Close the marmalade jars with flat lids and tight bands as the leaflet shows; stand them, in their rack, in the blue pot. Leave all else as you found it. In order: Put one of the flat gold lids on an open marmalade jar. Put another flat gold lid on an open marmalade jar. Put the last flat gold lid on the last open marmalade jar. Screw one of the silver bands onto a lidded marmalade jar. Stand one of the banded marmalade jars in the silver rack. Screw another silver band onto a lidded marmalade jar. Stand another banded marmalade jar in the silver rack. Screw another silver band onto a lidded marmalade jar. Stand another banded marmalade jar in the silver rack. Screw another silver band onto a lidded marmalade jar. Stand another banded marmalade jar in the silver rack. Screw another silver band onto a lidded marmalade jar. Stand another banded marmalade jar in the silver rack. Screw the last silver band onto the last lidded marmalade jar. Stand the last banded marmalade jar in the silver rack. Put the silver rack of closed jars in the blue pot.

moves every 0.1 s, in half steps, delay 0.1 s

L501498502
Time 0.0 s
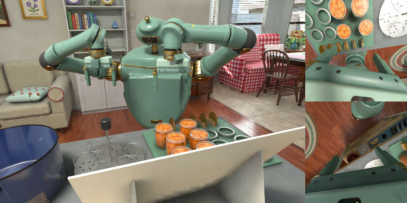C521 R437561463500600500599500489110e374535481 L515558422500600500400500510110e584513442

R501496502 L501494502
R502484504e501484506 L499484503e499478512
R500472504498500501500e502468514 L500472504e497460519
R501460506e502456519 L501460506498500501500e497450523
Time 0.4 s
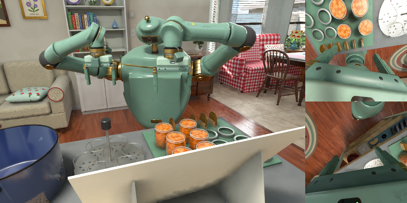C521 R437559463500600500599500489110e374533482 L515556422499600500400499510110e583511444

R500452504e504452518 L502452504e495448524
R501450502e505452515 L501450502e493450523
R500458500e504458514 L500458500e494458516
R501462502e502460514 L501462502e495460513
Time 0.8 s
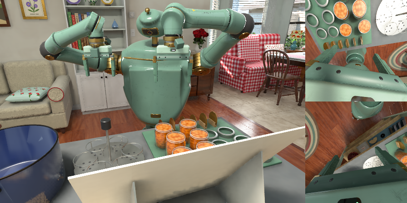C521 R437549464500600500599500489110e375523486 L515546423499600500400499510110e582500449

R501460502e502458514 L501460502e495458513
R501458502e502456514 L501458502e493458514
R500462500e502458514 L500460500e494460511
R500462500e502458514 L500462500e494460511
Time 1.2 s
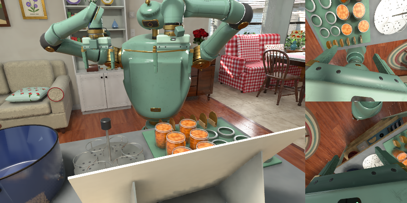C521 R437540464500600500599500489110e375513488 L515537423499600500400499510110e581491452

R500462500e502458514 L500464500e494460511
R500460500e504458514 L500462500e494460511
R500460500e503458512 L500460500e494462511
R500464500e503460512 L500464500e495464509
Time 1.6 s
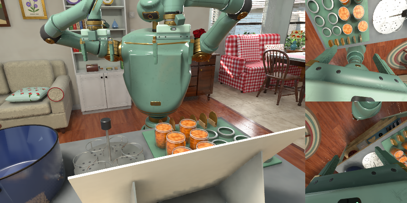C521 R437533463500600500599500489110e376504491 L515530423499600500400499510110e580482454

R500464500e502460510 L501464502e495464509
R500462500e502460510 L500462500e495464509
R501464502e502460510 L500464500e494464507
R500466500e502458510 L500466500e494464507
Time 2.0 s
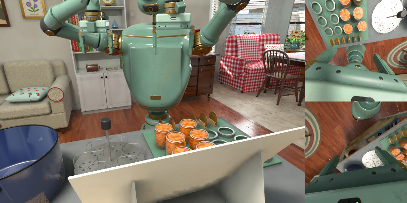C521 R437525463500600500599500489110e377495494 L515522423499600500400499510110e579474456

R500470500e502460510 L500470500e495466504
R500480500e501472506 L500482500500500500500e496476502
Re502486504 L499494498
R499500498
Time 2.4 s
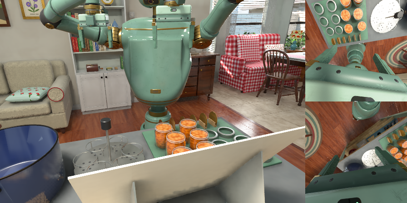C521 R437519463500600500599500489110e377487495 L515516422499600500400499510110e578467457

hold
R501496502500500500500
R502496504
B500500501
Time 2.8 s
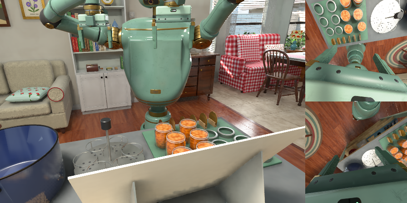C521 R437519463500600500599500489110e377487496 L515516422499600500400499510110e578468457

B499500510
B497500525
B494499541
L503498503500500500500 B492499553
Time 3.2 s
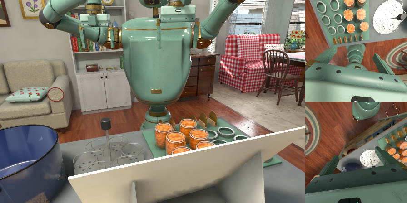C521 R441519460500600500600500495110e379487492 L521516423499600500400499505110e581468461

B492499562
L501498502 B491498567
B491498568
B492499563
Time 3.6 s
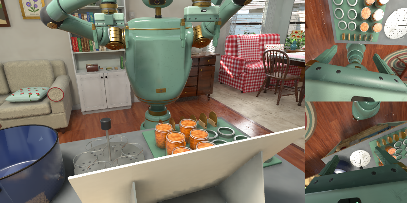C521 R455519454500600500599500511110e390487474 L540516431500600500401499488110e594468479

B493499554
B494499543
B496500527
B499500511
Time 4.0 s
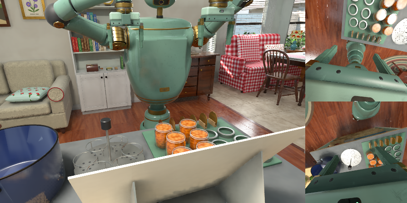C521 R471519451500600500596500528110e402487459 L558516443499600500404499471110e602468498

hold
hold
hold
hold
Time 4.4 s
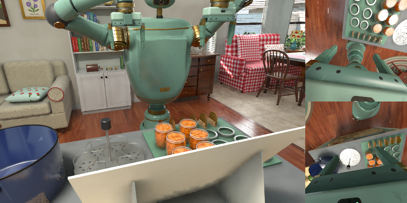C521 R471519450500600500596500529110e404487457 L559516443500600500405500470110e603468500

hold
R501500502
R504502505504500498500
R509506511506500495500
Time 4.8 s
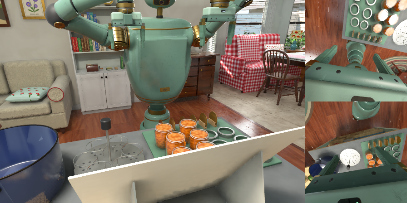C521 R471519451500600500596500529110e404487457 L559516443500600500405500470110e603467500

R512508517510500493500
R515510524516500491500e499508498
R522510530519500489500e499506498
R526510534522502486500e502514495
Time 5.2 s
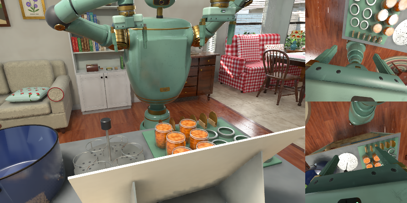C521 R475521455506599510595492529110e404489457 L559516443500600500405500470110e603467500

R530510541528504483500e501522493
R535506548534506483500e499524492
R537500553537508481500e497526493
R540492561543510478500e498526495
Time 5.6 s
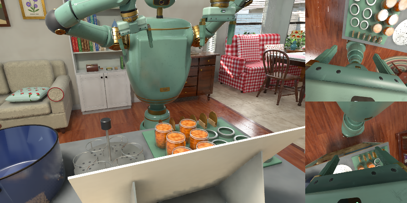C521 R482523464518594530594475522110e404493455 L559516443500600500405500470110e603467500

R544482564549514478500
R547472565556518479500
R546458563562522483500
R545444556570526484500e495536498
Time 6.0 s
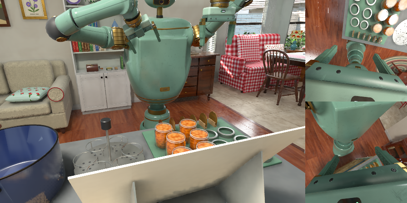C521 R491519477535573559591458498110e404499453 L559516443500600500405500470110e603467500

R547430547577528485500e494532501
R549416531583532489500e496536500
R548408509590534495500
R547404483596538499500
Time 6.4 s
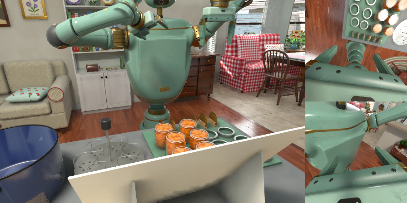C521 R500505486553535578584461461110e403507453 L559516443500600500405499470110e603467500

R549406454597540502500
R549414423599542506500
R548432397601544509500
R543456380598546513500
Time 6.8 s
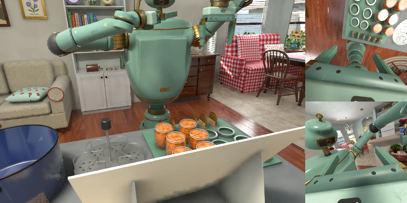C521 R512483474577478560563514424110e402514453 L559516443500600500405499470110e603467500

R536482370595546516500
R528508367592544520500
R518534369591540523500
R508558376589538523500
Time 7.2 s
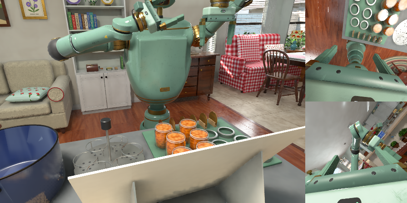C521 R520482446593465510534572439110e401519454 L559516443500600500405500470110e603467500

R500580388588538526500
R490596406586536529500
R482610427581532529500e496518506
R476618447579530530500e498524505
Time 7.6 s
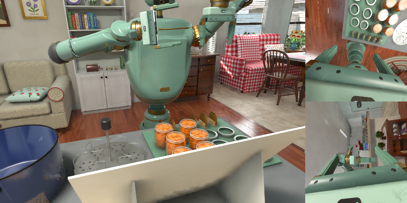C521 R520500423595492470506599492110e400523456 L559516443500600500405499470110e603467500

R470622467576528532500e498520505
R463618486569524532500e496512506
R460614503565522532500e496512506
R456606515559518533500e498510505
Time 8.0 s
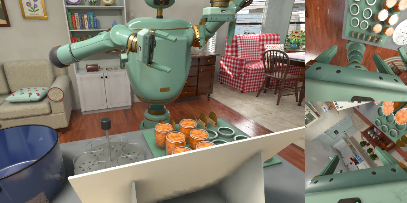C521 R513526417585533460488588546110e399527457 L559516443500600500405499470110e603468500

R456594524554516533500e499508503
R455584531547514531500e499508503
R456570535542510529500e499508503
R457560537536508527500e499508503
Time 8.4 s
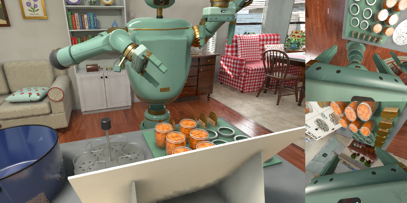C521 R503546423570565470478560577110e398530459 L559516443500600500405499470110e603468500

R461550535531506525500e501508502
R465540533526504523500e501506502
R469532529522504519500e501504502
R474524525517502514500e501506502
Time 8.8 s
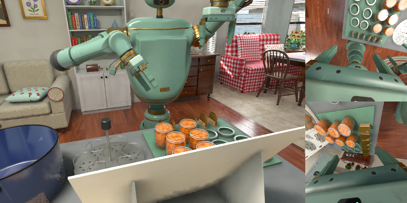C521 R495556430556581483473537589110e398531460 L559516443500600500405499470110e603467500

R480518520514502511500e500504500
R486512513509500509500e502500499
R491506509505500506500e502500499
hold
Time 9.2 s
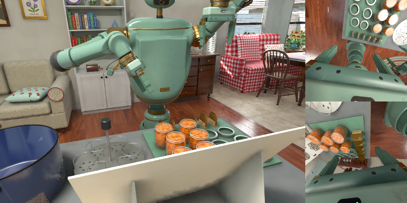C521 R491560434549586490472527592110e397532460 L559516443500600500405499470110e603467500

hold
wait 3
R501498502
hold
hold
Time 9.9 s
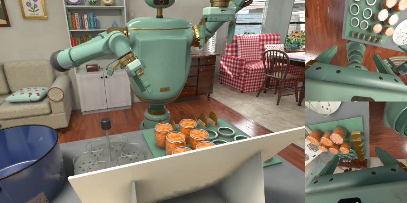C521 R491560434549587491472526592110e398532460 L559516443500600500405500470110e603467500

R502502499 L503504501
R505508496501500497461 L507512501500496500474
R511526491504498489500 L521530502500490500500
R516544486505494482500 L537550503500484500500
R518562486507492477500 L552572503500480500500
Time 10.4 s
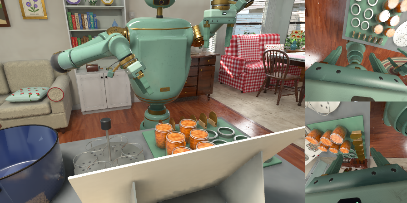C521 R492563433552585492472526592070e398534461 L561519443500600500406500467084e605469501

R517572488508492474500 L559584504500476500500
R512570492506494475500 L562588505500474500500
R507560497504496479500 L563588504500474500500
R504536498502498486500 L566584505500474500500
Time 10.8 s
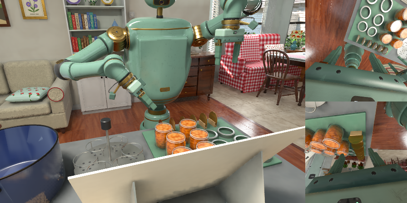C521 R496577430566575500471525592071e397544466 L573537444500600500413500451084e615478503

R502518499 L569580506500476500500
L564562506500478500500
R501500502500500500500 L559542504499482498500
L538522502499488498500
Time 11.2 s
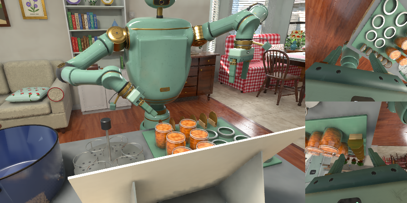C521 R496582430571571502472526592071e397547468 L588554445499600501423500436084e623487506

L518510501
L506502499
hold
hold
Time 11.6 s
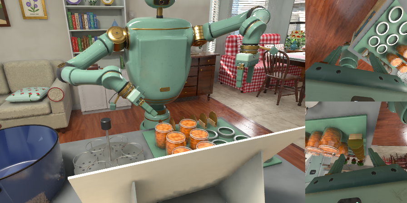C521 R496582430571571502472526592071e397547468 L593558445500600500427500432084e625489508

hold
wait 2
L499496503
hold
hold
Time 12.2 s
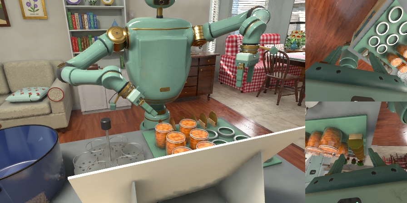C521 R496582430571571502472526592071e397547468 L593557445500600500427500432084e625489508

hold
R503506501
R509514500
R519532498500498500500
R527548497
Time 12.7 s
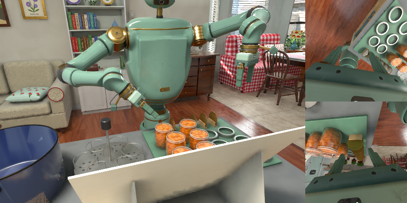C521 R497584430571571502472526592071e398548468 L593557445500600500427500432084e625489508

R525552497
R519544498
R514534496
R509530496
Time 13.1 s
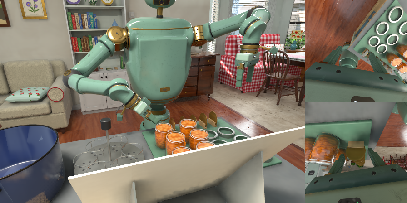C521 R503595429571571503471526592071e403555468 L593557445500600500427500432084e625489508

R505520498
R504510498
hold
hold
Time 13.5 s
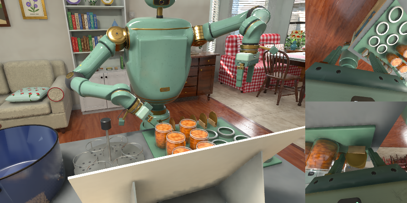C521 R504599428571571503471526592071e406557468 L593557445500600500427500432084e625489508

R498498501500500500487
hold
hold
hold
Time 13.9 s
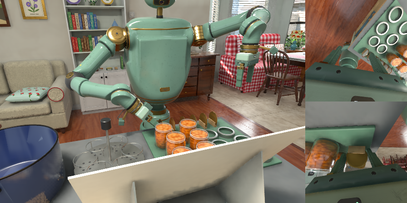C521 R504599428571571503471526592063e406557468 L593557445500600500427500432084e625489508

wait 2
R501496502
R501490502
R499474507
R498456510497498499500
R497442508492494501500
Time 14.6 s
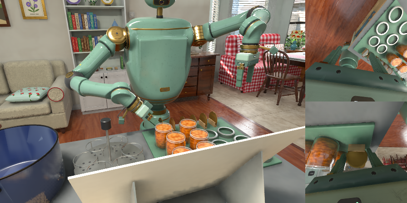C521 R504597428571571503471526592063e405556468 L593557445500600500427500432084e625489508

R499432503482488504500
R503426483461476506500
R505428463440464512500
R508444444429456519500
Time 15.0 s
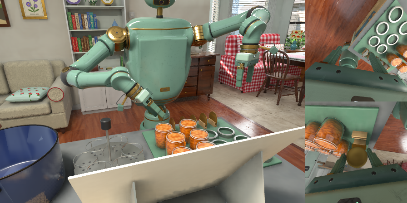C521 R503584429569572499464535586063e403550464 L593557445500600500427500432084e625489508

R510460430423452524500
R512478415422450526500
R514494408424448530500
R513504402424448536500
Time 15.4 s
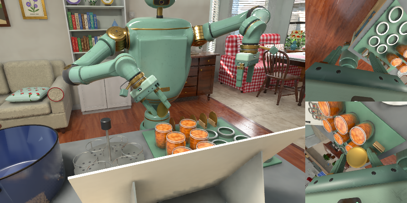C521 R506573413561577479430564533063e410547457 L593557445500600500427500432084e625489508

R515506401426450540500
R514506404429450543500
R513506407433450546500
R510506419442458541500
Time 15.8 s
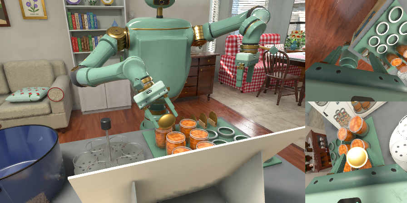C521 R509574392550576459414541470063e421548452 L593557445500600500427500432084e625489508

R509504432453468537500
R505502458469480523500
R503502481485490511500
hold
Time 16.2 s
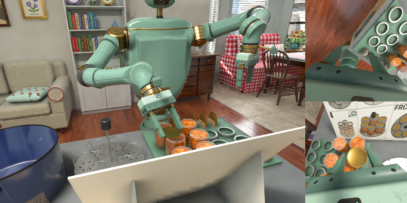C521 R511575378543571445419503441063e428546448 L593557445500600500427500432084e625489508

R500500500498500501500
hold
hold
hold
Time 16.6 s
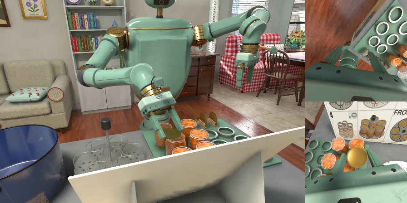C521 R511575377542571443420500440063e428546448 L593557445500600500427500432084e625489508

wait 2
R503500497
R507500490
R516502477
R523506463
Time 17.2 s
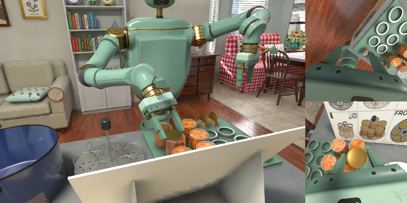C521 R512575375543571444420500440063e430546448 L593557445500600500427500432084e625489508

R528508459
R528508459
R519512469
R511514482
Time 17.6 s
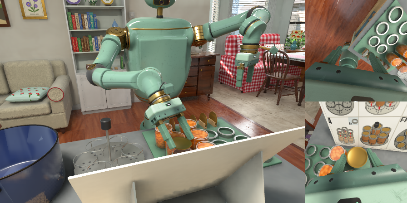C521 R518578366543571444420500440063e439545445 L593557445500600500427500432084e625489508

R504514494
R500514500
R498510501
R500506500
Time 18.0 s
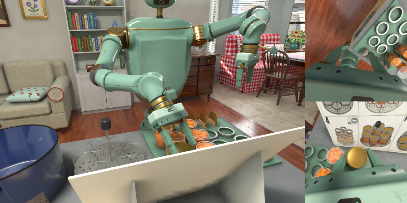C521 R519581365542571443420500440063e443545445 L593557445500600500427500432084e625489508

hold
R499500503500500500510
R499498503500500500508
hold
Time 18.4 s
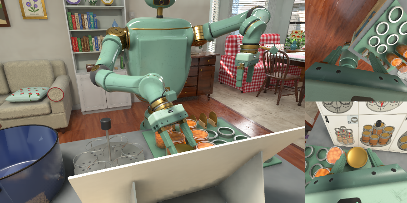C521 R519582365543571443420500440064e443546445 L593557445500600500427500432084e625489508

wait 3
R500496500
R500490500
R498476501
R498460505501500497500
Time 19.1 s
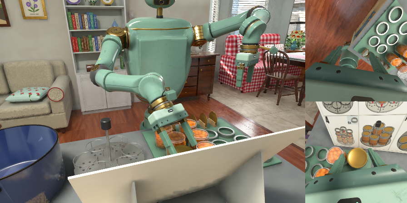C521 R519581364543571443420500440071e443545445 L593557445500600500427500432084e625489508

R497454519508506490500
R495458537520516482500
R488472565534528469500
R484488591549538458500
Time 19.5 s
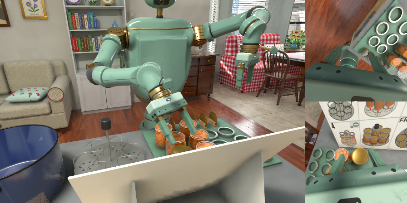C521 R519573367544571445418507443071e439543444 L593557445500600500427500432084e625489508

R481498605558544454500
R481500609565546455500
R480502612568546456500
R479504615570548460500
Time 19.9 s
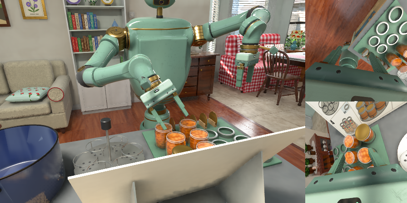C521 R515570387553574458415548478071e426548449 L593557445500600500427500432084e625489508

R481508614571548464500
R482516611575546466500
R482532607576546470500
R483540600574544475500
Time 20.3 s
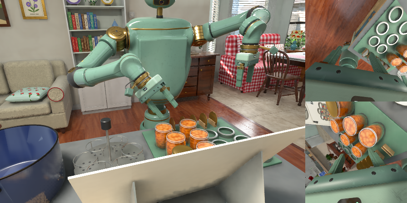C521 R510572414564574478439566544071e413550457 L593557445500600500427500432084e625489508

R485542588568538480500e460520547
R488536571556530483500
R492522545537520490500
R497510523518508496500
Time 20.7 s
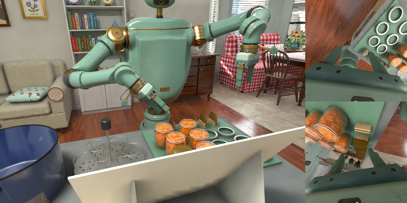C521 R507581432572570494467541585071e404554467 L593557445500600500427500432084e625489508

R500504509508502499500
hold
hold
hold
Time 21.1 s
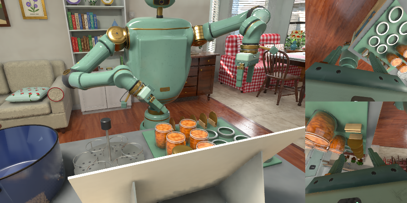C521 R507582435573569497472534590071e402554468 L593557445500600500427500432084e625489508

hold
R504506500
R510514498
R521532497
R531548495
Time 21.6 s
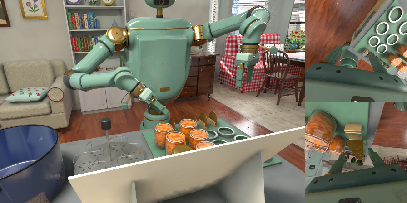C521 R508584435573569497471534590071e403555468 L593557445500600500427500432084e625489508

R532552492
R525544491
R516538493
R511530495
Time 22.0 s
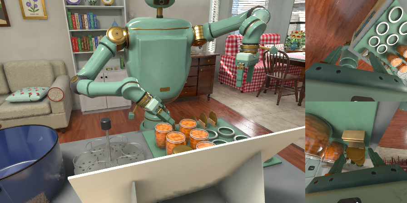C521 R514595433573569498471534590071e410562468 L593557445500600500427500432084e625489508

R506518495
R504510498
hold
hold
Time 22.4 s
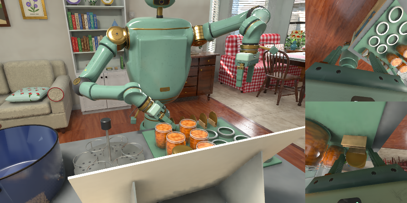C521 R516599432573569497471534590071e413564469 L593557445500600500427500432084e625489508

hold
R500500500500500500487
hold
hold
hold
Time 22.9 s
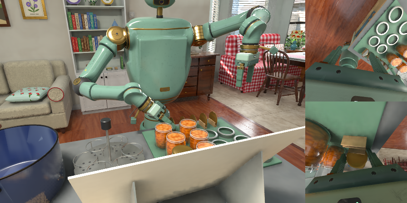C521 R516599432573569497471534590062e413564469 L593557445500600500427500432084e625489508

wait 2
R499496503
R499490503
R497474508
R497460512498500501500
R496446515492496501500
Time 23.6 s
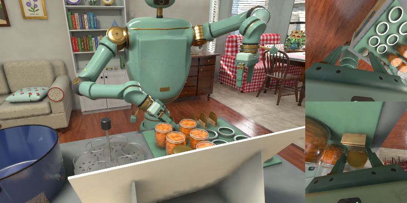C521 R516598432573569497471534590062e412563469 L593557445500600500427500432084e625489508

R496436511482490504500
R498436496463478510500
R500440480444466517500
R499444468431458522500
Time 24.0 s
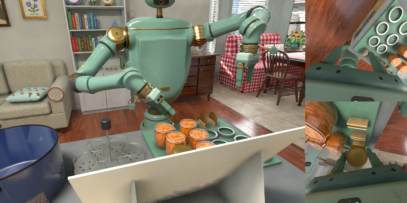C521 R515584434570571492463546581062e410558465 L593557445500600500427500432084e625489508

R495450459426454527500e515476469
R491464451424450532500
R489482441426450535500
R486496434430450538500
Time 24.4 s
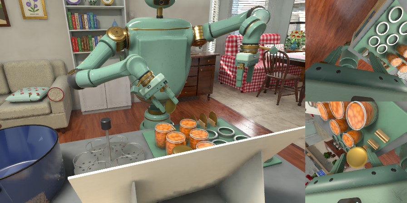C521 R514574425561575475431566529062e413552458 L593557445500600500427500432084e625489508

R482504431429450543500
R482506431432452544500
R483506433435452547500
R485506441445458544500
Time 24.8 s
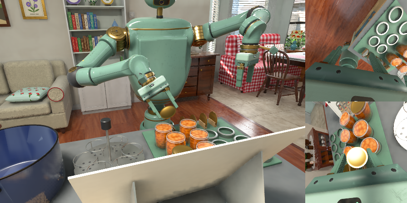C521 R510574411551574457414541470062e415549455 L593557445500600500427500432084e625489508

R488504453457468537500
R491502469471480524500
R496500486488490512500
R498500496495496504500
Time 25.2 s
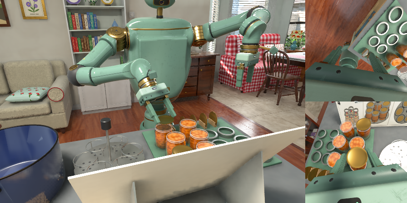C521 R508575400543571444419503441062e416547453 L593557445500600500427500432084e625489508

hold
hold
hold
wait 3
R501500497
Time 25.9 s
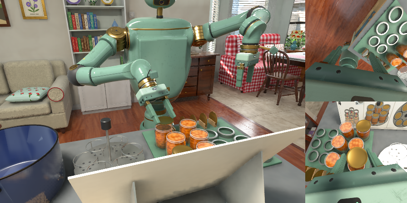C521 R508575399543571444421500439062e416547453 L593557445500600500427500432084e625489508

R507500490
R518504477
R526506466
R530508460
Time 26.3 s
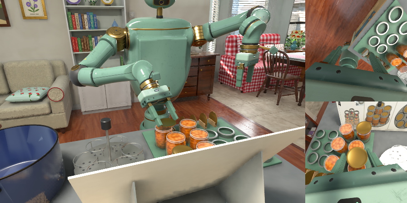C521 R509576397543571444421500439062e419547452 L593557445500600500427500432084e625489508

R530508460
R522510470497500499500
R512512483
R506516493
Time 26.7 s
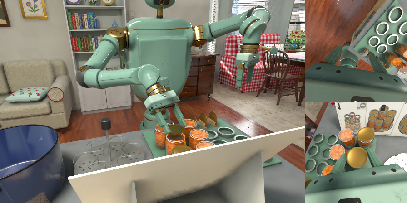C521 R516579388543570443421500439062e427548449 L593557445500600500427500432084e625489508

R501516497
R498512501
hold
hold
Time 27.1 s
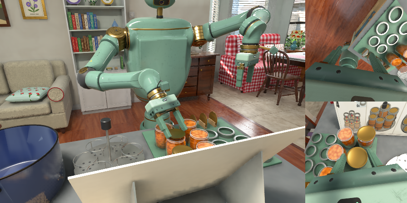C521 R516581387543570443421500439062e428549450 L593557445500600500427500432084e625489508

R500500500500500500510
R500500500500500500508
hold
hold
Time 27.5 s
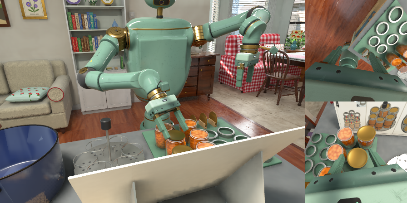C521 R516582387543570443421500439072e428549450 L593557445500600500427500432084e625489508

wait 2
R499496503
R499490503
R500474500
R501460502501502497500
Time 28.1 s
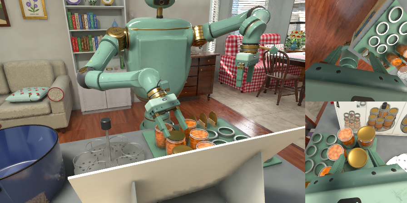C521 R516580388543570443420500439070e427549450 L593557445500600500427500432084e625489508

R500456515509508491500e498492496
R502458530520516482500
R502472549536526468500
R502488567549536458500
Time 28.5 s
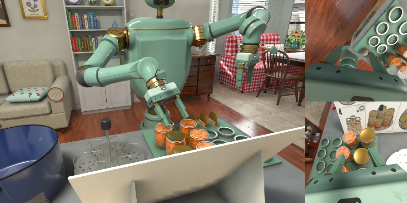C521 R516571392546571447416514447070e427547449 L593557445500600500427500432084e625489508

R502498578557542457500
R505500583564546456500
R505500585568548456500
R504504586570548460500
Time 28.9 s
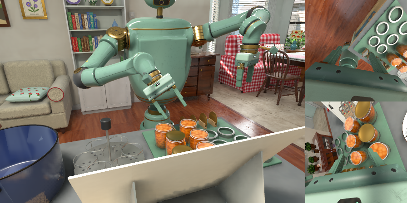C521 R517571409555575463418556491070e422550452 L593557445500600500427500432084e625489508

R503510584571548464500
R502520578573548467500
R502532574575546471500
R504540568574544475500
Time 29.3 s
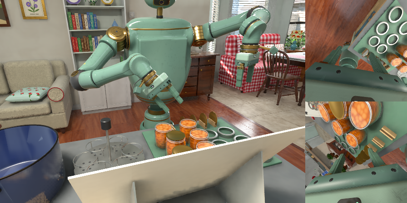C521 R517573424564574479439566545070e416554457 L593557445500600500427500432084e625489508

R502538558565538479500
R502532548554530484500
R501520530535518491500
R500510515516508497500
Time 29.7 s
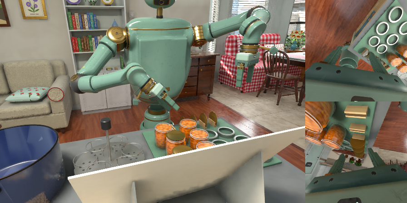C521 R518582438572569496469538587070e412559464 L593557445500600500427500432084e625489508

R501504506506502499500
hold
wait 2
R500498500
hold
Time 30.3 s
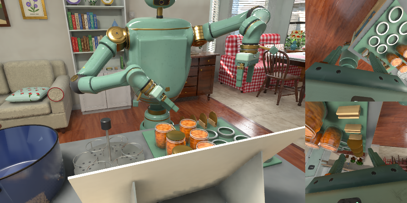C521 R518582439573569498471534590070e412560465 L593557445500600500427500432084e625489508

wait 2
R504506500
R511514500
R523532496
R532548494
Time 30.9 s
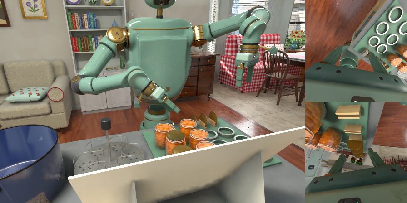C521 R520585438573569498471534590070e413561465 L593557445500600500427500432084e625489508

R532550492
R526544490
R518538492
R510530493
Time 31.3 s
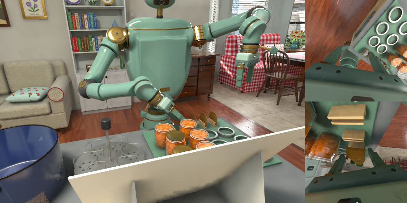C521 R526595436573569498471534590070e420566466 L593557445500600500427500432084e625489508

R507518497e511514510
R504510498
hold
hold
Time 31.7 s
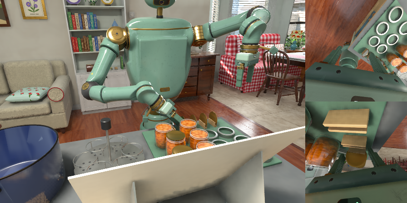C521 R528599435573569498471534589070e423569467 L593557445500600500427500432084e625489508

R500498500500500500487
hold
hold
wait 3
R499496503
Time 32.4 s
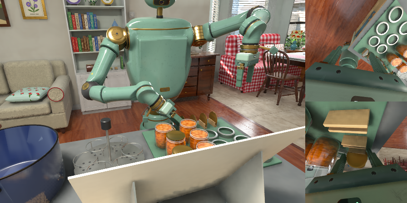C521 R528599435573569497471534590062e423569467 L593557445500600500427500432084e625489508

R500490504
R498476510
R496458515498500501500
R495442513490494502500
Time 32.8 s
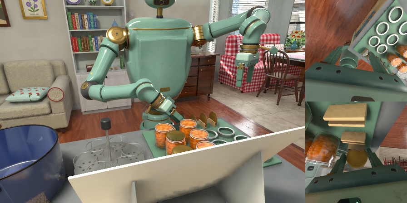C521 R528596436573569497471534590062e422568467 L593557445500600500427500432084e625489508

R493434508479486503500
R491432495460470505500
R489432481441456509500
R482440471427446513500
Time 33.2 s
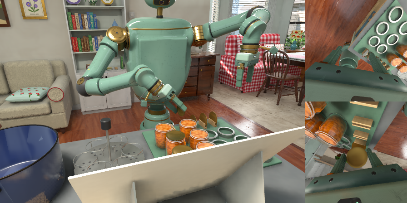C521 R526581437571570493456552574062e420562462 L593557445500600500427500432084e625489508

R473452464420440518500
R458472460419438521500e471470493
R444490457418438524500e458478508
R436502456419438525500e450478516
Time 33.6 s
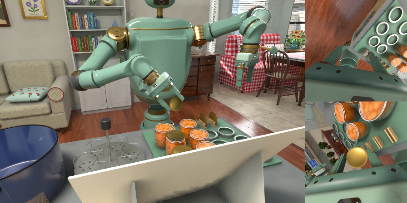C521 R518573429567572481428569508062e416554458 L593557445500600500427500432084e625489508

R432506456421438529500e447476519
R432506456424438532500e451474522
R435506457428440535500
R442506463436448533500
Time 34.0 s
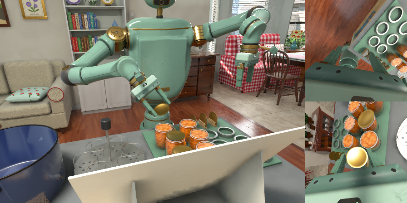C521 R504574419562572469429537440062e405549462 L593557445500600500427500432084e625489508

R452506471449458527500
R470504483466472517500
R485502491484488509500
R495500498495496502500
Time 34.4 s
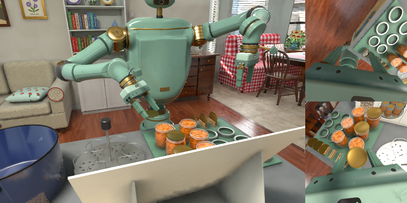C521 R495575414559571462445502417062e398544465 L593557445500600500427500432084e625489508

hold
R500498500500500500500
hold
hold
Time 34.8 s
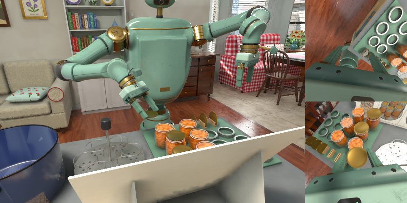C521 R495575413559571462445500416062e398544466 L593557445500600500427500432084e625489508

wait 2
R504500500
R511502495
R526504484
R539506476
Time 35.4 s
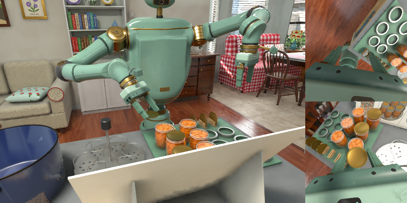C521 R496576413559571462445500416062e399545465 L593557445500600500427500432084e625489508

R545508473497500499500
R543508474
R531510482
R519512489499500498500
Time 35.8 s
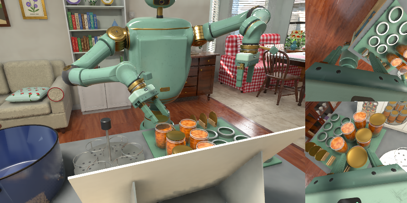C521 R504577408560570461446500416062e408549460 L593557445500600500427500432084e625489508

R508516494
R502516499
R499510503
R499506503
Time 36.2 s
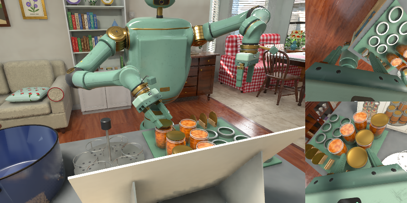C521 R508581405560570461446500416062e411551459 L593557445500600500427500432084e625489508

hold
R500500500500500500510
R500498500500500500508
hold
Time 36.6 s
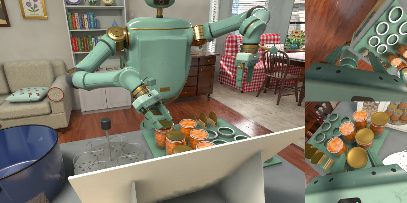C521 R508582405560570461446500416073e411552460 L593557445500600500427500432084e625489508

hold
hold
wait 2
R501496502
R501490502
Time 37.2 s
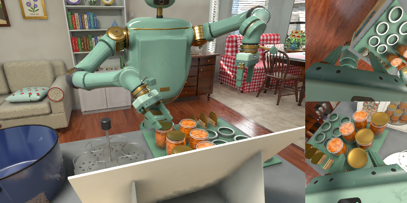C521 R508582405560570461446500416070e411551459 L593557445500600500427500432084e625489508

R501476502
R501460502504502498500
R505454511512510492500
R512458523525520487500
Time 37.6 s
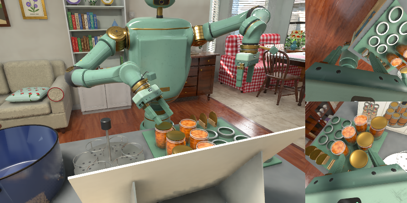C521 R508575406560570462444503417070e411549458 L593557445500600500427500432084e625489508

R524472538543534478500
R532486551561548470500
R538496560568556467500
R537498562573558467500
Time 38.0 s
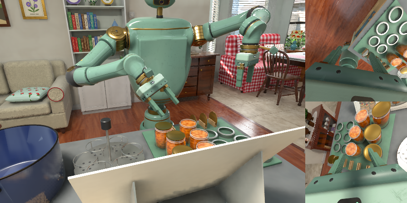C521 R514571415563571469428540444070e413549456 L593557445500600500427500432084e625489508

R537500562576558470500
R536502561578560474500
R538510560579560475500e527530506
R534522557578558478500e525536513
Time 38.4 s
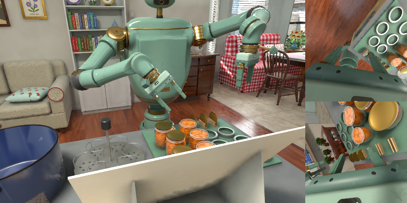C521 R522571428568571481429570511070e417553457 L593557445500600500427500432084e625489508

R530532552580558482500e521536517
R528540547579556484500
R523538540569550489500
R517532532556540492500
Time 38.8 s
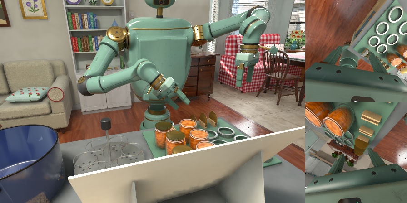C521 R528579438571570493457552573070e422561460 L593557445500600500427500432084e625489508

R512520521535524495500
R505508511516510497500
R502502504506504499500
hold
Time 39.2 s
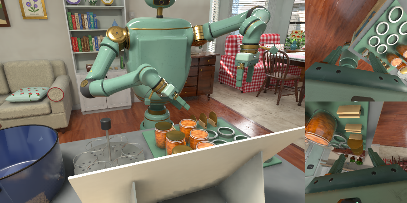C521 R530582442573568497471534589070e423565463 L593557445500600500427500432084e625489508

hold
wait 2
R503506501
R509514500
R523532496
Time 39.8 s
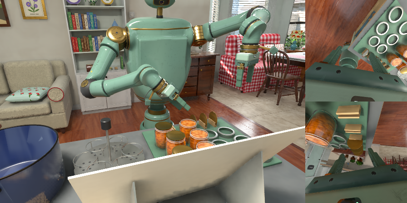C521 R531583442573569497471534590070e424565463 L593557445500600500427500432084e625489508

R532546492
R532552492
R525546493
R516538493
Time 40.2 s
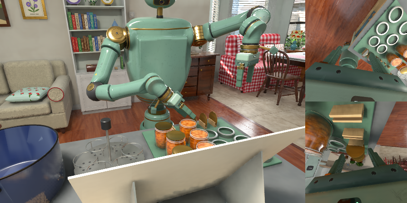C521 R537593440573569498471534590070e430569465 L593557445500600500427500432084e625489508

R512530492
R506520495
R504510498
hold
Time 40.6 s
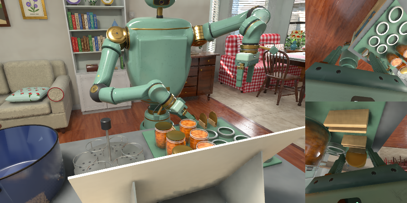C521 R540599439573569497471534590070e433571466 L593557445500600500427500432084e625489508

hold
R498498501500500500487
hold
hold
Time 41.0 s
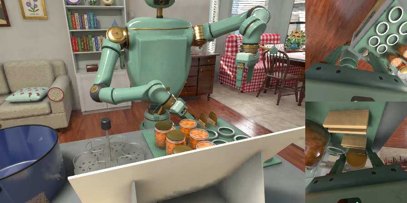C521 R540599439573569497471534590062e433571466 L593557445500600500427500432084e625489508

R501500502
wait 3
R499496503
R499490503
R499474507e499500498
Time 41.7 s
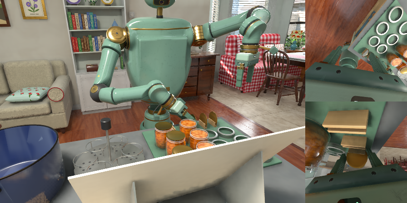C521 R540599439573569497471534590062e433571466 L593557445500600500427500432084e625489508

R497458512498500501500
R497444512492496501500
R495434504482490504500
R497426484463478510500
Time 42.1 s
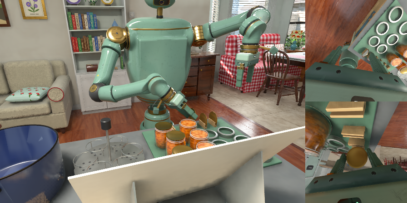C521 R539591441572569496470536588062e432570464 L593557445500600500427500432084e625489508

R497426460444466517500
R494440437433458521500
R491454421426454527500
R487476407424450532500
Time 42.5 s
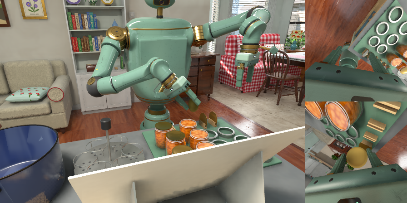C521 R538576433567573485447560560062e434559454 L593557445500600500427500432084e625489508

R485494399424450536500
R482504396428450539500e510476484
R480506393429450541500
R480508393432450544500
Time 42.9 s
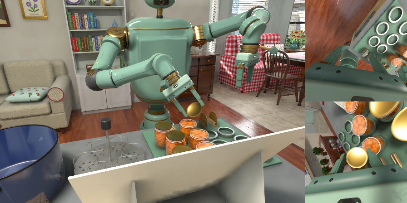C521 R536573415557576469422562506062e437551448 L593557445500600500427500432084e625489508

R480506397435452547500
R482504412445460544500
R487504427455468538500
R493502455471480524500
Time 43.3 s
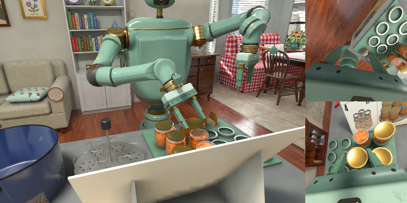C521 R531575390546573449416517449062e440545445 L593557445500600500427500432084e625489508

R495502480485490511500
R498502495
hold
R498500501500500500500
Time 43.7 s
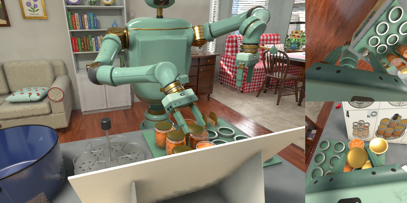C521 R530575383543571444420500440062e441543444 L593557445500600500427500432084e625489508

hold
hold
R501498502
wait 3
R503500497
R507502490
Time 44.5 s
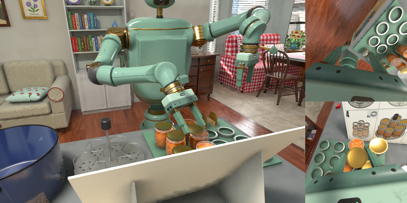C521 R530576383543571444420500440062e441543444 L593557445500600500427500432084e625489508

R516504477
R526504466
R530506460497500499500
R530506460
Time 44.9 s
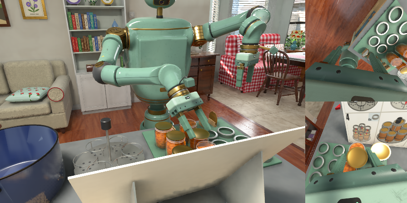C521 R534577377543571444420500440062e447542443 L593557445500600500427500432084e625489508

R520510471
R512512483
R506514493
R502514499
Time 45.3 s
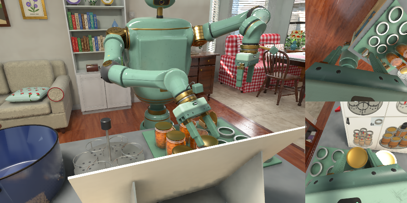C521 R538579372543570443420500440062e455541443 L593557445500600500427500432084e625489508

R501510502
R499506503
hold
R498500501502500499510
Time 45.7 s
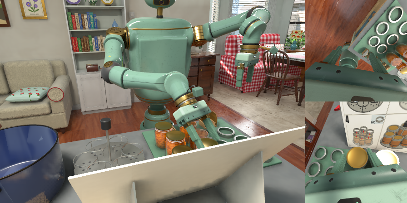C521 R539581372543570443420500440062e455542444 L593557445500600500427500432084e625489508

R500498500502500499508
hold
hold
hold
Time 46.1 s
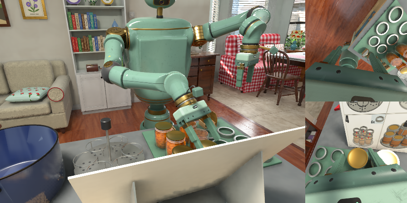C521 R538581371543570444420501440070e455542444 L593557445500600500427500432084e625489508

hold
R499496503
R499490503
R500476500
R500462504501502497500
R500454520509506491500
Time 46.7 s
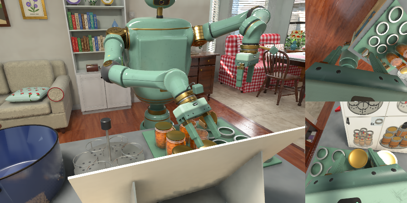C521 R538578372543570444420501440070e455541443 L593557445500600500427500432084e625489508

R502456539519514483500
R503472569534528469500
R505488594549538458500
R505496609558544454500
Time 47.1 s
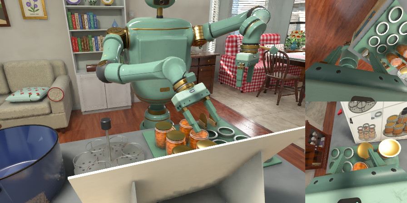C521 R539571380547572449415520451070e450541443 L593557445500600500427500432084e625489508

R504500617565546455500
R506502620569546458500
R506502620570548460500
R507508618571548464500
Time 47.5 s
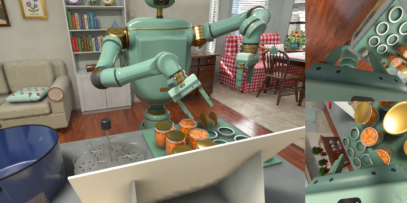C521 R540571408558575468423563506070e443549446 L593557445500600500427500432084e625489508

R506518616575548466500
R505530614577546472500
R505540608576544474500
R504542592568538480500
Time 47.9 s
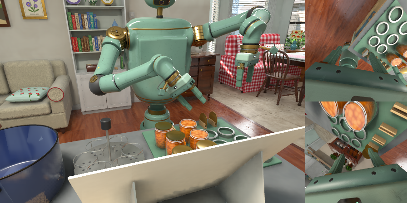C521 R541575432567572486451559564070e438558453 L593557445500600500427500432084e625489508

R503536575555530486500
R503522547535518491500
R502512523518510496500
hold
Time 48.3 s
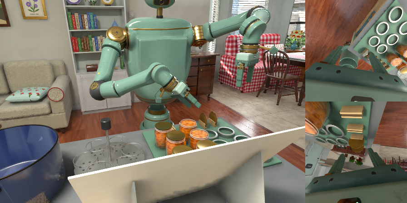C521 R542582445573569497471535589070e435567461 L593557445500600500427500432084e625489508

hold
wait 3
R503504501
R509514500
R523534496e523520516
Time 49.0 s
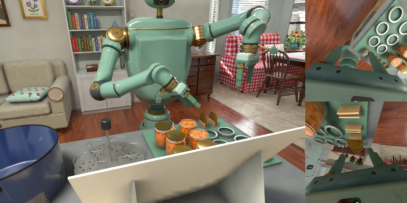C521 R542583446572569497471534589070e435567461 L593557445500600500427500432084e625489508

R534550493
R533550492
R525546493
R516538493
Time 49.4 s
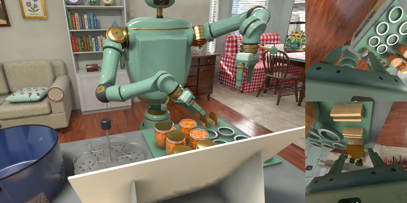C521 R548592444572569497471534589070e441571464 L593557445500600500427500432084e625489508

R512532492
R507520497
R504510498
hold
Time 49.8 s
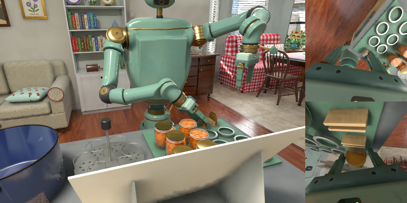C521 R551599443573569497471534589070e444573466 L593557445500600500427500432084e625489508

hold
R498500501500500500487
hold
hold
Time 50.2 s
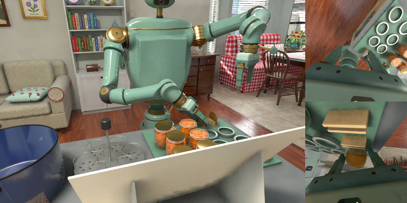C521 R552599443573569497471534589063e444573466 L593557445500600500427500432084e625489508

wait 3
R501496502
R500490504
R498474510
R497458512
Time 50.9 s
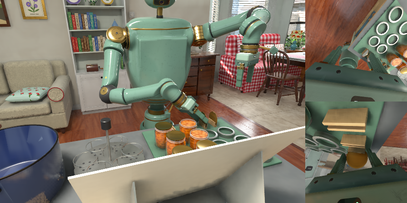C521 R552599443572569497471534589062e444573466 L593557445500600500427500432084e625489508

R495444513492496501500
R494434507482490504500
R494432492463478510500
R492430473444466517500
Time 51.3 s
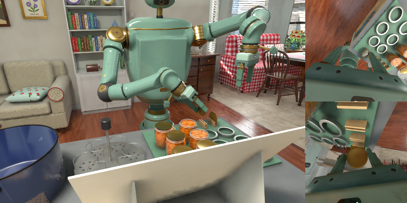C521 R550585445571570494466543584062e443570462 L593557445500600500427500432084e625489508

R487438457433458521500e509446452
R480450445426454527500e503448459
R469472437424450532500
R461490428426450535500
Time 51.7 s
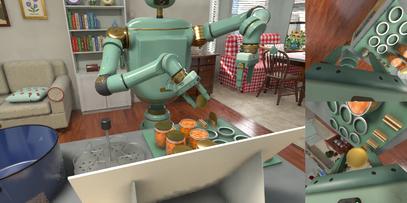C521 R547574435563574478435566537062e444558452 L593557445500600500427500432084e625489508

R455502424430450538500
R452506423429450543500
R451506421431450546500
R453506425435452547500
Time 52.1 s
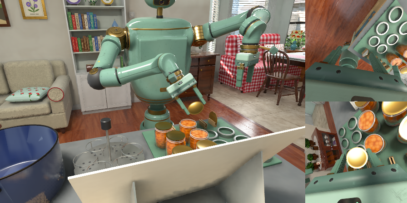C521 R537574418552575459415546476062e439549447 L593557445500600500427500432084e625489508

R460506435447460543500
R468504449457468537500
R479500468473480523500
R489500485486490513500
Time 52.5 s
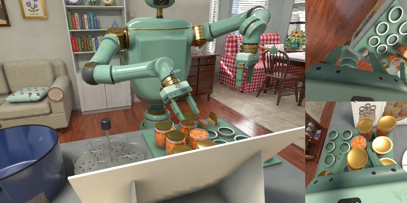C521 R529576405544571445419505442062e434543445 L593557445500600500427500432084e625489508

R496500495
hold
hold
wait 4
R503500497
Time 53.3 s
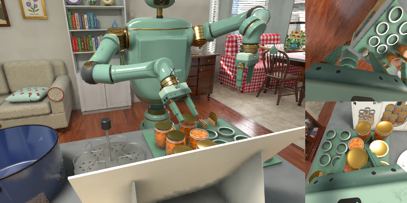C521 R528576404542571444420500440062e434543445 L593557445500600500427500432084e625489508

R507500490
R516502477497500499500
R526506466
R532508459497500497500
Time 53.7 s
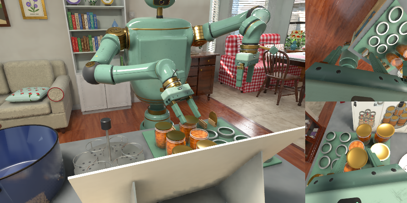C521 R531576400543570443420500440062e436543445 L593557445500600500427500432084e625489508

R529508458
R521510469
R512512483497500499500
R506514495
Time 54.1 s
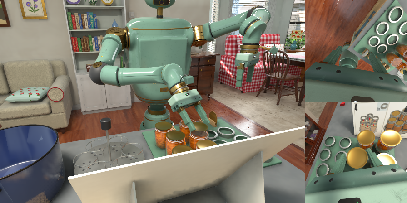C521 R537579392543569442420500440062e443543444 L593557445500600500427500432084e625489508

R501514497
R500510500
R499506503
hold
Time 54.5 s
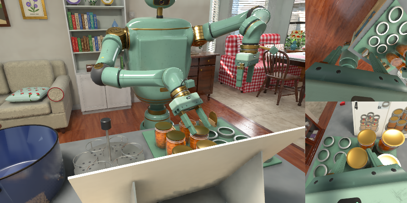C521 R537582392544569442420500440062e444544444 L593557445500600500427500432084e625489508

R498500501500500500510
R498498501500500500509
hold
R500498500
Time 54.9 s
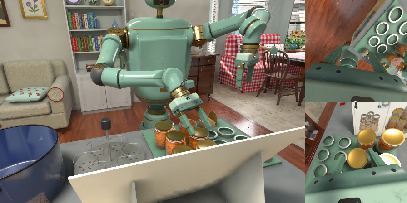C521 R537582392544569442420500440071e444544444 L593557445500600500427500432084e625489508

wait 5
R501496502
R501490502
R499476503
R500462504503500497500
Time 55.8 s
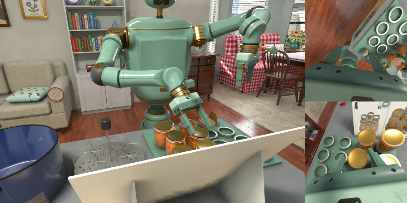C521 R537581392544569442420500440071e444544444 L593557445500600500427500432084e625489508

R504454514511506491500
R509456529520514482500
R517472556534526469500
R521488576549536458500
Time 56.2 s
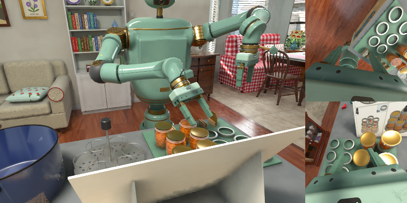C521 R538572395546570445418511444071e443541443 L593557445500600500427500432084e625489508

R527496589559542456500
R528498592565546455500
R527500593569546458500
R527502595570548460500
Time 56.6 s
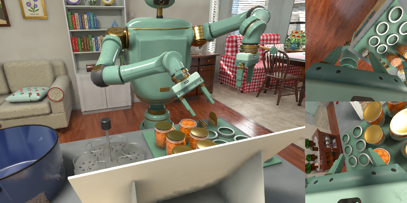C521 R543570410553573458416548477071e444547446 L593557445500600500427500432084e625489508

R527510593571548464500
R528518591573546467500e512552532
R525530585575546471500e511558539
R522540578574544475500e506558543
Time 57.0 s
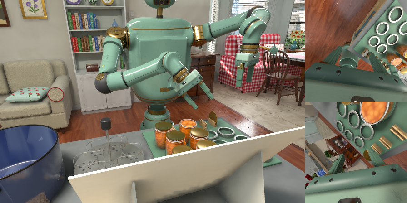C521 R549573433565573479440566545071e446557451 L593557445500600500427500432084e625489508

R520540568568538480500e503552545
R516534554553530485500e502542539
R509522535533518492500e501528526
R504510518516508497500
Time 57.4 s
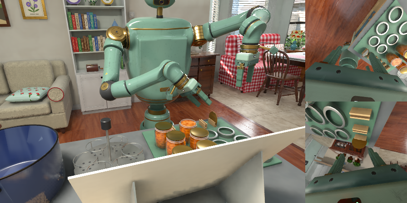C521 R553580446571570494465543583071e447568460 L593557445500600500427500432084e625489508

R501504506506502499500
hold
hold
hold
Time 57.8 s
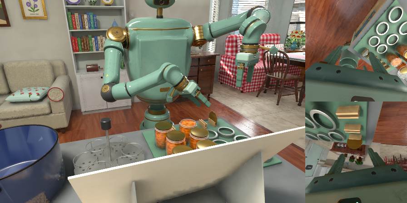C521 R554583450573569497471534589071e447570462 L593557445500600500427500432084e625489508

hold
R504504498
R510512498
R523532496
R533548492
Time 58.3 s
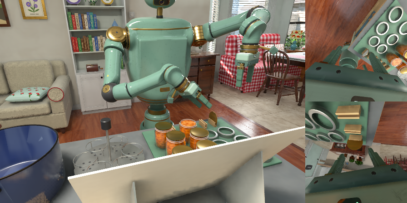C521 R555584449573569498471534589071e448570462 L593557445500600500427500432084e625489508

R533550492
R525544493
R516538493
R512530492
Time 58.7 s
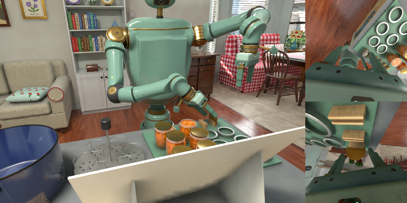C521 R562595447573569498471534589071e453572465 L593557445500600500427500432084e625489508

R507518497
R504510498
hold
hold
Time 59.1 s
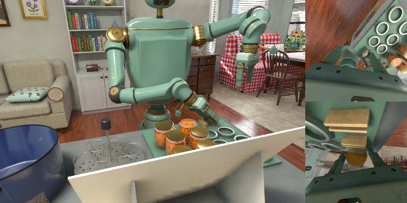C521 R564599446573569497471534589071e455573466 L593557445500600500427500432084e625489508

R500500500500500500487
hold
hold
R499498503
R499498503500500500495
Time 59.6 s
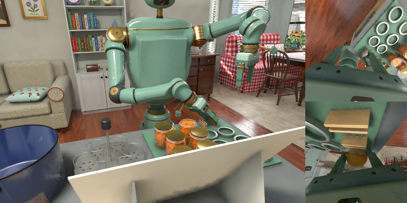C521 R564599446573569497471534589063e455573466 L593557445500600500427500432084e625489508

hold
hold
R498496501
R499490503
R498476510
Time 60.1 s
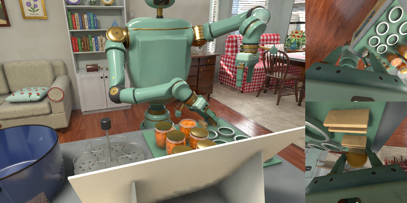C521 R563599446573569498471534589062e455573466 L593557445500600500427500432084e625489508

R498460514497500499500
R495444513492496501500
R493434508483490506500
R488430492463478510500
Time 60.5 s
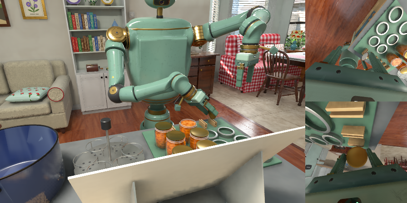C521 R563591448573569496470536588062e454571464 L593557445500600500427500432084e625489508

R482430480444466517500
R472438467431458522500e497444453
R460452461426454527500e483446457
R442474458426452531500e464452464
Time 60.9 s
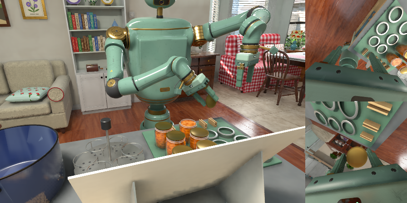C521 R560578446568572487451558566062e454561454 L593557445500600500427500432084e625489508

R428492456426450535500e447460471
R419502457428448539500e438464480
R418506458429450543500
R418506458433452546500
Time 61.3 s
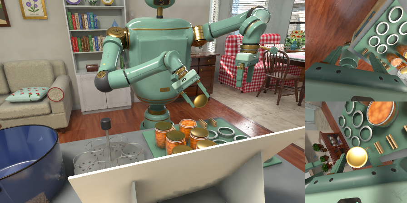C521 R544573435557575466420560498062e444552448 L593557445500600500427500432084e625489508

R420506459436454548500
R429506464446460546500
R443504471458468539500
R466502482474480525500
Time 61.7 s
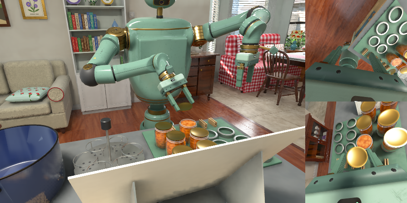C521 R527575426546572448416517449062e431544446 L593557445500600500427500432084e625489508

R483500492488490512500
hold
hold
R500500500
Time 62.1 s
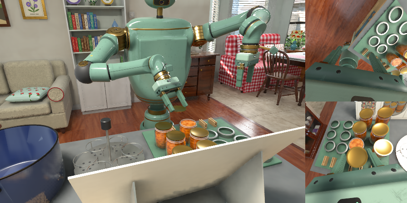C521 R522575424543571444420500439062e427542446 L593557445500600500427500432084e625489508

R500500500500500500500
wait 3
R503500497
R507502490
R516504477
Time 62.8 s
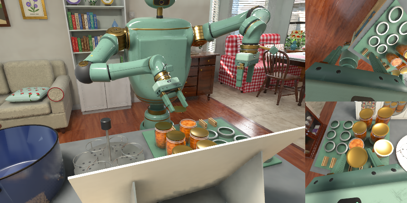C521 R522575423543571444420500440062e427542446 L593557445500600500427500432084e625489508

R526506466
R530508460
R528510461
R520512471497500499500
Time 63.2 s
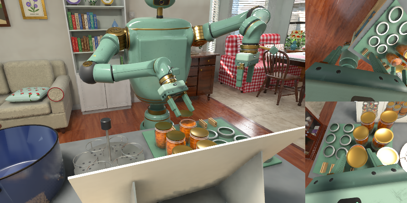C521 R528577415543571444420500440062e432542445 L593557445500600500427500432084e625489508

R510514484
R504516494
R502516499
R501512502
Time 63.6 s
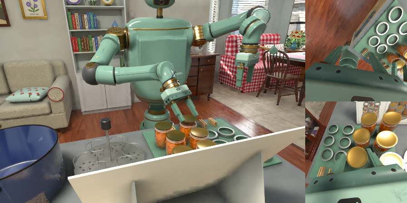C521 R531581412543570443420500440062e435543445 L593557445500600500427500432084e625489508

hold
R498500501
R498500501500500500510
R500500500500500500508
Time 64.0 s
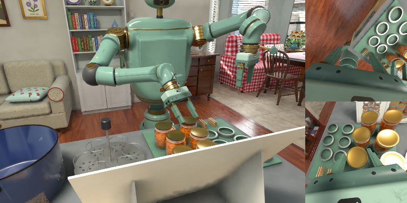C521 R531582412543570443420500440062e435544445 L593557445500600500427500432084e625489508

hold
hold
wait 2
R499494503
R499488503
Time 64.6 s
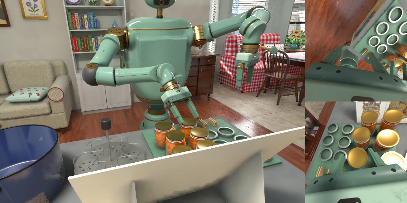C521 R531582412543570443420500440070e435544445 L593557445500600500427500432084e625489508

R498470501
R497450499502502499513
R491440500508506499500
R479440503519514498500
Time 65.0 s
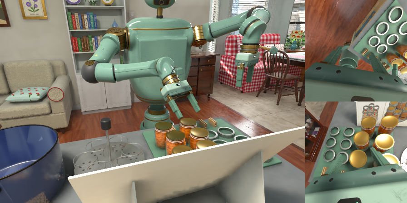C521 R530574412543571444420501440083e435541444 L593557445500600500427500432084e625489508

R460454503531526497500
R443470504544540496500
R430480505551550497500
R425484505554556498500
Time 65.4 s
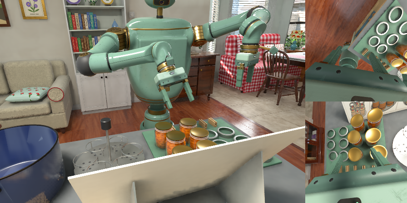C521 R521565413534583455409517463083e432533442 L593557445500600500427500432084e625489508

R424486506554560502500
R424484508549560506500
R423484508547562512500
R423484508544564515500
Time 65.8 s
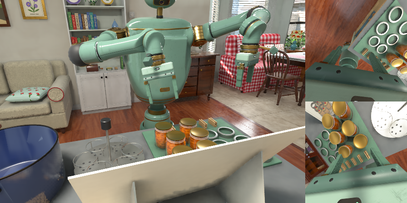C521 R504562414517596478403520512083e426523442 L593557445500600500427500432084e625489508

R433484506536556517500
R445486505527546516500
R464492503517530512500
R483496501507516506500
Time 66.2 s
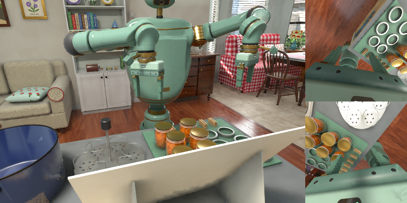C521 R491559415502600498414503551083e424513442 L593557445500600500427500432084e625489508

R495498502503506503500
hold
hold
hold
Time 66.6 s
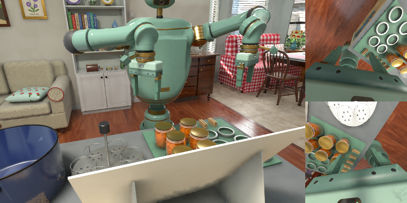C521 R490559415500600500416500554083e424511442 L593557445500600500427500432084e625489508

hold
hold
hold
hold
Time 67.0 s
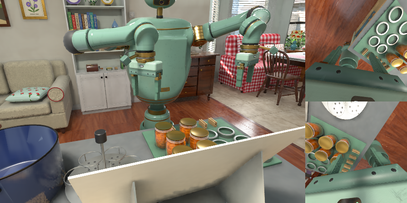C521 R490559415500600500416500554083e424511442 L593557445500600500427500432084e625489508

B502498501
B506495501
B510493500
B512491500
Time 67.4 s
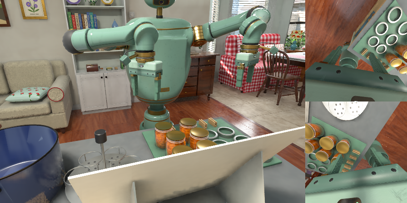C521 R490559414500600500416500554083e423511440 L593557444500600500427500432084e625489507

B515489500
B518486500
B520485500
B522484500
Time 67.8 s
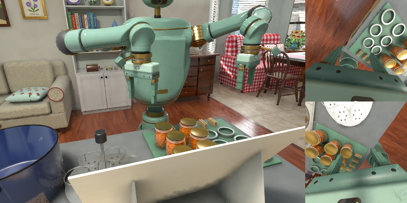C521 R487559405500600500416500554083e420511433 L590557435500600500427500432084e622489500

B523483500
B524482501
B524481501
B524481500
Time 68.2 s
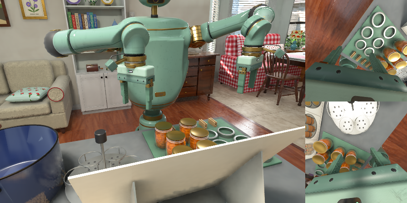C521 R483559393500600500416500554083e416511421 L586557424500600500427500432084e618489488

B524482500
B523484500
L501500502 B520485500
B518486500
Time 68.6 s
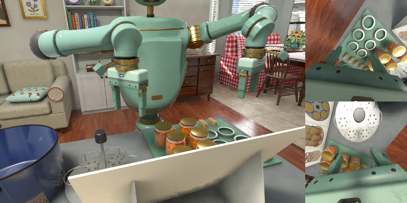C521 R478559381500600500416500554083e412511409 L581557411500600500427500432084e614489476

B516488501
B513491500
B510493500
B506495500
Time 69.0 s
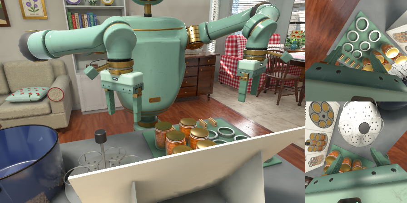C521 R475559374500600500416500554083e409511401 L579557404500600500427500432084e611489468

hold
hold
hold
hold
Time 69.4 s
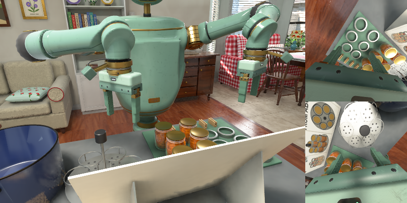C521 R475559373500600500416500554083e408511399 L578557403500600500427500432084e610489466

hold
hold
hold
L503502497500498500500
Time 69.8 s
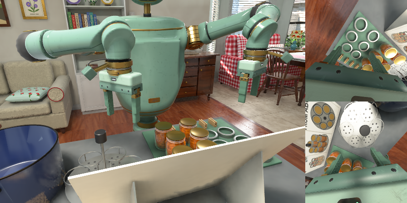C521 R475559373500600500416500554083e408511399 L578557403500600500427500432084e610489466

L508506490500496500500
L520516471500488500500
L532530455500478500500
L536554449500470500500
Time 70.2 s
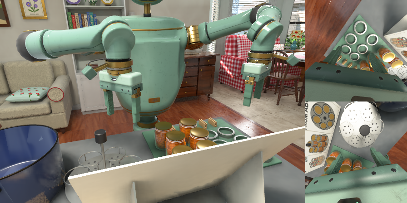C521 R475559373500600500416500554083e408511399 L581560399500600501432501427084e609490464

L534574449498466501500
L526580464497468499500
L516574477497472499500
L508548490497482499500
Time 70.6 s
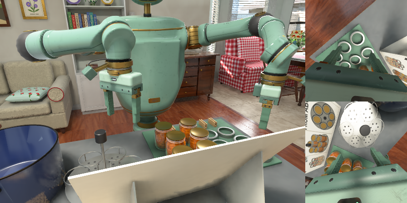C521 R475559373500600500416500554083e408511399 L588575389500600501451501413084e606499457

L503522497
L502506499
L500502500
hold
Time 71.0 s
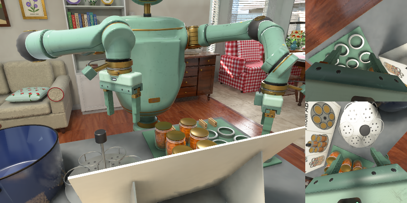C521 R475559373500600500416500554083e408511399 L589580388500600500456500410084e605503455

L500500500500498500500
hold
L498498501500500500500
hold
hold
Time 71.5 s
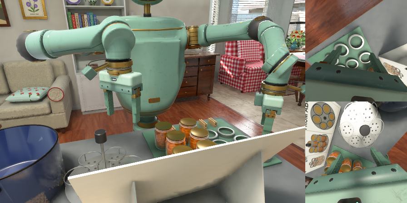C521 R475559373500600500416500554083e408511399 L589580388500600500456500410084e605503455

L501504502
L503512501
L503532501
L502550499
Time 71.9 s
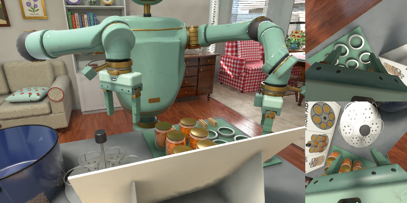C521 R475559373500600500416500554083e408511399 L589581388500600500456500410084e605504455

L500564500
L500566500
L498558501
L498546501
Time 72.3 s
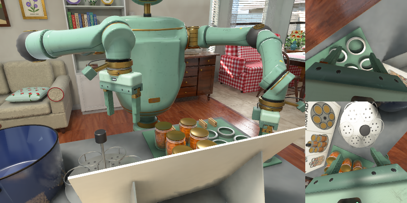C521 R475559373500600500416500554083e408511399 L589593388500600500456500410084e603511453

L501534502e493516494
L501528502e493510494
L498518501
L498510501
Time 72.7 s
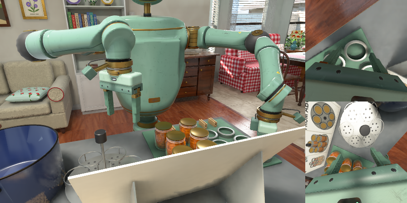C521 R475559373500600500416500554083e408511399 L589603388500600500456500410084e602516451

L500502500
hold
L501498502500500500460
L500498500500500500460
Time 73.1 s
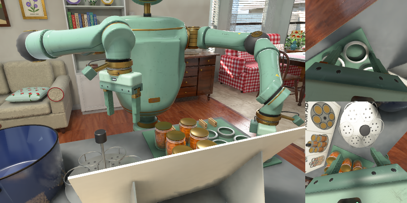C521 R475559373500600500416500554083e408511399 L589604388500600500456500410084e601517451

L500498500500500500460
L498498501500500500490
L499498503500500500490
L501500502500500500490
hold
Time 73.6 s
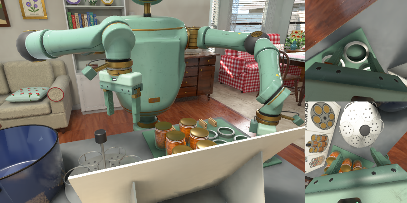C521 R475559373500600500416500554083e408511399 L589604388500600500456500410071e601517451

hold
L498498501
hold
hold
hold
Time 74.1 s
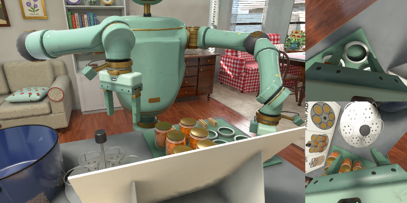C521 R475559373500600500416500554083e408511399 L589604388500600500456500410071e601517451

L500494500
L500486500
L501464502
L501440502
L501418502
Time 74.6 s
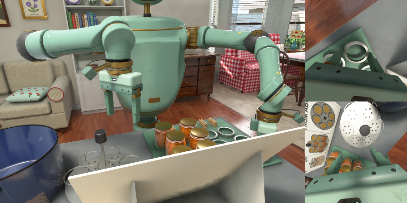C521 R475559373500600500416500554083e408511399 L589601388500600500456500410071e602514451

L498408501
L488410499500496500500
L473422493500488500500
L445448485502478499500
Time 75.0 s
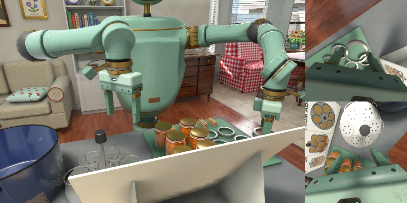C521 R475559373500600500416500554083e408511399 L588582388500600499457500410071e604504454

L418476478503468501500e450470461
L396492470500458500500e435476453
L387500468500454500500e432498452
L386504470498454501500e430508452
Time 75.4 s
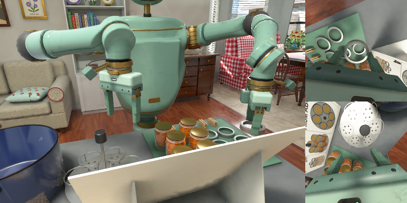C521 R475559373500600500416500554083e408511399 L575575384500600501475501403071e595497447

L390506470498456501500e426508457
L404502473498460501500
L422502478498468501500
L450502487498480501500
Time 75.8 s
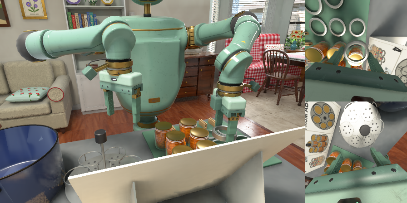C521 R475559373500600500416500554083e409511399 L549576376500600500513500401071e579499438

L476500495500492500500
L493498499500498500500
hold
hold
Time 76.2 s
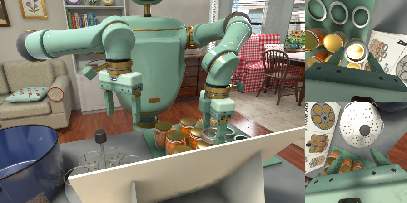C521 R475559373500600500416500554083e408511399 L542576374500600500522500402071e572500435

hold
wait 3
L498502501500500509500
L495506498501498517500
L492510497503498525500
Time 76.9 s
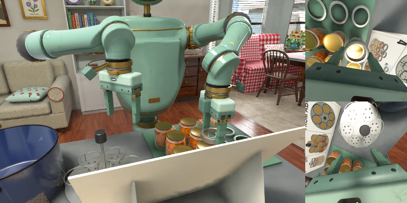C521 R475559373500600500416500554083e408511399 L541577374498600500522500402071e574500435

L492514497502500530500
L492514497502500523500
L495514498500500515500
L494514501500500509500
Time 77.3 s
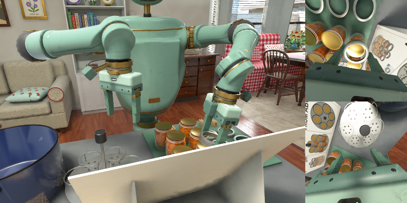C521 R475559373500600500416500554083e408511399 L540580373479598502522506403071e578507436

L495512502
L493506503500500500500
L490502502500500496500
L492504501498500486500
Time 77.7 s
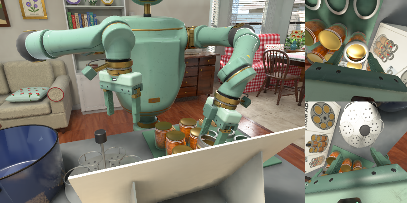C521 R475559373500600500416500554083e408511399 L539582373476597502521507403071e578509436

L496506500497500475500
L496508502498500470500
L496510502498500470500
L499510503498500481500
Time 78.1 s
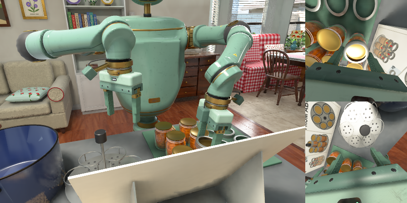C521 R475559373500600500416500554083e408511399 L537583373488599501522503403071e572506434

L501508502499504492500
L503508501499518498500
L503508501500538500500
L501508502500570500500e507514501
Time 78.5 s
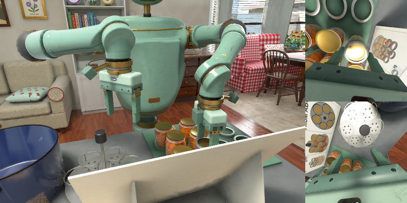C521 R475559373500600500416500554083e408511399 L537584373500600500517500401071e569506433

L501508502500598500500e510520502
L503508501500612500500e512524503
L503508501500614500500e512526503
L503508501500612500500e510526502
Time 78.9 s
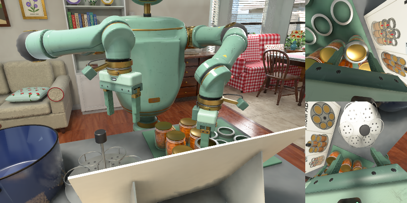C521 R475559373500600500416500554083e408511399 L537585373500600500453500412071e571509434

L502508499500612500500e507526501
L502508499500614500500e508526503
L500508500500614500500e508526503
L500508500500614500500e506524504
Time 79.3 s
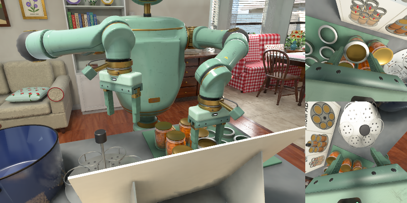C521 R475559373500600500416500554083e408511399 L538585374500600500406500466071e573514434

L500508500501614502500
L500508500500614500500
L501506502500612500500
L500506500500614500500
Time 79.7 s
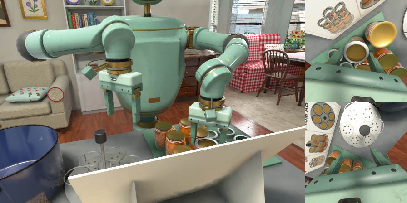C521 R475559373500600500416500554083e408511399 L538585373501600500418501557071e574518435

L500506500500614500500
L500506500500614500500e499518503
L500506500500614500500
L500506500500612500500
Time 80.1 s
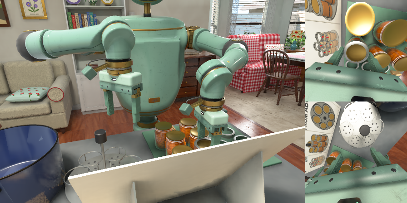C521 R475559373500600500416500554083e408511399 L538586373500600500478500598071e574523435

L500506500500614500500
L501506502500614500500
L501506502500614500500
L501506502500614500500e499514503
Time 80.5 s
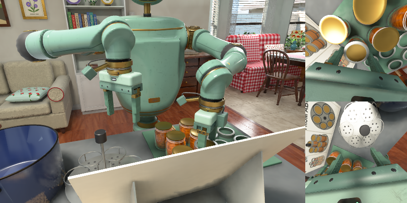C521 R475559373500600500416500554083e408511399 L538586373500600500559500581071e573527435

L501506502500612500500
L501506502500612500500
L501506502500614500500
L501506502498614501500
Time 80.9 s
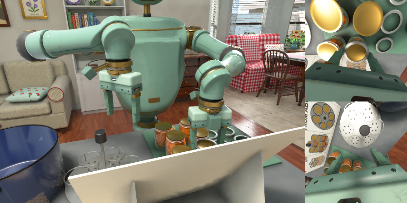C521 R475559373500600500416500554083e408511399 L538586373500600500600500500071e572529436

L501504502498608501500
L503504501500584500500
L503504501499554498500
L503504501499528498500
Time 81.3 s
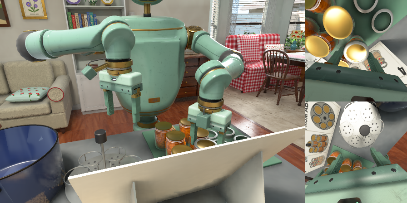C521 R475559373500600500416500554083e408511399 L537586373500600500576500435071e572533436

L503504501500510500500
hold
hold
L503504501500500500510
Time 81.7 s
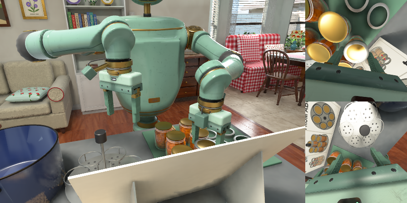C521 R475559373500600500416500554083e408511399 L537586373500600500564500423071e572533436

L503504501500500500509
hold
hold
L498496501
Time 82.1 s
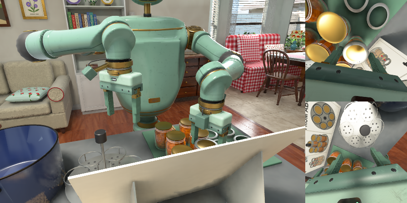C521 R475559373500600500416500554083e408511399 L538587373500600500564500423080e572533436

L498494501
L501480502
L502462504498498501500e514474496
L508452507497486503510
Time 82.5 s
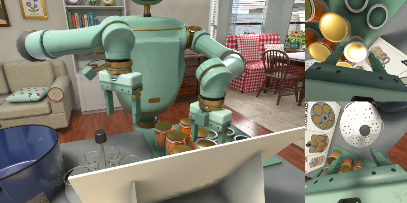C521 R475559373500600500416500554083e408511399 L538584373500600500564500423080e572532436

L517450514495468509500
R503500501 L527460521492450517500
R509500500 L536474527491432524500
R527498501 L542484534493422529500
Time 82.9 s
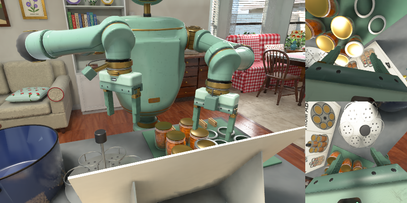C521 R475559373500600500416500554083e409511399 L542575376492599493583503444090e582528439

R552498503 L545486537498418534500
R578498502 L545486537502418539500
R597500502 L545486537505418541500
R611500503 L545486537508420542500
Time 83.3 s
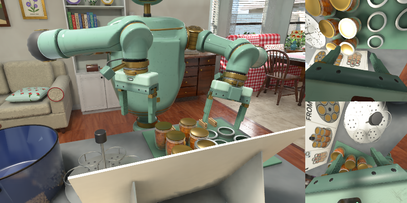C521 R485559373499600500416499554083e418511396 L550572383477596482597522493090e601530453

R614498504 L544486535511422543500
R611504503 L544484535514424546500
R606516503 L542484536518428549500
R600534503 L540486535518436549500
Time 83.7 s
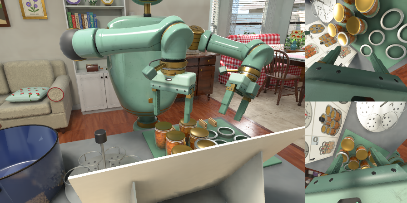C521 R512560373499600501416499554083e442510395 L561568391459586469566552555090e614532470

R591550503 L535488528517448543500
R580560501 L524490520514462531500
R564556500 L511494510507480516500
R547542501 L504498505
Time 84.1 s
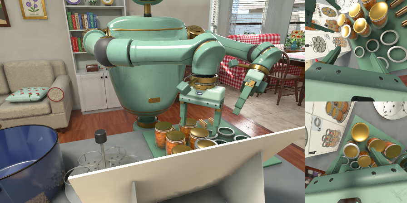C521 R531571373499600501416499554083e463517401 L567566396449576461527558577090e621532484

R526522499 L501500502501500502500
R511508500
R502502499 L498498501
hold
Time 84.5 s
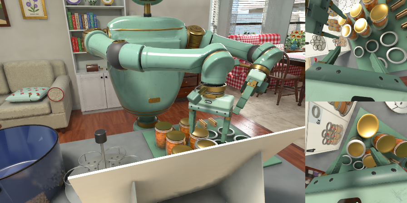C521 R536575373499600500416499554083e472520405 L568566397448576461525557578090e621532486

hold
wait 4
R498498501 L498500501
hold
hold
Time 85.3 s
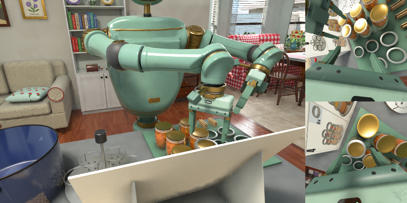C521 R536576373500600500416500554083e471520405 L568566397448576461525557578090e621532486

hold
R498504501
R498512501
R498526501
R500536500
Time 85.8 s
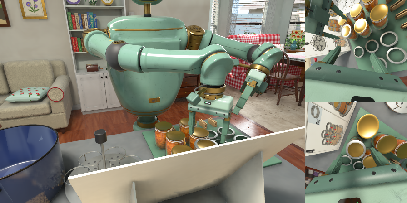C521 R536577373500600500416500554083e471521405 L568566397448576461525557578090e621532486

R500536500
R498528501
R498518501
R500508500499502498460
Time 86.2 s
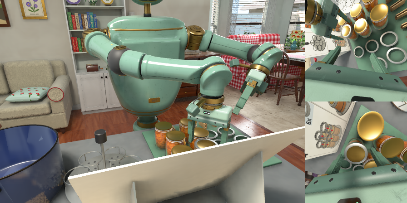C521 R536583373500600500416500554083e472525406 L568566397448576461525557578090e621532486

R501502502500502500460
R498502501500500500460
R498502501500500500490
R498502501500502500490
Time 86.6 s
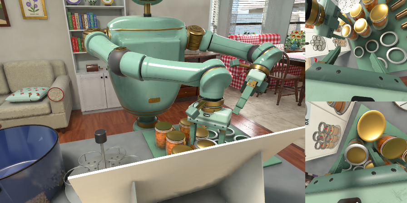C521 R536585373500600500416500555071e472525406 L568566397448576461525557578090e621532486

R498502501500516500490 L500498500501496502500
R499502503500536500500 L497498499505492506500
R499502503498564501500 L497498499511480519500
R500502500497588499500 L497496499517466532500
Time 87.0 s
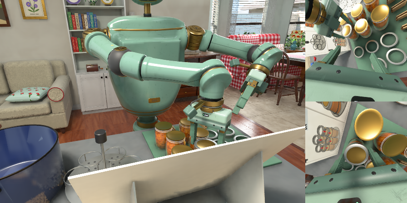C521 R536585373500600500421500562071e472525406 L568566397448576460522557579090e621532486

R500504500499600498500e498488496 L497494499522456545500e506498524
R500504500499604498500 L496494500528450553500
R500504500497604499500 L497494497533450560500
R502504499498602501500 L497494497533454560500
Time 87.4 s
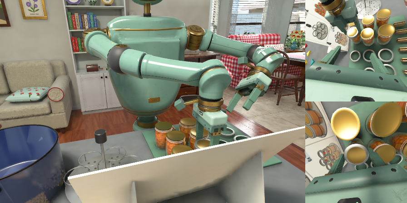C521 R536585373500600501485499599071e472523406 L567565396439564454478543588090e622532490

R501504497498604501500 L497494497531462554500
R501504497496604500500 L499496498526472543500
R499504498497604499500e498488496 L499496498517484528500
R499506498498604501500 L498498501508492514500
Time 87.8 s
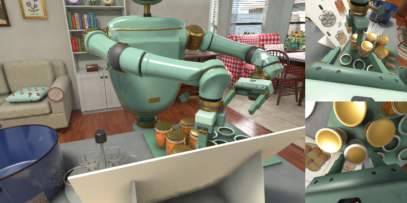C521 R536586373500600500558499582071e472522406 L566564396431550448443506582090e623534494

R499506498498602501500
R497506499498602501500 L500500500
R497506497499602503500
R497506499499600503500e508488503
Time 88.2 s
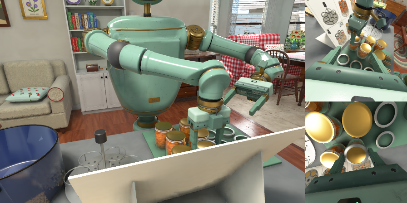C521 R536586373501600500598499519071e472520406 L566564396430547447439500580090e623535495

R497506499498578501500
R497506499500550500500
R497506499500526500500
hold
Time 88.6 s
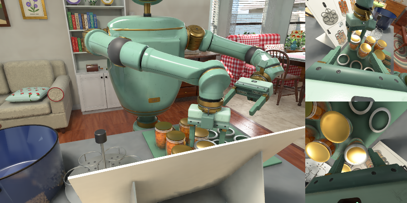C521 R536586373500600500594500465071e473517406 L566564396430547447440500580090e623535495

hold
R498502501 L496500500
R498496501501502502500 L490500498
R498478501 L473498494
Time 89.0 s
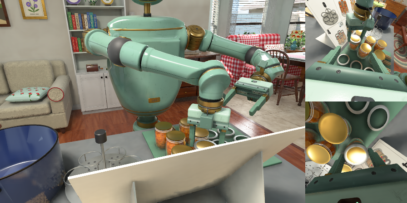C521 R536586373500600500591499459071e473517406 L566564395430547447440500580090e623535494

R498454501500504500500 L457498491
R500434500499506498500 L441498487
R498422501500504500500 L430498485
R498420501500504500500 L426498483498500501500e487502456
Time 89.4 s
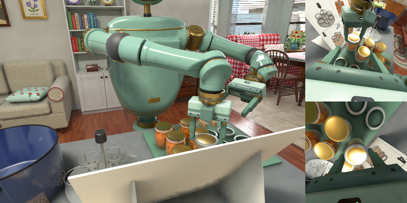C521 R536578373500600500590500456071e472513405 L557564393430547447440500580090e621536490

R494426505500506500500 L426500483
R478438514500508500500e466450489 L425500483
R459454525500508500500e445448481 L427498484
R447472533500506500500 L437498487
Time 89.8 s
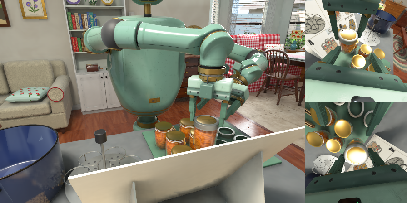C521 R534563374500600500588500452071e468503404 L541565389430547447440500580090e618537480

R445486534500504500500 L449498490
R462494524 L469500494
R482496513 L486498498
R494496507500502500500
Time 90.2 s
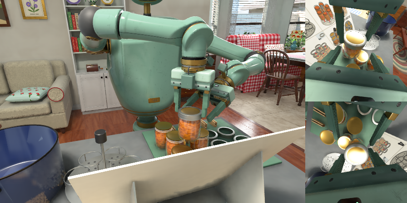C521 R523560380500600500586500449071e455496400 L530564386430547447440500580090e614538472

hold
R499496503500500500500
hold
hold
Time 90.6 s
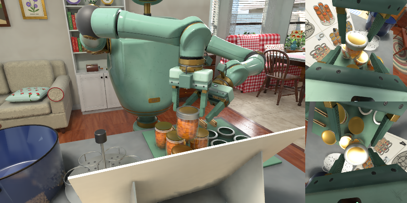C521 R523560381500600500586500449071e454496400 L530564386430547447440500580090e613538472

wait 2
L495502498
L493506494
L484514485
L477522478
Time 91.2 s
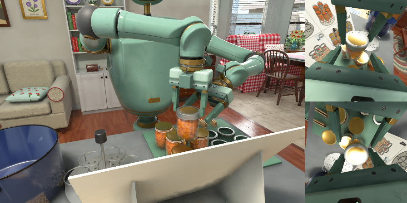C521 R523560381500600500586500449071e454496400 L529566385430547447440500580090e613539471

L474522477
L475520478
L477516482
L481512487
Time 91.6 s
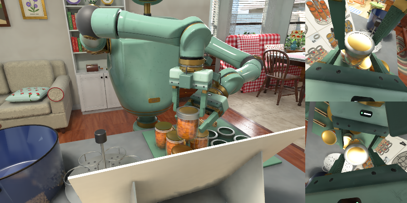C521 R523560381500600500586500449071e454496400 L523571379430547447440500580090e608542466

L488508492
L494504496
hold
L498498501
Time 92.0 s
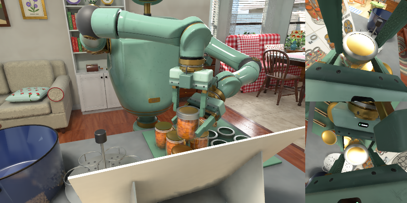C521 R523560381500600500586500449071e454496400 L521572378430547447440500580090e605543463

hold
L498498501500500500460
L498498501500500500460
L501498502500500500460
L501498502500500500490
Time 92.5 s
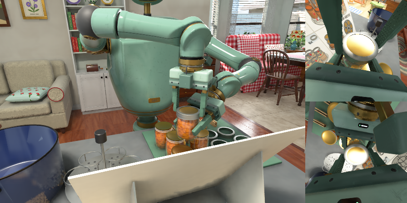C521 R523560381500600500586500449071e454496400 L521572377430547447440500580067e605543463

R500496500500502500500 L501498502500500500490
R498496501500506500500 L499498503500500500490
R498496501500512500500
R499496498498520501500
R499496498498522501500
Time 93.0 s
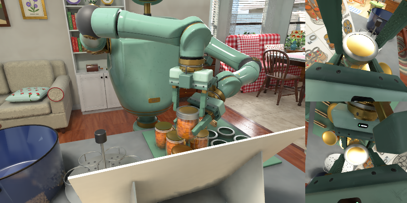C521 R523560381500600501584500446071e454495400 L521572378429547448440500580067e605543463

R500498500499520498500
hold
R501496502500508500500
hold
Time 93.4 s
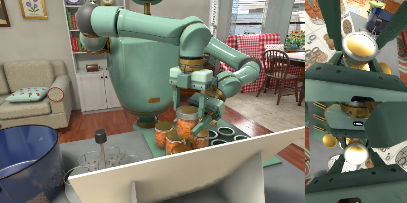C521 R523560381500600500578500438071e454494400 L521572378429547448441500581067e605543463

hold
hold
L499500498500496500517
hold
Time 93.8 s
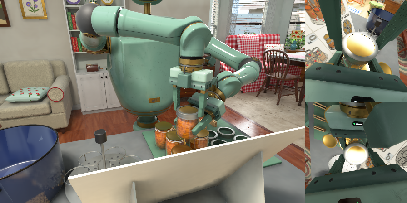C521 R523559381500600500578500437070e454494400 L521572378429547448441500581067e605543463

hold
hold
L503498503
L507494506
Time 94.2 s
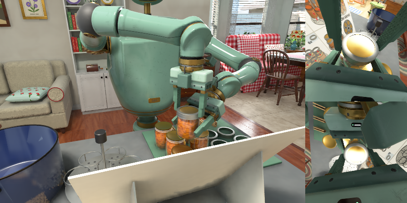C521 R523560381500600500577500436070e454494400 L521572378430547447440499580084e605544463

R497496499500498500500 L518486516
R492496497500496500500 L535474530
R476496487500488500500 L554470542508496499500
R455496472500472500500 L563470553520492500500
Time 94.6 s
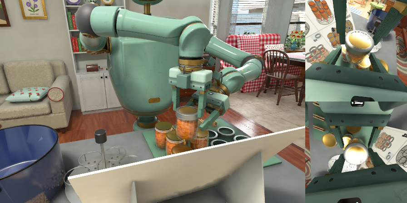C521 R522560380500600500578500438070e454494400 L527569382430547446439499579084e609542467

R429496455500458500500 L563480557536482501500
R410496442500448500500 L559492557554472502500
R401496437500442500500 L556502556563464503500
R399498436501440502500 L556506556565456499500
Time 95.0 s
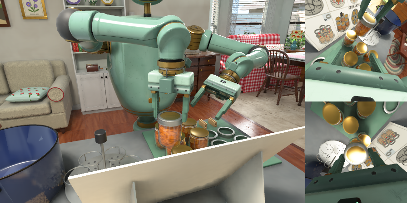C521 R506559369500600500595499467070e441498397 L540565394438562452427476564084e618532477

R400496433501440502500 L556508556565450497500
R400496433501440502500 L557508558563448494500e512446512
R399496436500440500500 L557508558559444491500e509450509
R399496440500440500500 L558508555554440489500e506458508
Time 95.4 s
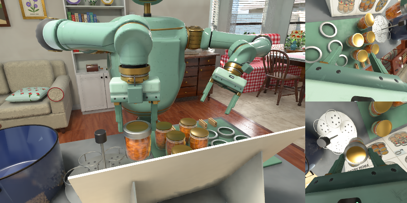C521 R484559355500600500599500513070e426504396 L553567406455582465411458516084e622521481

R398498458500440500500 L558512555552438488500e502462504
R399498486498438501500 L555520554548436485500
R401498518498440501500 L549530550544434480500
R401500547501440502500 L548542549539432476500
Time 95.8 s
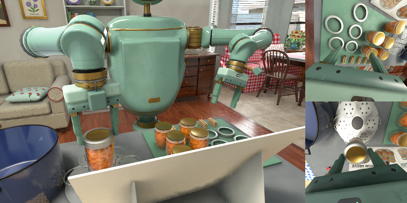C521 R462560348500600499583500556070e412508398 L565570417476595481413471460084e623513484

R411498555503446501500 L540542541533438476500
R423500554503452501500 L535538535525446478500
R446500542502466499500 L527528525517460484500
R469498525500482500500 L516516515508478490500
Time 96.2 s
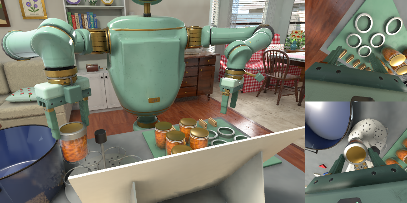C521 R445560357500600500559500581070e392511407 L572578425495600496434494425084e622510480

R490496511500492500500 L508506507505492496500
hold
hold
L498498501499500498500
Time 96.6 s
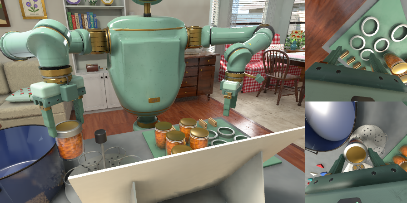C521 R441560361500600500551500586070e388512410 L574580426500600500442500418084e621510479

hold
hold
L501500502
hold
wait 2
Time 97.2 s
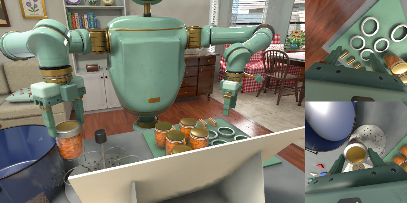C521 R441560361500600500551500586070e388512409 L574580426500600500442500418084e621510479

R500500500 L497502499
R501506502 L497510497
R503520501 L494528496
R503534501 L494548496
R501550502 L495564498
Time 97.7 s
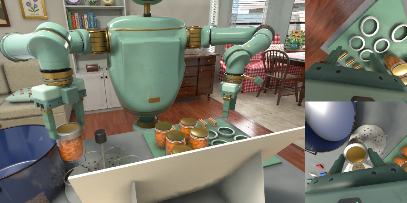C521 R441562361500600500551500586070e388513409 L574582426500600500442500418084e621511477

R501558502 L498568501
R501556502 L499560503
R499550503 L499550503
R499542503 L499538503
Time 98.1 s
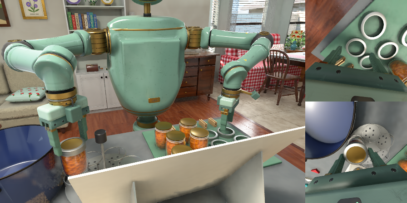C521 R441576360500600500552500586070e388519409 L573597425501600500442501418084e619519475

R499536503 L501530502
R501526502 L500520500
R500516500 L500510500
R499508503
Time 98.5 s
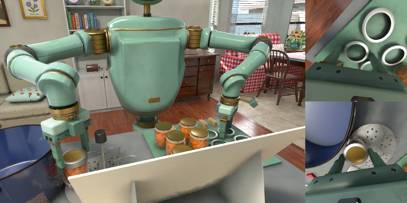C521 R441584360500600500551500586070e389523410 L573604425501600500442500418084e618523474

R499502503 L501500502501500502500
hold
hold
hold
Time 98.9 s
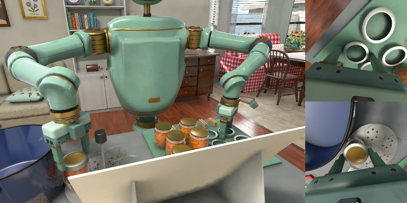C521 R441586360500600500552500586070e389523410 L573605425500600500442500418084e618523474

R500498500500500500510 L499498503500500500460
R500498500500500500508 L499498503500500500460
L500498500500500500460
R499500503 L500498500499500498490
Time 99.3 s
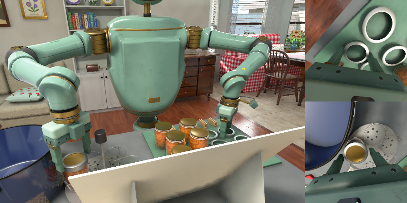C521 R441586360500600500552500586078e389523410 L573605425500600500442500418070e618523474

L500498500499500498490
L501500502500500500490
hold
hold
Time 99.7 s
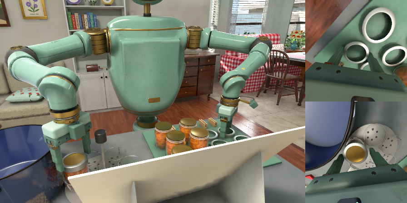C521 R441586360500600500552500586078e389523410 L573605425500600500442500418070e618523474

L498498501
hold
hold
hold
R500496500 L500496500
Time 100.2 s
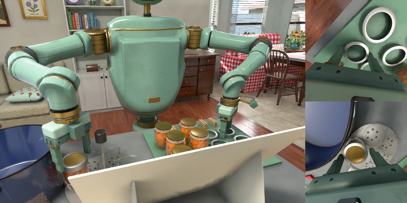C521 R441586360500600500552500586078e389523410 L573605425500600500442500418070e618523474

R500488500 L500488500
R500468500 L500466500
R500448500 L501446502
R501432502 L501426502
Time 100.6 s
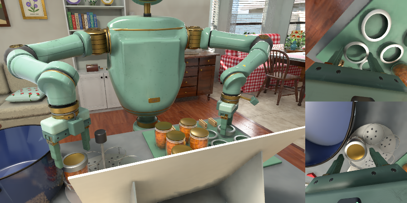C521 R441581360500600500551500586078e388522410 L573600425500600500442500418070e619521474

R501422502500498500506 L500416500
R504424505501488502500 L496414500
R513436509501472502500 L486420498500498500500
R526458519500448500500 L464442488500494500500
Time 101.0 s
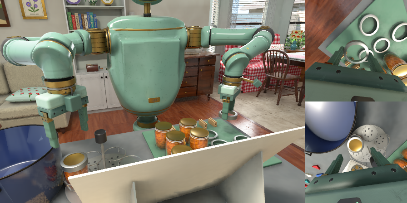C521 R442566361500600500546500589084e388515409 L572582425500600500442500418070e620512477

R535476528502426499500 L438466480502492499500
R539490533503410501500 L417486472502490499500
R543496533501402502500 L404498467500488500500
R547498536500400500500 L397504465498486501500
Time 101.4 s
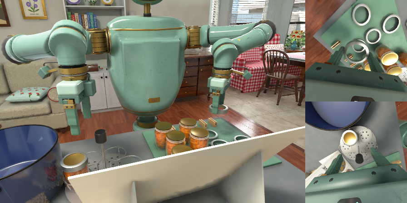C521 R450561367500600500489500599084e390514408 L558576420501600500448501414070e614506466

R544496535502402499500 L400504468499486503500
R544496535502402499500 L413504471499488503500
R544496535500402500500 L430504477498490501500
R547496536500402500500 L456502485
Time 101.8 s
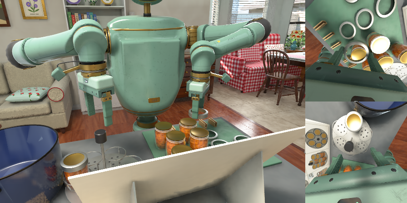C521 R459560374500600500424500565084e395518405 L537577413501600500457501410070e599504449

R545494537500402500500 L480500494
R545496537500402500500
R544496535502404499500 L498500501
R540496530502416499500
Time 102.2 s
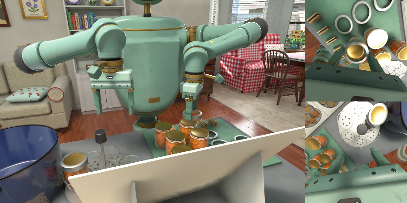C521 R468560381500600499400500505084e401521402 L533577411500600500458500409070e594504445

R531496525500432500500
R518498516500458500500
R508498507500480500500
hold
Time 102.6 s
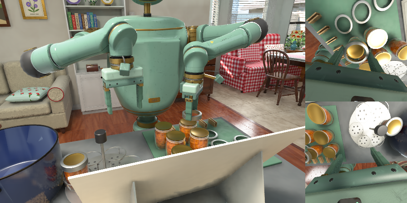C521 R475559386500600500411500454084e407524400 L533577411500600500458500409070e594504445

R501500502
hold
R501498502500500500500
R500498500
R500500500500498500500 L496502506493498503500
L493506510483498506500
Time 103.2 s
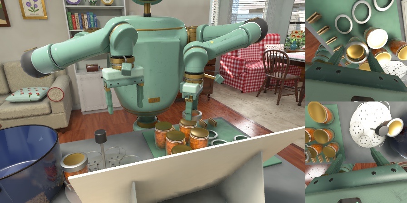C521 R475559387500600500412500453084e407524400 L533577411500600500458500409070e594504445

R501498502500494500500 L492510512476500504500
R499498503500490500500 L491510513471500504500
R498500501500492500500 L490512511476500504500
R498500501500496500500 L493514508485500505500
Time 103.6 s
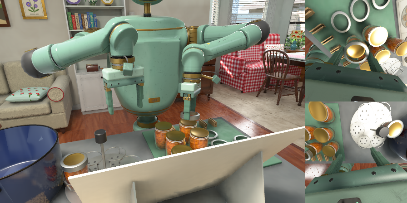C521 R475559387500600500414500450084e407524400 L532579413498599486459486410070e598506448

R500500500500498500500 L497514503
L499510498
L498506495
L498504490502500499500
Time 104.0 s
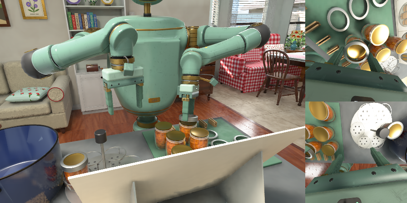C521 R475559386500600500415500447084e407525400 L531582414495597476459477412070e599509449

L499504492512500497500
L500506496524500496500
L498508496530500493500
L499510498528500494500
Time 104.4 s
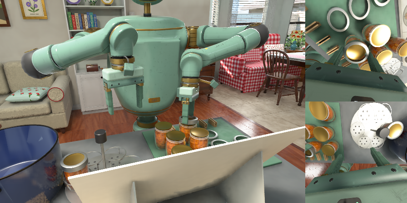C521 R475559387500600500415500447084e407525400 L530583413497598483459483410070e596509446

L500510500518500496500
L499508503506504499500
R501498502 L500506504500520500500
L500508504500540500500
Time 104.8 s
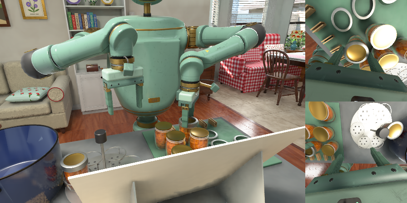C521 R475559386500600500415500447084e407525400 L530585412500600500458500409070e592509443

L499508503500572500500
L499508503500600500500
L499508503500614500500
L501508502498616501500
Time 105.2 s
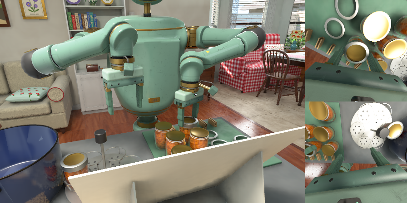C521 R475559387500600500415500447084e407525400 L530585412500600500419500441070e593512444

L501508502498616501500
L499506503498616501500e504538505
L498506501498616501500
L500506500498616501500
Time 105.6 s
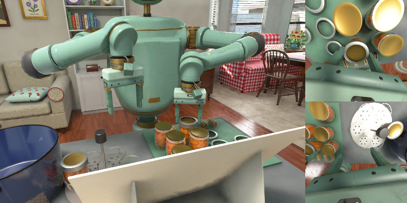C521 R475559387500600500415500447084e407525400 L530585413500600500403500524070e594518445

L500506500498618501500
L500506500498616501500e499538507
L500506500498616501500
L498506501498616501500
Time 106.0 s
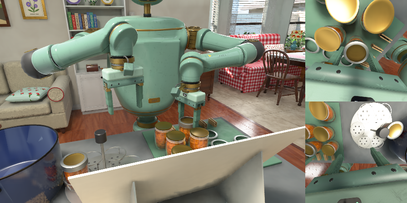C521 R475559387500600500415500447084e407525400 L531586413500600500455500589070e594525446

L498506501497618499500
L498506501497616499500
L500506500498616501500e497538508
L500506500498616501500
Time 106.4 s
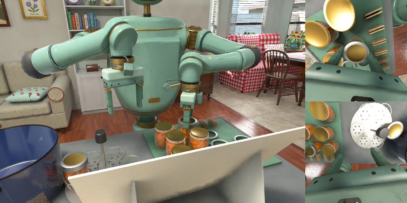C521 R475559387500600500415500447084e407525400 L530586412500600500539500592070e593530447

L500506500498616501500
L500506500498616501500
L500506500498618501500e494540511
L501506502498616501500
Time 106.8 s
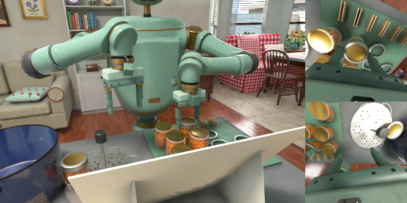C521 R475559387500600500415500447084e407525400 L530586412500600501592499540070e592536448

L501504502498614501500
L501504502498610501500
L500504500498586501500e492532512
L502504499498556501500
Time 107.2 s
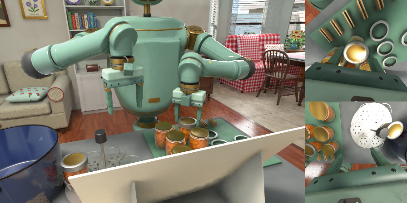C521 R475559387500600500415500447084e407525400 L530586413501600500585500447070e591543449

L502504499498530501500
hold
hold
hold
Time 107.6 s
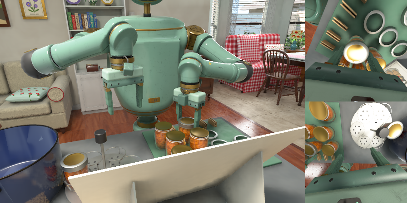C521 R475559387500600500415500447084e407525400 L530586413500600500568500427070e590545450

hold
hold
R503500501
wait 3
L502504499500500500510
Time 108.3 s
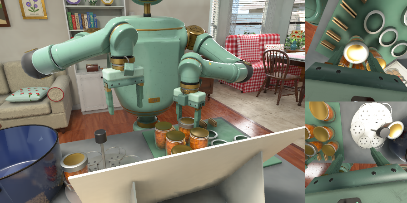C521 R475559387500600500415500447084e408525400 L530586413500600500568500427070e590545450

hold
hold
hold
L499496503
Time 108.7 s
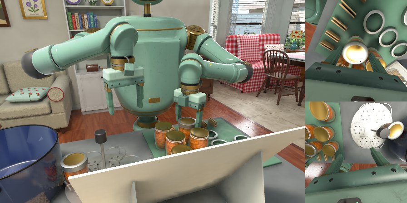C521 R475559386500600500415500447084e408525400 L530587412500600500568500427080e590546450

L501494502
L500482500
L503462501498498501500
L508452503497486503510
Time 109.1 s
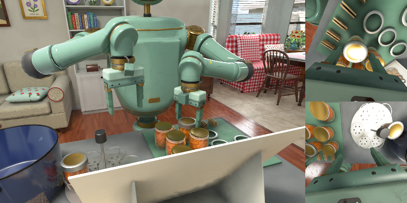C521 R475559387500600500415500447084e408525400 L530584412500600500568500427080e590544450

L519452503495468509500
R503498501 L532460503492450517500
R506498504 L542472505492432526500
R524500513 L547482507493422529500
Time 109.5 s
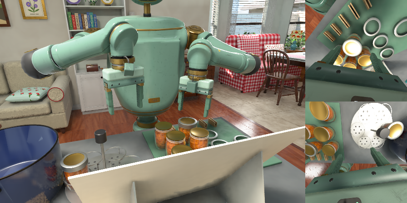C521 R476559387500600500415500447084e408525400 L535575413492599493586504450090e597538452

R546500523e541504488 L552486507497420532500e559518579
R568498535 L552488507499420538500
R586498545 L552488507503420540500
R595498550 L553486507507424541500
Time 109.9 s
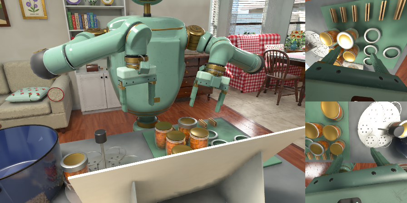C521 R487559392500600500415500447084e416525398 L546572415474595481596528508090e610541469

R597500551 L553486505511426543500
R596506549e596504499 L551486506514426546500
R594514548e595514506 L552484507518428549500
R589532546 L547484507517436547500
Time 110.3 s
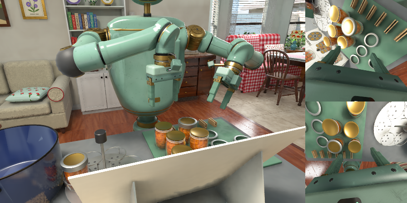C521 R508560403499600500415499447084e436523396 L558569416458585469562552559090e620540488

R581550543 L540486506516448541500
R569558537 L528490505513464529500
R557554529 L516496502507482516500
R540540521 L504498500503494507500
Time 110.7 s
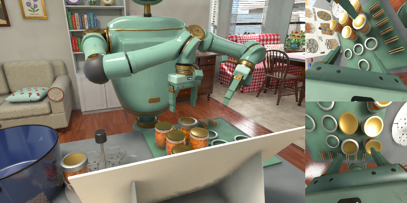C521 R525571411499600500415499447084e454529399 L566566417449576461522556580090e624536503

R521522512 L500498500501498502500
R507510506
hold
R500500500
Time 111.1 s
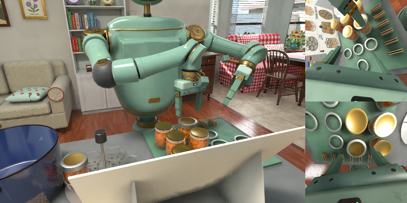C521 R529575413499600500415500447084e459534402 L566566417448576460520556580090e624535504

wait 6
R498498501
hold
hold
hold
R497506499
R497514499
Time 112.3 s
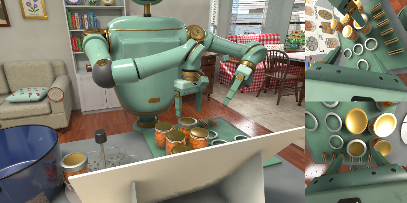C521 R529575413500600500415500447084e459534402 L566566417448576460520556580090e624535504

R497526499e495530509
R497538499
R498538501
R498530501
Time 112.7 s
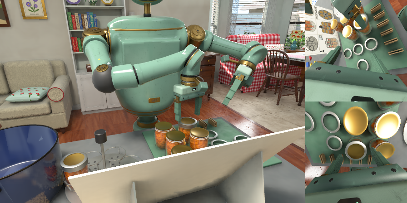C521 R528581413500600500415500447084e458540404 L566566417448576460520556580090e624535504

R498520501
R498510501500500500460
R500504500499500498460
R500500500499500498460
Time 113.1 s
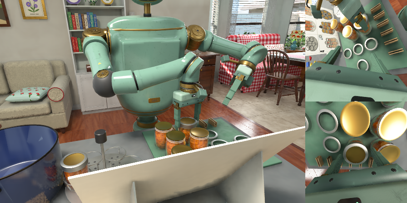C521 R528585413500600500415500447084e458543405 L566566417448576460520556580090e624535504

R500500500500500500490
R500500500500502500490
R500500500500518500490 L500500500501498502500
R498500501499538498500 L498498501503492507500
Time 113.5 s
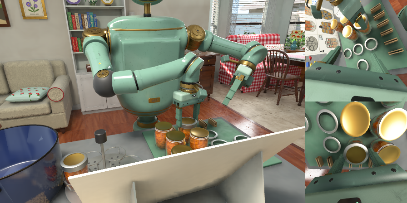C521 R528585413500600500415500448071e458543405 L566566417448576460520556580090e624535504

R498502501500570500500 L498496501508480518500
R498502501500598500500e499482492 L497496499514468531500
R499502503500610500500 L497496497522458545500
R499502503499612498500 L495494498528454553500
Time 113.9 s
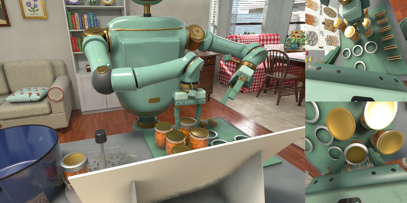C521 R528586413500600500400500495071e458540404 L566566417444571457501552585090e624535507

R501504502499612498500 L496492500532454556500
R500504500500612500500 L497494499533456558500
R500504500500612500500e499480494 L497494499530464552500
R498504501499612498500 L499496498523472542500
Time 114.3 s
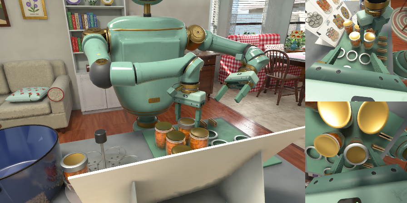C521 R528586413500600500430500571071e457533401 L565565416434556450454522586090e624533512

R498504501499614498500 L497496499514484527500
R500504500500612500500 L498498501508494512500
R500506500500612500500
R499506503498612501500
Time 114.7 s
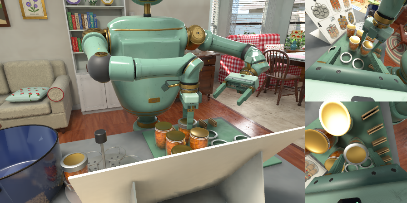C521 R528586413500600501507499600071e457527400 L565564416430547447440500580090e624533514

R499506503498612501500e504476498 L500498500500500500500
R499506503498612501500 L500498500
R498506501500612500500
R498506501500608500500
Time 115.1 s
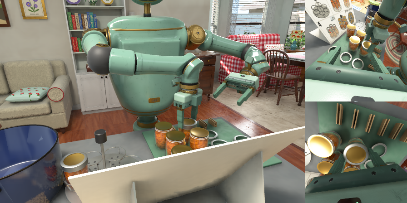C521 R528586413501600500579500561071e458521399 L565564416430547447440500580090e624533514

R500506500500582500500
R500506500500554500500
R500506500500528500500
hold
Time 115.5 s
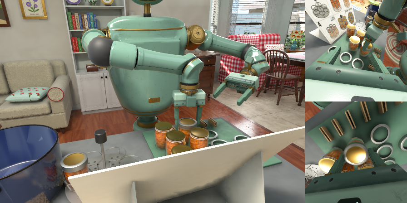C521 R528586413500600500600500503071e459516399 L565564416430547447440500580090e624533514

hold
R498502501500502500500
R498496501500504500500
R499478503500508500500 L496500500
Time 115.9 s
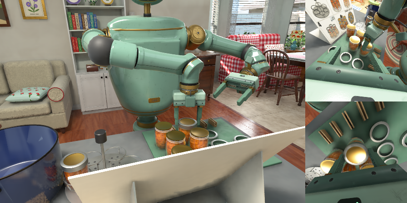C521 R528586413500600500600500498071e459515399 L565564416430547447440500580090e624533514

R501454502500514500500 L488500499
R500434500500520500500 L472498495
R500422500500524500500e496448502 L456500489
R499420498500526500500 L440500483
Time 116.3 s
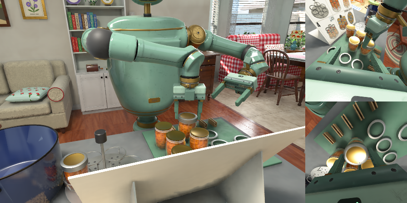C521 R528578413500600500599500487071e459509399 L562564415429547447440500580090e624535513

R495426494500528500500 L427502480
R484438479500530500500 L425502479
R471454465500532500500 L424500482498500501500
R463472453500530500500 L423500480
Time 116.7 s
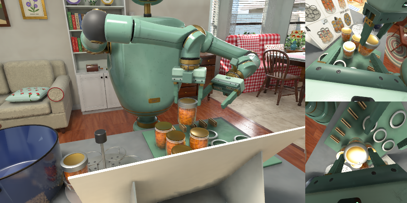C521 R527564411500600500594500467071e456498400 L547565411430547447440500580090e621542503

R461488452500524500500 L426502481
R472494467500516500500 L436502485
R486496484498508501500 L449500488
R497496497 L469498494
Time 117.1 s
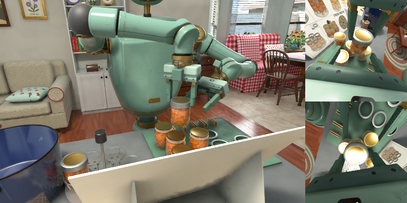C521 R519560401500600501586500450071e448494399 L532566406429547447440500580090e616550491

R500496500 L486500498
hold
L498500501
hold
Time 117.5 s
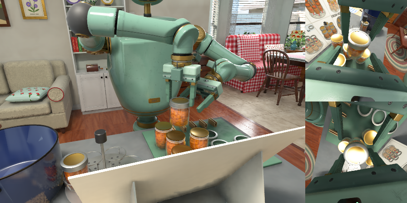C521 R519560401499600500586500449071e448494399 L527566405430547447440500580090e613553487

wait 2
L495502498
L488508492
L476516485
L463522477
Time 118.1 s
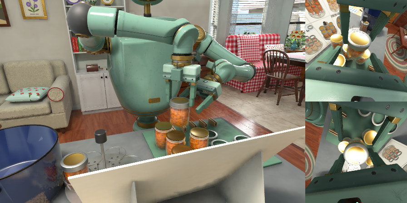C521 R519560401499600500586500449071e448494399 L526566404430547447440500580090e612554486

L463522475
L469518479
L481512487
L491506495
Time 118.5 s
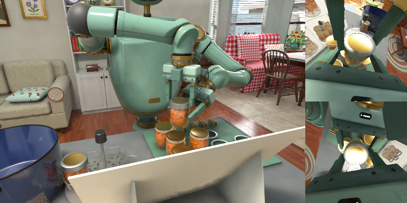C521 R519560401499600500586500449071e448494399 L519571399429547447440500580090e606559480

L496502500
hold
hold
L501498502500500500460
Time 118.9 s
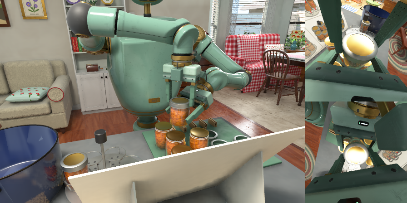C521 R519560401499600500586500449071e448494399 L517572398429547447440500580090e604560479

L501498502500500500460
L500498500500500500460
L498498501500500500490
R499496503499502498500 L498498501500500500490
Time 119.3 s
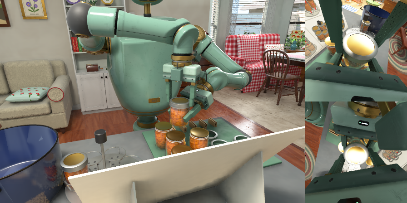C521 R519560401499600500586500449071e448494399 L517572398430547447440500580067e604560479

R499496503499504498500 L499498503500500500490
R501498502500510500500
R500498500500518500500 L500500500
R500498500499522498500
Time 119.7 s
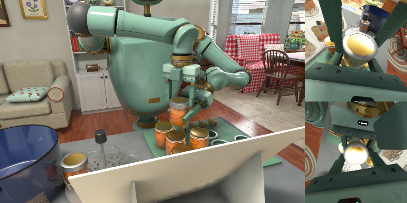C521 R519560401500600500585500447071e448494399 L517572398429547448441500581067e605560479

R500496500499520498500
R500496500500516500500
R501496502500512500500
hold
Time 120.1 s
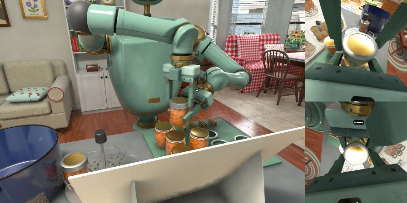C521 R519560401500600500578500438071e448493399 L517572398428547448441500581067e605559479

hold
L500498500500496500517
hold
hold
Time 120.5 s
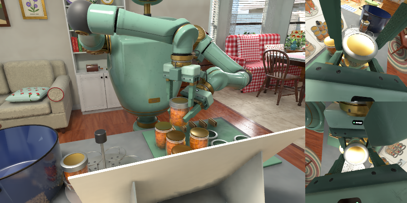C521 R519560401500600500577500436071e448492399 L517572398429547448441500581083e605559479

hold
hold
L504498505
L511492510
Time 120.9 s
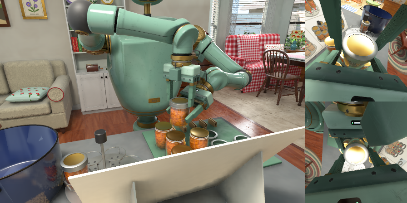C521 R519560401500600500577500436071e448492399 L517572398429547447440500580084e604560479

R494496501 L530480522
R485496500 L549470535504498500500
R461496496 L567470538517492499500
R435496492 L578476533532486499500
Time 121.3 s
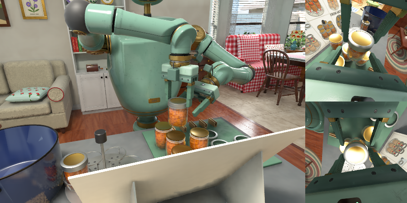C521 R517560401500600500577500436071e447492399 L524568402430548447439499579084e610555484

R408496486e411504492 L581488519549476496500e527460516
R394494484 L581500505561466494500e526438495
R387494483 L582508498566456495500
R385494484 L587508498566450490500
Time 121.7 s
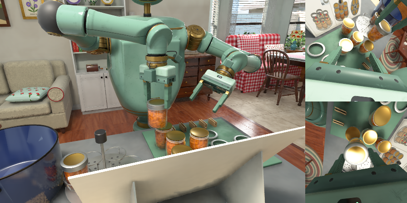C521 R497560397500600500577499436071e429493398 L543566407442568455423473558084e618543488

R386496485501502502500 L585508499562448487500
R385496484 L587508498559444485500
R384496482 L583514500555440482500
R388494480 L579522500552438479500
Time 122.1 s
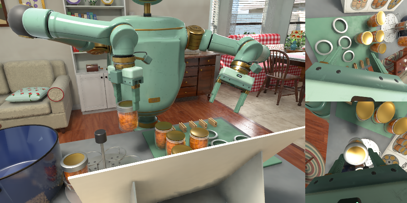C521 R472560394500600500576500435071e404494403 L562568407464589472407464507084e621531483

R395496471 L574534499546436475500
R405500459 L567544503540436473500
R422502449501502502500 L558546502532442473500
R444502448 L547538501524454476500
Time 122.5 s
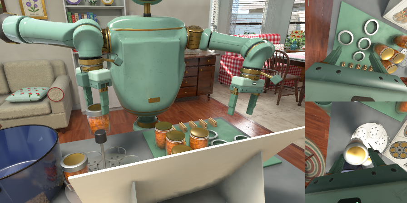C521 R453560388500600500576500435071e386499413 L576574407486598489410483460084e619525475

R468500464 L529524502514472483500
R486498482 L514512502507486490500
R496496495
hold
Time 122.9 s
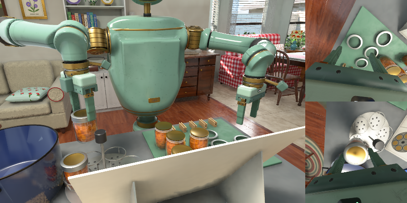C521 R445561380500600501576500434071e382501415 L583580407500600500421500438084e617523471

L500498500
hold
hold
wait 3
R501496502
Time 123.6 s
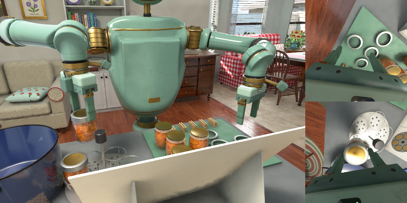C521 R445561380500600500576500434071e382501415 L583580407500600500421500439084e616523471

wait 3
R501498502 L502504504
R501504502 L502510505
R501520502 L503530507
R501534502 L503550507
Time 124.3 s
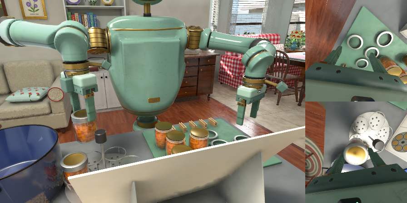C521 R445561380500600500576500434071e382501415 L583581407500600500421500439084e617524471

R501550502 L502562504
R501558502 L501566502
R499560503 L501560502
R499554503 L501550502
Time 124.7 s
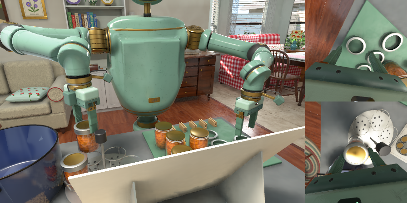C521 R445572380500600500576500434071e383506414 L583594408500600500421500439084e616530472

R501546502 L498538501
R501538502 L498530501
R499528503 L500518500
R498518501 L501508502
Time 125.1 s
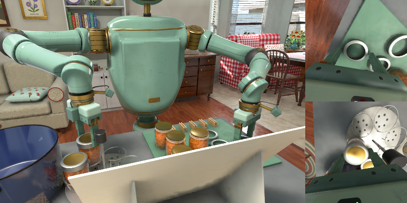C521 R445583380500600500575500434071e384510412 L583603408500600500421500438084e614535472

R501510502 L501502502
R501504502
hold
hold
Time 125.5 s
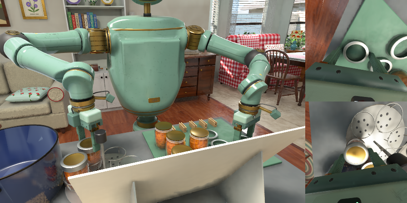C521 R445587380500600500575500434071e384512412 L583605408500600500421500439084e614536472

R499498503500500500510 L501498502500500500460
R500498500500500500507 L501498502500500500460
L500500500500500500460
L500500500500500500490
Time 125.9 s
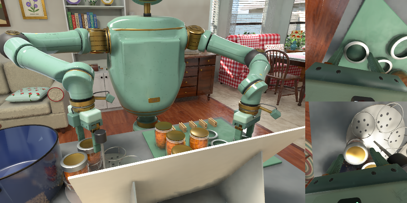C521 R445587380500600500575500434079e384512412 L583605408500600500421500439071e614536472

R499500503 L500498500500500500490
L500498500498500501490
hold
hold
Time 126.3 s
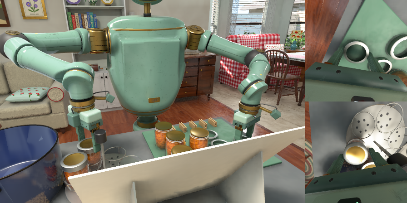C521 R445587380500600500575500434078e384512412 L583605408500600500421500439071e614536472

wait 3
R500494500 L499496503
R500488500 L499486503
R500470500 L500466500
R498448501 L500442500
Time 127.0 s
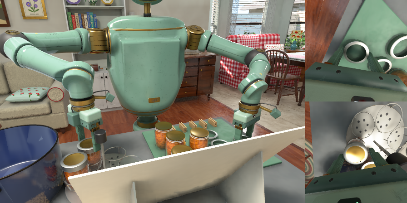C521 R445586380500600500575500434078e384511412 L583604408500600499421500438071e614535472

R499430503 L501422502
R501420502500498500506 L499410503502498499500
R504424500500488500500 L493412499502496499500
R511434500500476500500 L480422494502492499500
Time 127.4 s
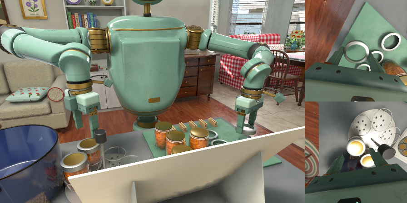C521 R445572380500600500576500435084e383506414 L583588408500600499421500438071e617527472

R522454501500452500500 L453446484503482501500
R531474501501428502500 L428470476501470502500
R538490502501410502500 L408490467500462500500
R543494503502402499500 L396500464500458500500
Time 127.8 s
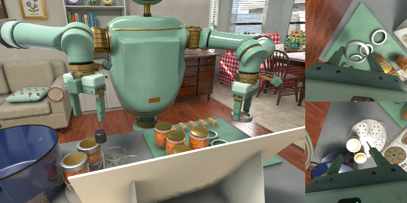C521 R450561380500600500594500465084e385502412 L574576405500600500431500428071e613520465

R541496503502402499500 L392504465500458500500
R541496503500400500500 L394502464498458501500
R543496503500400500500 L409502469498462501500
R543496503500400500500 L425502475498470501500
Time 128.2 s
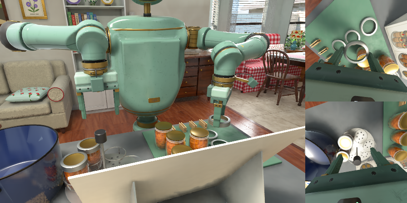C521 R459560381500600500592500538084e392505407 L551576397501600501457501410071e600517449

R543496503500400500500 L453502484498482501500e464506474
R543496503500400500500 L477500493498490501500
R544496504500400500500
R541496503500404500500
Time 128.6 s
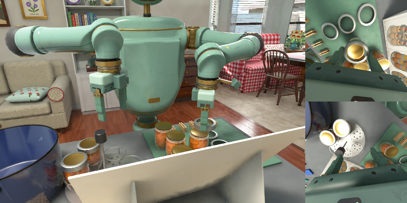C521 R468560381500600500540500591084e400508403 L540577392501600500472500404071e591517443

R535498504500416500500
R528498503500432500500
R518496501500458500500
R508498503500480500500
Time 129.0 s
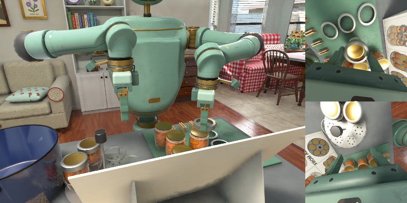C521 R475559381500600500484500599084e407512400 L540577392500600500472500404071e591517443

R503498501
hold
R500500500499500498500
hold
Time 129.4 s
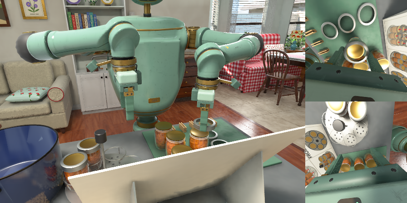C521 R477559381500600500469499595084e408512399 L540577392500600500472500404071e591517443

hold
R499498503500498500500 L495502504492500501500
R499498503500492500500 L491506509482500504500
R501498502498476501500 L490510511475500503500
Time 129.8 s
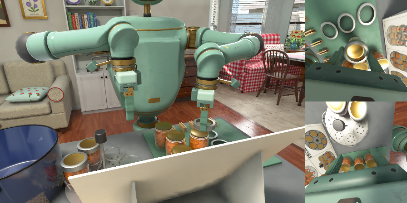C521 R477559381500600500468500595084e407513399 L540577393500600497472498404071e592518443

R501500502498458501500 L488512512473500503500
R501500502501444502500 L488514512477500504500
R500500500501436502500 L493514508484500503500
R500498500500440500500 L496514502
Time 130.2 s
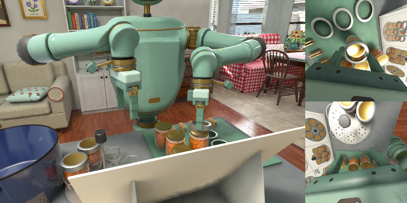C521 R477559381500600500443500582084e408515399 L537580395498598479472479406071e597522448

R498500501500452500500 L498512496
R498498501500470500500e504516500 L498506495
R501500502500486500500 L499502492502500499500
R501500502 L499504492513500499500
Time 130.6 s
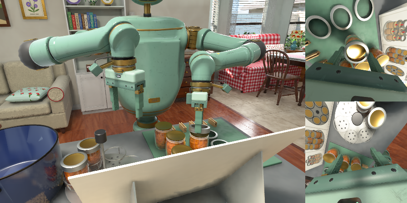C521 R477559381500600500418500558084e408518399 L537583394498597476472476407071e597524448

R498500501500498500500 L500508496525500497500
L499510498531500495500
L499508498529500496500
R501498502 L500508500517500499500
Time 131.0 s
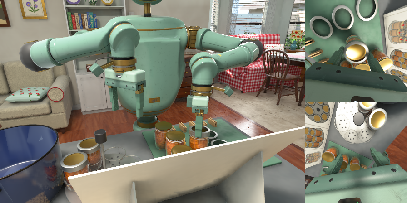C521 R477559381500600500416500554084e409519399 L537584393499599489472489405071e592522444

L501508502506504499500
L500508504500518500500
L500508504500538500500
L500508504499570498500
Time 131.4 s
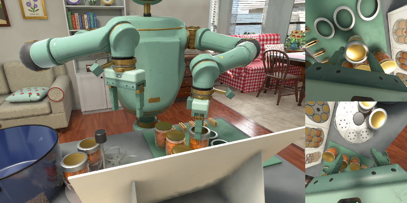C521 R477559381500600500416500554084e409519399 L537585393500600499467499406071e589522442

L500508504499598498500
L502508504500612500500
L502508504500614500500e501536506
L502508504500612500500e499536507
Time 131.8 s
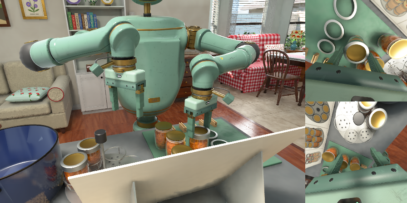C521 R477559381500600500416500554084e409519399 L537585393500600500416500446071e589526443

L502508504500614500500e496532506
L502508504499612498500e496530506
L501508502499614498500
L501508502500612500500
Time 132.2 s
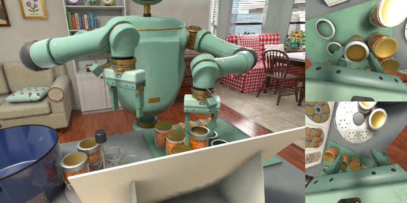C521 R477559381500600500416500554084e409519399 L537585393500600500404500526071e588532444

L501508502500614500500
L501508502497612499500
L501508502497614499500e493532508
L501508502499612498500e490534507
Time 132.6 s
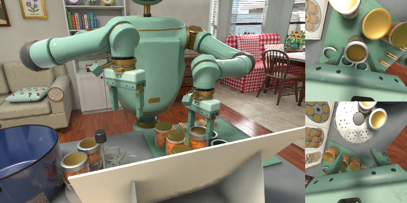C521 R477559381500600500416500554084e409519399 L537586393500600500456500590071e587537445

L500508500499612498500e490530507
L500506500497614499500e490528507
L501506502497612499500
L501506502497614499500
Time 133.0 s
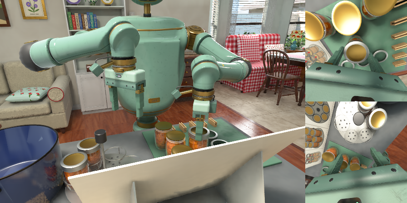C521 R477559381500600500416500554084e409519399 L537586393500600501537499593071e585542445

L502506499497612499500e486530508
L502506499497612499500
L501506502497614499500
L501506502497614499500e484530509
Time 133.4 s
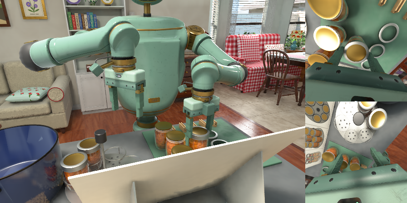C521 R477559381500600500416500554084e409519399 L537586393500600500590500544071e582547446

L503506501500614500500
L503506501500612500500
L503506501497612499500e494516505
L503506501497612499500
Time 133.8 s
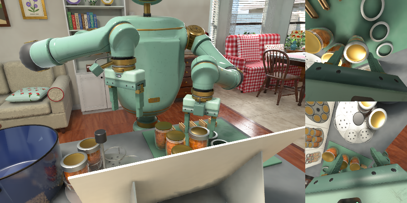C521 R477559381500600500416500554084e409519399 L536586393500600500587500451071e579551448

L503506501499606498500
L504506500499582498500
L504506498499556498500
L502506499500528500500
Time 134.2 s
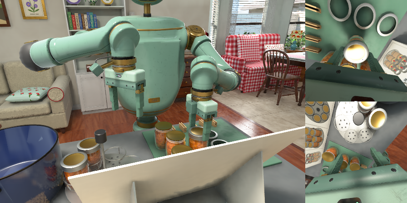C521 R477559382500600500416500554084e409519399 L536587393500600500531500405071e577554448

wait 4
R499500498
hold
R499502498
hold
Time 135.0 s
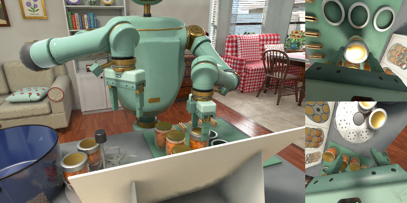C521 R477559381500600500416500554084e409519399 L537587393500600500519500402071e577554448

hold
hold
L500504500500500500510
L500504500500500500509
hold
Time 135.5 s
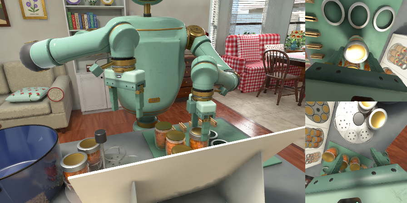C521 R477559381500600500416500554084e409519399 L537587393500600500519500402081e577554448

hold
R501498502
L500494500
L501480502
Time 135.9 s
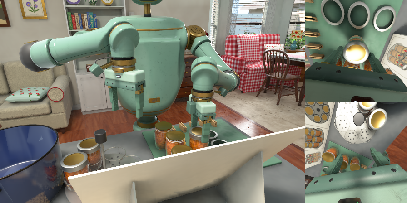C521 R477559381500600500416500554084e409519399 L536587393500600500519500402080e577555448

L502462504498496501500
L509452505497486503510
L519452507495468509500e537474503
R503500501 L530462513494448516500e547488521
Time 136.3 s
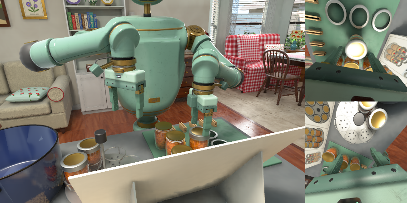C521 R477559381500600500416500554084e409519399 L537582393500600499521499402080e581550447

R508498503 L539474518494430520500e557502538
R525498506 L545482522494418527500
R549500511 L547486523499414531500
R574500517 L549486522502414534500
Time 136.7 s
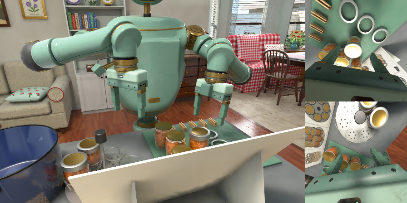C521 R479559381500600500416500554084e411519398 L545574397487599490567501426090e592549455

R593498522 L548488520505418535500e549516566
R602498522 L549488522506418537500e545516570
R605500523 L549486522509418540500e544510573
R606506525 L549486522514422542500e541504571
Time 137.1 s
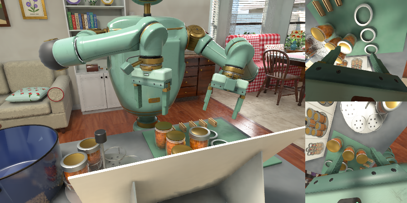C521 R498559385499600500416499554084e428517395 L556571401472593478595524480090e604552469

R600516523 L547486523518424545500e536502571
R592532520 L544486520517432543500
R586550521 L536488517517442538500
R576558518 L525492513513460529500
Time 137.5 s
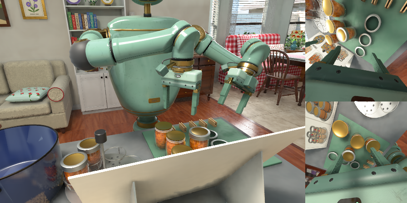C521 R520563390499600500416499554084e449519397 L566568406458585468577552536090e612552485

R561554514 L514496507507480516500
R542542510 L505496502502492505500
R522524505 L501498502
R507510501 L498498501500500500500
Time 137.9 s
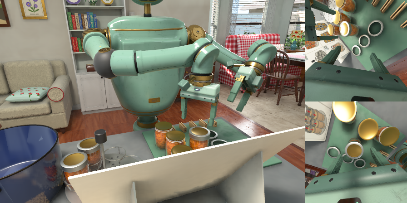C521 R533574393499600500416499554084e463526402 L570567408453581464560559554090e615552491

R503502501
hold
hold
hold
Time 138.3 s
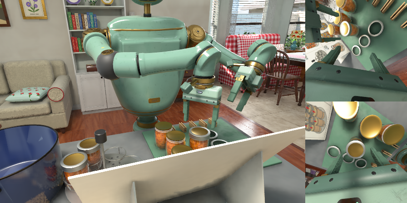C521 R535575393500600500416500554084e464527402 L570567408453581464560559554090e615552491

hold
R500504500
R500512500 L501500502
R501526502
R503536503
R503536501
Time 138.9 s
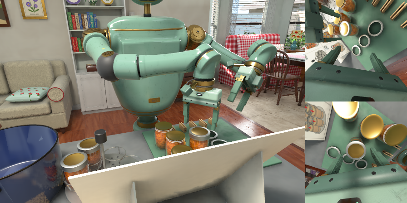C521 R535577393500600500416500554084e464529403 L570567408453581464560559554090e615552491

R501530502
R498520501
R498508501500500500460
R498502501500500500460
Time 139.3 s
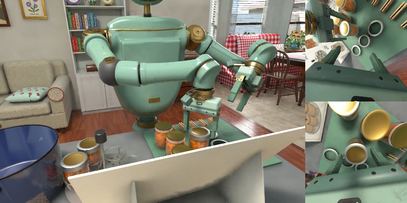C521 R535585393500600500416500554084e464533404 L570567408453581464560559554090e615552491

R499502503500500500460
R499502503500500500490
R501502502500504500490
R501502502500516500490 L498498501501496502500
R499502503499534498500 L498498501503490507500
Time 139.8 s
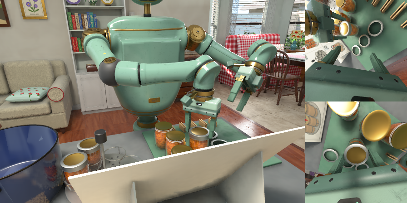C521 R535585393500600500417500555071e464533404 L570567408453581464560559554090e615552491

R499502503499564498500 L497498499510478517500
R501502502500590500500 L497498499516462530500
R500504500500602500500 L497496499524448544500
R500504500499604498500 L497494499531442554500
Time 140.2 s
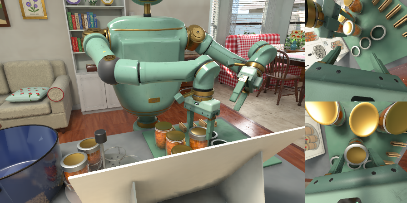C521 R535585393500600500441500580071e464531403 L569567407450578462546561564090e615552493

R500504500497604499500 L497494497534442557500
R502504499498604501500 L497494497535444559500e496512530
R502504499497604499500 L497494499539446562500
R499504498497602499500 L497496499539450562500
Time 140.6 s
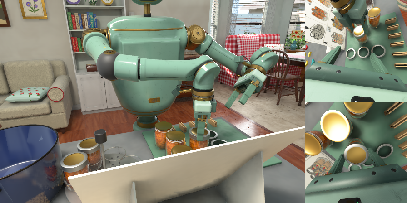C521 R535586393500600501524499597071e464527402 L569565407438563453482546587090e615553500

R499506498498604501500 L498496496536460556500
R499506498498604501500 L498496496529470546500
R499506498498604501500 L499496498519482529500
R498506496498604501500 L498498501510492513500
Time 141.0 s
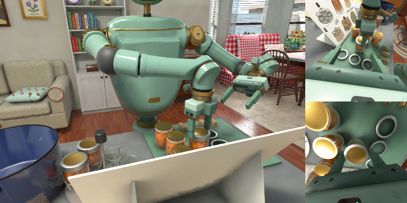C521 R535586394500600500585499553071e464523402 L568564406430549447443507582090e615555505

R498506496498604501500
R498506496498600501500
R497506499500578500500
R498504501500550500500
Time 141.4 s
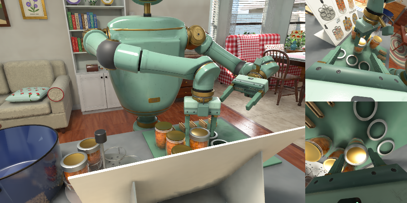C521 R535586393500600499598500480071e465518402 L568564407430547447440500580090e615554506

R499504503500526500500
hold
R500504500
hold
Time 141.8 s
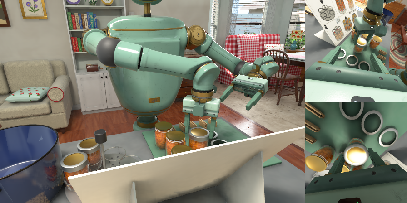C521 R535586393500600499591500457071e465517402 L568564406430547447440500580090e615554506

hold
R500500500 L497500499
R500494500 L490500498
R500476500500502500500 L474498492
R500456500 L455498487
R500438500500504500500 L438500484
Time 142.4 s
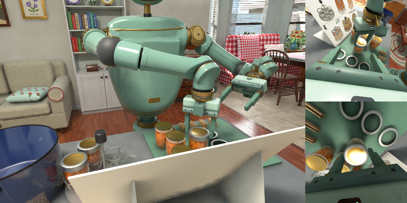C521 R535586393500600500590500457071e465516402 L567565406430547447440500580090e615555504

R500424500500506500500 L428500482498500501500
R498422501500506500500 L425502479
R494426501500504500500 L423502480
R481436497500504500500 L423500480
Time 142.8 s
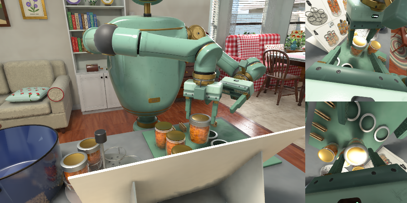C521 R535573393500600500589500454071e464507402 L553565402429547447440500580090e610560497

R464450494499506498500 L426500481e465528456
R450468492500506500500 L434500484e465526461
R445482490500504500500 L446500487
R460492494500504500500 L468500492
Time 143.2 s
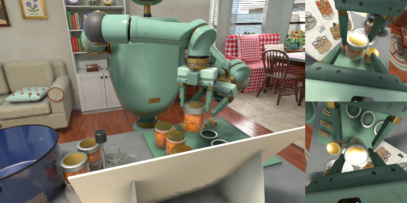C521 R530561392500600500587500450071e457499400 L537566397429547447440500580090e603565487

R479496498 L486500498
hold
R498496501
hold
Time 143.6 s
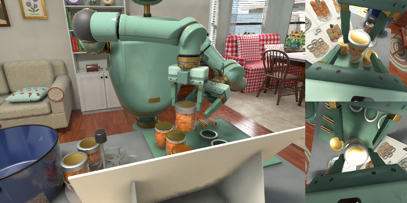C521 R523560391500600500586500449071e451498398 L531566395430547447440500580090e601567484

hold
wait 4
R499496503
hold
hold
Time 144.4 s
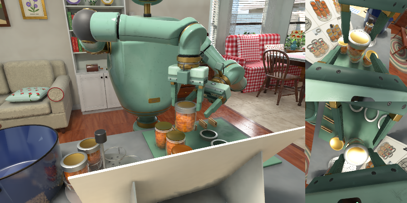C521 R523560391500600500586500449071e451498398 L531566395430547447440500580090e601567484

hold
L496500500
L489502496
L479510488
L472516482
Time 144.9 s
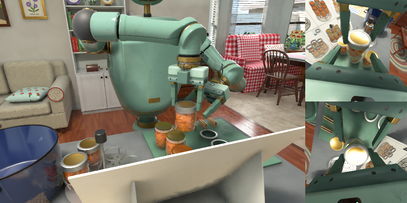C521 R523560391500600500586500449071e451498398 L529566394430547447440500580090e600567483

L469516481
L472514482
L475514483
L479512488
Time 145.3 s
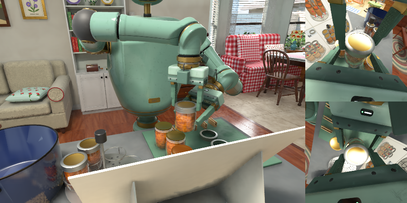C521 R523560391500600500586500449071e451498398 L523570390429547447440500580090e595569479

L488508492
L494502496
L497500499
hold
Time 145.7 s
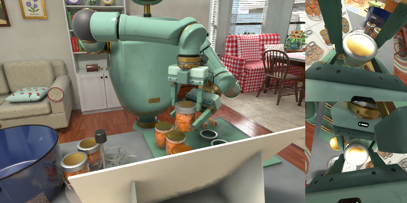C521 R523560391500600500586500449071e451498398 L521572388429547447440500580090e592571477

hold
L498498501500498500460
L498498501500500500460
L499498503500500500460
L501498502500500500490
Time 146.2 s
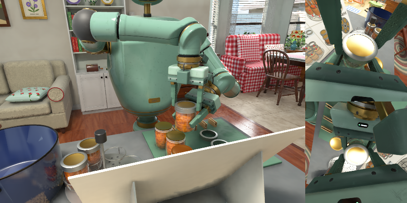C521 R523560391500600500586500449071e451498398 L520572388430547446440500580067e592571477

L501498502500500500490
R499496503500504500500 L500500500500500500490
R499498503500508500500
R499496503500516500500
R501496502500522500500 L500498500
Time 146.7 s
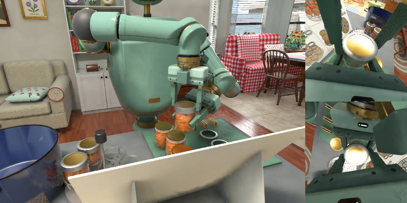C521 R523560391500600500585500447071e451498398 L520572388429547448441500580067e592570477

R500496500500520500500
R500496500500518500500
R498496501500514500500
hold
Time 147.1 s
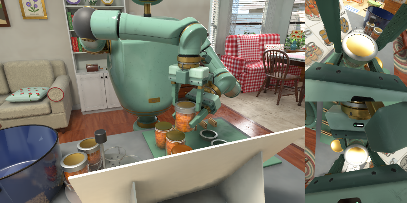C521 R523560391500600500578500438071e452497399 L520572388429547448441500581067e592570477

hold
R500498500500508500500
R500498500500512500500
R499496503500518500500
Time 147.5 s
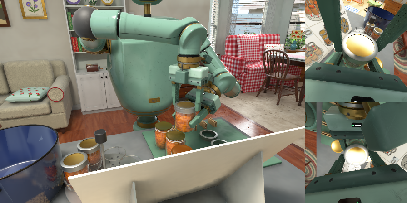C521 R523560391500600500577500436070e452496399 L520572388429547448441500581067e592570477

R499496503499522498500
R499498503499518498500
R500498500500516500500 L502498499
hold
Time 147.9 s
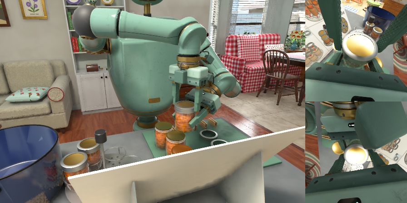C521 R523560391500600500571500429070e451495399 L520572388428547449442501582067e592570476

hold
hold
L502498499500494500517
hold
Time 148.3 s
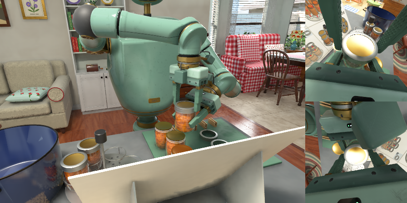C521 R523560391500600500568500427070e452495399 L520572388428547449442500582067e592570476

hold
hold
hold
R499496503500498500500 L502496505
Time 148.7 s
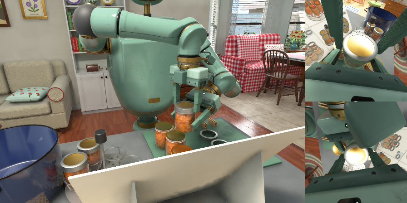C521 R523560391500600500566500425070e452495399 L521572388429547447440500580084e592570477

R498496501 L510492508
R495496498500494500500 L528482523500498500500
R490496492500488500500 L546472534503498501500
R471496476500470500500e471520489 L557470540513494499500e550468528
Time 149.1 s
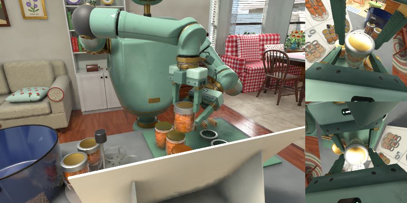C521 R522560390500600500569500427070e451495399 L525569391430547447439500579084e595569479

R450496457500448500500 L562474536527490497500e551456516
R427496436500430500500 L558488522543482494500
R416496426500418500500 L553500511555472491500
R414498420500412500500 L551506506559464489500
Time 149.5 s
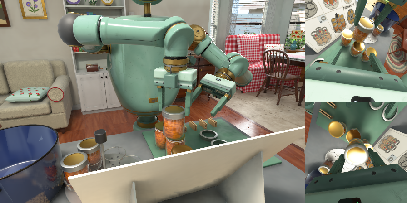C521 R512559382500600500589500455070e442501396 L536565397436558450433487573084e605560482

R412498421501410502500 L553508505560460486500
R413496423499412503500 L548512505557458485500
R413496423498412501500 L544518504554454482500
R411496424500410500500 L537526505552450479500
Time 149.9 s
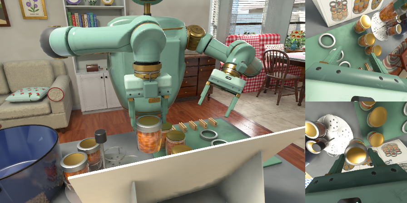C521 R491559362500600500596500528070e428509395 L549567398457584467411468534084e611546474

R409498429501408502500 L532534508548448476500
R406500448501410502500 L527540507542448472500
R402500467500414500500 L526540508538448472500
R407500487498424501500 L521534508530452473500
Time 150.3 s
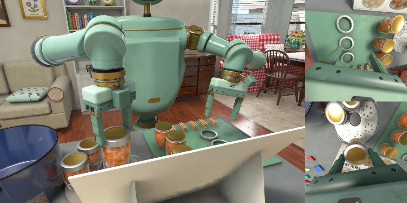C521 R474560349500600501563499578070e420515396 L555574399480597485402479493084e609536464

R422500502498438501500 L518526505522460477500
R452498506500460500500 L513516505513476485500
R480498505500480500500 L506506504506490493500
R495496504 L501502502503496497500
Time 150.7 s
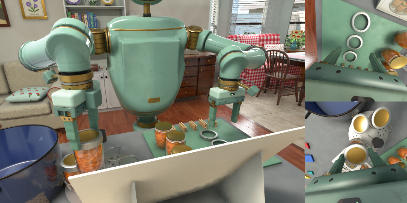C521 R456561348500600500521500598070e408519399 L559580400499600499407499462084e605531457

hold
hold
hold
hold
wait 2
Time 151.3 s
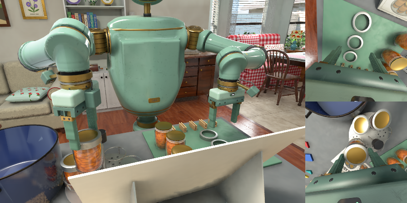C521 R456561348500600500519500598070e407519400 L559581400500600500408500461084e604530456

L502498504
hold
hold
hold
R500500500 L499504503
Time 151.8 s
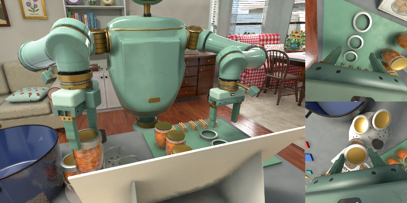C521 R456561348500600500519500598070e407519400 L559580400500600500408500462084e604530456

R497506499 L500512504
R496518500 L502530505
R496534500e501528502 L502548505e497540512
R497550499502498499500 L502562504
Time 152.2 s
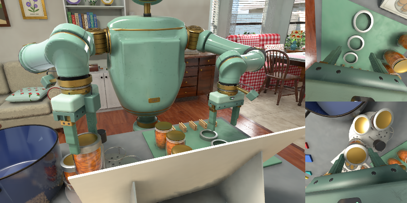C521 R456564348500600499520501598070e407520400 L560585401500600500408500462084e604532457

R498558501 L501566502
R499556503500500500500 L499558503498500501500
R499552503 L499548503
R501544502 L501536502
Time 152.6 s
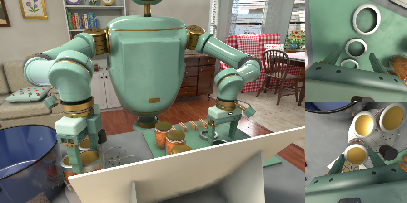C521 R455575347500600500519500598070e407528401 L560598401500600500408500462084e602541459

R501536502 L500528500
R499526503 L500518500
R499518503 L499508503
R499508503 L499502503
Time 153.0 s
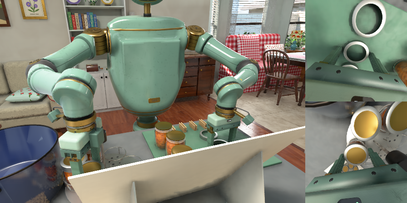C521 R455584347500600500519500598070e408533402 L560604401500600500408500462084e601545460

R501502502
hold
hold
R499498503500500500510 L501498502500500500460
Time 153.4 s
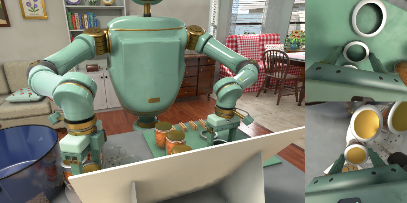C521 R455586347500600500519500598070e408534402 L560605401500600500408500462084e601545460

R499498503500500500508 L501498502500500500460
L500498500500500500460
L500498500500500500490
L500498500500500500490
L501500502500500500490
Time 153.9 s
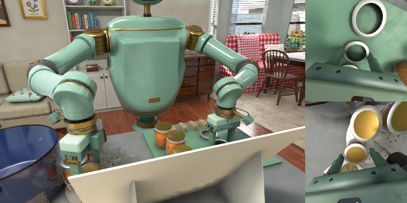C521 R455586347500600500519500598078e408534402 L560605401500600500408500462070e601545460

hold
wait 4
R500496500 L500494500
R500488500 L500486500
R501468502 L498466501
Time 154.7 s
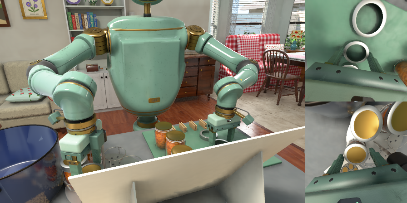C521 R455586347500600500519500598078e408534402 L560605401500600500408500462070e601545460

R501450502 L499446503
R500430500 L501426502
R498420501500498500506 L500414500
R500424504500488500500 L496414500502496499500
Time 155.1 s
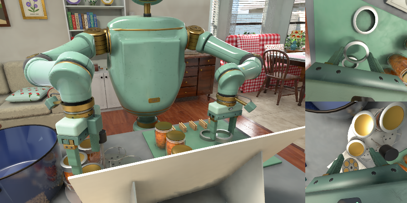C521 R455574347500600500519500598080e407529401 L560591401500600499408500462070e603539459

R502436505500474500500 L486420498502492499500
R505456511500448500500 L460442489500480500500
R506476517501426502500 L436466480500466500500
R505488520503412501500 L415486472500454500500e443484447
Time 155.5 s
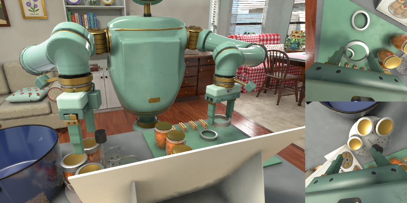C521 R456562349500600499490501599084e407522400 L554577399500600500413500451070e603528454

R505494520502404499500 L403496469500448500500e431490443
R505496522502400499500 L396502470500446500500
R505496522500402500500 L398504469498446501500
R507496521500402500500 L411504472496452502500
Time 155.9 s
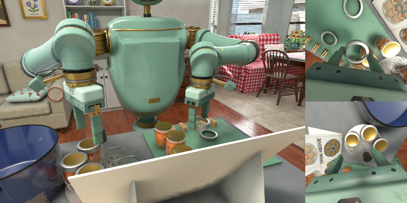C521 R457560354500600500426500567084e406525401 L533576392501600501438501422070e588524442

R505496522500400500500 L429504479499462503500
R507496521500400500500e496502502 L455500487499476503500
R507496521500400500500e493496503 L477500493498488501500
R505494522500402500500e491498504
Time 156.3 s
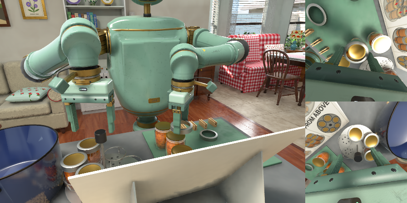C521 R459560358500600500400500499084e406528401 L520577388500600500459500409070e575522435

R506496524502404499500e492498501
R505496520503416501500e496498500
R504496514500432500500e496498502
R504496509500456500500e496494502
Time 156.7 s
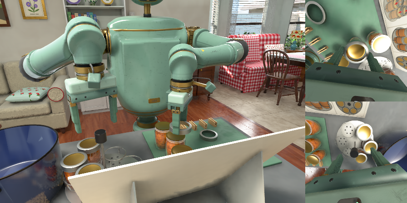C521 R460559362500600500423500437084e404528402 L519577388500600500460500408070e574522435

R501498506500478500500e499492498
hold
hold
hold
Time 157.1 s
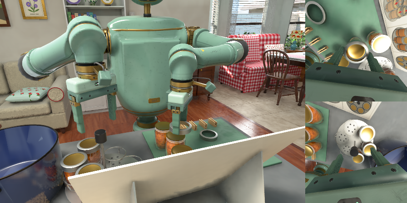C521 R460559363500600500433500425084e404527402 L519577388500600500460500409070e574522435

hold
R501498502500498500500 L495502504493498503500
R501500502500492500500 L491506509483498506500
R501500502500480500500 L490510511475500507500
R501498502500470500500 L487510510473502508500
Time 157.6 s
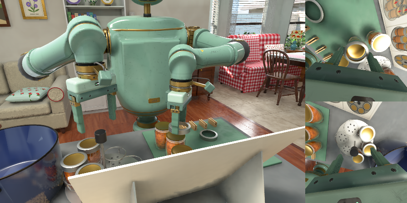C521 R460559363500600500434500425084e404527402 L519578388499600496460496408070e576523436

R501498502500464500500e500498500 L489512509479500507500
R500500500500464500500 L492514506485500505500e515528513
R498498501500476500500 L495514502
R499498503500488500500 L497512499
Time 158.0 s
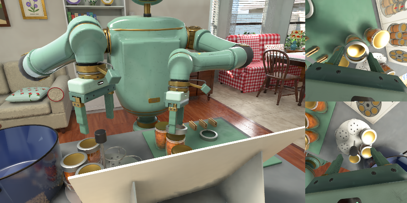C521 R460559363500600500453500412084e404527402 L517580390494598479461478411070e582528439

L498506495
R500500500 L498502490502500499500
R500500500500500500500 L499504492512500497500
L498508496524500494500
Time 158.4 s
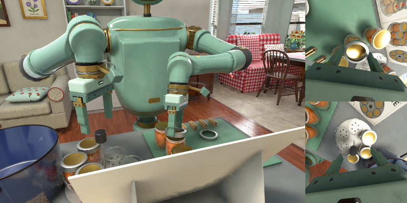C521 R460559363500600500461500408084e404527402 L516583389494597478461477411070e580530439

L498510496529500491500
L499510498527500492500
L500508500517500494500
L501508502505502498500
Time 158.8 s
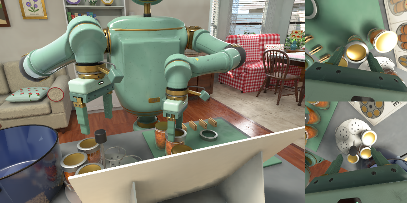C521 R460559363500600500461500408084e404528402 L516584388499600497460497408070e572527435

L502506504500518500500
L502506504500540500500
L502506504502570499500
L503506501500598500500
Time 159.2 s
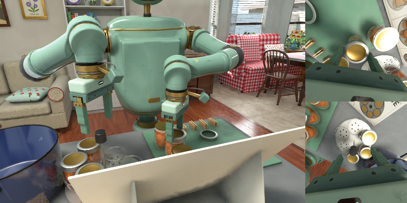C521 R460559363500600500461500408084e404528402 L516585388500600499447499415070e571528435

L504506500499610498500
L505506498499614498500e494532507
L506506495499614498500
L505506496497612499500
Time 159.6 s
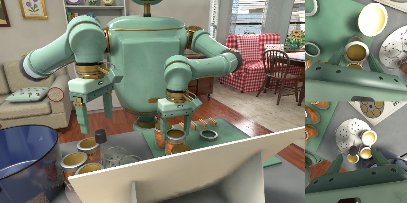C521 R460559363500600500461500408084e404528402 L516585388500600500403500477070e570533436

L505506496497612499500
L505506496497612499500
L505506496497614499500e493528508
L503506497497612499500
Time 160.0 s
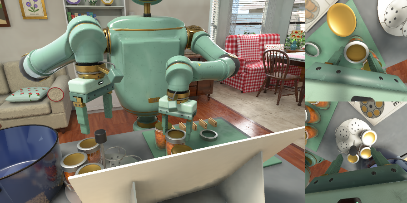C521 R460559363500600500461500408084e404528402 L517585388499600501418499558070e569537437

L503506497497614499500
L503506497496614500500
L501506497496612500500e491528509
L501506497496612500500
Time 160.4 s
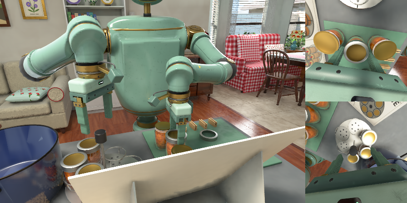C521 R460559363500600500461500408084e404528402 L517586388500600501490499599070e567541438

L501506497496614500500
L501506497496614500500
L501506497496612502500e489528509
L501506497496614502500
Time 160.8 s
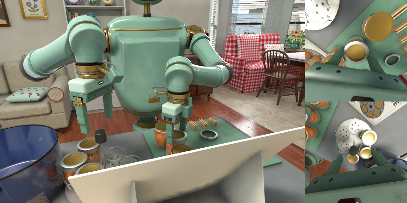C521 R460559363500600500461500408084e404528402 L517586387501600501567499574070e564545439

L499504498496614502500
L500504500496612502500
L500504500496612502500e487526510
L500504500498608501500
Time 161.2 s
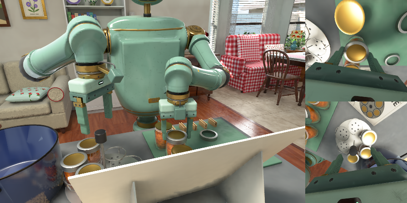C521 R460559363500600500461500408084e404528402 L517586387501600501600500499070e562548440

L500504500498582501500
L500504500498554501500
L502504499498528501500
L502504499
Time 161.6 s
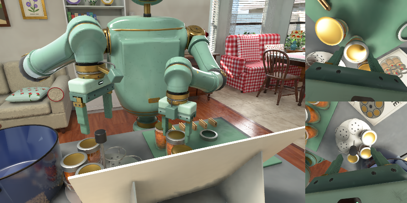C521 R460559363500600500461500408084e404528402 L516586387501600500580500440070e560551441

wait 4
R502500499
hold
hold
hold
L502504499498500501510
hold
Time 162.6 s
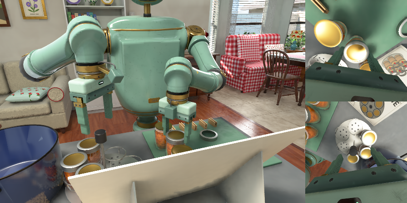C521 R460559363500600500461500408084e404528402 L516586387501600500577500437070e560551441

hold
hold
L501496502
L501492502
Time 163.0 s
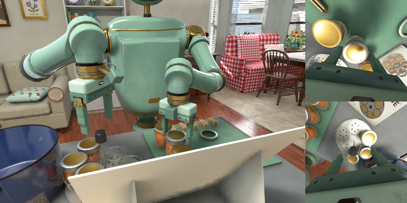C521 R460559363500600500461500408084e404528402 L516587387500600500577500437080e560552441

L501480502
L501464502501498502500e518468487
L507452506498486505510e536460488
L518450510493470510500
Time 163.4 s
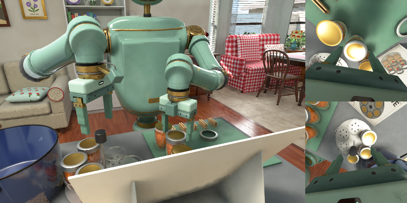C521 R460559363500600500461500408084e404528402 L517583387500600500578500437080e562549440

R503500503 L528460514492450517500
R508500503 L539474518492434526500
R523498512 L547484521494424531500
R545498522500502500500 L549486522498420534500e572532553
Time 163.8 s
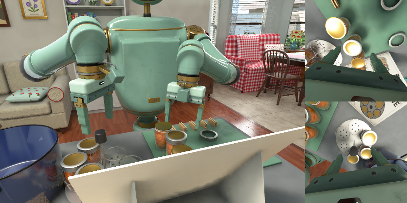C521 R461559363500600500461500408084e405528402 L522574390489599491594507468090e575546443

R569498532 L548486520500420539500
R588498539500502500500 L547488521504420542500
R598498543500504500500 L549488522508422542500
R599498545 L549486522512426545500
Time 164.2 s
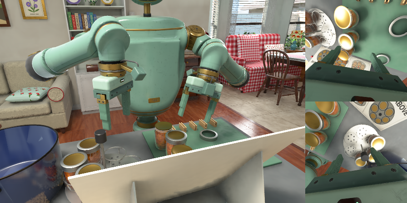C521 R475559369500600500460500409084e413526399 L532571394471593478590534526090e590553455

R597506546499504498500 L547484523513428549500e544528574
R594516543 L547484523516432550500e538528575
R589530541500502500500 L544486520519440546500e534520570
R583548537500504500500 L536488517519450542500e525514561
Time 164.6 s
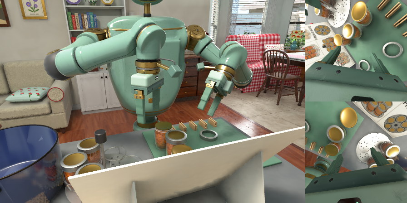C521 R496561379500600500457500410084e429526396 L543568399455582465546555570090e601558472

R569556532 L525492513514466531500
R556554527499502498500 L514496507508482518500
R539540520 L503498503503492507500
R522522510
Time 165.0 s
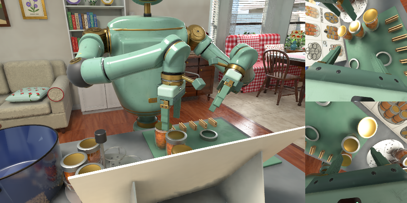C521 R510570385499600500455500411084e443533398 L549566401447575460513554583090e605560481

R508508503
R501502502
hold
hold
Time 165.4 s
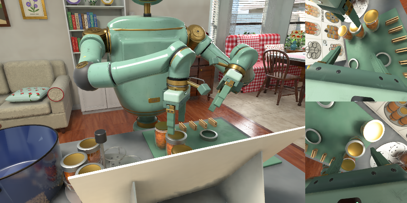C521 R515575387500600500455500411084e446535399 L549566402446574459510553584090e605560482

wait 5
R498498501
hold
hold
hold
R501504502
R501512502
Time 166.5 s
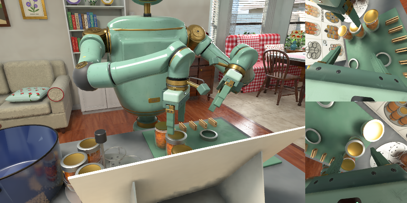C521 R515575387500600500455500411084e445535399 L549566401446574459510553584090e605560482

R500528504
R500538504
R501538502
R501530502
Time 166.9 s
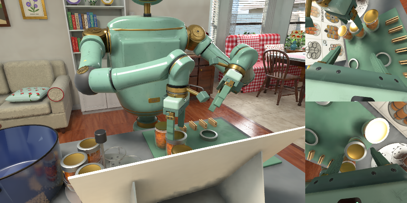C521 R515580387500600500455500411084e445539400 L549566401446574459510553584090e605560482

R499520503
R498510501500502500460
R500502500500502500460
R500500500500500500460
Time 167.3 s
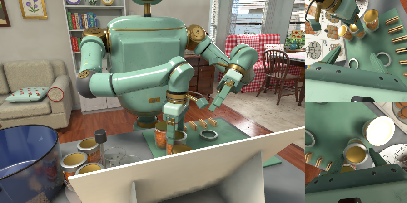C521 R515585388500600500454500411071e445542402 L549566402446574459510553584090e605560482

R500500500500500500490
R500500500500502500490
R500500500499516498490 L500498500501498502500
R500500500499538498500 L500498500502494505500
R500500500500568500500 L500498500507484516500
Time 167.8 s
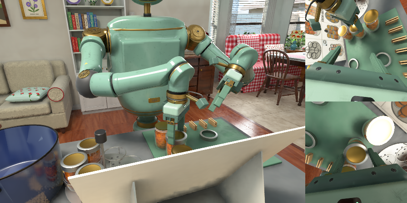C521 R515585388500600500450500413071e445542402 L549566401446574459509553584090e605560482

R501502502500592500500e498488495 L497496499513472529500
R501502502500604500500 L497496499521464541500
R498502501500608500500 L497494499524460548500
R498502501499610498500 L497494497528458553500
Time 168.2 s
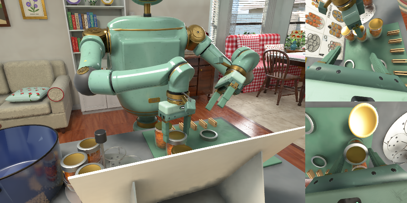C521 R515585387500600500409500459071e445539400 L549566401440567455483544588090e605563485

R498502501500608500500 L497494497527460551500
R500502500500606500500 L497494499525468546500e485524526
R500502500500606500500 L498494501520476539500
R498502501497608499500 L497498499513486525500
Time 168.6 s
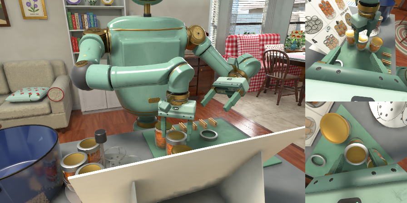C521 R515586387500600500408500539071e444534398 L548565401432552448446513583090e603568492

R498502501498610501500 L497498499508494512500
R500504500500608500500 L498498501502498504500
R500504500500606500500e501486497
R501504502497608499500
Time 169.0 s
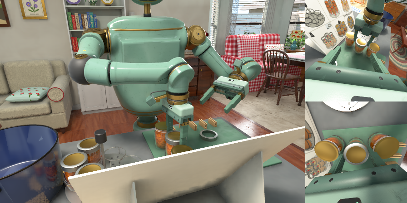C521 R515586387500600501465499594071e444529397 L548564401430547447440500580090e602569494

R501504502497606499500
R500504500500608500500
R500504500500608500500
R501504502498608501500
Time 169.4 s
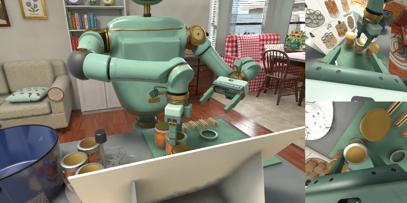C521 R515586387500600501544499590071e444524396 L548564401430547447440500580090e601569494

R500504500498606501500
R499506498498608501500
R498506496498608501500
R499506498498608501500
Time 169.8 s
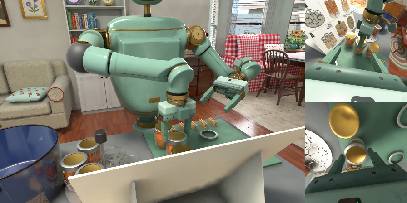C521 R515586388501600501592499539071e444519396 L548564401430547447440500580090e602569494

R498506501498602501500
R498508501498580501500
R497508499500554500500
R499508498500526500500
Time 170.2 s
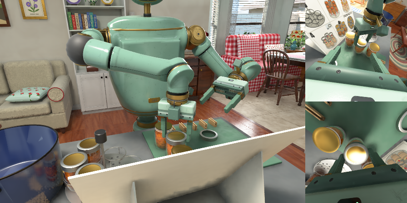C521 R515586388500600500591500458071e445514396 L548564401430547447440500580090e601569494

hold
hold
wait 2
L501500497
L500500496
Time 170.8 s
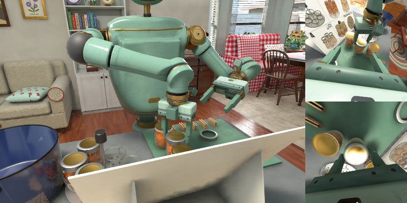C521 R515586388501600500585500448071e446513396 L548564401430547447440501580090e601569494

hold
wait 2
R498504501 L497500499
R498498501 L492500497
R500480500 L475500494
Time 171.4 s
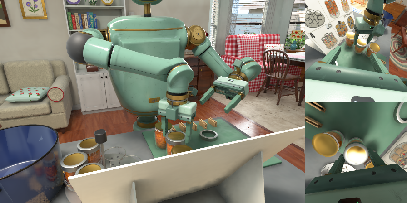C521 R515586388501600500585499448071e445513396 L548564400430547447440501580090e601569493

R500458500 L457502491
R501434502 L441502487
R499422503500500500500 L434502484
R498420501 L429502484e458520464
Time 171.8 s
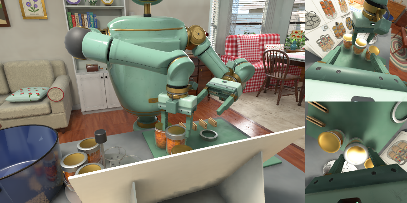C521 R515579388500600500585500448071e445508396 L539565398430547447440500580090e598571489

R498426501 L429502484e454520466
R493436503 L439502486e460516470
R489452505 L451502489
R491472504 L469502494
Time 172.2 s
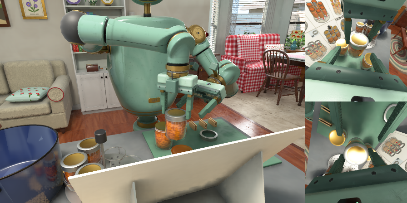C521 R514564388500600500585500448071e443498397 L525566394430547447440500580090e589575481

R493486503 L486500498
R496494502
hold
hold
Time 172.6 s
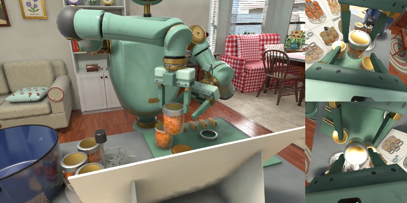C521 R512560388500600500585500448071e441496397 L520566393430547447440500580090e586576479

R499496503
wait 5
L499498503
hold
hold
hold
L496500500
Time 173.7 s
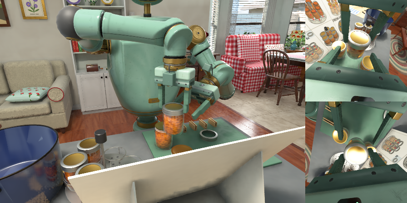C521 R512560388500600500585500448071e441496397 L520566393430547447440500580090e586576479

L489504496
L480512489
L471518484
L470518483
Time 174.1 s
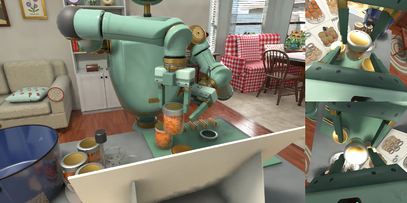C521 R512560388500600500585500448071e441496397 L517568391430547447440500580090e584576478

L472514482
L476514485
L479512488
L488508492
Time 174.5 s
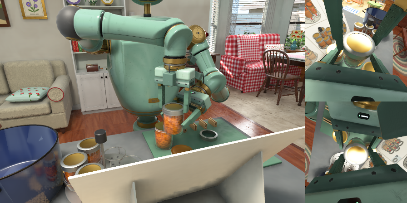C521 R512560388500600500585500448071e441496397 L512571387430547447440500580090e579578475

L494502496
hold
hold
L499500503500500500460
L499500503500500500460
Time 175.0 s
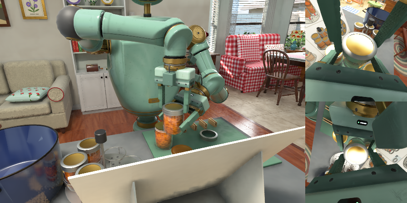C521 R512560388500600500585500448071e441496397 L510573386430547447440500580090e577578474

L501500502500500500460
L499498503500500500490
L499498503500500500490
R500496500498504501500 L499498503500500500490
R500496500498508501500
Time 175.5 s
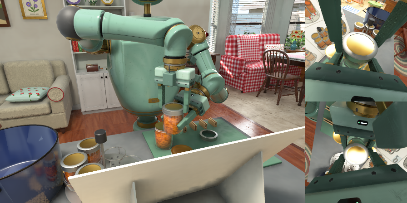C521 R512560388500600500586500448071e441496397 L511573386430547447440500580068e577578474

R500496500499516498500
R500496500499524498500 L498500501500498500500
R500496500500522500500
R502496499500516500500 L500498500
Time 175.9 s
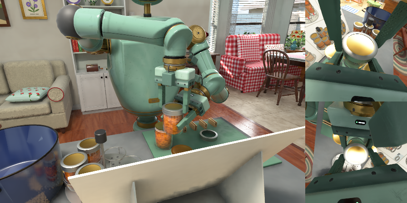C521 R512560388500600500581500441071e441495397 L510573386429547448441500581068e577577474

R502496499
hold
hold
R501496502499506498500 L498498501498496501517
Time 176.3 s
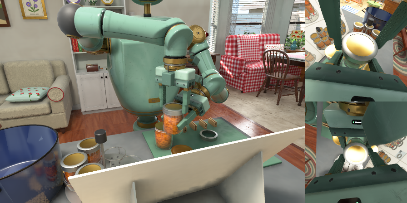C521 R512560388499600501578501437071e442495398 L511573386429547448441500581068e577578474

hold
hold
L501500502
L503498503
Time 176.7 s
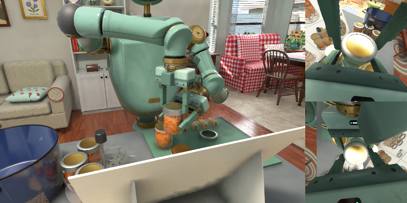C521 R512560388500600500576500435071e442494398 L510573386429547447440500580085e577578475

L507496506
R498498501500498500500 L517488514e510498508
R494498501500494500500 L535476528502500499500e529494516
R480496500498478501500 L551468541506498499500e550484519
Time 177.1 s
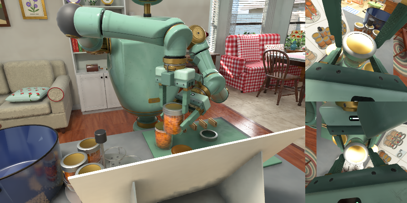C521 R512560388500600500577500436071e442495397 L512572387430547446440500580085e578578476

R462496499500454500500 L562470549515496495500e565472519
R445496499501432502500 L560478550527490492500
R429496497501416502500e430532494 L554492546541482488500
R420496497500404500500e416540498 L553504544551476486500
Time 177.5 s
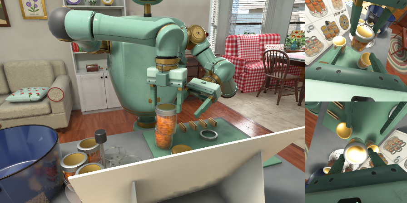C521 R505560388500600500593500463071e434497396 L525566397434555449436493576085e591573480

R417498496502400499500 L553508544556472483500
R417498496501400502500 L554508546555468480500
R418496498501400502500 L554510546551464477500
R418496498501400502500 L552514542548462476500
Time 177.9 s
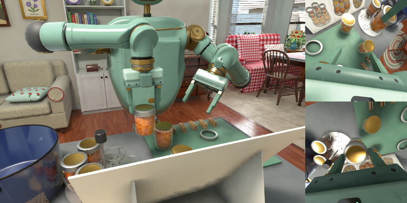C521 R487560387501600500593500536071e416506397 L536567406451579462420477555085e604558476

R417498496501402502500 L549522540548462474500
R424498497501410502500 L542532536544460471500
R436496498501422502500e447530524 L539542533541458469500
R453496499500444500500e463524519 L535544528534460469500
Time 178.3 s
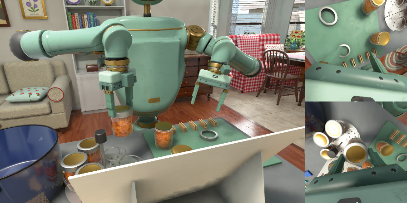C521 R470560386500600500546500589071e400512402 L546572415476595481404480520085e610544471

R475498498500470500500e479510512 L530538524527466472500
R491498500500488500500 L523526518518476481500
L511514510510486489500
L504504505
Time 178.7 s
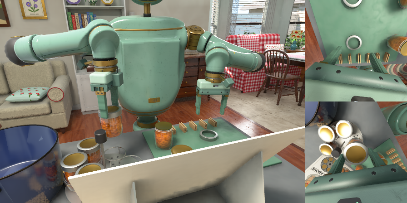C521 R463560385500600500519500598071e395515405 L553580420498600498400498493085e610537466

L501500502501498497500
hold
hold
hold
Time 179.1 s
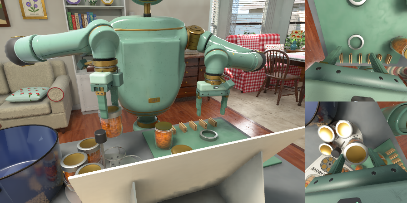C521 R463560385500600500519500598071e395515405 L553581420501600500401501490085e609536464

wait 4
R501496502
hold
hold
R499496503
hold
R501500502 L501504502
R501506502 L501512502
R500518504 L501532502
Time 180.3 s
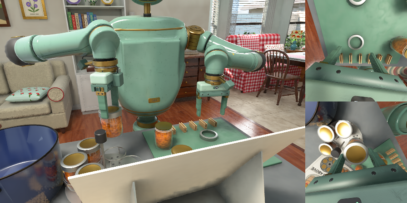C521 R463561386500600500520500598071e395515405 L553581420501600500401501490085e609537465

R501532506 L499550503e491544515
R500550504 L501562502
R501560502 L500566500
R499560503 L500558500
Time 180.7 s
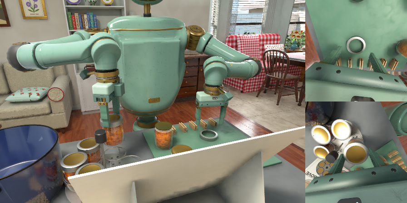C521 R464570386500600500519500598071e394520406 L554593420501600500401501490085e607545467

R499554503 L500546500498500501500
R499548503 L499534503
R499540503 L499526503
R499530503 L501518502
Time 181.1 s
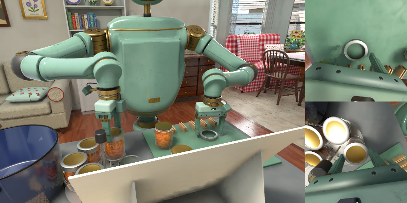C521 R464582386500600500519500598071e394527407 L554603420500600500401500490085e605551470

R499520503 L500510500
R501510502
R500502500
hold
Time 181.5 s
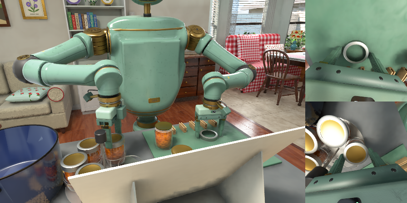C521 R464587386500600500520500598071e394530407 L554605420500600500401500490085e605553471

hold
R500500500498500501510 L501500502500500500460
R501500502498500501507 L501500502500500500460
R499500503 L500498500500500500460
L498498501500500500490
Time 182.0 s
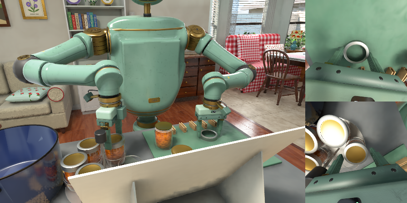C521 R464587386500600500520500598078e395531407 L554605420500600500401500490070e605553471

L498498501500500500490
L500500500500500500490
hold
hold
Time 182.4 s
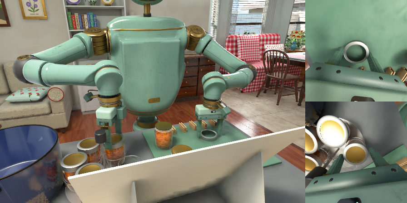C521 R464587386500600499520501598078e395531407 L554605420500600500401500490070e605553471

hold
L499498503
hold
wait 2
R500496500 L500494500
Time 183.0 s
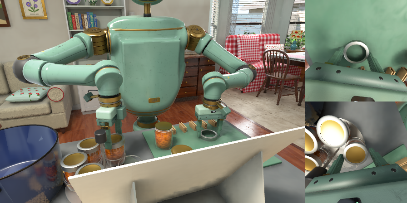C521 R464587386500600499520501598078e395531407 L554605420500600500401500490070e605553471

R500488500 L500486500
R500468500 L501466502
R501448502 L501444502
R501428502 L501422502e512456479
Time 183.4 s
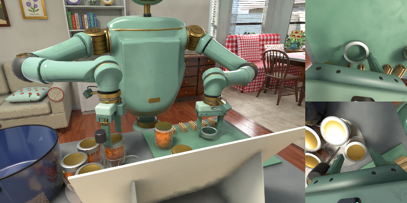C521 R464582386500600499520501598078e394529407 L554600420500600499401500490070e606551470

R500418500502496499506 L498412501e511446475
R496420500502486499500 L490412498502496499500e508440468
R494432501501472502500 L480420494502490499500e497440460
R487456501501446502500 L453446484502478499500e476454447
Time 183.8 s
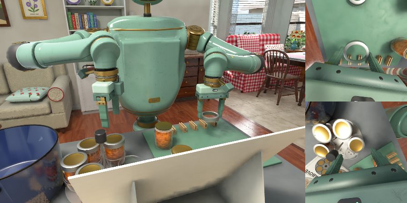C521 R463566386501600500512500599084e394520406 L552581420500600499401500488070e608539465

R485476500500420500500 L427470474501466502500e453468435
R478490501500406500500 L404490467501456502500e434480427
R476494500501400502500 L393500463500452500500e421484426
R477496502501398502500 L392504461498450501500e413486434
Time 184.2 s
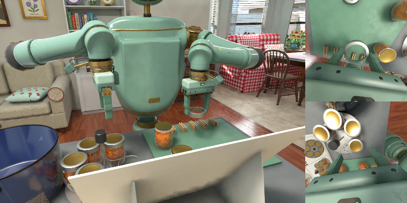C521 R459561386500600500454500589084e392519407 L535576414501600501408501461070e599532451

R478496501500396500500 L393504463498450501500e410488442
R478496501500396500500 L407502469499456503500e419492455
R478496501500396500500 L424502473497464503500e433494469
R478496501500398500500 L453502484496478502500e458498484
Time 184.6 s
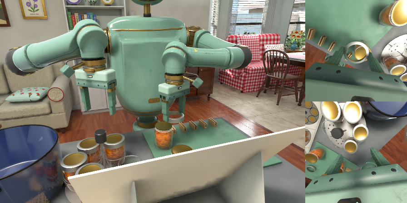C521 R454560386500600500404500529084e389524409 L514577406501600501427501432070e580528438

R478496501500400500500 L477500493498490501500
R481496502500412500500e489504509
R485496500498428501500e488492508
R491496500498456501500e491492504 L500500500
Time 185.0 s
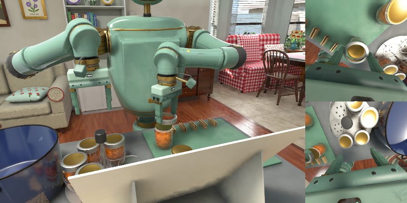C521 R450559386500600500408500461084e387527412 L510577404500600500432500427070e574528436

R496498502500478500500
hold
hold
hold
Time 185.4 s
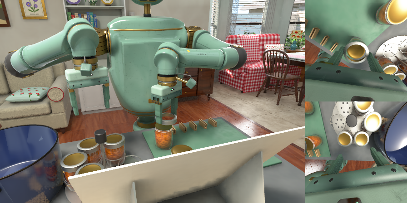C521 R449559386500600500415500447084e386527412 L510577404500600500432500427070e574528436

L496502506493500503500
L493506510484500507500
L492510512476500511500
L491512515474500511500
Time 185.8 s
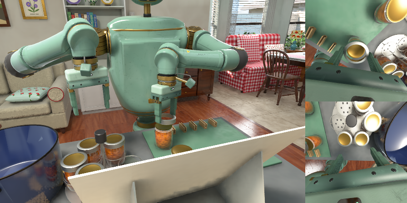C521 R449559386500600500415500447084e386527412 L509578405497600491432492427070e576530437

L493512514480500509500
L495514509485500507500
L496514502
L497512497498500501500
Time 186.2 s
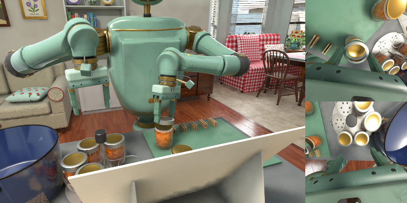C521 R449559386500600500415500447084e386527412 L507581407491597478433478429070e580536441

L497506493
L497504493502500499500
L498504495513500494500
L498508496524500489500
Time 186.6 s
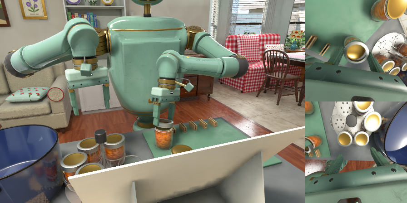C521 R449559386500600500415500447084e386527412 L507583406492598480433479429070e579538441

L498508496527500488500
L499508498526500489500
L500508500515500493500
L499510503504502500500
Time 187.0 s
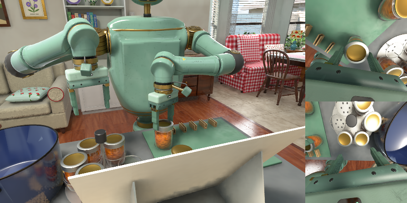C521 R449559386500600500415500447084e386527412 L506585405500600499432499427070e572533436

L500508504501518502500
L500508504500540500500e499522507
L501508502500570500500e495530509
L501508502500598500500e496534511
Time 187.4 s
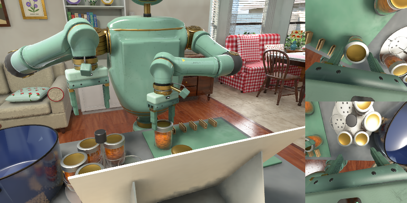C521 R449559386500600500415500447084e386526412 L506585406501600499418500443070e571534437

L501508502500610500500e493536510
L501508502500612500500e492536510
L500508500500612500500e492534510
L500506500500614500500e490534511
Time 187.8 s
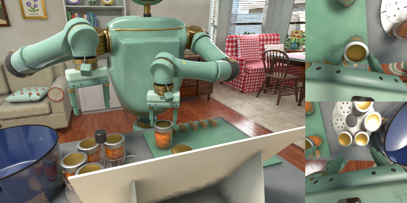C521 R449559386500600500415500447084e386527412 L507585406500600500402500520070e570540438

L500506500497612499500
L500506500497612499500e487536515
L500506500497612499500
L502506499497612499500e484536514
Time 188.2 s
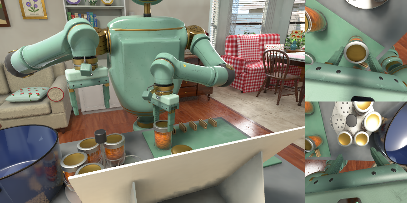C521 R449559386500600500415500447084e386526412 L507585406500600500450500586070e568546440

L502506499497614499500e492524510
L502506499497614499500e496512506
L502506499497612499500e500508504
L500506500497614499500e502506504
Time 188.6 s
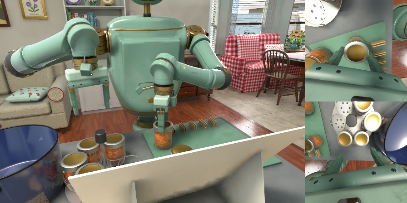C521 R449559386500600500415500447084e386526412 L506586405500600501532499595070e565550442

L500506500498614501500
L500506500496614502500e501510506
L501506502496614502500e504504505
L501506502498612501500
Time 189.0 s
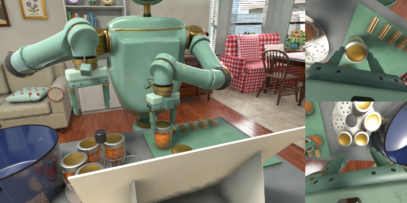C521 R449559386500600500415500447084e386526412 L506586405501600501592499539070e565550442

L500506500498612501500e502508504
L500506500498614501500
L503506501498614501500e502508505
L503506501498614501500e506504504
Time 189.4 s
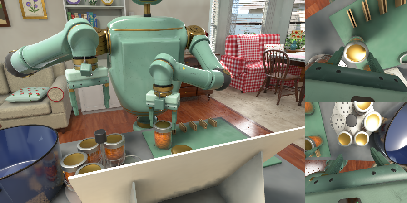C521 R449559386500600500415500447084e386527412 L506586405501600501590499457070e565551442

L503506501498612501500
L503506501498612501500e502506504
L503506501498612501500
L503506501498608501500
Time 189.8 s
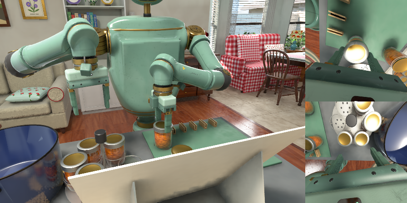C521 R449559386500600500415500447084e386526412 L506586406500600500528500404070e565551442

L502506499499584498500
L502506499499554498500
L504506498498528501500
hold
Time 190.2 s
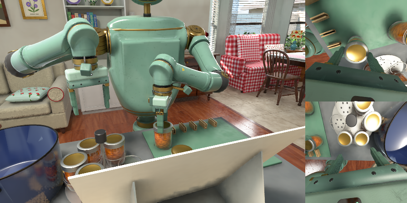C521 R449559386500600500415500447084e386526412 L506586406501600500477500403070e563554443

R500500500 L504506498500502500500
hold
hold
hold
hold
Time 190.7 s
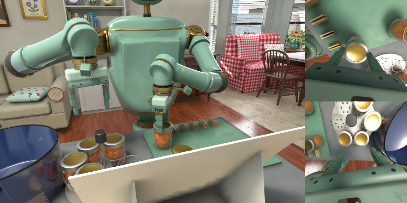C521 R449559386500600500415500447084e386526412 L506586406500600500472500404070e563554443

hold
R501500497
hold
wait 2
L504506498498500501510
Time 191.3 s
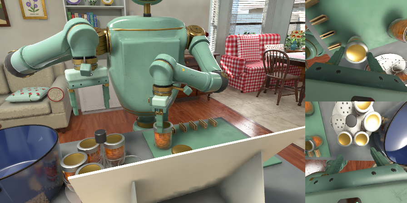C521 R449559386500600500415500447084e386527412 L506586406500600500472500404070e563554443

hold
hold
hold
L499496503
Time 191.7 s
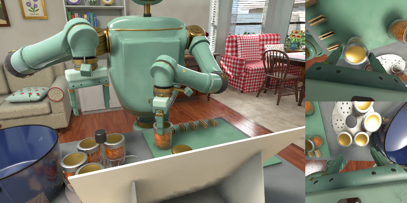C521 R449559386500600500415500447084e386527412 L506587405500600500472500404080e563555444

L501492502
L503480501500498500500
L503464501500496500500
L508452503500486504510
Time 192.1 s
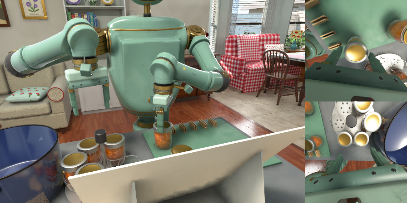C521 R449559386500600500415500447084e386527412 L507585406500600499473500404080e564553443

L519452503498468510500
R503500503 L532462503498448516500
R508498503 L544474504501430522500e563502524
R524498509 L553482505503416525500e569514537
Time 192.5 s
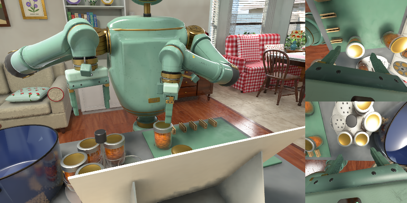C521 R450559386500600500415500447084e386527412 L512575406492600497503497400090e572546442

R548498518 L554488504506414528500
R573500526 L554488504509414531500
R592500533 L554488504512414532500
R600500536 L554488504517416532500e560516556
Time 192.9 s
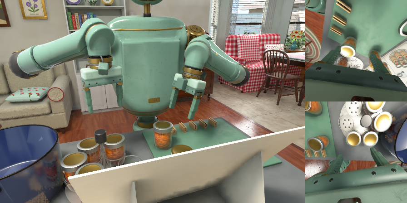C521 R462559390500600500415500447084e393526407 L523572407475596490563509423090e587549451

R602498537 L555486506520418535500e556516560
R600506536 L555486506523420536500e552510562
R597516535 L554486504527422536500
R590532534e586528487 L548488505527430536500
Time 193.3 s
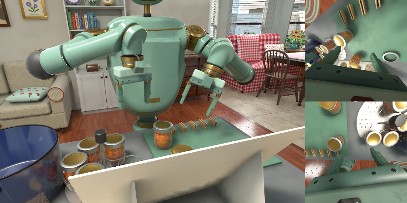C521 R483560398499600500415500447084e412525399 L535569408458589483590537477090e600552464

R582550531e582548498 L541490503526440532500
R571558527 L529492502519458522500
R558556522 L514494502512478512500
R540542517 L505496502504492505500
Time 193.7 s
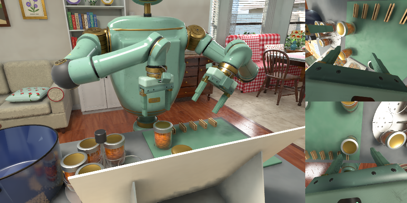C521 R501571404499600500415499447084e430533397 L544567408448583478581556519090e608552475

R522524510
R508508503
hold
hold
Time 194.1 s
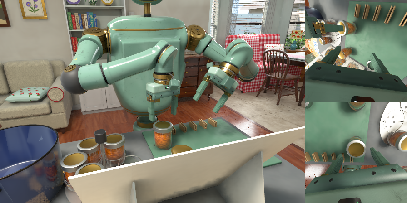C521 R505575406500600500415500447084e436538399 L544567409447582478580557521090e608552476

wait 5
R499500503
hold
R498500501
hold
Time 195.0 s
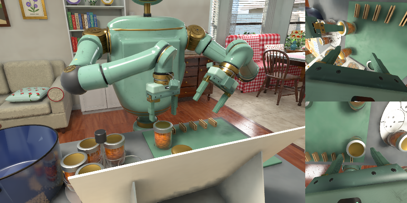C521 R505575406500600500415500447084e435538399 L544567409447582478580556521090e608552476

hold
R499504503
R499512503
R498526501
R498538501
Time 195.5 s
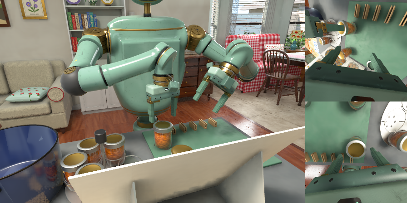C521 R505577406500600500415500447084e435539399 L544567409447582478580556521090e608552476

R498538501
R499532503
R501520502
R500510500500500500460e501514506
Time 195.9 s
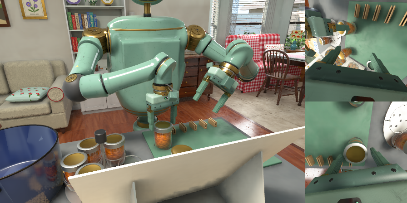C521 R504585406500600500415500447084e434545402 L544567409447582478580556521090e608552476

R500502500500500500460e502510504
R499500503500500500460
R498498501500500500490
R498498501500502500490
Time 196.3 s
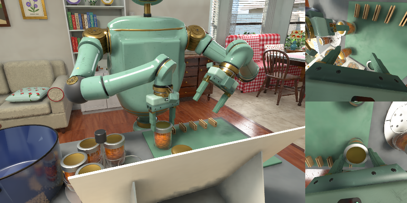C521 R505586406500600500415500447070e434547403 L544567409447582478580556521090e608552476

R500500500500516500490 L498500501503496501500
R500500500500536500500 L498500501505492506500
R501500502500564500500 L498498501513478514500
R499500503499588498500e494480492 L497496499521464521500
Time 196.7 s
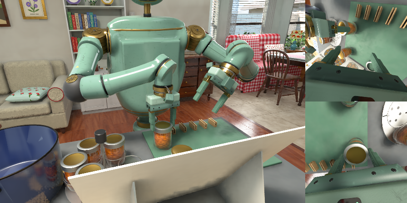C521 R505586406500600500406500465070e434546402 L544567408446581478577558527090e608552476

R499500503499598498500 L497496499529452531500
R501502502500602500500 L496496500537444538500
R500502500502602499500e499478492 L496496500540444541500
R500502500499604498500 L497494499544444544500
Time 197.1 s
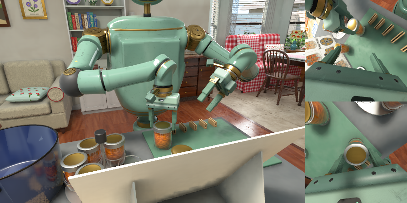C521 R504586406500600500404500528070e434540400 L543567408438574475550563560090e610553481

R501502502499602498500 L497494499548446542500
R501502502499602498500e499480494 L496494500548450544500
R500502500500600500500 L496494500549454546500
R500504500500602500500 L497494499551456545500
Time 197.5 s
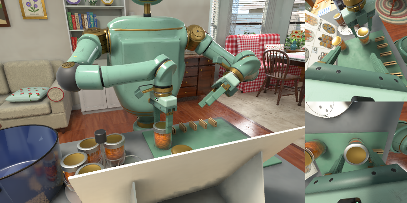C521 R504586406500600500452500588070e433535398 L542565408427561470500544590090e611555486

R500504500497602499500e500482496 L498494501546464539500
R500504500498602501500 L498496501538474531500
R500504500498602501500 L500498500524484520500
R501504497497598499500 L499498498511492510500
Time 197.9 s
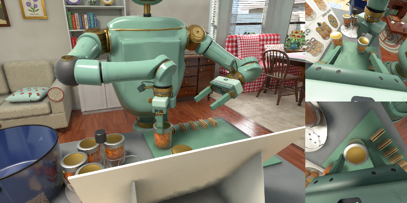C521 R505586406500600501536499593070e433530397 L542565408419548467464503593090e612555491

R499504498497576499500
R497504499500548500500 L498500501
R500504500500524500500
hold
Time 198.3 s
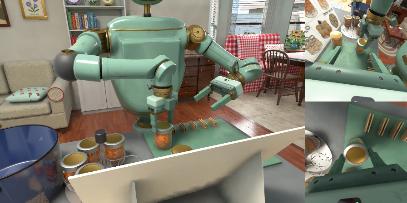C521 R505587406500600500575500566070e433526396 L542564408418547467462500593090e612555491

hold
R498500501500498500500 L497500499
R498492501500492500500e498504501 L492500497
R498472501500478500500 L476500495
R500448500500464500500 L459500492e481518478
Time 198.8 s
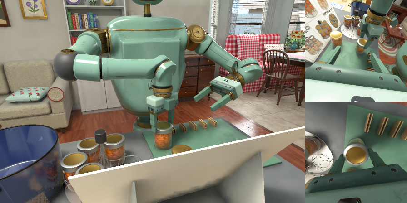C521 R504586406500600500575500566070e433526396 L541565407418547467462500593090e612556491

R500428500500452500500 L446500487
R502414499500444500500 L438502484
R503414492498440501500 L436502485
R506424484498438501500 L436502485
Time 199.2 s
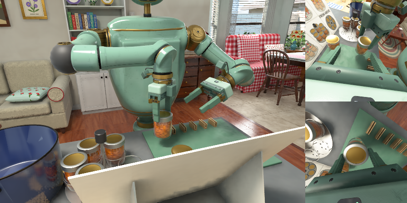C521 R504573406500600500549500587070e433519395 L530565404418547467463500593090e607560484

R511444471500442500500e513492501 L443502486
R513464461500448500500e513508501 L453502488
R511484471500466500500e509508500 L471500493
R506492484499484498500e504502500 L487500499
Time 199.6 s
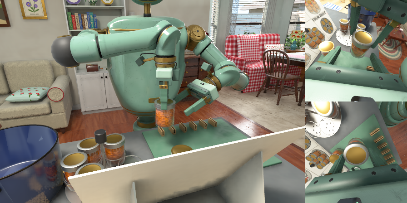C521 R506561400500600500507500600070e435515395 L518566401418547467463500593090e600562476

hold
hold
hold
hold
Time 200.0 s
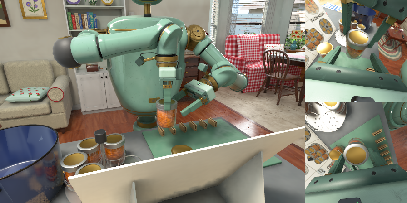C521 R507560398500600500500500600070e436516395 L516566401418547467463500593090e599563476

R500496500
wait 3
L495502498
L487506495
L471512489
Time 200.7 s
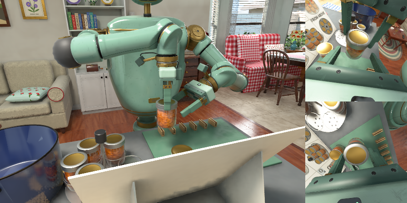C521 R507560398500600500500500600070e436516395 L515567400418547467463500593090e599563475

L460520483
L460522483
L466518487
L477510493
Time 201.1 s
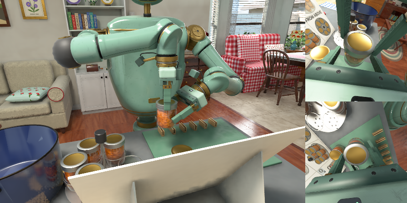C521 R507560398500600500500500600070e436516395 L508570397418547467463500593090e593566471

L488504497
hold
L498500501
L499500503500500500460
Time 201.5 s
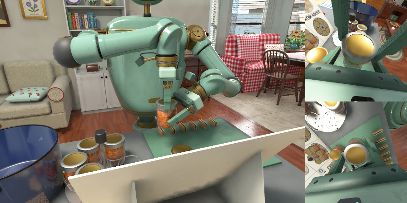C521 R507560398500600500500500600070e436516395 L505572396418547467463500593090e591567470

L499500503500500500460
L501498502498500501460
L499498503498500501490
L499498503500500500490
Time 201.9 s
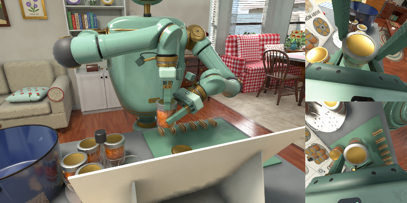C521 R507560398500600500500500600070e436516395 L505572396418547467462500593067e591567470

R500496500500504500500 L499498503500500500490
R500498500498508501500
R500498500498516501500
R500496500500522500500
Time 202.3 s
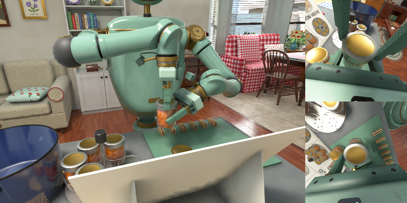C521 R507560398500600500503500600070e436515395 L505572396418547468464500593067e591567470

R499496498500522500500
R499496498498520501500
hold
hold
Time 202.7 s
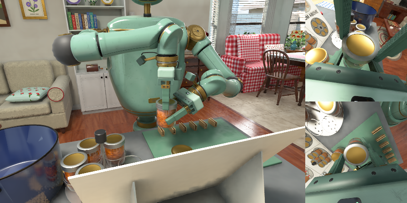C521 R507560398500600500511500599070e436514395 L505572396417547469465500594067e591567469

R499498498499508498500 L500498500500494500517
hold
hold
R501496502
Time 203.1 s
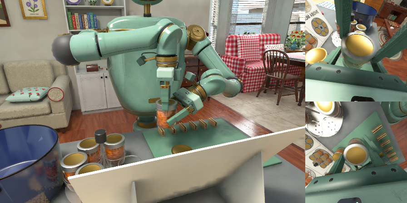C521 R507560397500600500516500599070e436514395 L505572396418547468464500593084e591567470

hold
L505498502
L511494506
R497496499500498500500 L533480514
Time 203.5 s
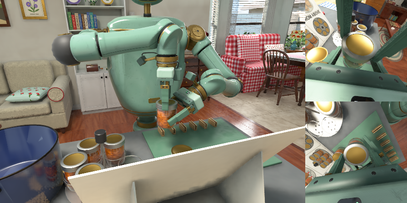C521 R507560397500600500516500599070e436514395 L506572396418547467463500593084e591567470

R491496491500492500500 L555470519502498499500
R476496471500480500500 L569468517514492496500
R461498452500466500500 L575474510528486494500
R445500432500454500500 L572486494544476491500
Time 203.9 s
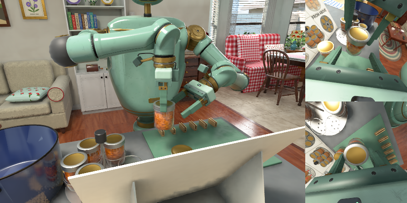C521 R505560394500600500508500600070e433515395 L516567399420549467460496592084e599562474

R435500419500446500500e456534504 L567498479558466487500
R430498413498442501500 L565506469563458485500
R431500415498442501500 L562508468562454481500
R433500414498442501500 L565506469559448480500
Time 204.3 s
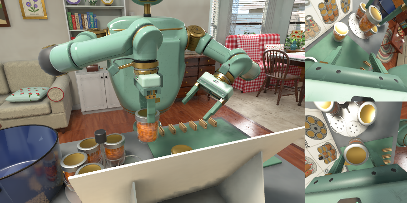C521 R490560375500600500464500593070e424522396 L533566394434570473435465567084e607548469

R434498416500442500500 L566504470556444479500
R441498428500450500500 L564506471551442477500
R452498443498460501500 L564508471548440474500
R471498465498474501500e505514502 L560518473540436473500
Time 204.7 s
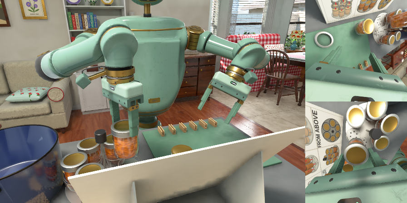C521 R478561360501600501433500575070e419526397 L545567389454587481412458523084e607534460

R488496483498488501500 L557526475538434472500
L554538478533432470500
L548544480527434468500
L539540485520442471500
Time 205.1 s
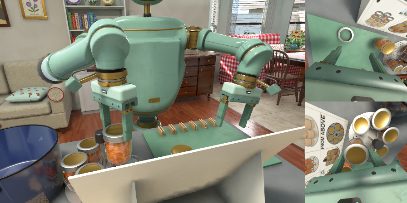C521 R474561354500600500425500566070e420528398 L558573383480598492408478468084e601524452

L532532488513452476500
L520522495506470484500
L508508499500486491500
L503502501
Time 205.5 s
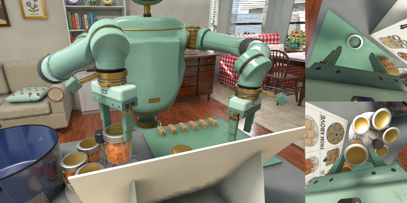C521 R474561354500600500425500566070e420528397 L565580380499600500424499435084e595522446

hold
L501500502500500500500
L500498500
L498498501
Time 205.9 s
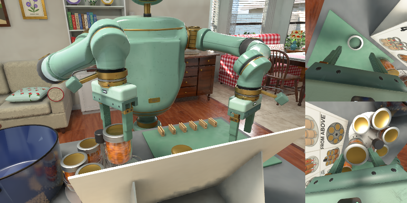C521 R474561354500600500425500566070e420528397 L566581380500600500425500434084e595522446

hold
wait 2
R498500501 L500502504
R498506501 L501510506
R500520500 L501530506
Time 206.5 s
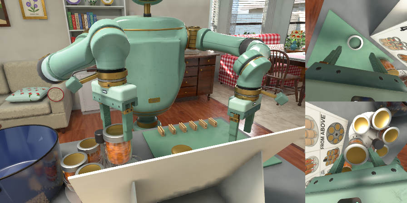C521 R474561354500600500425500566070e420529398 L565581380500600500425500434084e595522446

R502534499 L500550504
R500548500 L500562504
R498556501 L499564503
R499558503 L500556500
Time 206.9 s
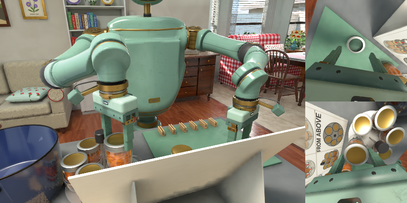C521 R474569354500600500425500566070e421534399 L566591381500600500425500434084e594527446

R499554503 L500546500
R499544503 L499536503
R499536503 L499528503
R501526502 L501518502
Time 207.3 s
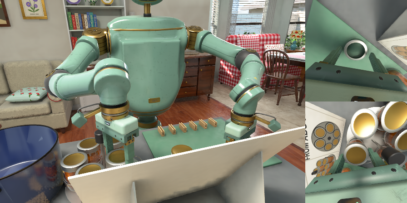C521 R474582354500600500425500566070e421542401 L565602381500600500425500434084e592533447

R501518502 L500508500
R501508502
R499502503
L499498503
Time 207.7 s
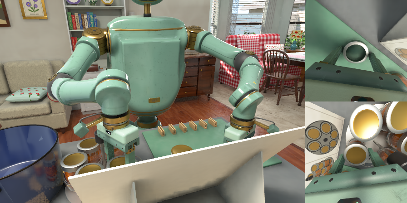C521 R474587354500600500425500566070e422545402 L566605381500600500425500434084e591535447

hold
hold
R501500502500500500510 L501498502500500500460
R501500502500500500508 L501498502500500500460
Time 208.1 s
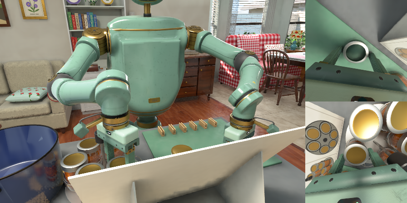C521 R474587354500600500425500566070e421545403 L566605381500600500425500434084e591535447

L500498500500500500460
L500500500500500500490
L498500501500500500490
L499498503500500500490
hold
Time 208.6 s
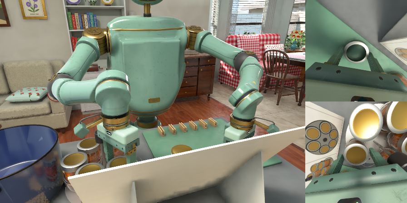C521 R474587354500600500425500566078e422545403 L566605381500600500425500434071e591535447

hold
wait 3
R498496501 L500494500
R498488501 L500486500
R500470500 L501466502
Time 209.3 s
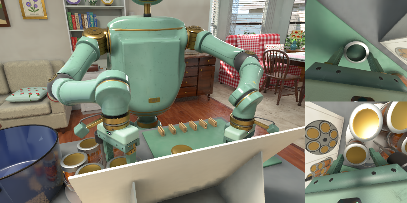C521 R474587354500600500425500566078e421545403 L566604381500600500425500434071e592535447

R501452502 L501444502
R501434502e501466487 L501422502
R500424500e500458485 L498410501
R497422499500494500500e499450483 L490410498502494499500
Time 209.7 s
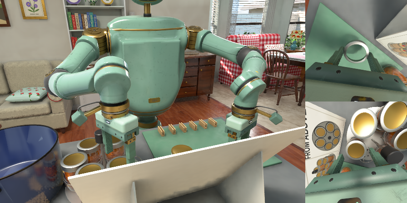C521 R474580354500600499425500566078e421540401 L566596381500600499425500434071e594529447

R493430499501484502506e497454488 L480420496502486499500
R485448496502464499500e492464493 L454444486501472502500
R477464493502442499500e488476497 L427470478501454502500
R469480490500424500500e482484499 L405490470500440500500
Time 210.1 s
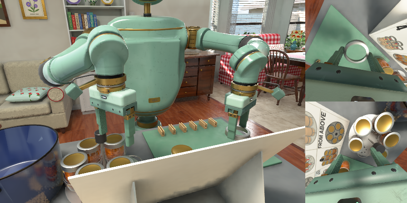C521 R473564354500600499419500559084e420530398 L563578380500600500430500429071e592519444

R466490487500414500500e478488501 L396498468500434500500
R464492488500408500500e481494502 L390502466498432501500
R465492490500408500500e482496504 L393504467497432499500
R470494492500420500500e482494504 L408502471497440499500
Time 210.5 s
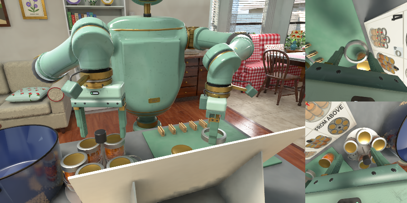C521 R465560351500600500400500495084e416528398 L539576372500600501475501403071e574516435

R474494492500436500500e486492502 L426502476498452501500
R485496496500460500500 L454502486498470501500
R495498498500480500500 L478502495498486501500
L493500499
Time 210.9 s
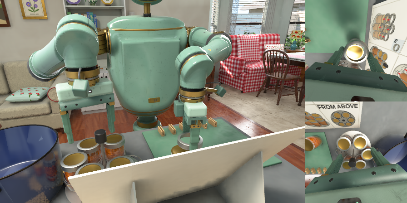C521 R460559349500600500414500450084e413527399 L523577367500600500511500401071e556515431

R501498502
hold
hold
hold
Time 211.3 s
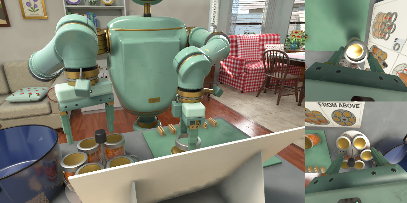C521 R460559349500600500415500447084e413527399 L522577367500600500513500401071e555516431

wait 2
L496502502492500501500
L492506506482500504500
L489510509476500506500
L487512510473500508500
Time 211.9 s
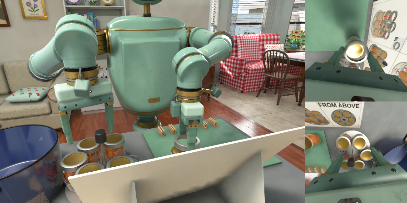C521 R460559349500600500415500447084e413527399 L521577367499600493513493401071e560515431

L488512508476500506500
L492514506485500505500
L495514502
L497512499
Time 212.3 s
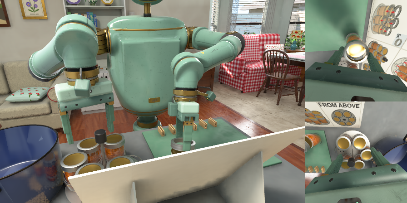C521 R460559349500600500415500447084e413527399 L519580368496597478513478403071e570516433

L498506495
L498502490502500499500
L499504492514500496500
L499508494524500494500
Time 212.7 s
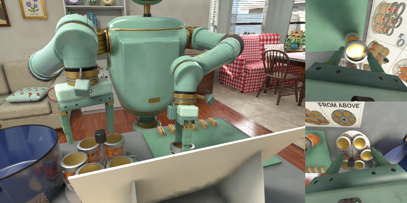C521 R460559349500600500415500447084e413527399 L518582367495597477513478403071e568518433

L499510494527500492500
L499508498527500492500
L498508501517500494500
L499510503505502498500
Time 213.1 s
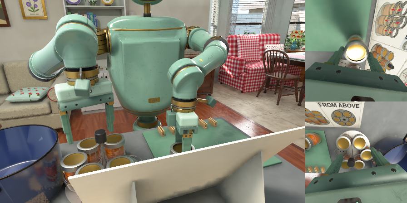C521 R460559349500600500415500447084e413527399 L518584366499600498513498401071e552520431

L500508504500518500500
L500508504500538500500
L500508504502568499500
L500508504500594500500
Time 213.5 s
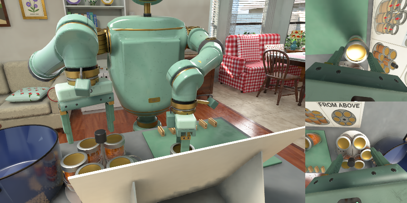C521 R460559349500600500415500447084e413527399 L518585366500600499503499400071e550521431

L500508504500606500500
L499508503502610499500e496508502
L501508502502610499500e496506502
L501508502500610500500e503510501
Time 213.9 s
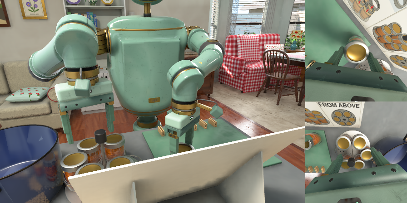C521 R460559349500600500415500447084e413527399 L518585366500600500431500428071e550523431

L501508502499610498500e503510501
L501508502499608498500
L501508502500610500500
L500508500499610498500
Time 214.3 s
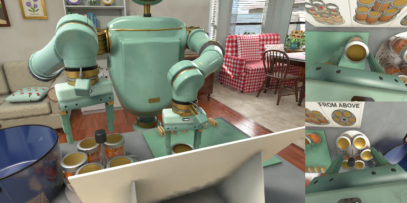C521 R460559349500600500415500447084e413527399 L519585367500600500400500501071e551524431

L500508500499610498500
L500508500499610498500
L500508500499610498500
L500508500499610498500
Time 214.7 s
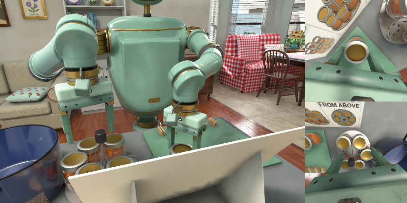C521 R460559349500600500415500447084e413527399 L519585367500600500432500574071e550526431

L498506501499608498500e498504501
L498506501497610499500
L498508501500610500500
L500508500500608500500
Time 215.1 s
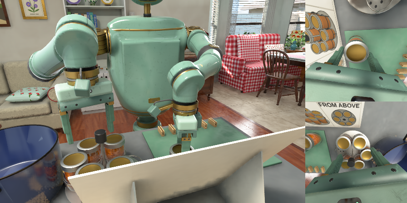C521 R460559349500600500415500447084e413527399 L519585366500600500508500600071e550527431

L500508500499610498500
L500506500497610499500
L500506500498608501500
L500506500500608500500e499502503
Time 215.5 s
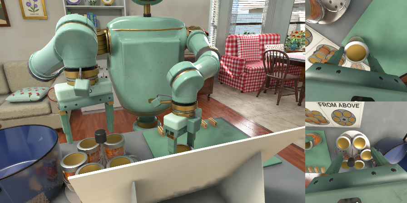C521 R460559349500600500415500447084e413527399 L518586366500600500578500562071e548528432

L500506500499610498500
L500506500497610499500
L503506501498610501500
L503506501500604500500
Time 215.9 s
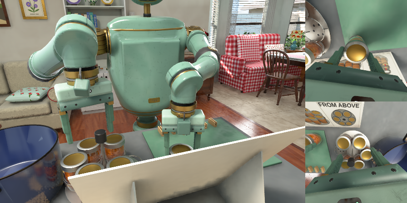C521 R460559349500600500415500447084e413527399 L518586366501600500599499486071e548529432

L503506501500580500500
L503506501499554498500
L504506500500528500500
hold
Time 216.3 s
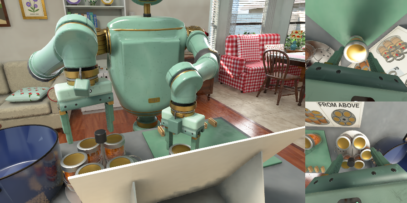C521 R460559349500600500415500447084e413527399 L518586366500600500576500435071e548530432

hold
hold
hold
R502500499
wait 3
L504506500500500500510
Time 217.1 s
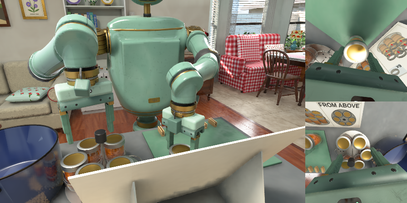C521 R460559349500600500415500447084e413527399 L518586366500600500571500429071e548530432

L504506500500500500509
hold
R501498502
L498494501
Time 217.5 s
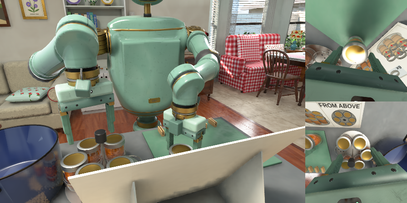C521 R460559349500600500415500447084e413527399 L518587366500600500571500429080e548530432

L498492501
L501480502500498500500
L503462503498496501500e519480494
L507450506497486503510
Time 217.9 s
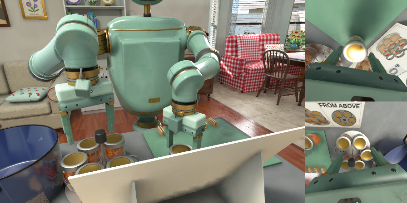C521 R460559349500600500415500447084e413527399 L518584366500600500571500430080e548530432

L517452514495470509500
R503500501 L528460523492450517500
R508498503 L535474530492432526500
R524498509 L542484536494422531500
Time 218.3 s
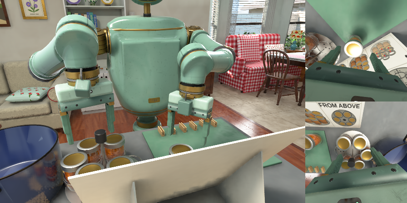C521 R460559349500600500415500447084e413527399 L522575369492599493588504452090e562528433

R549498515 L543486538498420534500
R572498524 L543486538499420538500
R590498530 L545488537504420542500
R600500532 L545486537509420544500
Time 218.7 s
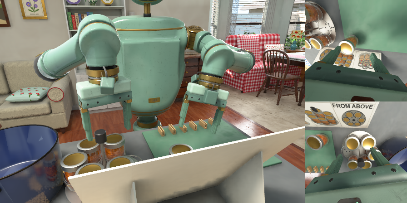C521 R472559353500600500415500447084e418526397 L532572377475595480596528509090e586533443

R604500532 L545486537512424547500
R602504531 L543484538515426548500
R598516533 L545484537519428551500
R591532531 L541486532518436549500
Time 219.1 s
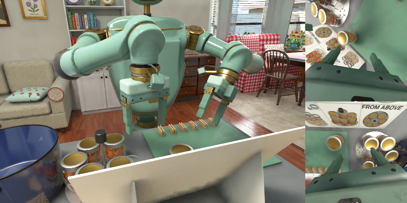C521 R492559358500600500415500447084e434525396 L540569384460586470567550555090e603538458

R585552528 L535488528517448543500
R572558523 L525490522514464531500
R559554519 L512494512508480518500
R541540514 L504498505503494507500
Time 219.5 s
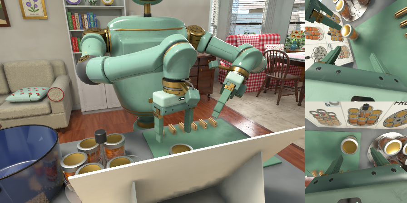C521 R512571365500600500415500447084e449530398 L548566390448576460520556580090e612540472

R521524508
R508508503
L498498501500500500500
R500500500
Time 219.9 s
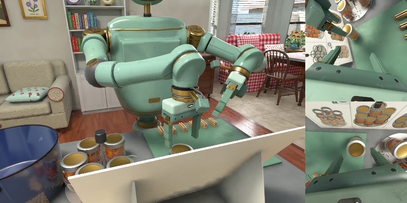C521 R517575366500600500415500447084e454533400 L548566391447575460518556581090e613541473

hold
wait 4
R496498502
hold
L498500501
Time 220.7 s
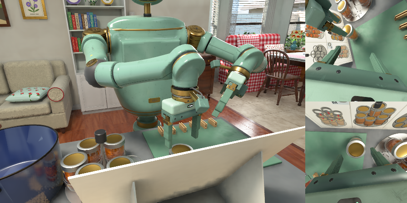C521 R516575366500600500415500447084e454533400 L548566391447575460518556581090e613541473

hold
hold
R501504502
R499512503
R499526503
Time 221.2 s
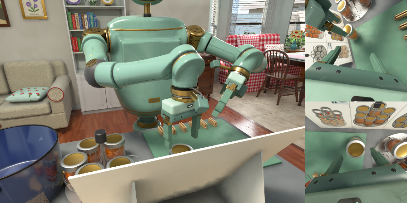C521 R516575366500600500415500447084e454533400 L548566391447575460518556581090e613541473

R499538503
R501538502
R501530502
R500518500
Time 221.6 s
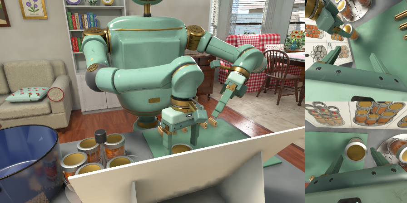C521 R516582366500600500415500447084e454537402 L548566391447575460518556581090e613541473

R498510501500500500460
R499502503500500500460
R498500501500500500460
R500500500500500500490
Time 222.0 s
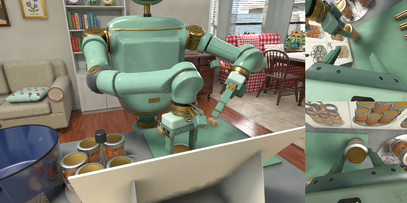C521 R516585366500600500415500447070e454539402 L548566391447575460518556581090e613541473

R500500500500502500490
R500500500500516500490 L500498500501498502500
R498500501500538500500 L500498500503492507500
R498500501498568501500 L498498501510482517500
R500502500498594501500 L497496499516470530500
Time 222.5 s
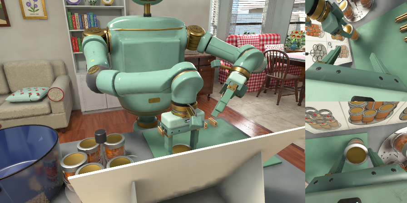C521 R516586366500600500409500459070e454539402 L548566390446574459514555582090e613541474

R500502500498608501500 L497494499522460543500
R501502502498608501500 L497494499527454549500
R500502500498608501500 L497494497529454555500
R500502500500610500500 L497492497530458557500
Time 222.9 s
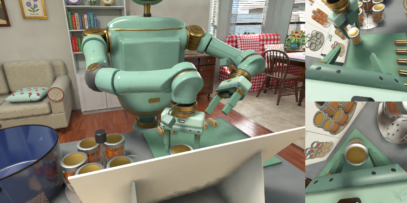C521 R516586366500600500410500543070e454537401 L547565390437562453469536588090e614544478

R500504500499610498500 L497494499529466550500
R500504500498610501500 L497496499523474542500
R502504499498610501500 L499498498514484527500e503502512
R502504499498608501500 L500498500508492512500
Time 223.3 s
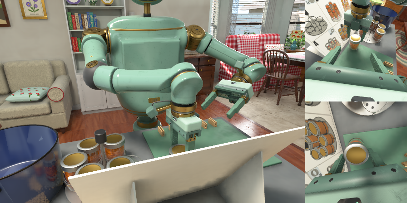C521 R516586367500600500471500596070e453535401 L547564390430548447441504581090e615547484

R500504500498608501500
R500504500498610501500
R500504500498606501500
R499506498498602501500
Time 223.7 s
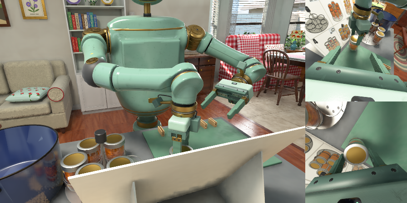C521 R517586367500600500550500587070e453533400 L547564390430547447440500580090e615546484

R497506497498580501500
R497506497499554503500
R497506497499528503500
hold
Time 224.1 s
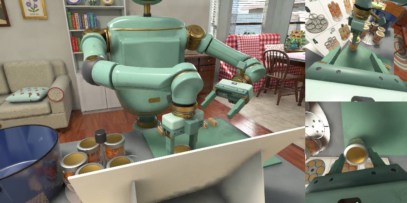C521 R517586367501600500586499550070e452531399 L547564390430547447440500580090e615546484

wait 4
L499500498
hold
L499500498
hold
hold
R495502498499502503500
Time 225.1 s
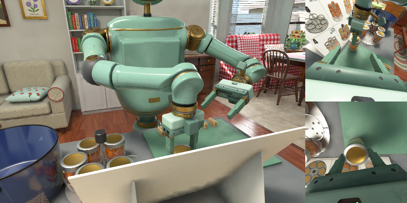C521 R517586367501600500587499549070e452531399 L547564390430547447440500580090e615546484

R495496498498506501500
R497478497500518500500 L496500500
R500458500500530500500 L490500498
R501438502500542500500 L476498495
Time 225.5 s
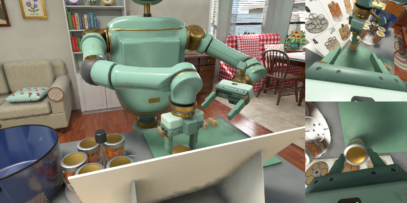C521 R516585366500600500591500542070e452530399 L547564389430547447440500580090e615547484

R501426502498552501500 L462500493
R500422500500556500500 L447502489
R500424504500556500500 L436502485
R495436518499558498500 L432502485
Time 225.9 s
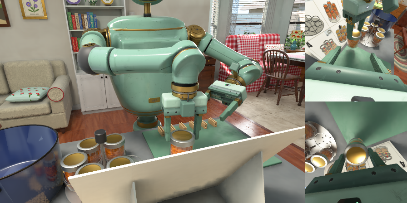C521 R516571366500600500600500507070e451520397 L539565387430547447440500580090e612548479

R491448533497562499500 L434502486
R487466545500558500500 L444502488
R486480552502550499500 L454500490
R489490538500532500500 L472502495
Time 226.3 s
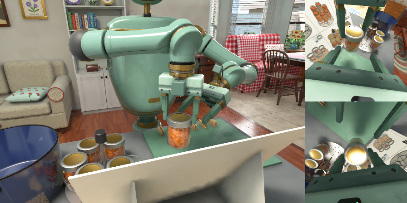C521 R515561371500600499595500468070e447510396 L527565384430547447440500580090e606551470

R494494520500516500500 L488500499
hold
hold
hold
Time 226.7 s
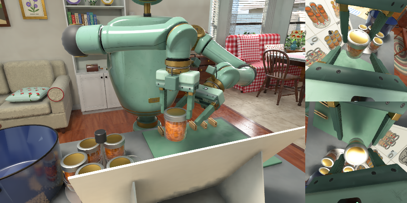C521 R513560378500600500586500448070e443508396 L521566382430548447440500580090e603552468

L498498501
hold
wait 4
L500500504
hold
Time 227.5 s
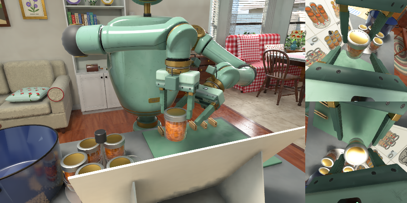C521 R513560378500600500586500449070e443508396 L521566382430548447440500580090e603552468

hold
hold
L497500499
L491504495
L481510487
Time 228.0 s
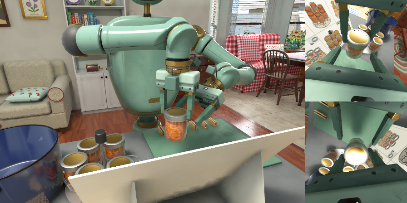C521 R513560378500600500586500449070e443508396 L521566383430548447440500580090e603552468

L472516482
L471518480
L474518481
L477514484
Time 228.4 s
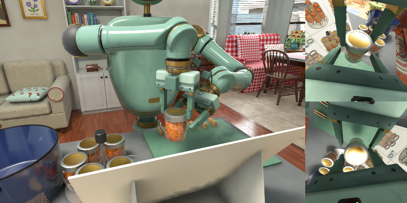C521 R513560378500600500586500449070e443508396 L516569379430548447440500580090e599554464

L481510487
L485506491
L492504497
L496502500499500503500
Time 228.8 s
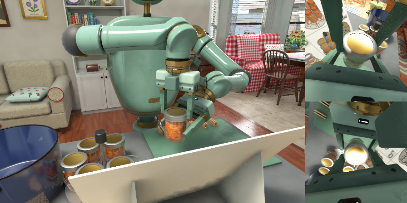C521 R513560378500600500586500449070e443508396 L512572375430548447440500580090e594556461

hold
L501498502500500500500
L501498502500500500460
L501498502500500500460
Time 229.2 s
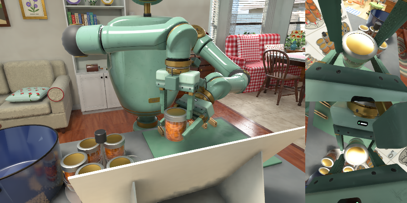C521 R513560378500600500586500449070e443508396 L512573375429547447440500580090e594556461

L501498502500500500460
L499498503500500500490
L499498503500500500490
R500496500500504500500 L499498503500500500490
R500496500500508500500
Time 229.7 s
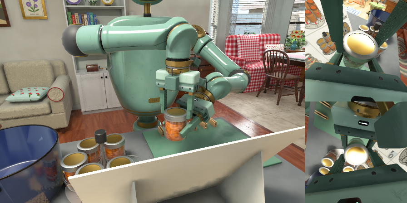C521 R513560378500600500586500449070e444508396 L512573375429547447440500580067e594556461

R500496500497516499500e497502499
R500496500497522499500
R500496500497522499500
R500496500499518498500
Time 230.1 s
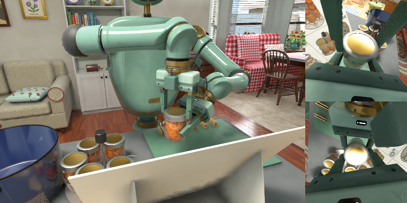C521 R513560378500600500583500444070e443508396 L512573375429547448441500581067e594556461

hold
hold
R501496497498510501500 L500498500500492500517
hold
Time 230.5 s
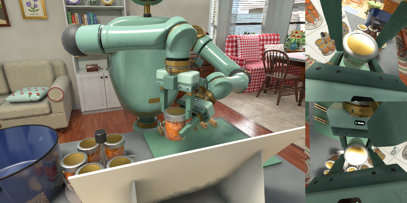C521 R513560378500600500579500439070e443508396 L512572375428547449442500582067e594556461

L502500499
R499496503
hold
L503496503
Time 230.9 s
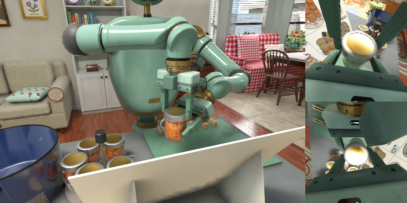C521 R513560378500600500577500436070e444507396 L512572375429547447440500580084e594556461

L509492509
R496496502500496500500 L525482522
R489496500500490500500 L544470535
R468496497500474500500 L561458547
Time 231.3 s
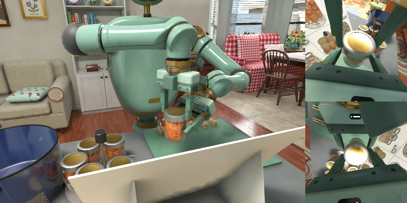C521 R513560378500600500577500437070e443507396 L514571377430547447439500580084e597555463

R445498494500456500500 L572454558
R424500492502440499500 L577452560
R413498491502430499500 L575456560
R407498489501424502500 L568460553500502500500
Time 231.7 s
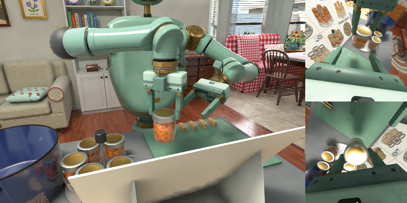C521 R502560376500600500593500463070e433510395 L529561388430547446439500579084e610549475

R410498490501426502500e422532511 L555468543
R419500490501434502500e431530513 L535480528
R435500492501446502500 L515490513
R459498497501466502500
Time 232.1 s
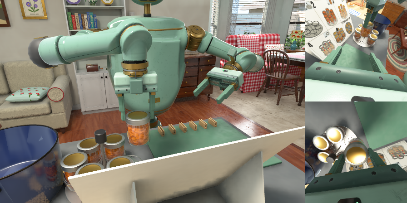C521 R483560374500600500599500516070e416516397 L541555398430547446439500580084e618542487

R482496499500484500500 L503498501
R496496500500494500500
R498496501
hold
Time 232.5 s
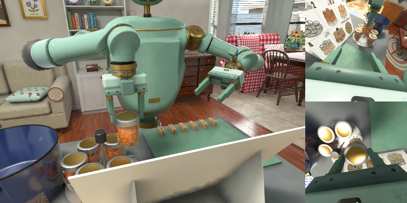C521 R478561373500600500595500532070e411518398 L542554398429547447440500580084e619541487

hold
hold
R501500502
R501506502
R501520502
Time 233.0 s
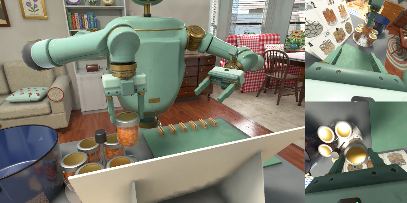C521 R478561373500600500595500532070e411518398 L542554398429547447440500580084e619541487

R499534503
R499550503
R499558503
R501558502
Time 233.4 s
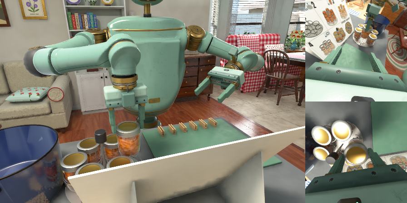C521 R478571373500600500595500532070e411523399 L542554398429547447440500580084e619541487

R501554502
R499544503
R499536503
R499526503e503526507
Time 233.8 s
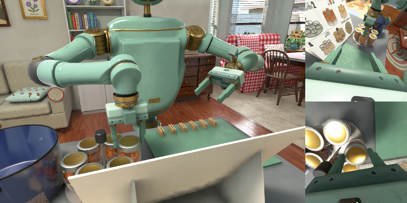C521 R478582373500600500595500532070e411530400 L542554398429547447440500580084e619541487

R501518502e502520505
R501510502
R500506500500500500510
R498502501500500500508
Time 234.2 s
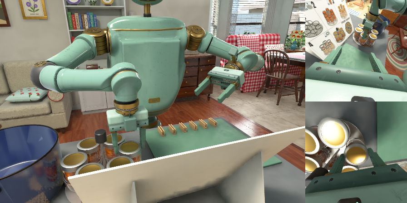C521 R478587373500600500595500532070e411535401 L542554398429547447440500580084e619541487

R499498503
hold
hold
hold
R500496500
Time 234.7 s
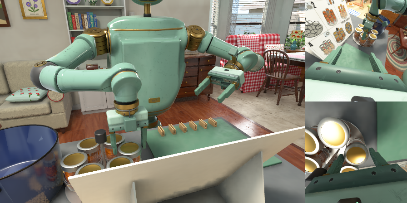C521 R478587373500600500595500532078e411535401 L542554398429547447440500580084e619541487

R500488500
R498470501
R498450501
R500432500
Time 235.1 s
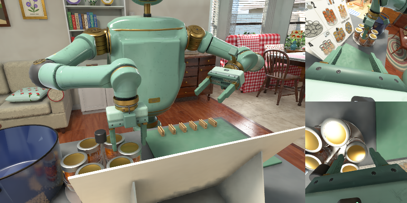C521 R478582373500600500595500532078e411533401 L542554398429547447440500580084e619541487

R500422500500498500468
R497422499497494503500
R493432499497486508500
R485454496494468516500
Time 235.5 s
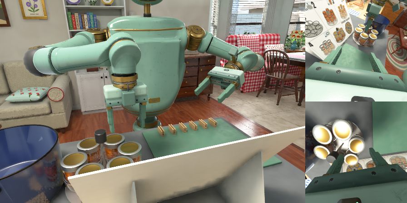C521 R477566373499600498594502535078e411523399 L542554398429547447440500580084e619541487

R479476492492452526500
R474490492491440533500e517490494
R471494489491432539500e522494495
R471498489497432541500e522482495
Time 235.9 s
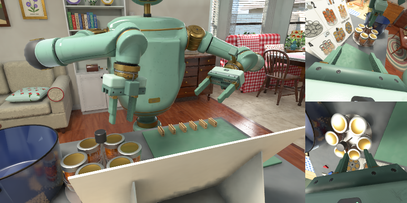C521 R473562372481598489571521567046e414517397 L542554398429547447440500580084e619541487

R471498489500434544500e522464495
R471496489503436547500e520452495
R471494489507438550500e521452497
R472494491512442552500e528452498
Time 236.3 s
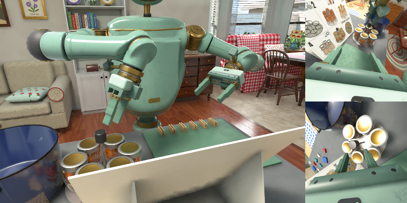C521 R466561369459588474520536591046e418511396 L542554398429547447440500580084e619541487

R470494492516444554500e535450500
R472494491518446555500e536452501
R474492490520450555500e536466501
R477494493520460550500e536476501
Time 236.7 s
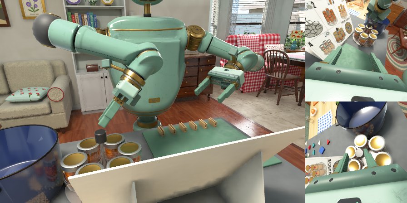C521 R461560367442573464474525593046e424500396 L542554398429547447440500580084e619541487

R480496496517470543500e527484501
R489496496510482526500
R495498498506492513500
hold
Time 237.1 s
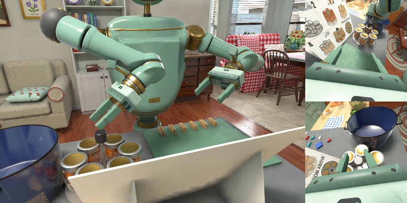C521 R457560365431558457447501585046e430497397 L542554398429547447440500580084e619541487

hold
hold
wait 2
R498504501
R498510501
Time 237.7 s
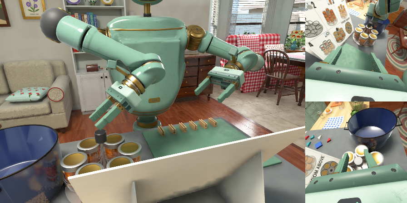C521 R456560365430557457447500585046e430497397 L542554398429547447440500580084e619541487

R498524501
R500540500
R500552500
R501556502
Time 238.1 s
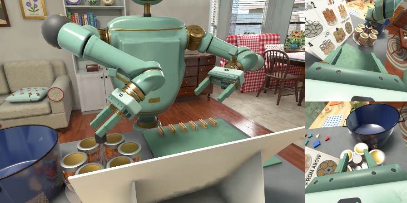C521 R456566365430557457448500585046e431501396 L542554398429547447440500580084e619541487

R499556503
R499554503
R501544502e497544499
R500534500e496536500
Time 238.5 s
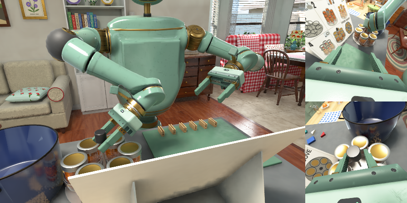C521 R456578365430557457448500585046e432510395 L542554398429547447440500580084e619541487

R498520501
R499510503
hold
R500500500
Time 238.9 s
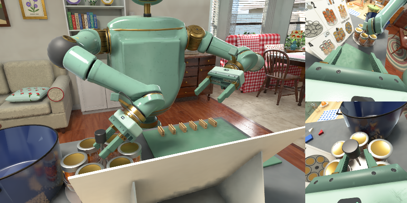C521 R456582365430557457447500585046e432516395 L542554398429547447440500580084e619541487

R500498500500498500460
R500498500500498500460
R500498500500500500462
hold
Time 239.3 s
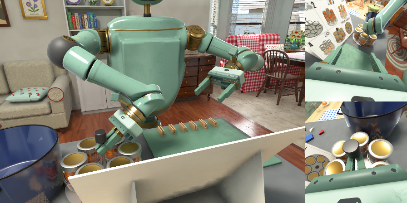C521 R456582365431557456447500585007e432516395 L542554398429547447440500580084e619541487

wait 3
R498496501
R498488501
R501478502
R503460501
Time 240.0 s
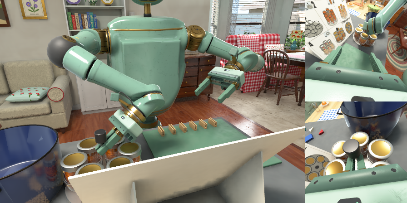C521 R456582365431557457447500585007e432515395 L542554398429547447440500580084e619541487

R507442501
R514428502
R522410505
R520402504
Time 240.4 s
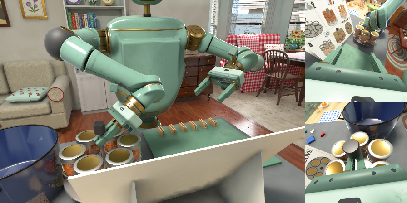C521 R457574365431559458447498585007e432509395 L542554398429547447440500580084e619541487

R512404503
R506408504e496446511
R505404502e504430518
R506404499e507426521
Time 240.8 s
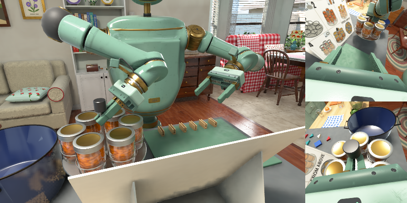C521 R458557366431559458447498585007e432496397 L542554398429547447440500580084e619541487

R506402499e502430523
R503402503e500436524
R497408503e495434528
R482424499e486442528
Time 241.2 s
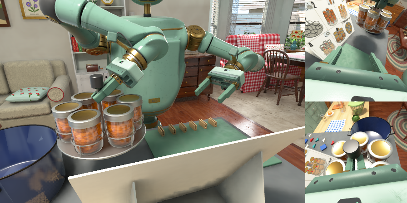C521 R458541366431559458447499585007e431484401 L542554398429547447440500580084e619541487

R465440496e469460523
R442460493e447482515
R426474492e432500511
R417484491e424510512
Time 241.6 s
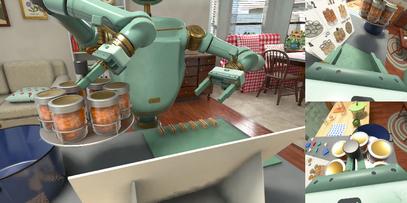C521 R448533363431559457447500585007e422477405 L542554398429547447440500580084e619541487

R420486492e426514516
R422484491e426516520
R422484493e427524522
R421484494e428528526
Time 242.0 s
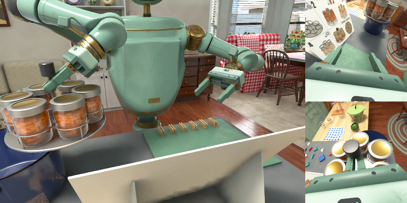C521 R430533360431559457447500585007e404482407 L542554397429547447440500580084e619541487

R418484493e430532529
R420484492497502503500e433532532
R422484493e439534534
R422484493e442536537
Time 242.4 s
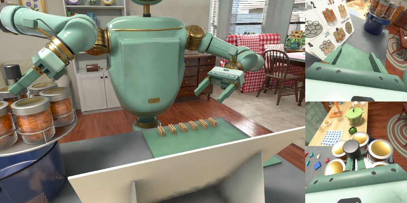C521 R413534358431559457447500585007e388491414 L542554398429547447440500580084e619541487

R424484492e448538536
R433484493e458528534
R448482497e470522527
R474480501e483510516
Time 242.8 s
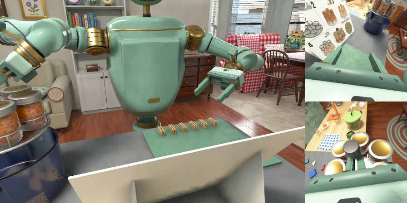C521 R394535355431558457447500585007e376500422 L541554398430547447440500580084e619541487

R495480502e493498508
R504480505e502496499
R506480504e502492499
Re502492499
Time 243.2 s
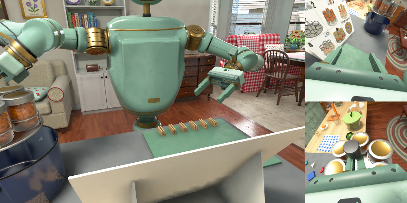C521 R391535354431558457447500585007e373502424 L542554398430547447440500580084e619541487

hold
hold
R508482507497500503500
hold
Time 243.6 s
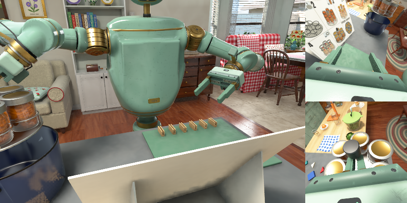C521 R391535354431558457447500585007e373502424 L542554397429547447440500580084e619541487

R505482506
hold
R505484506
R506490508
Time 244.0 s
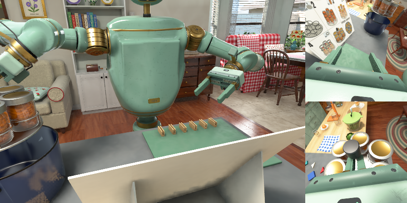C521 R391534354431558457447500585007e374502424 L542554397430547447440500580084e619541487

R509498509
R511506510
R513514509
R513520509
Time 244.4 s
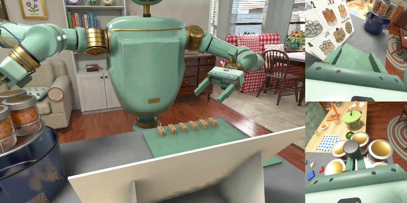C521 R392538355431558457447500585007e374503423 L542554398430547447440500580084e619541487

R509530509
R506538508
R504542509
R505544506
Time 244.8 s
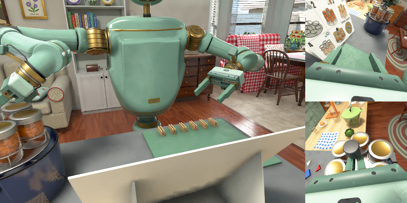C521 R393549355431558456447501585007e374506422 L542554398430547447440500580084e619541487

R505546506
R506546508
R506544508e508510490
R503544507e510512489
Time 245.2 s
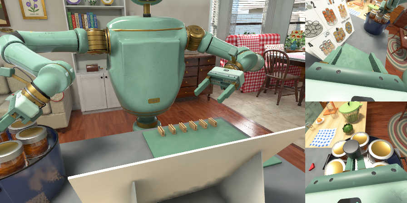C521 R393563355431557456447501585007e375510420 L542554397430547447440500580084e619541487

R503538507e510510489
R506532508e510508489
R505520506499500503500e507510492
R505512506e507504492
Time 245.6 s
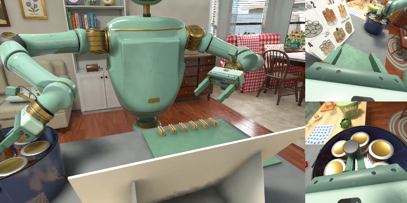C521 R393575355431558457447500585007e378513418 L542554397430547447440500580084e619541487

R505506506e507500492
R505504506e505504496
R502500505e502504499
R501498506e505500496
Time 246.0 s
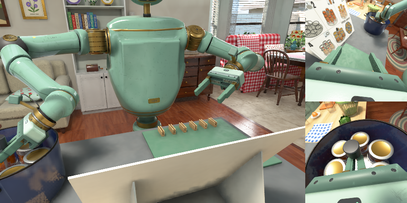C521 R393580355431557457447500585007e379514416 L542554397430547447440500580084e619541487

R501492506
R504486505
hold
R501498502500500500539
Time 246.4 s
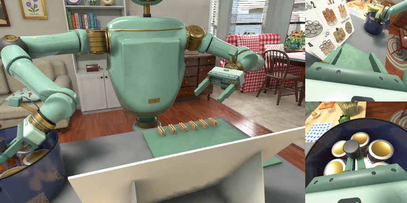C521 R392581355430557457447500585007e380515416 L542554398429547447440500580084e619541487

hold
hold
R498504505
hold
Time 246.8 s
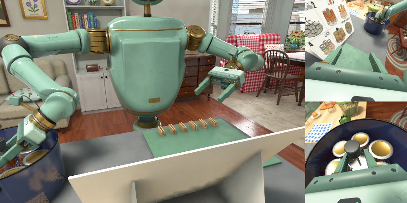C521 R393581355430557456447500585046e380515416 L542554398429547447440500580084e619541487

hold
hold
hold
hold
R501496502
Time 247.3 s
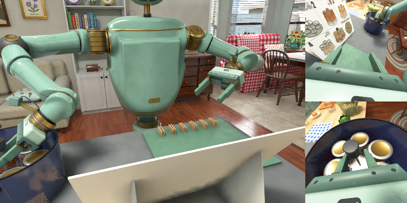C521 R393581355430557457447500585046e380515416 L542554398429547447440500580084e619542487

R501490502
R500472500
R498456501
R499440503
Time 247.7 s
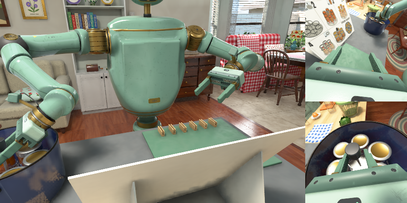C521 R393577355431557457447500585046e379514417 L542554398429547447440500580084e619542487

R502430504
R510428513
R520432526
R536434545
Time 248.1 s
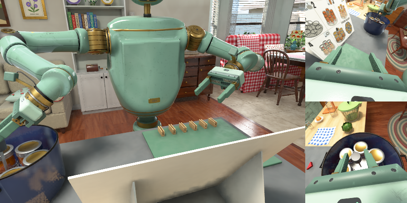C521 R394563357431558456447500585046e376510420 L542554398429547447440500580084e619541487

R548440562e507462497 Le500498500
R548450564
R542460554
R526476534
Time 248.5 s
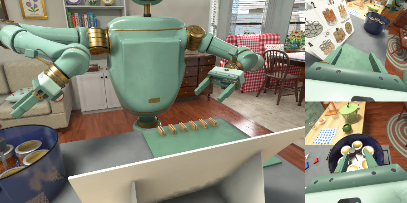C521 R404551369431557456446501584046e376503420 L542554398429547447440500580084e619541487

R512488517
R503496507
hold
hold
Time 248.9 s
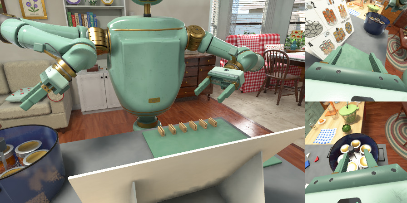C521 R406549373431557457447500585046e378499419 L542554398429547447440500580084e619541487

hold
hold
hold
hold
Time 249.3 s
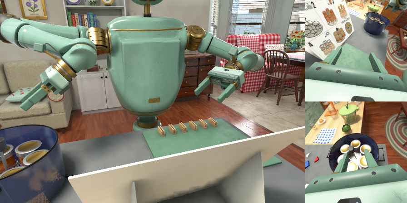C521 R406549373430557457447500585046e379498419 L542554398429547447440500580084e619541487

hold
hold
hold
hold
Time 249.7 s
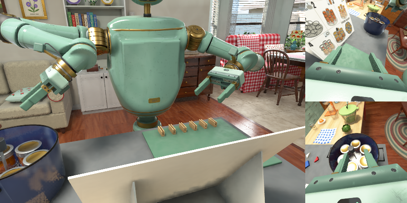C521 R406549373430557457447500585046e379498419 L542554398429547447440500580084e619541487

done
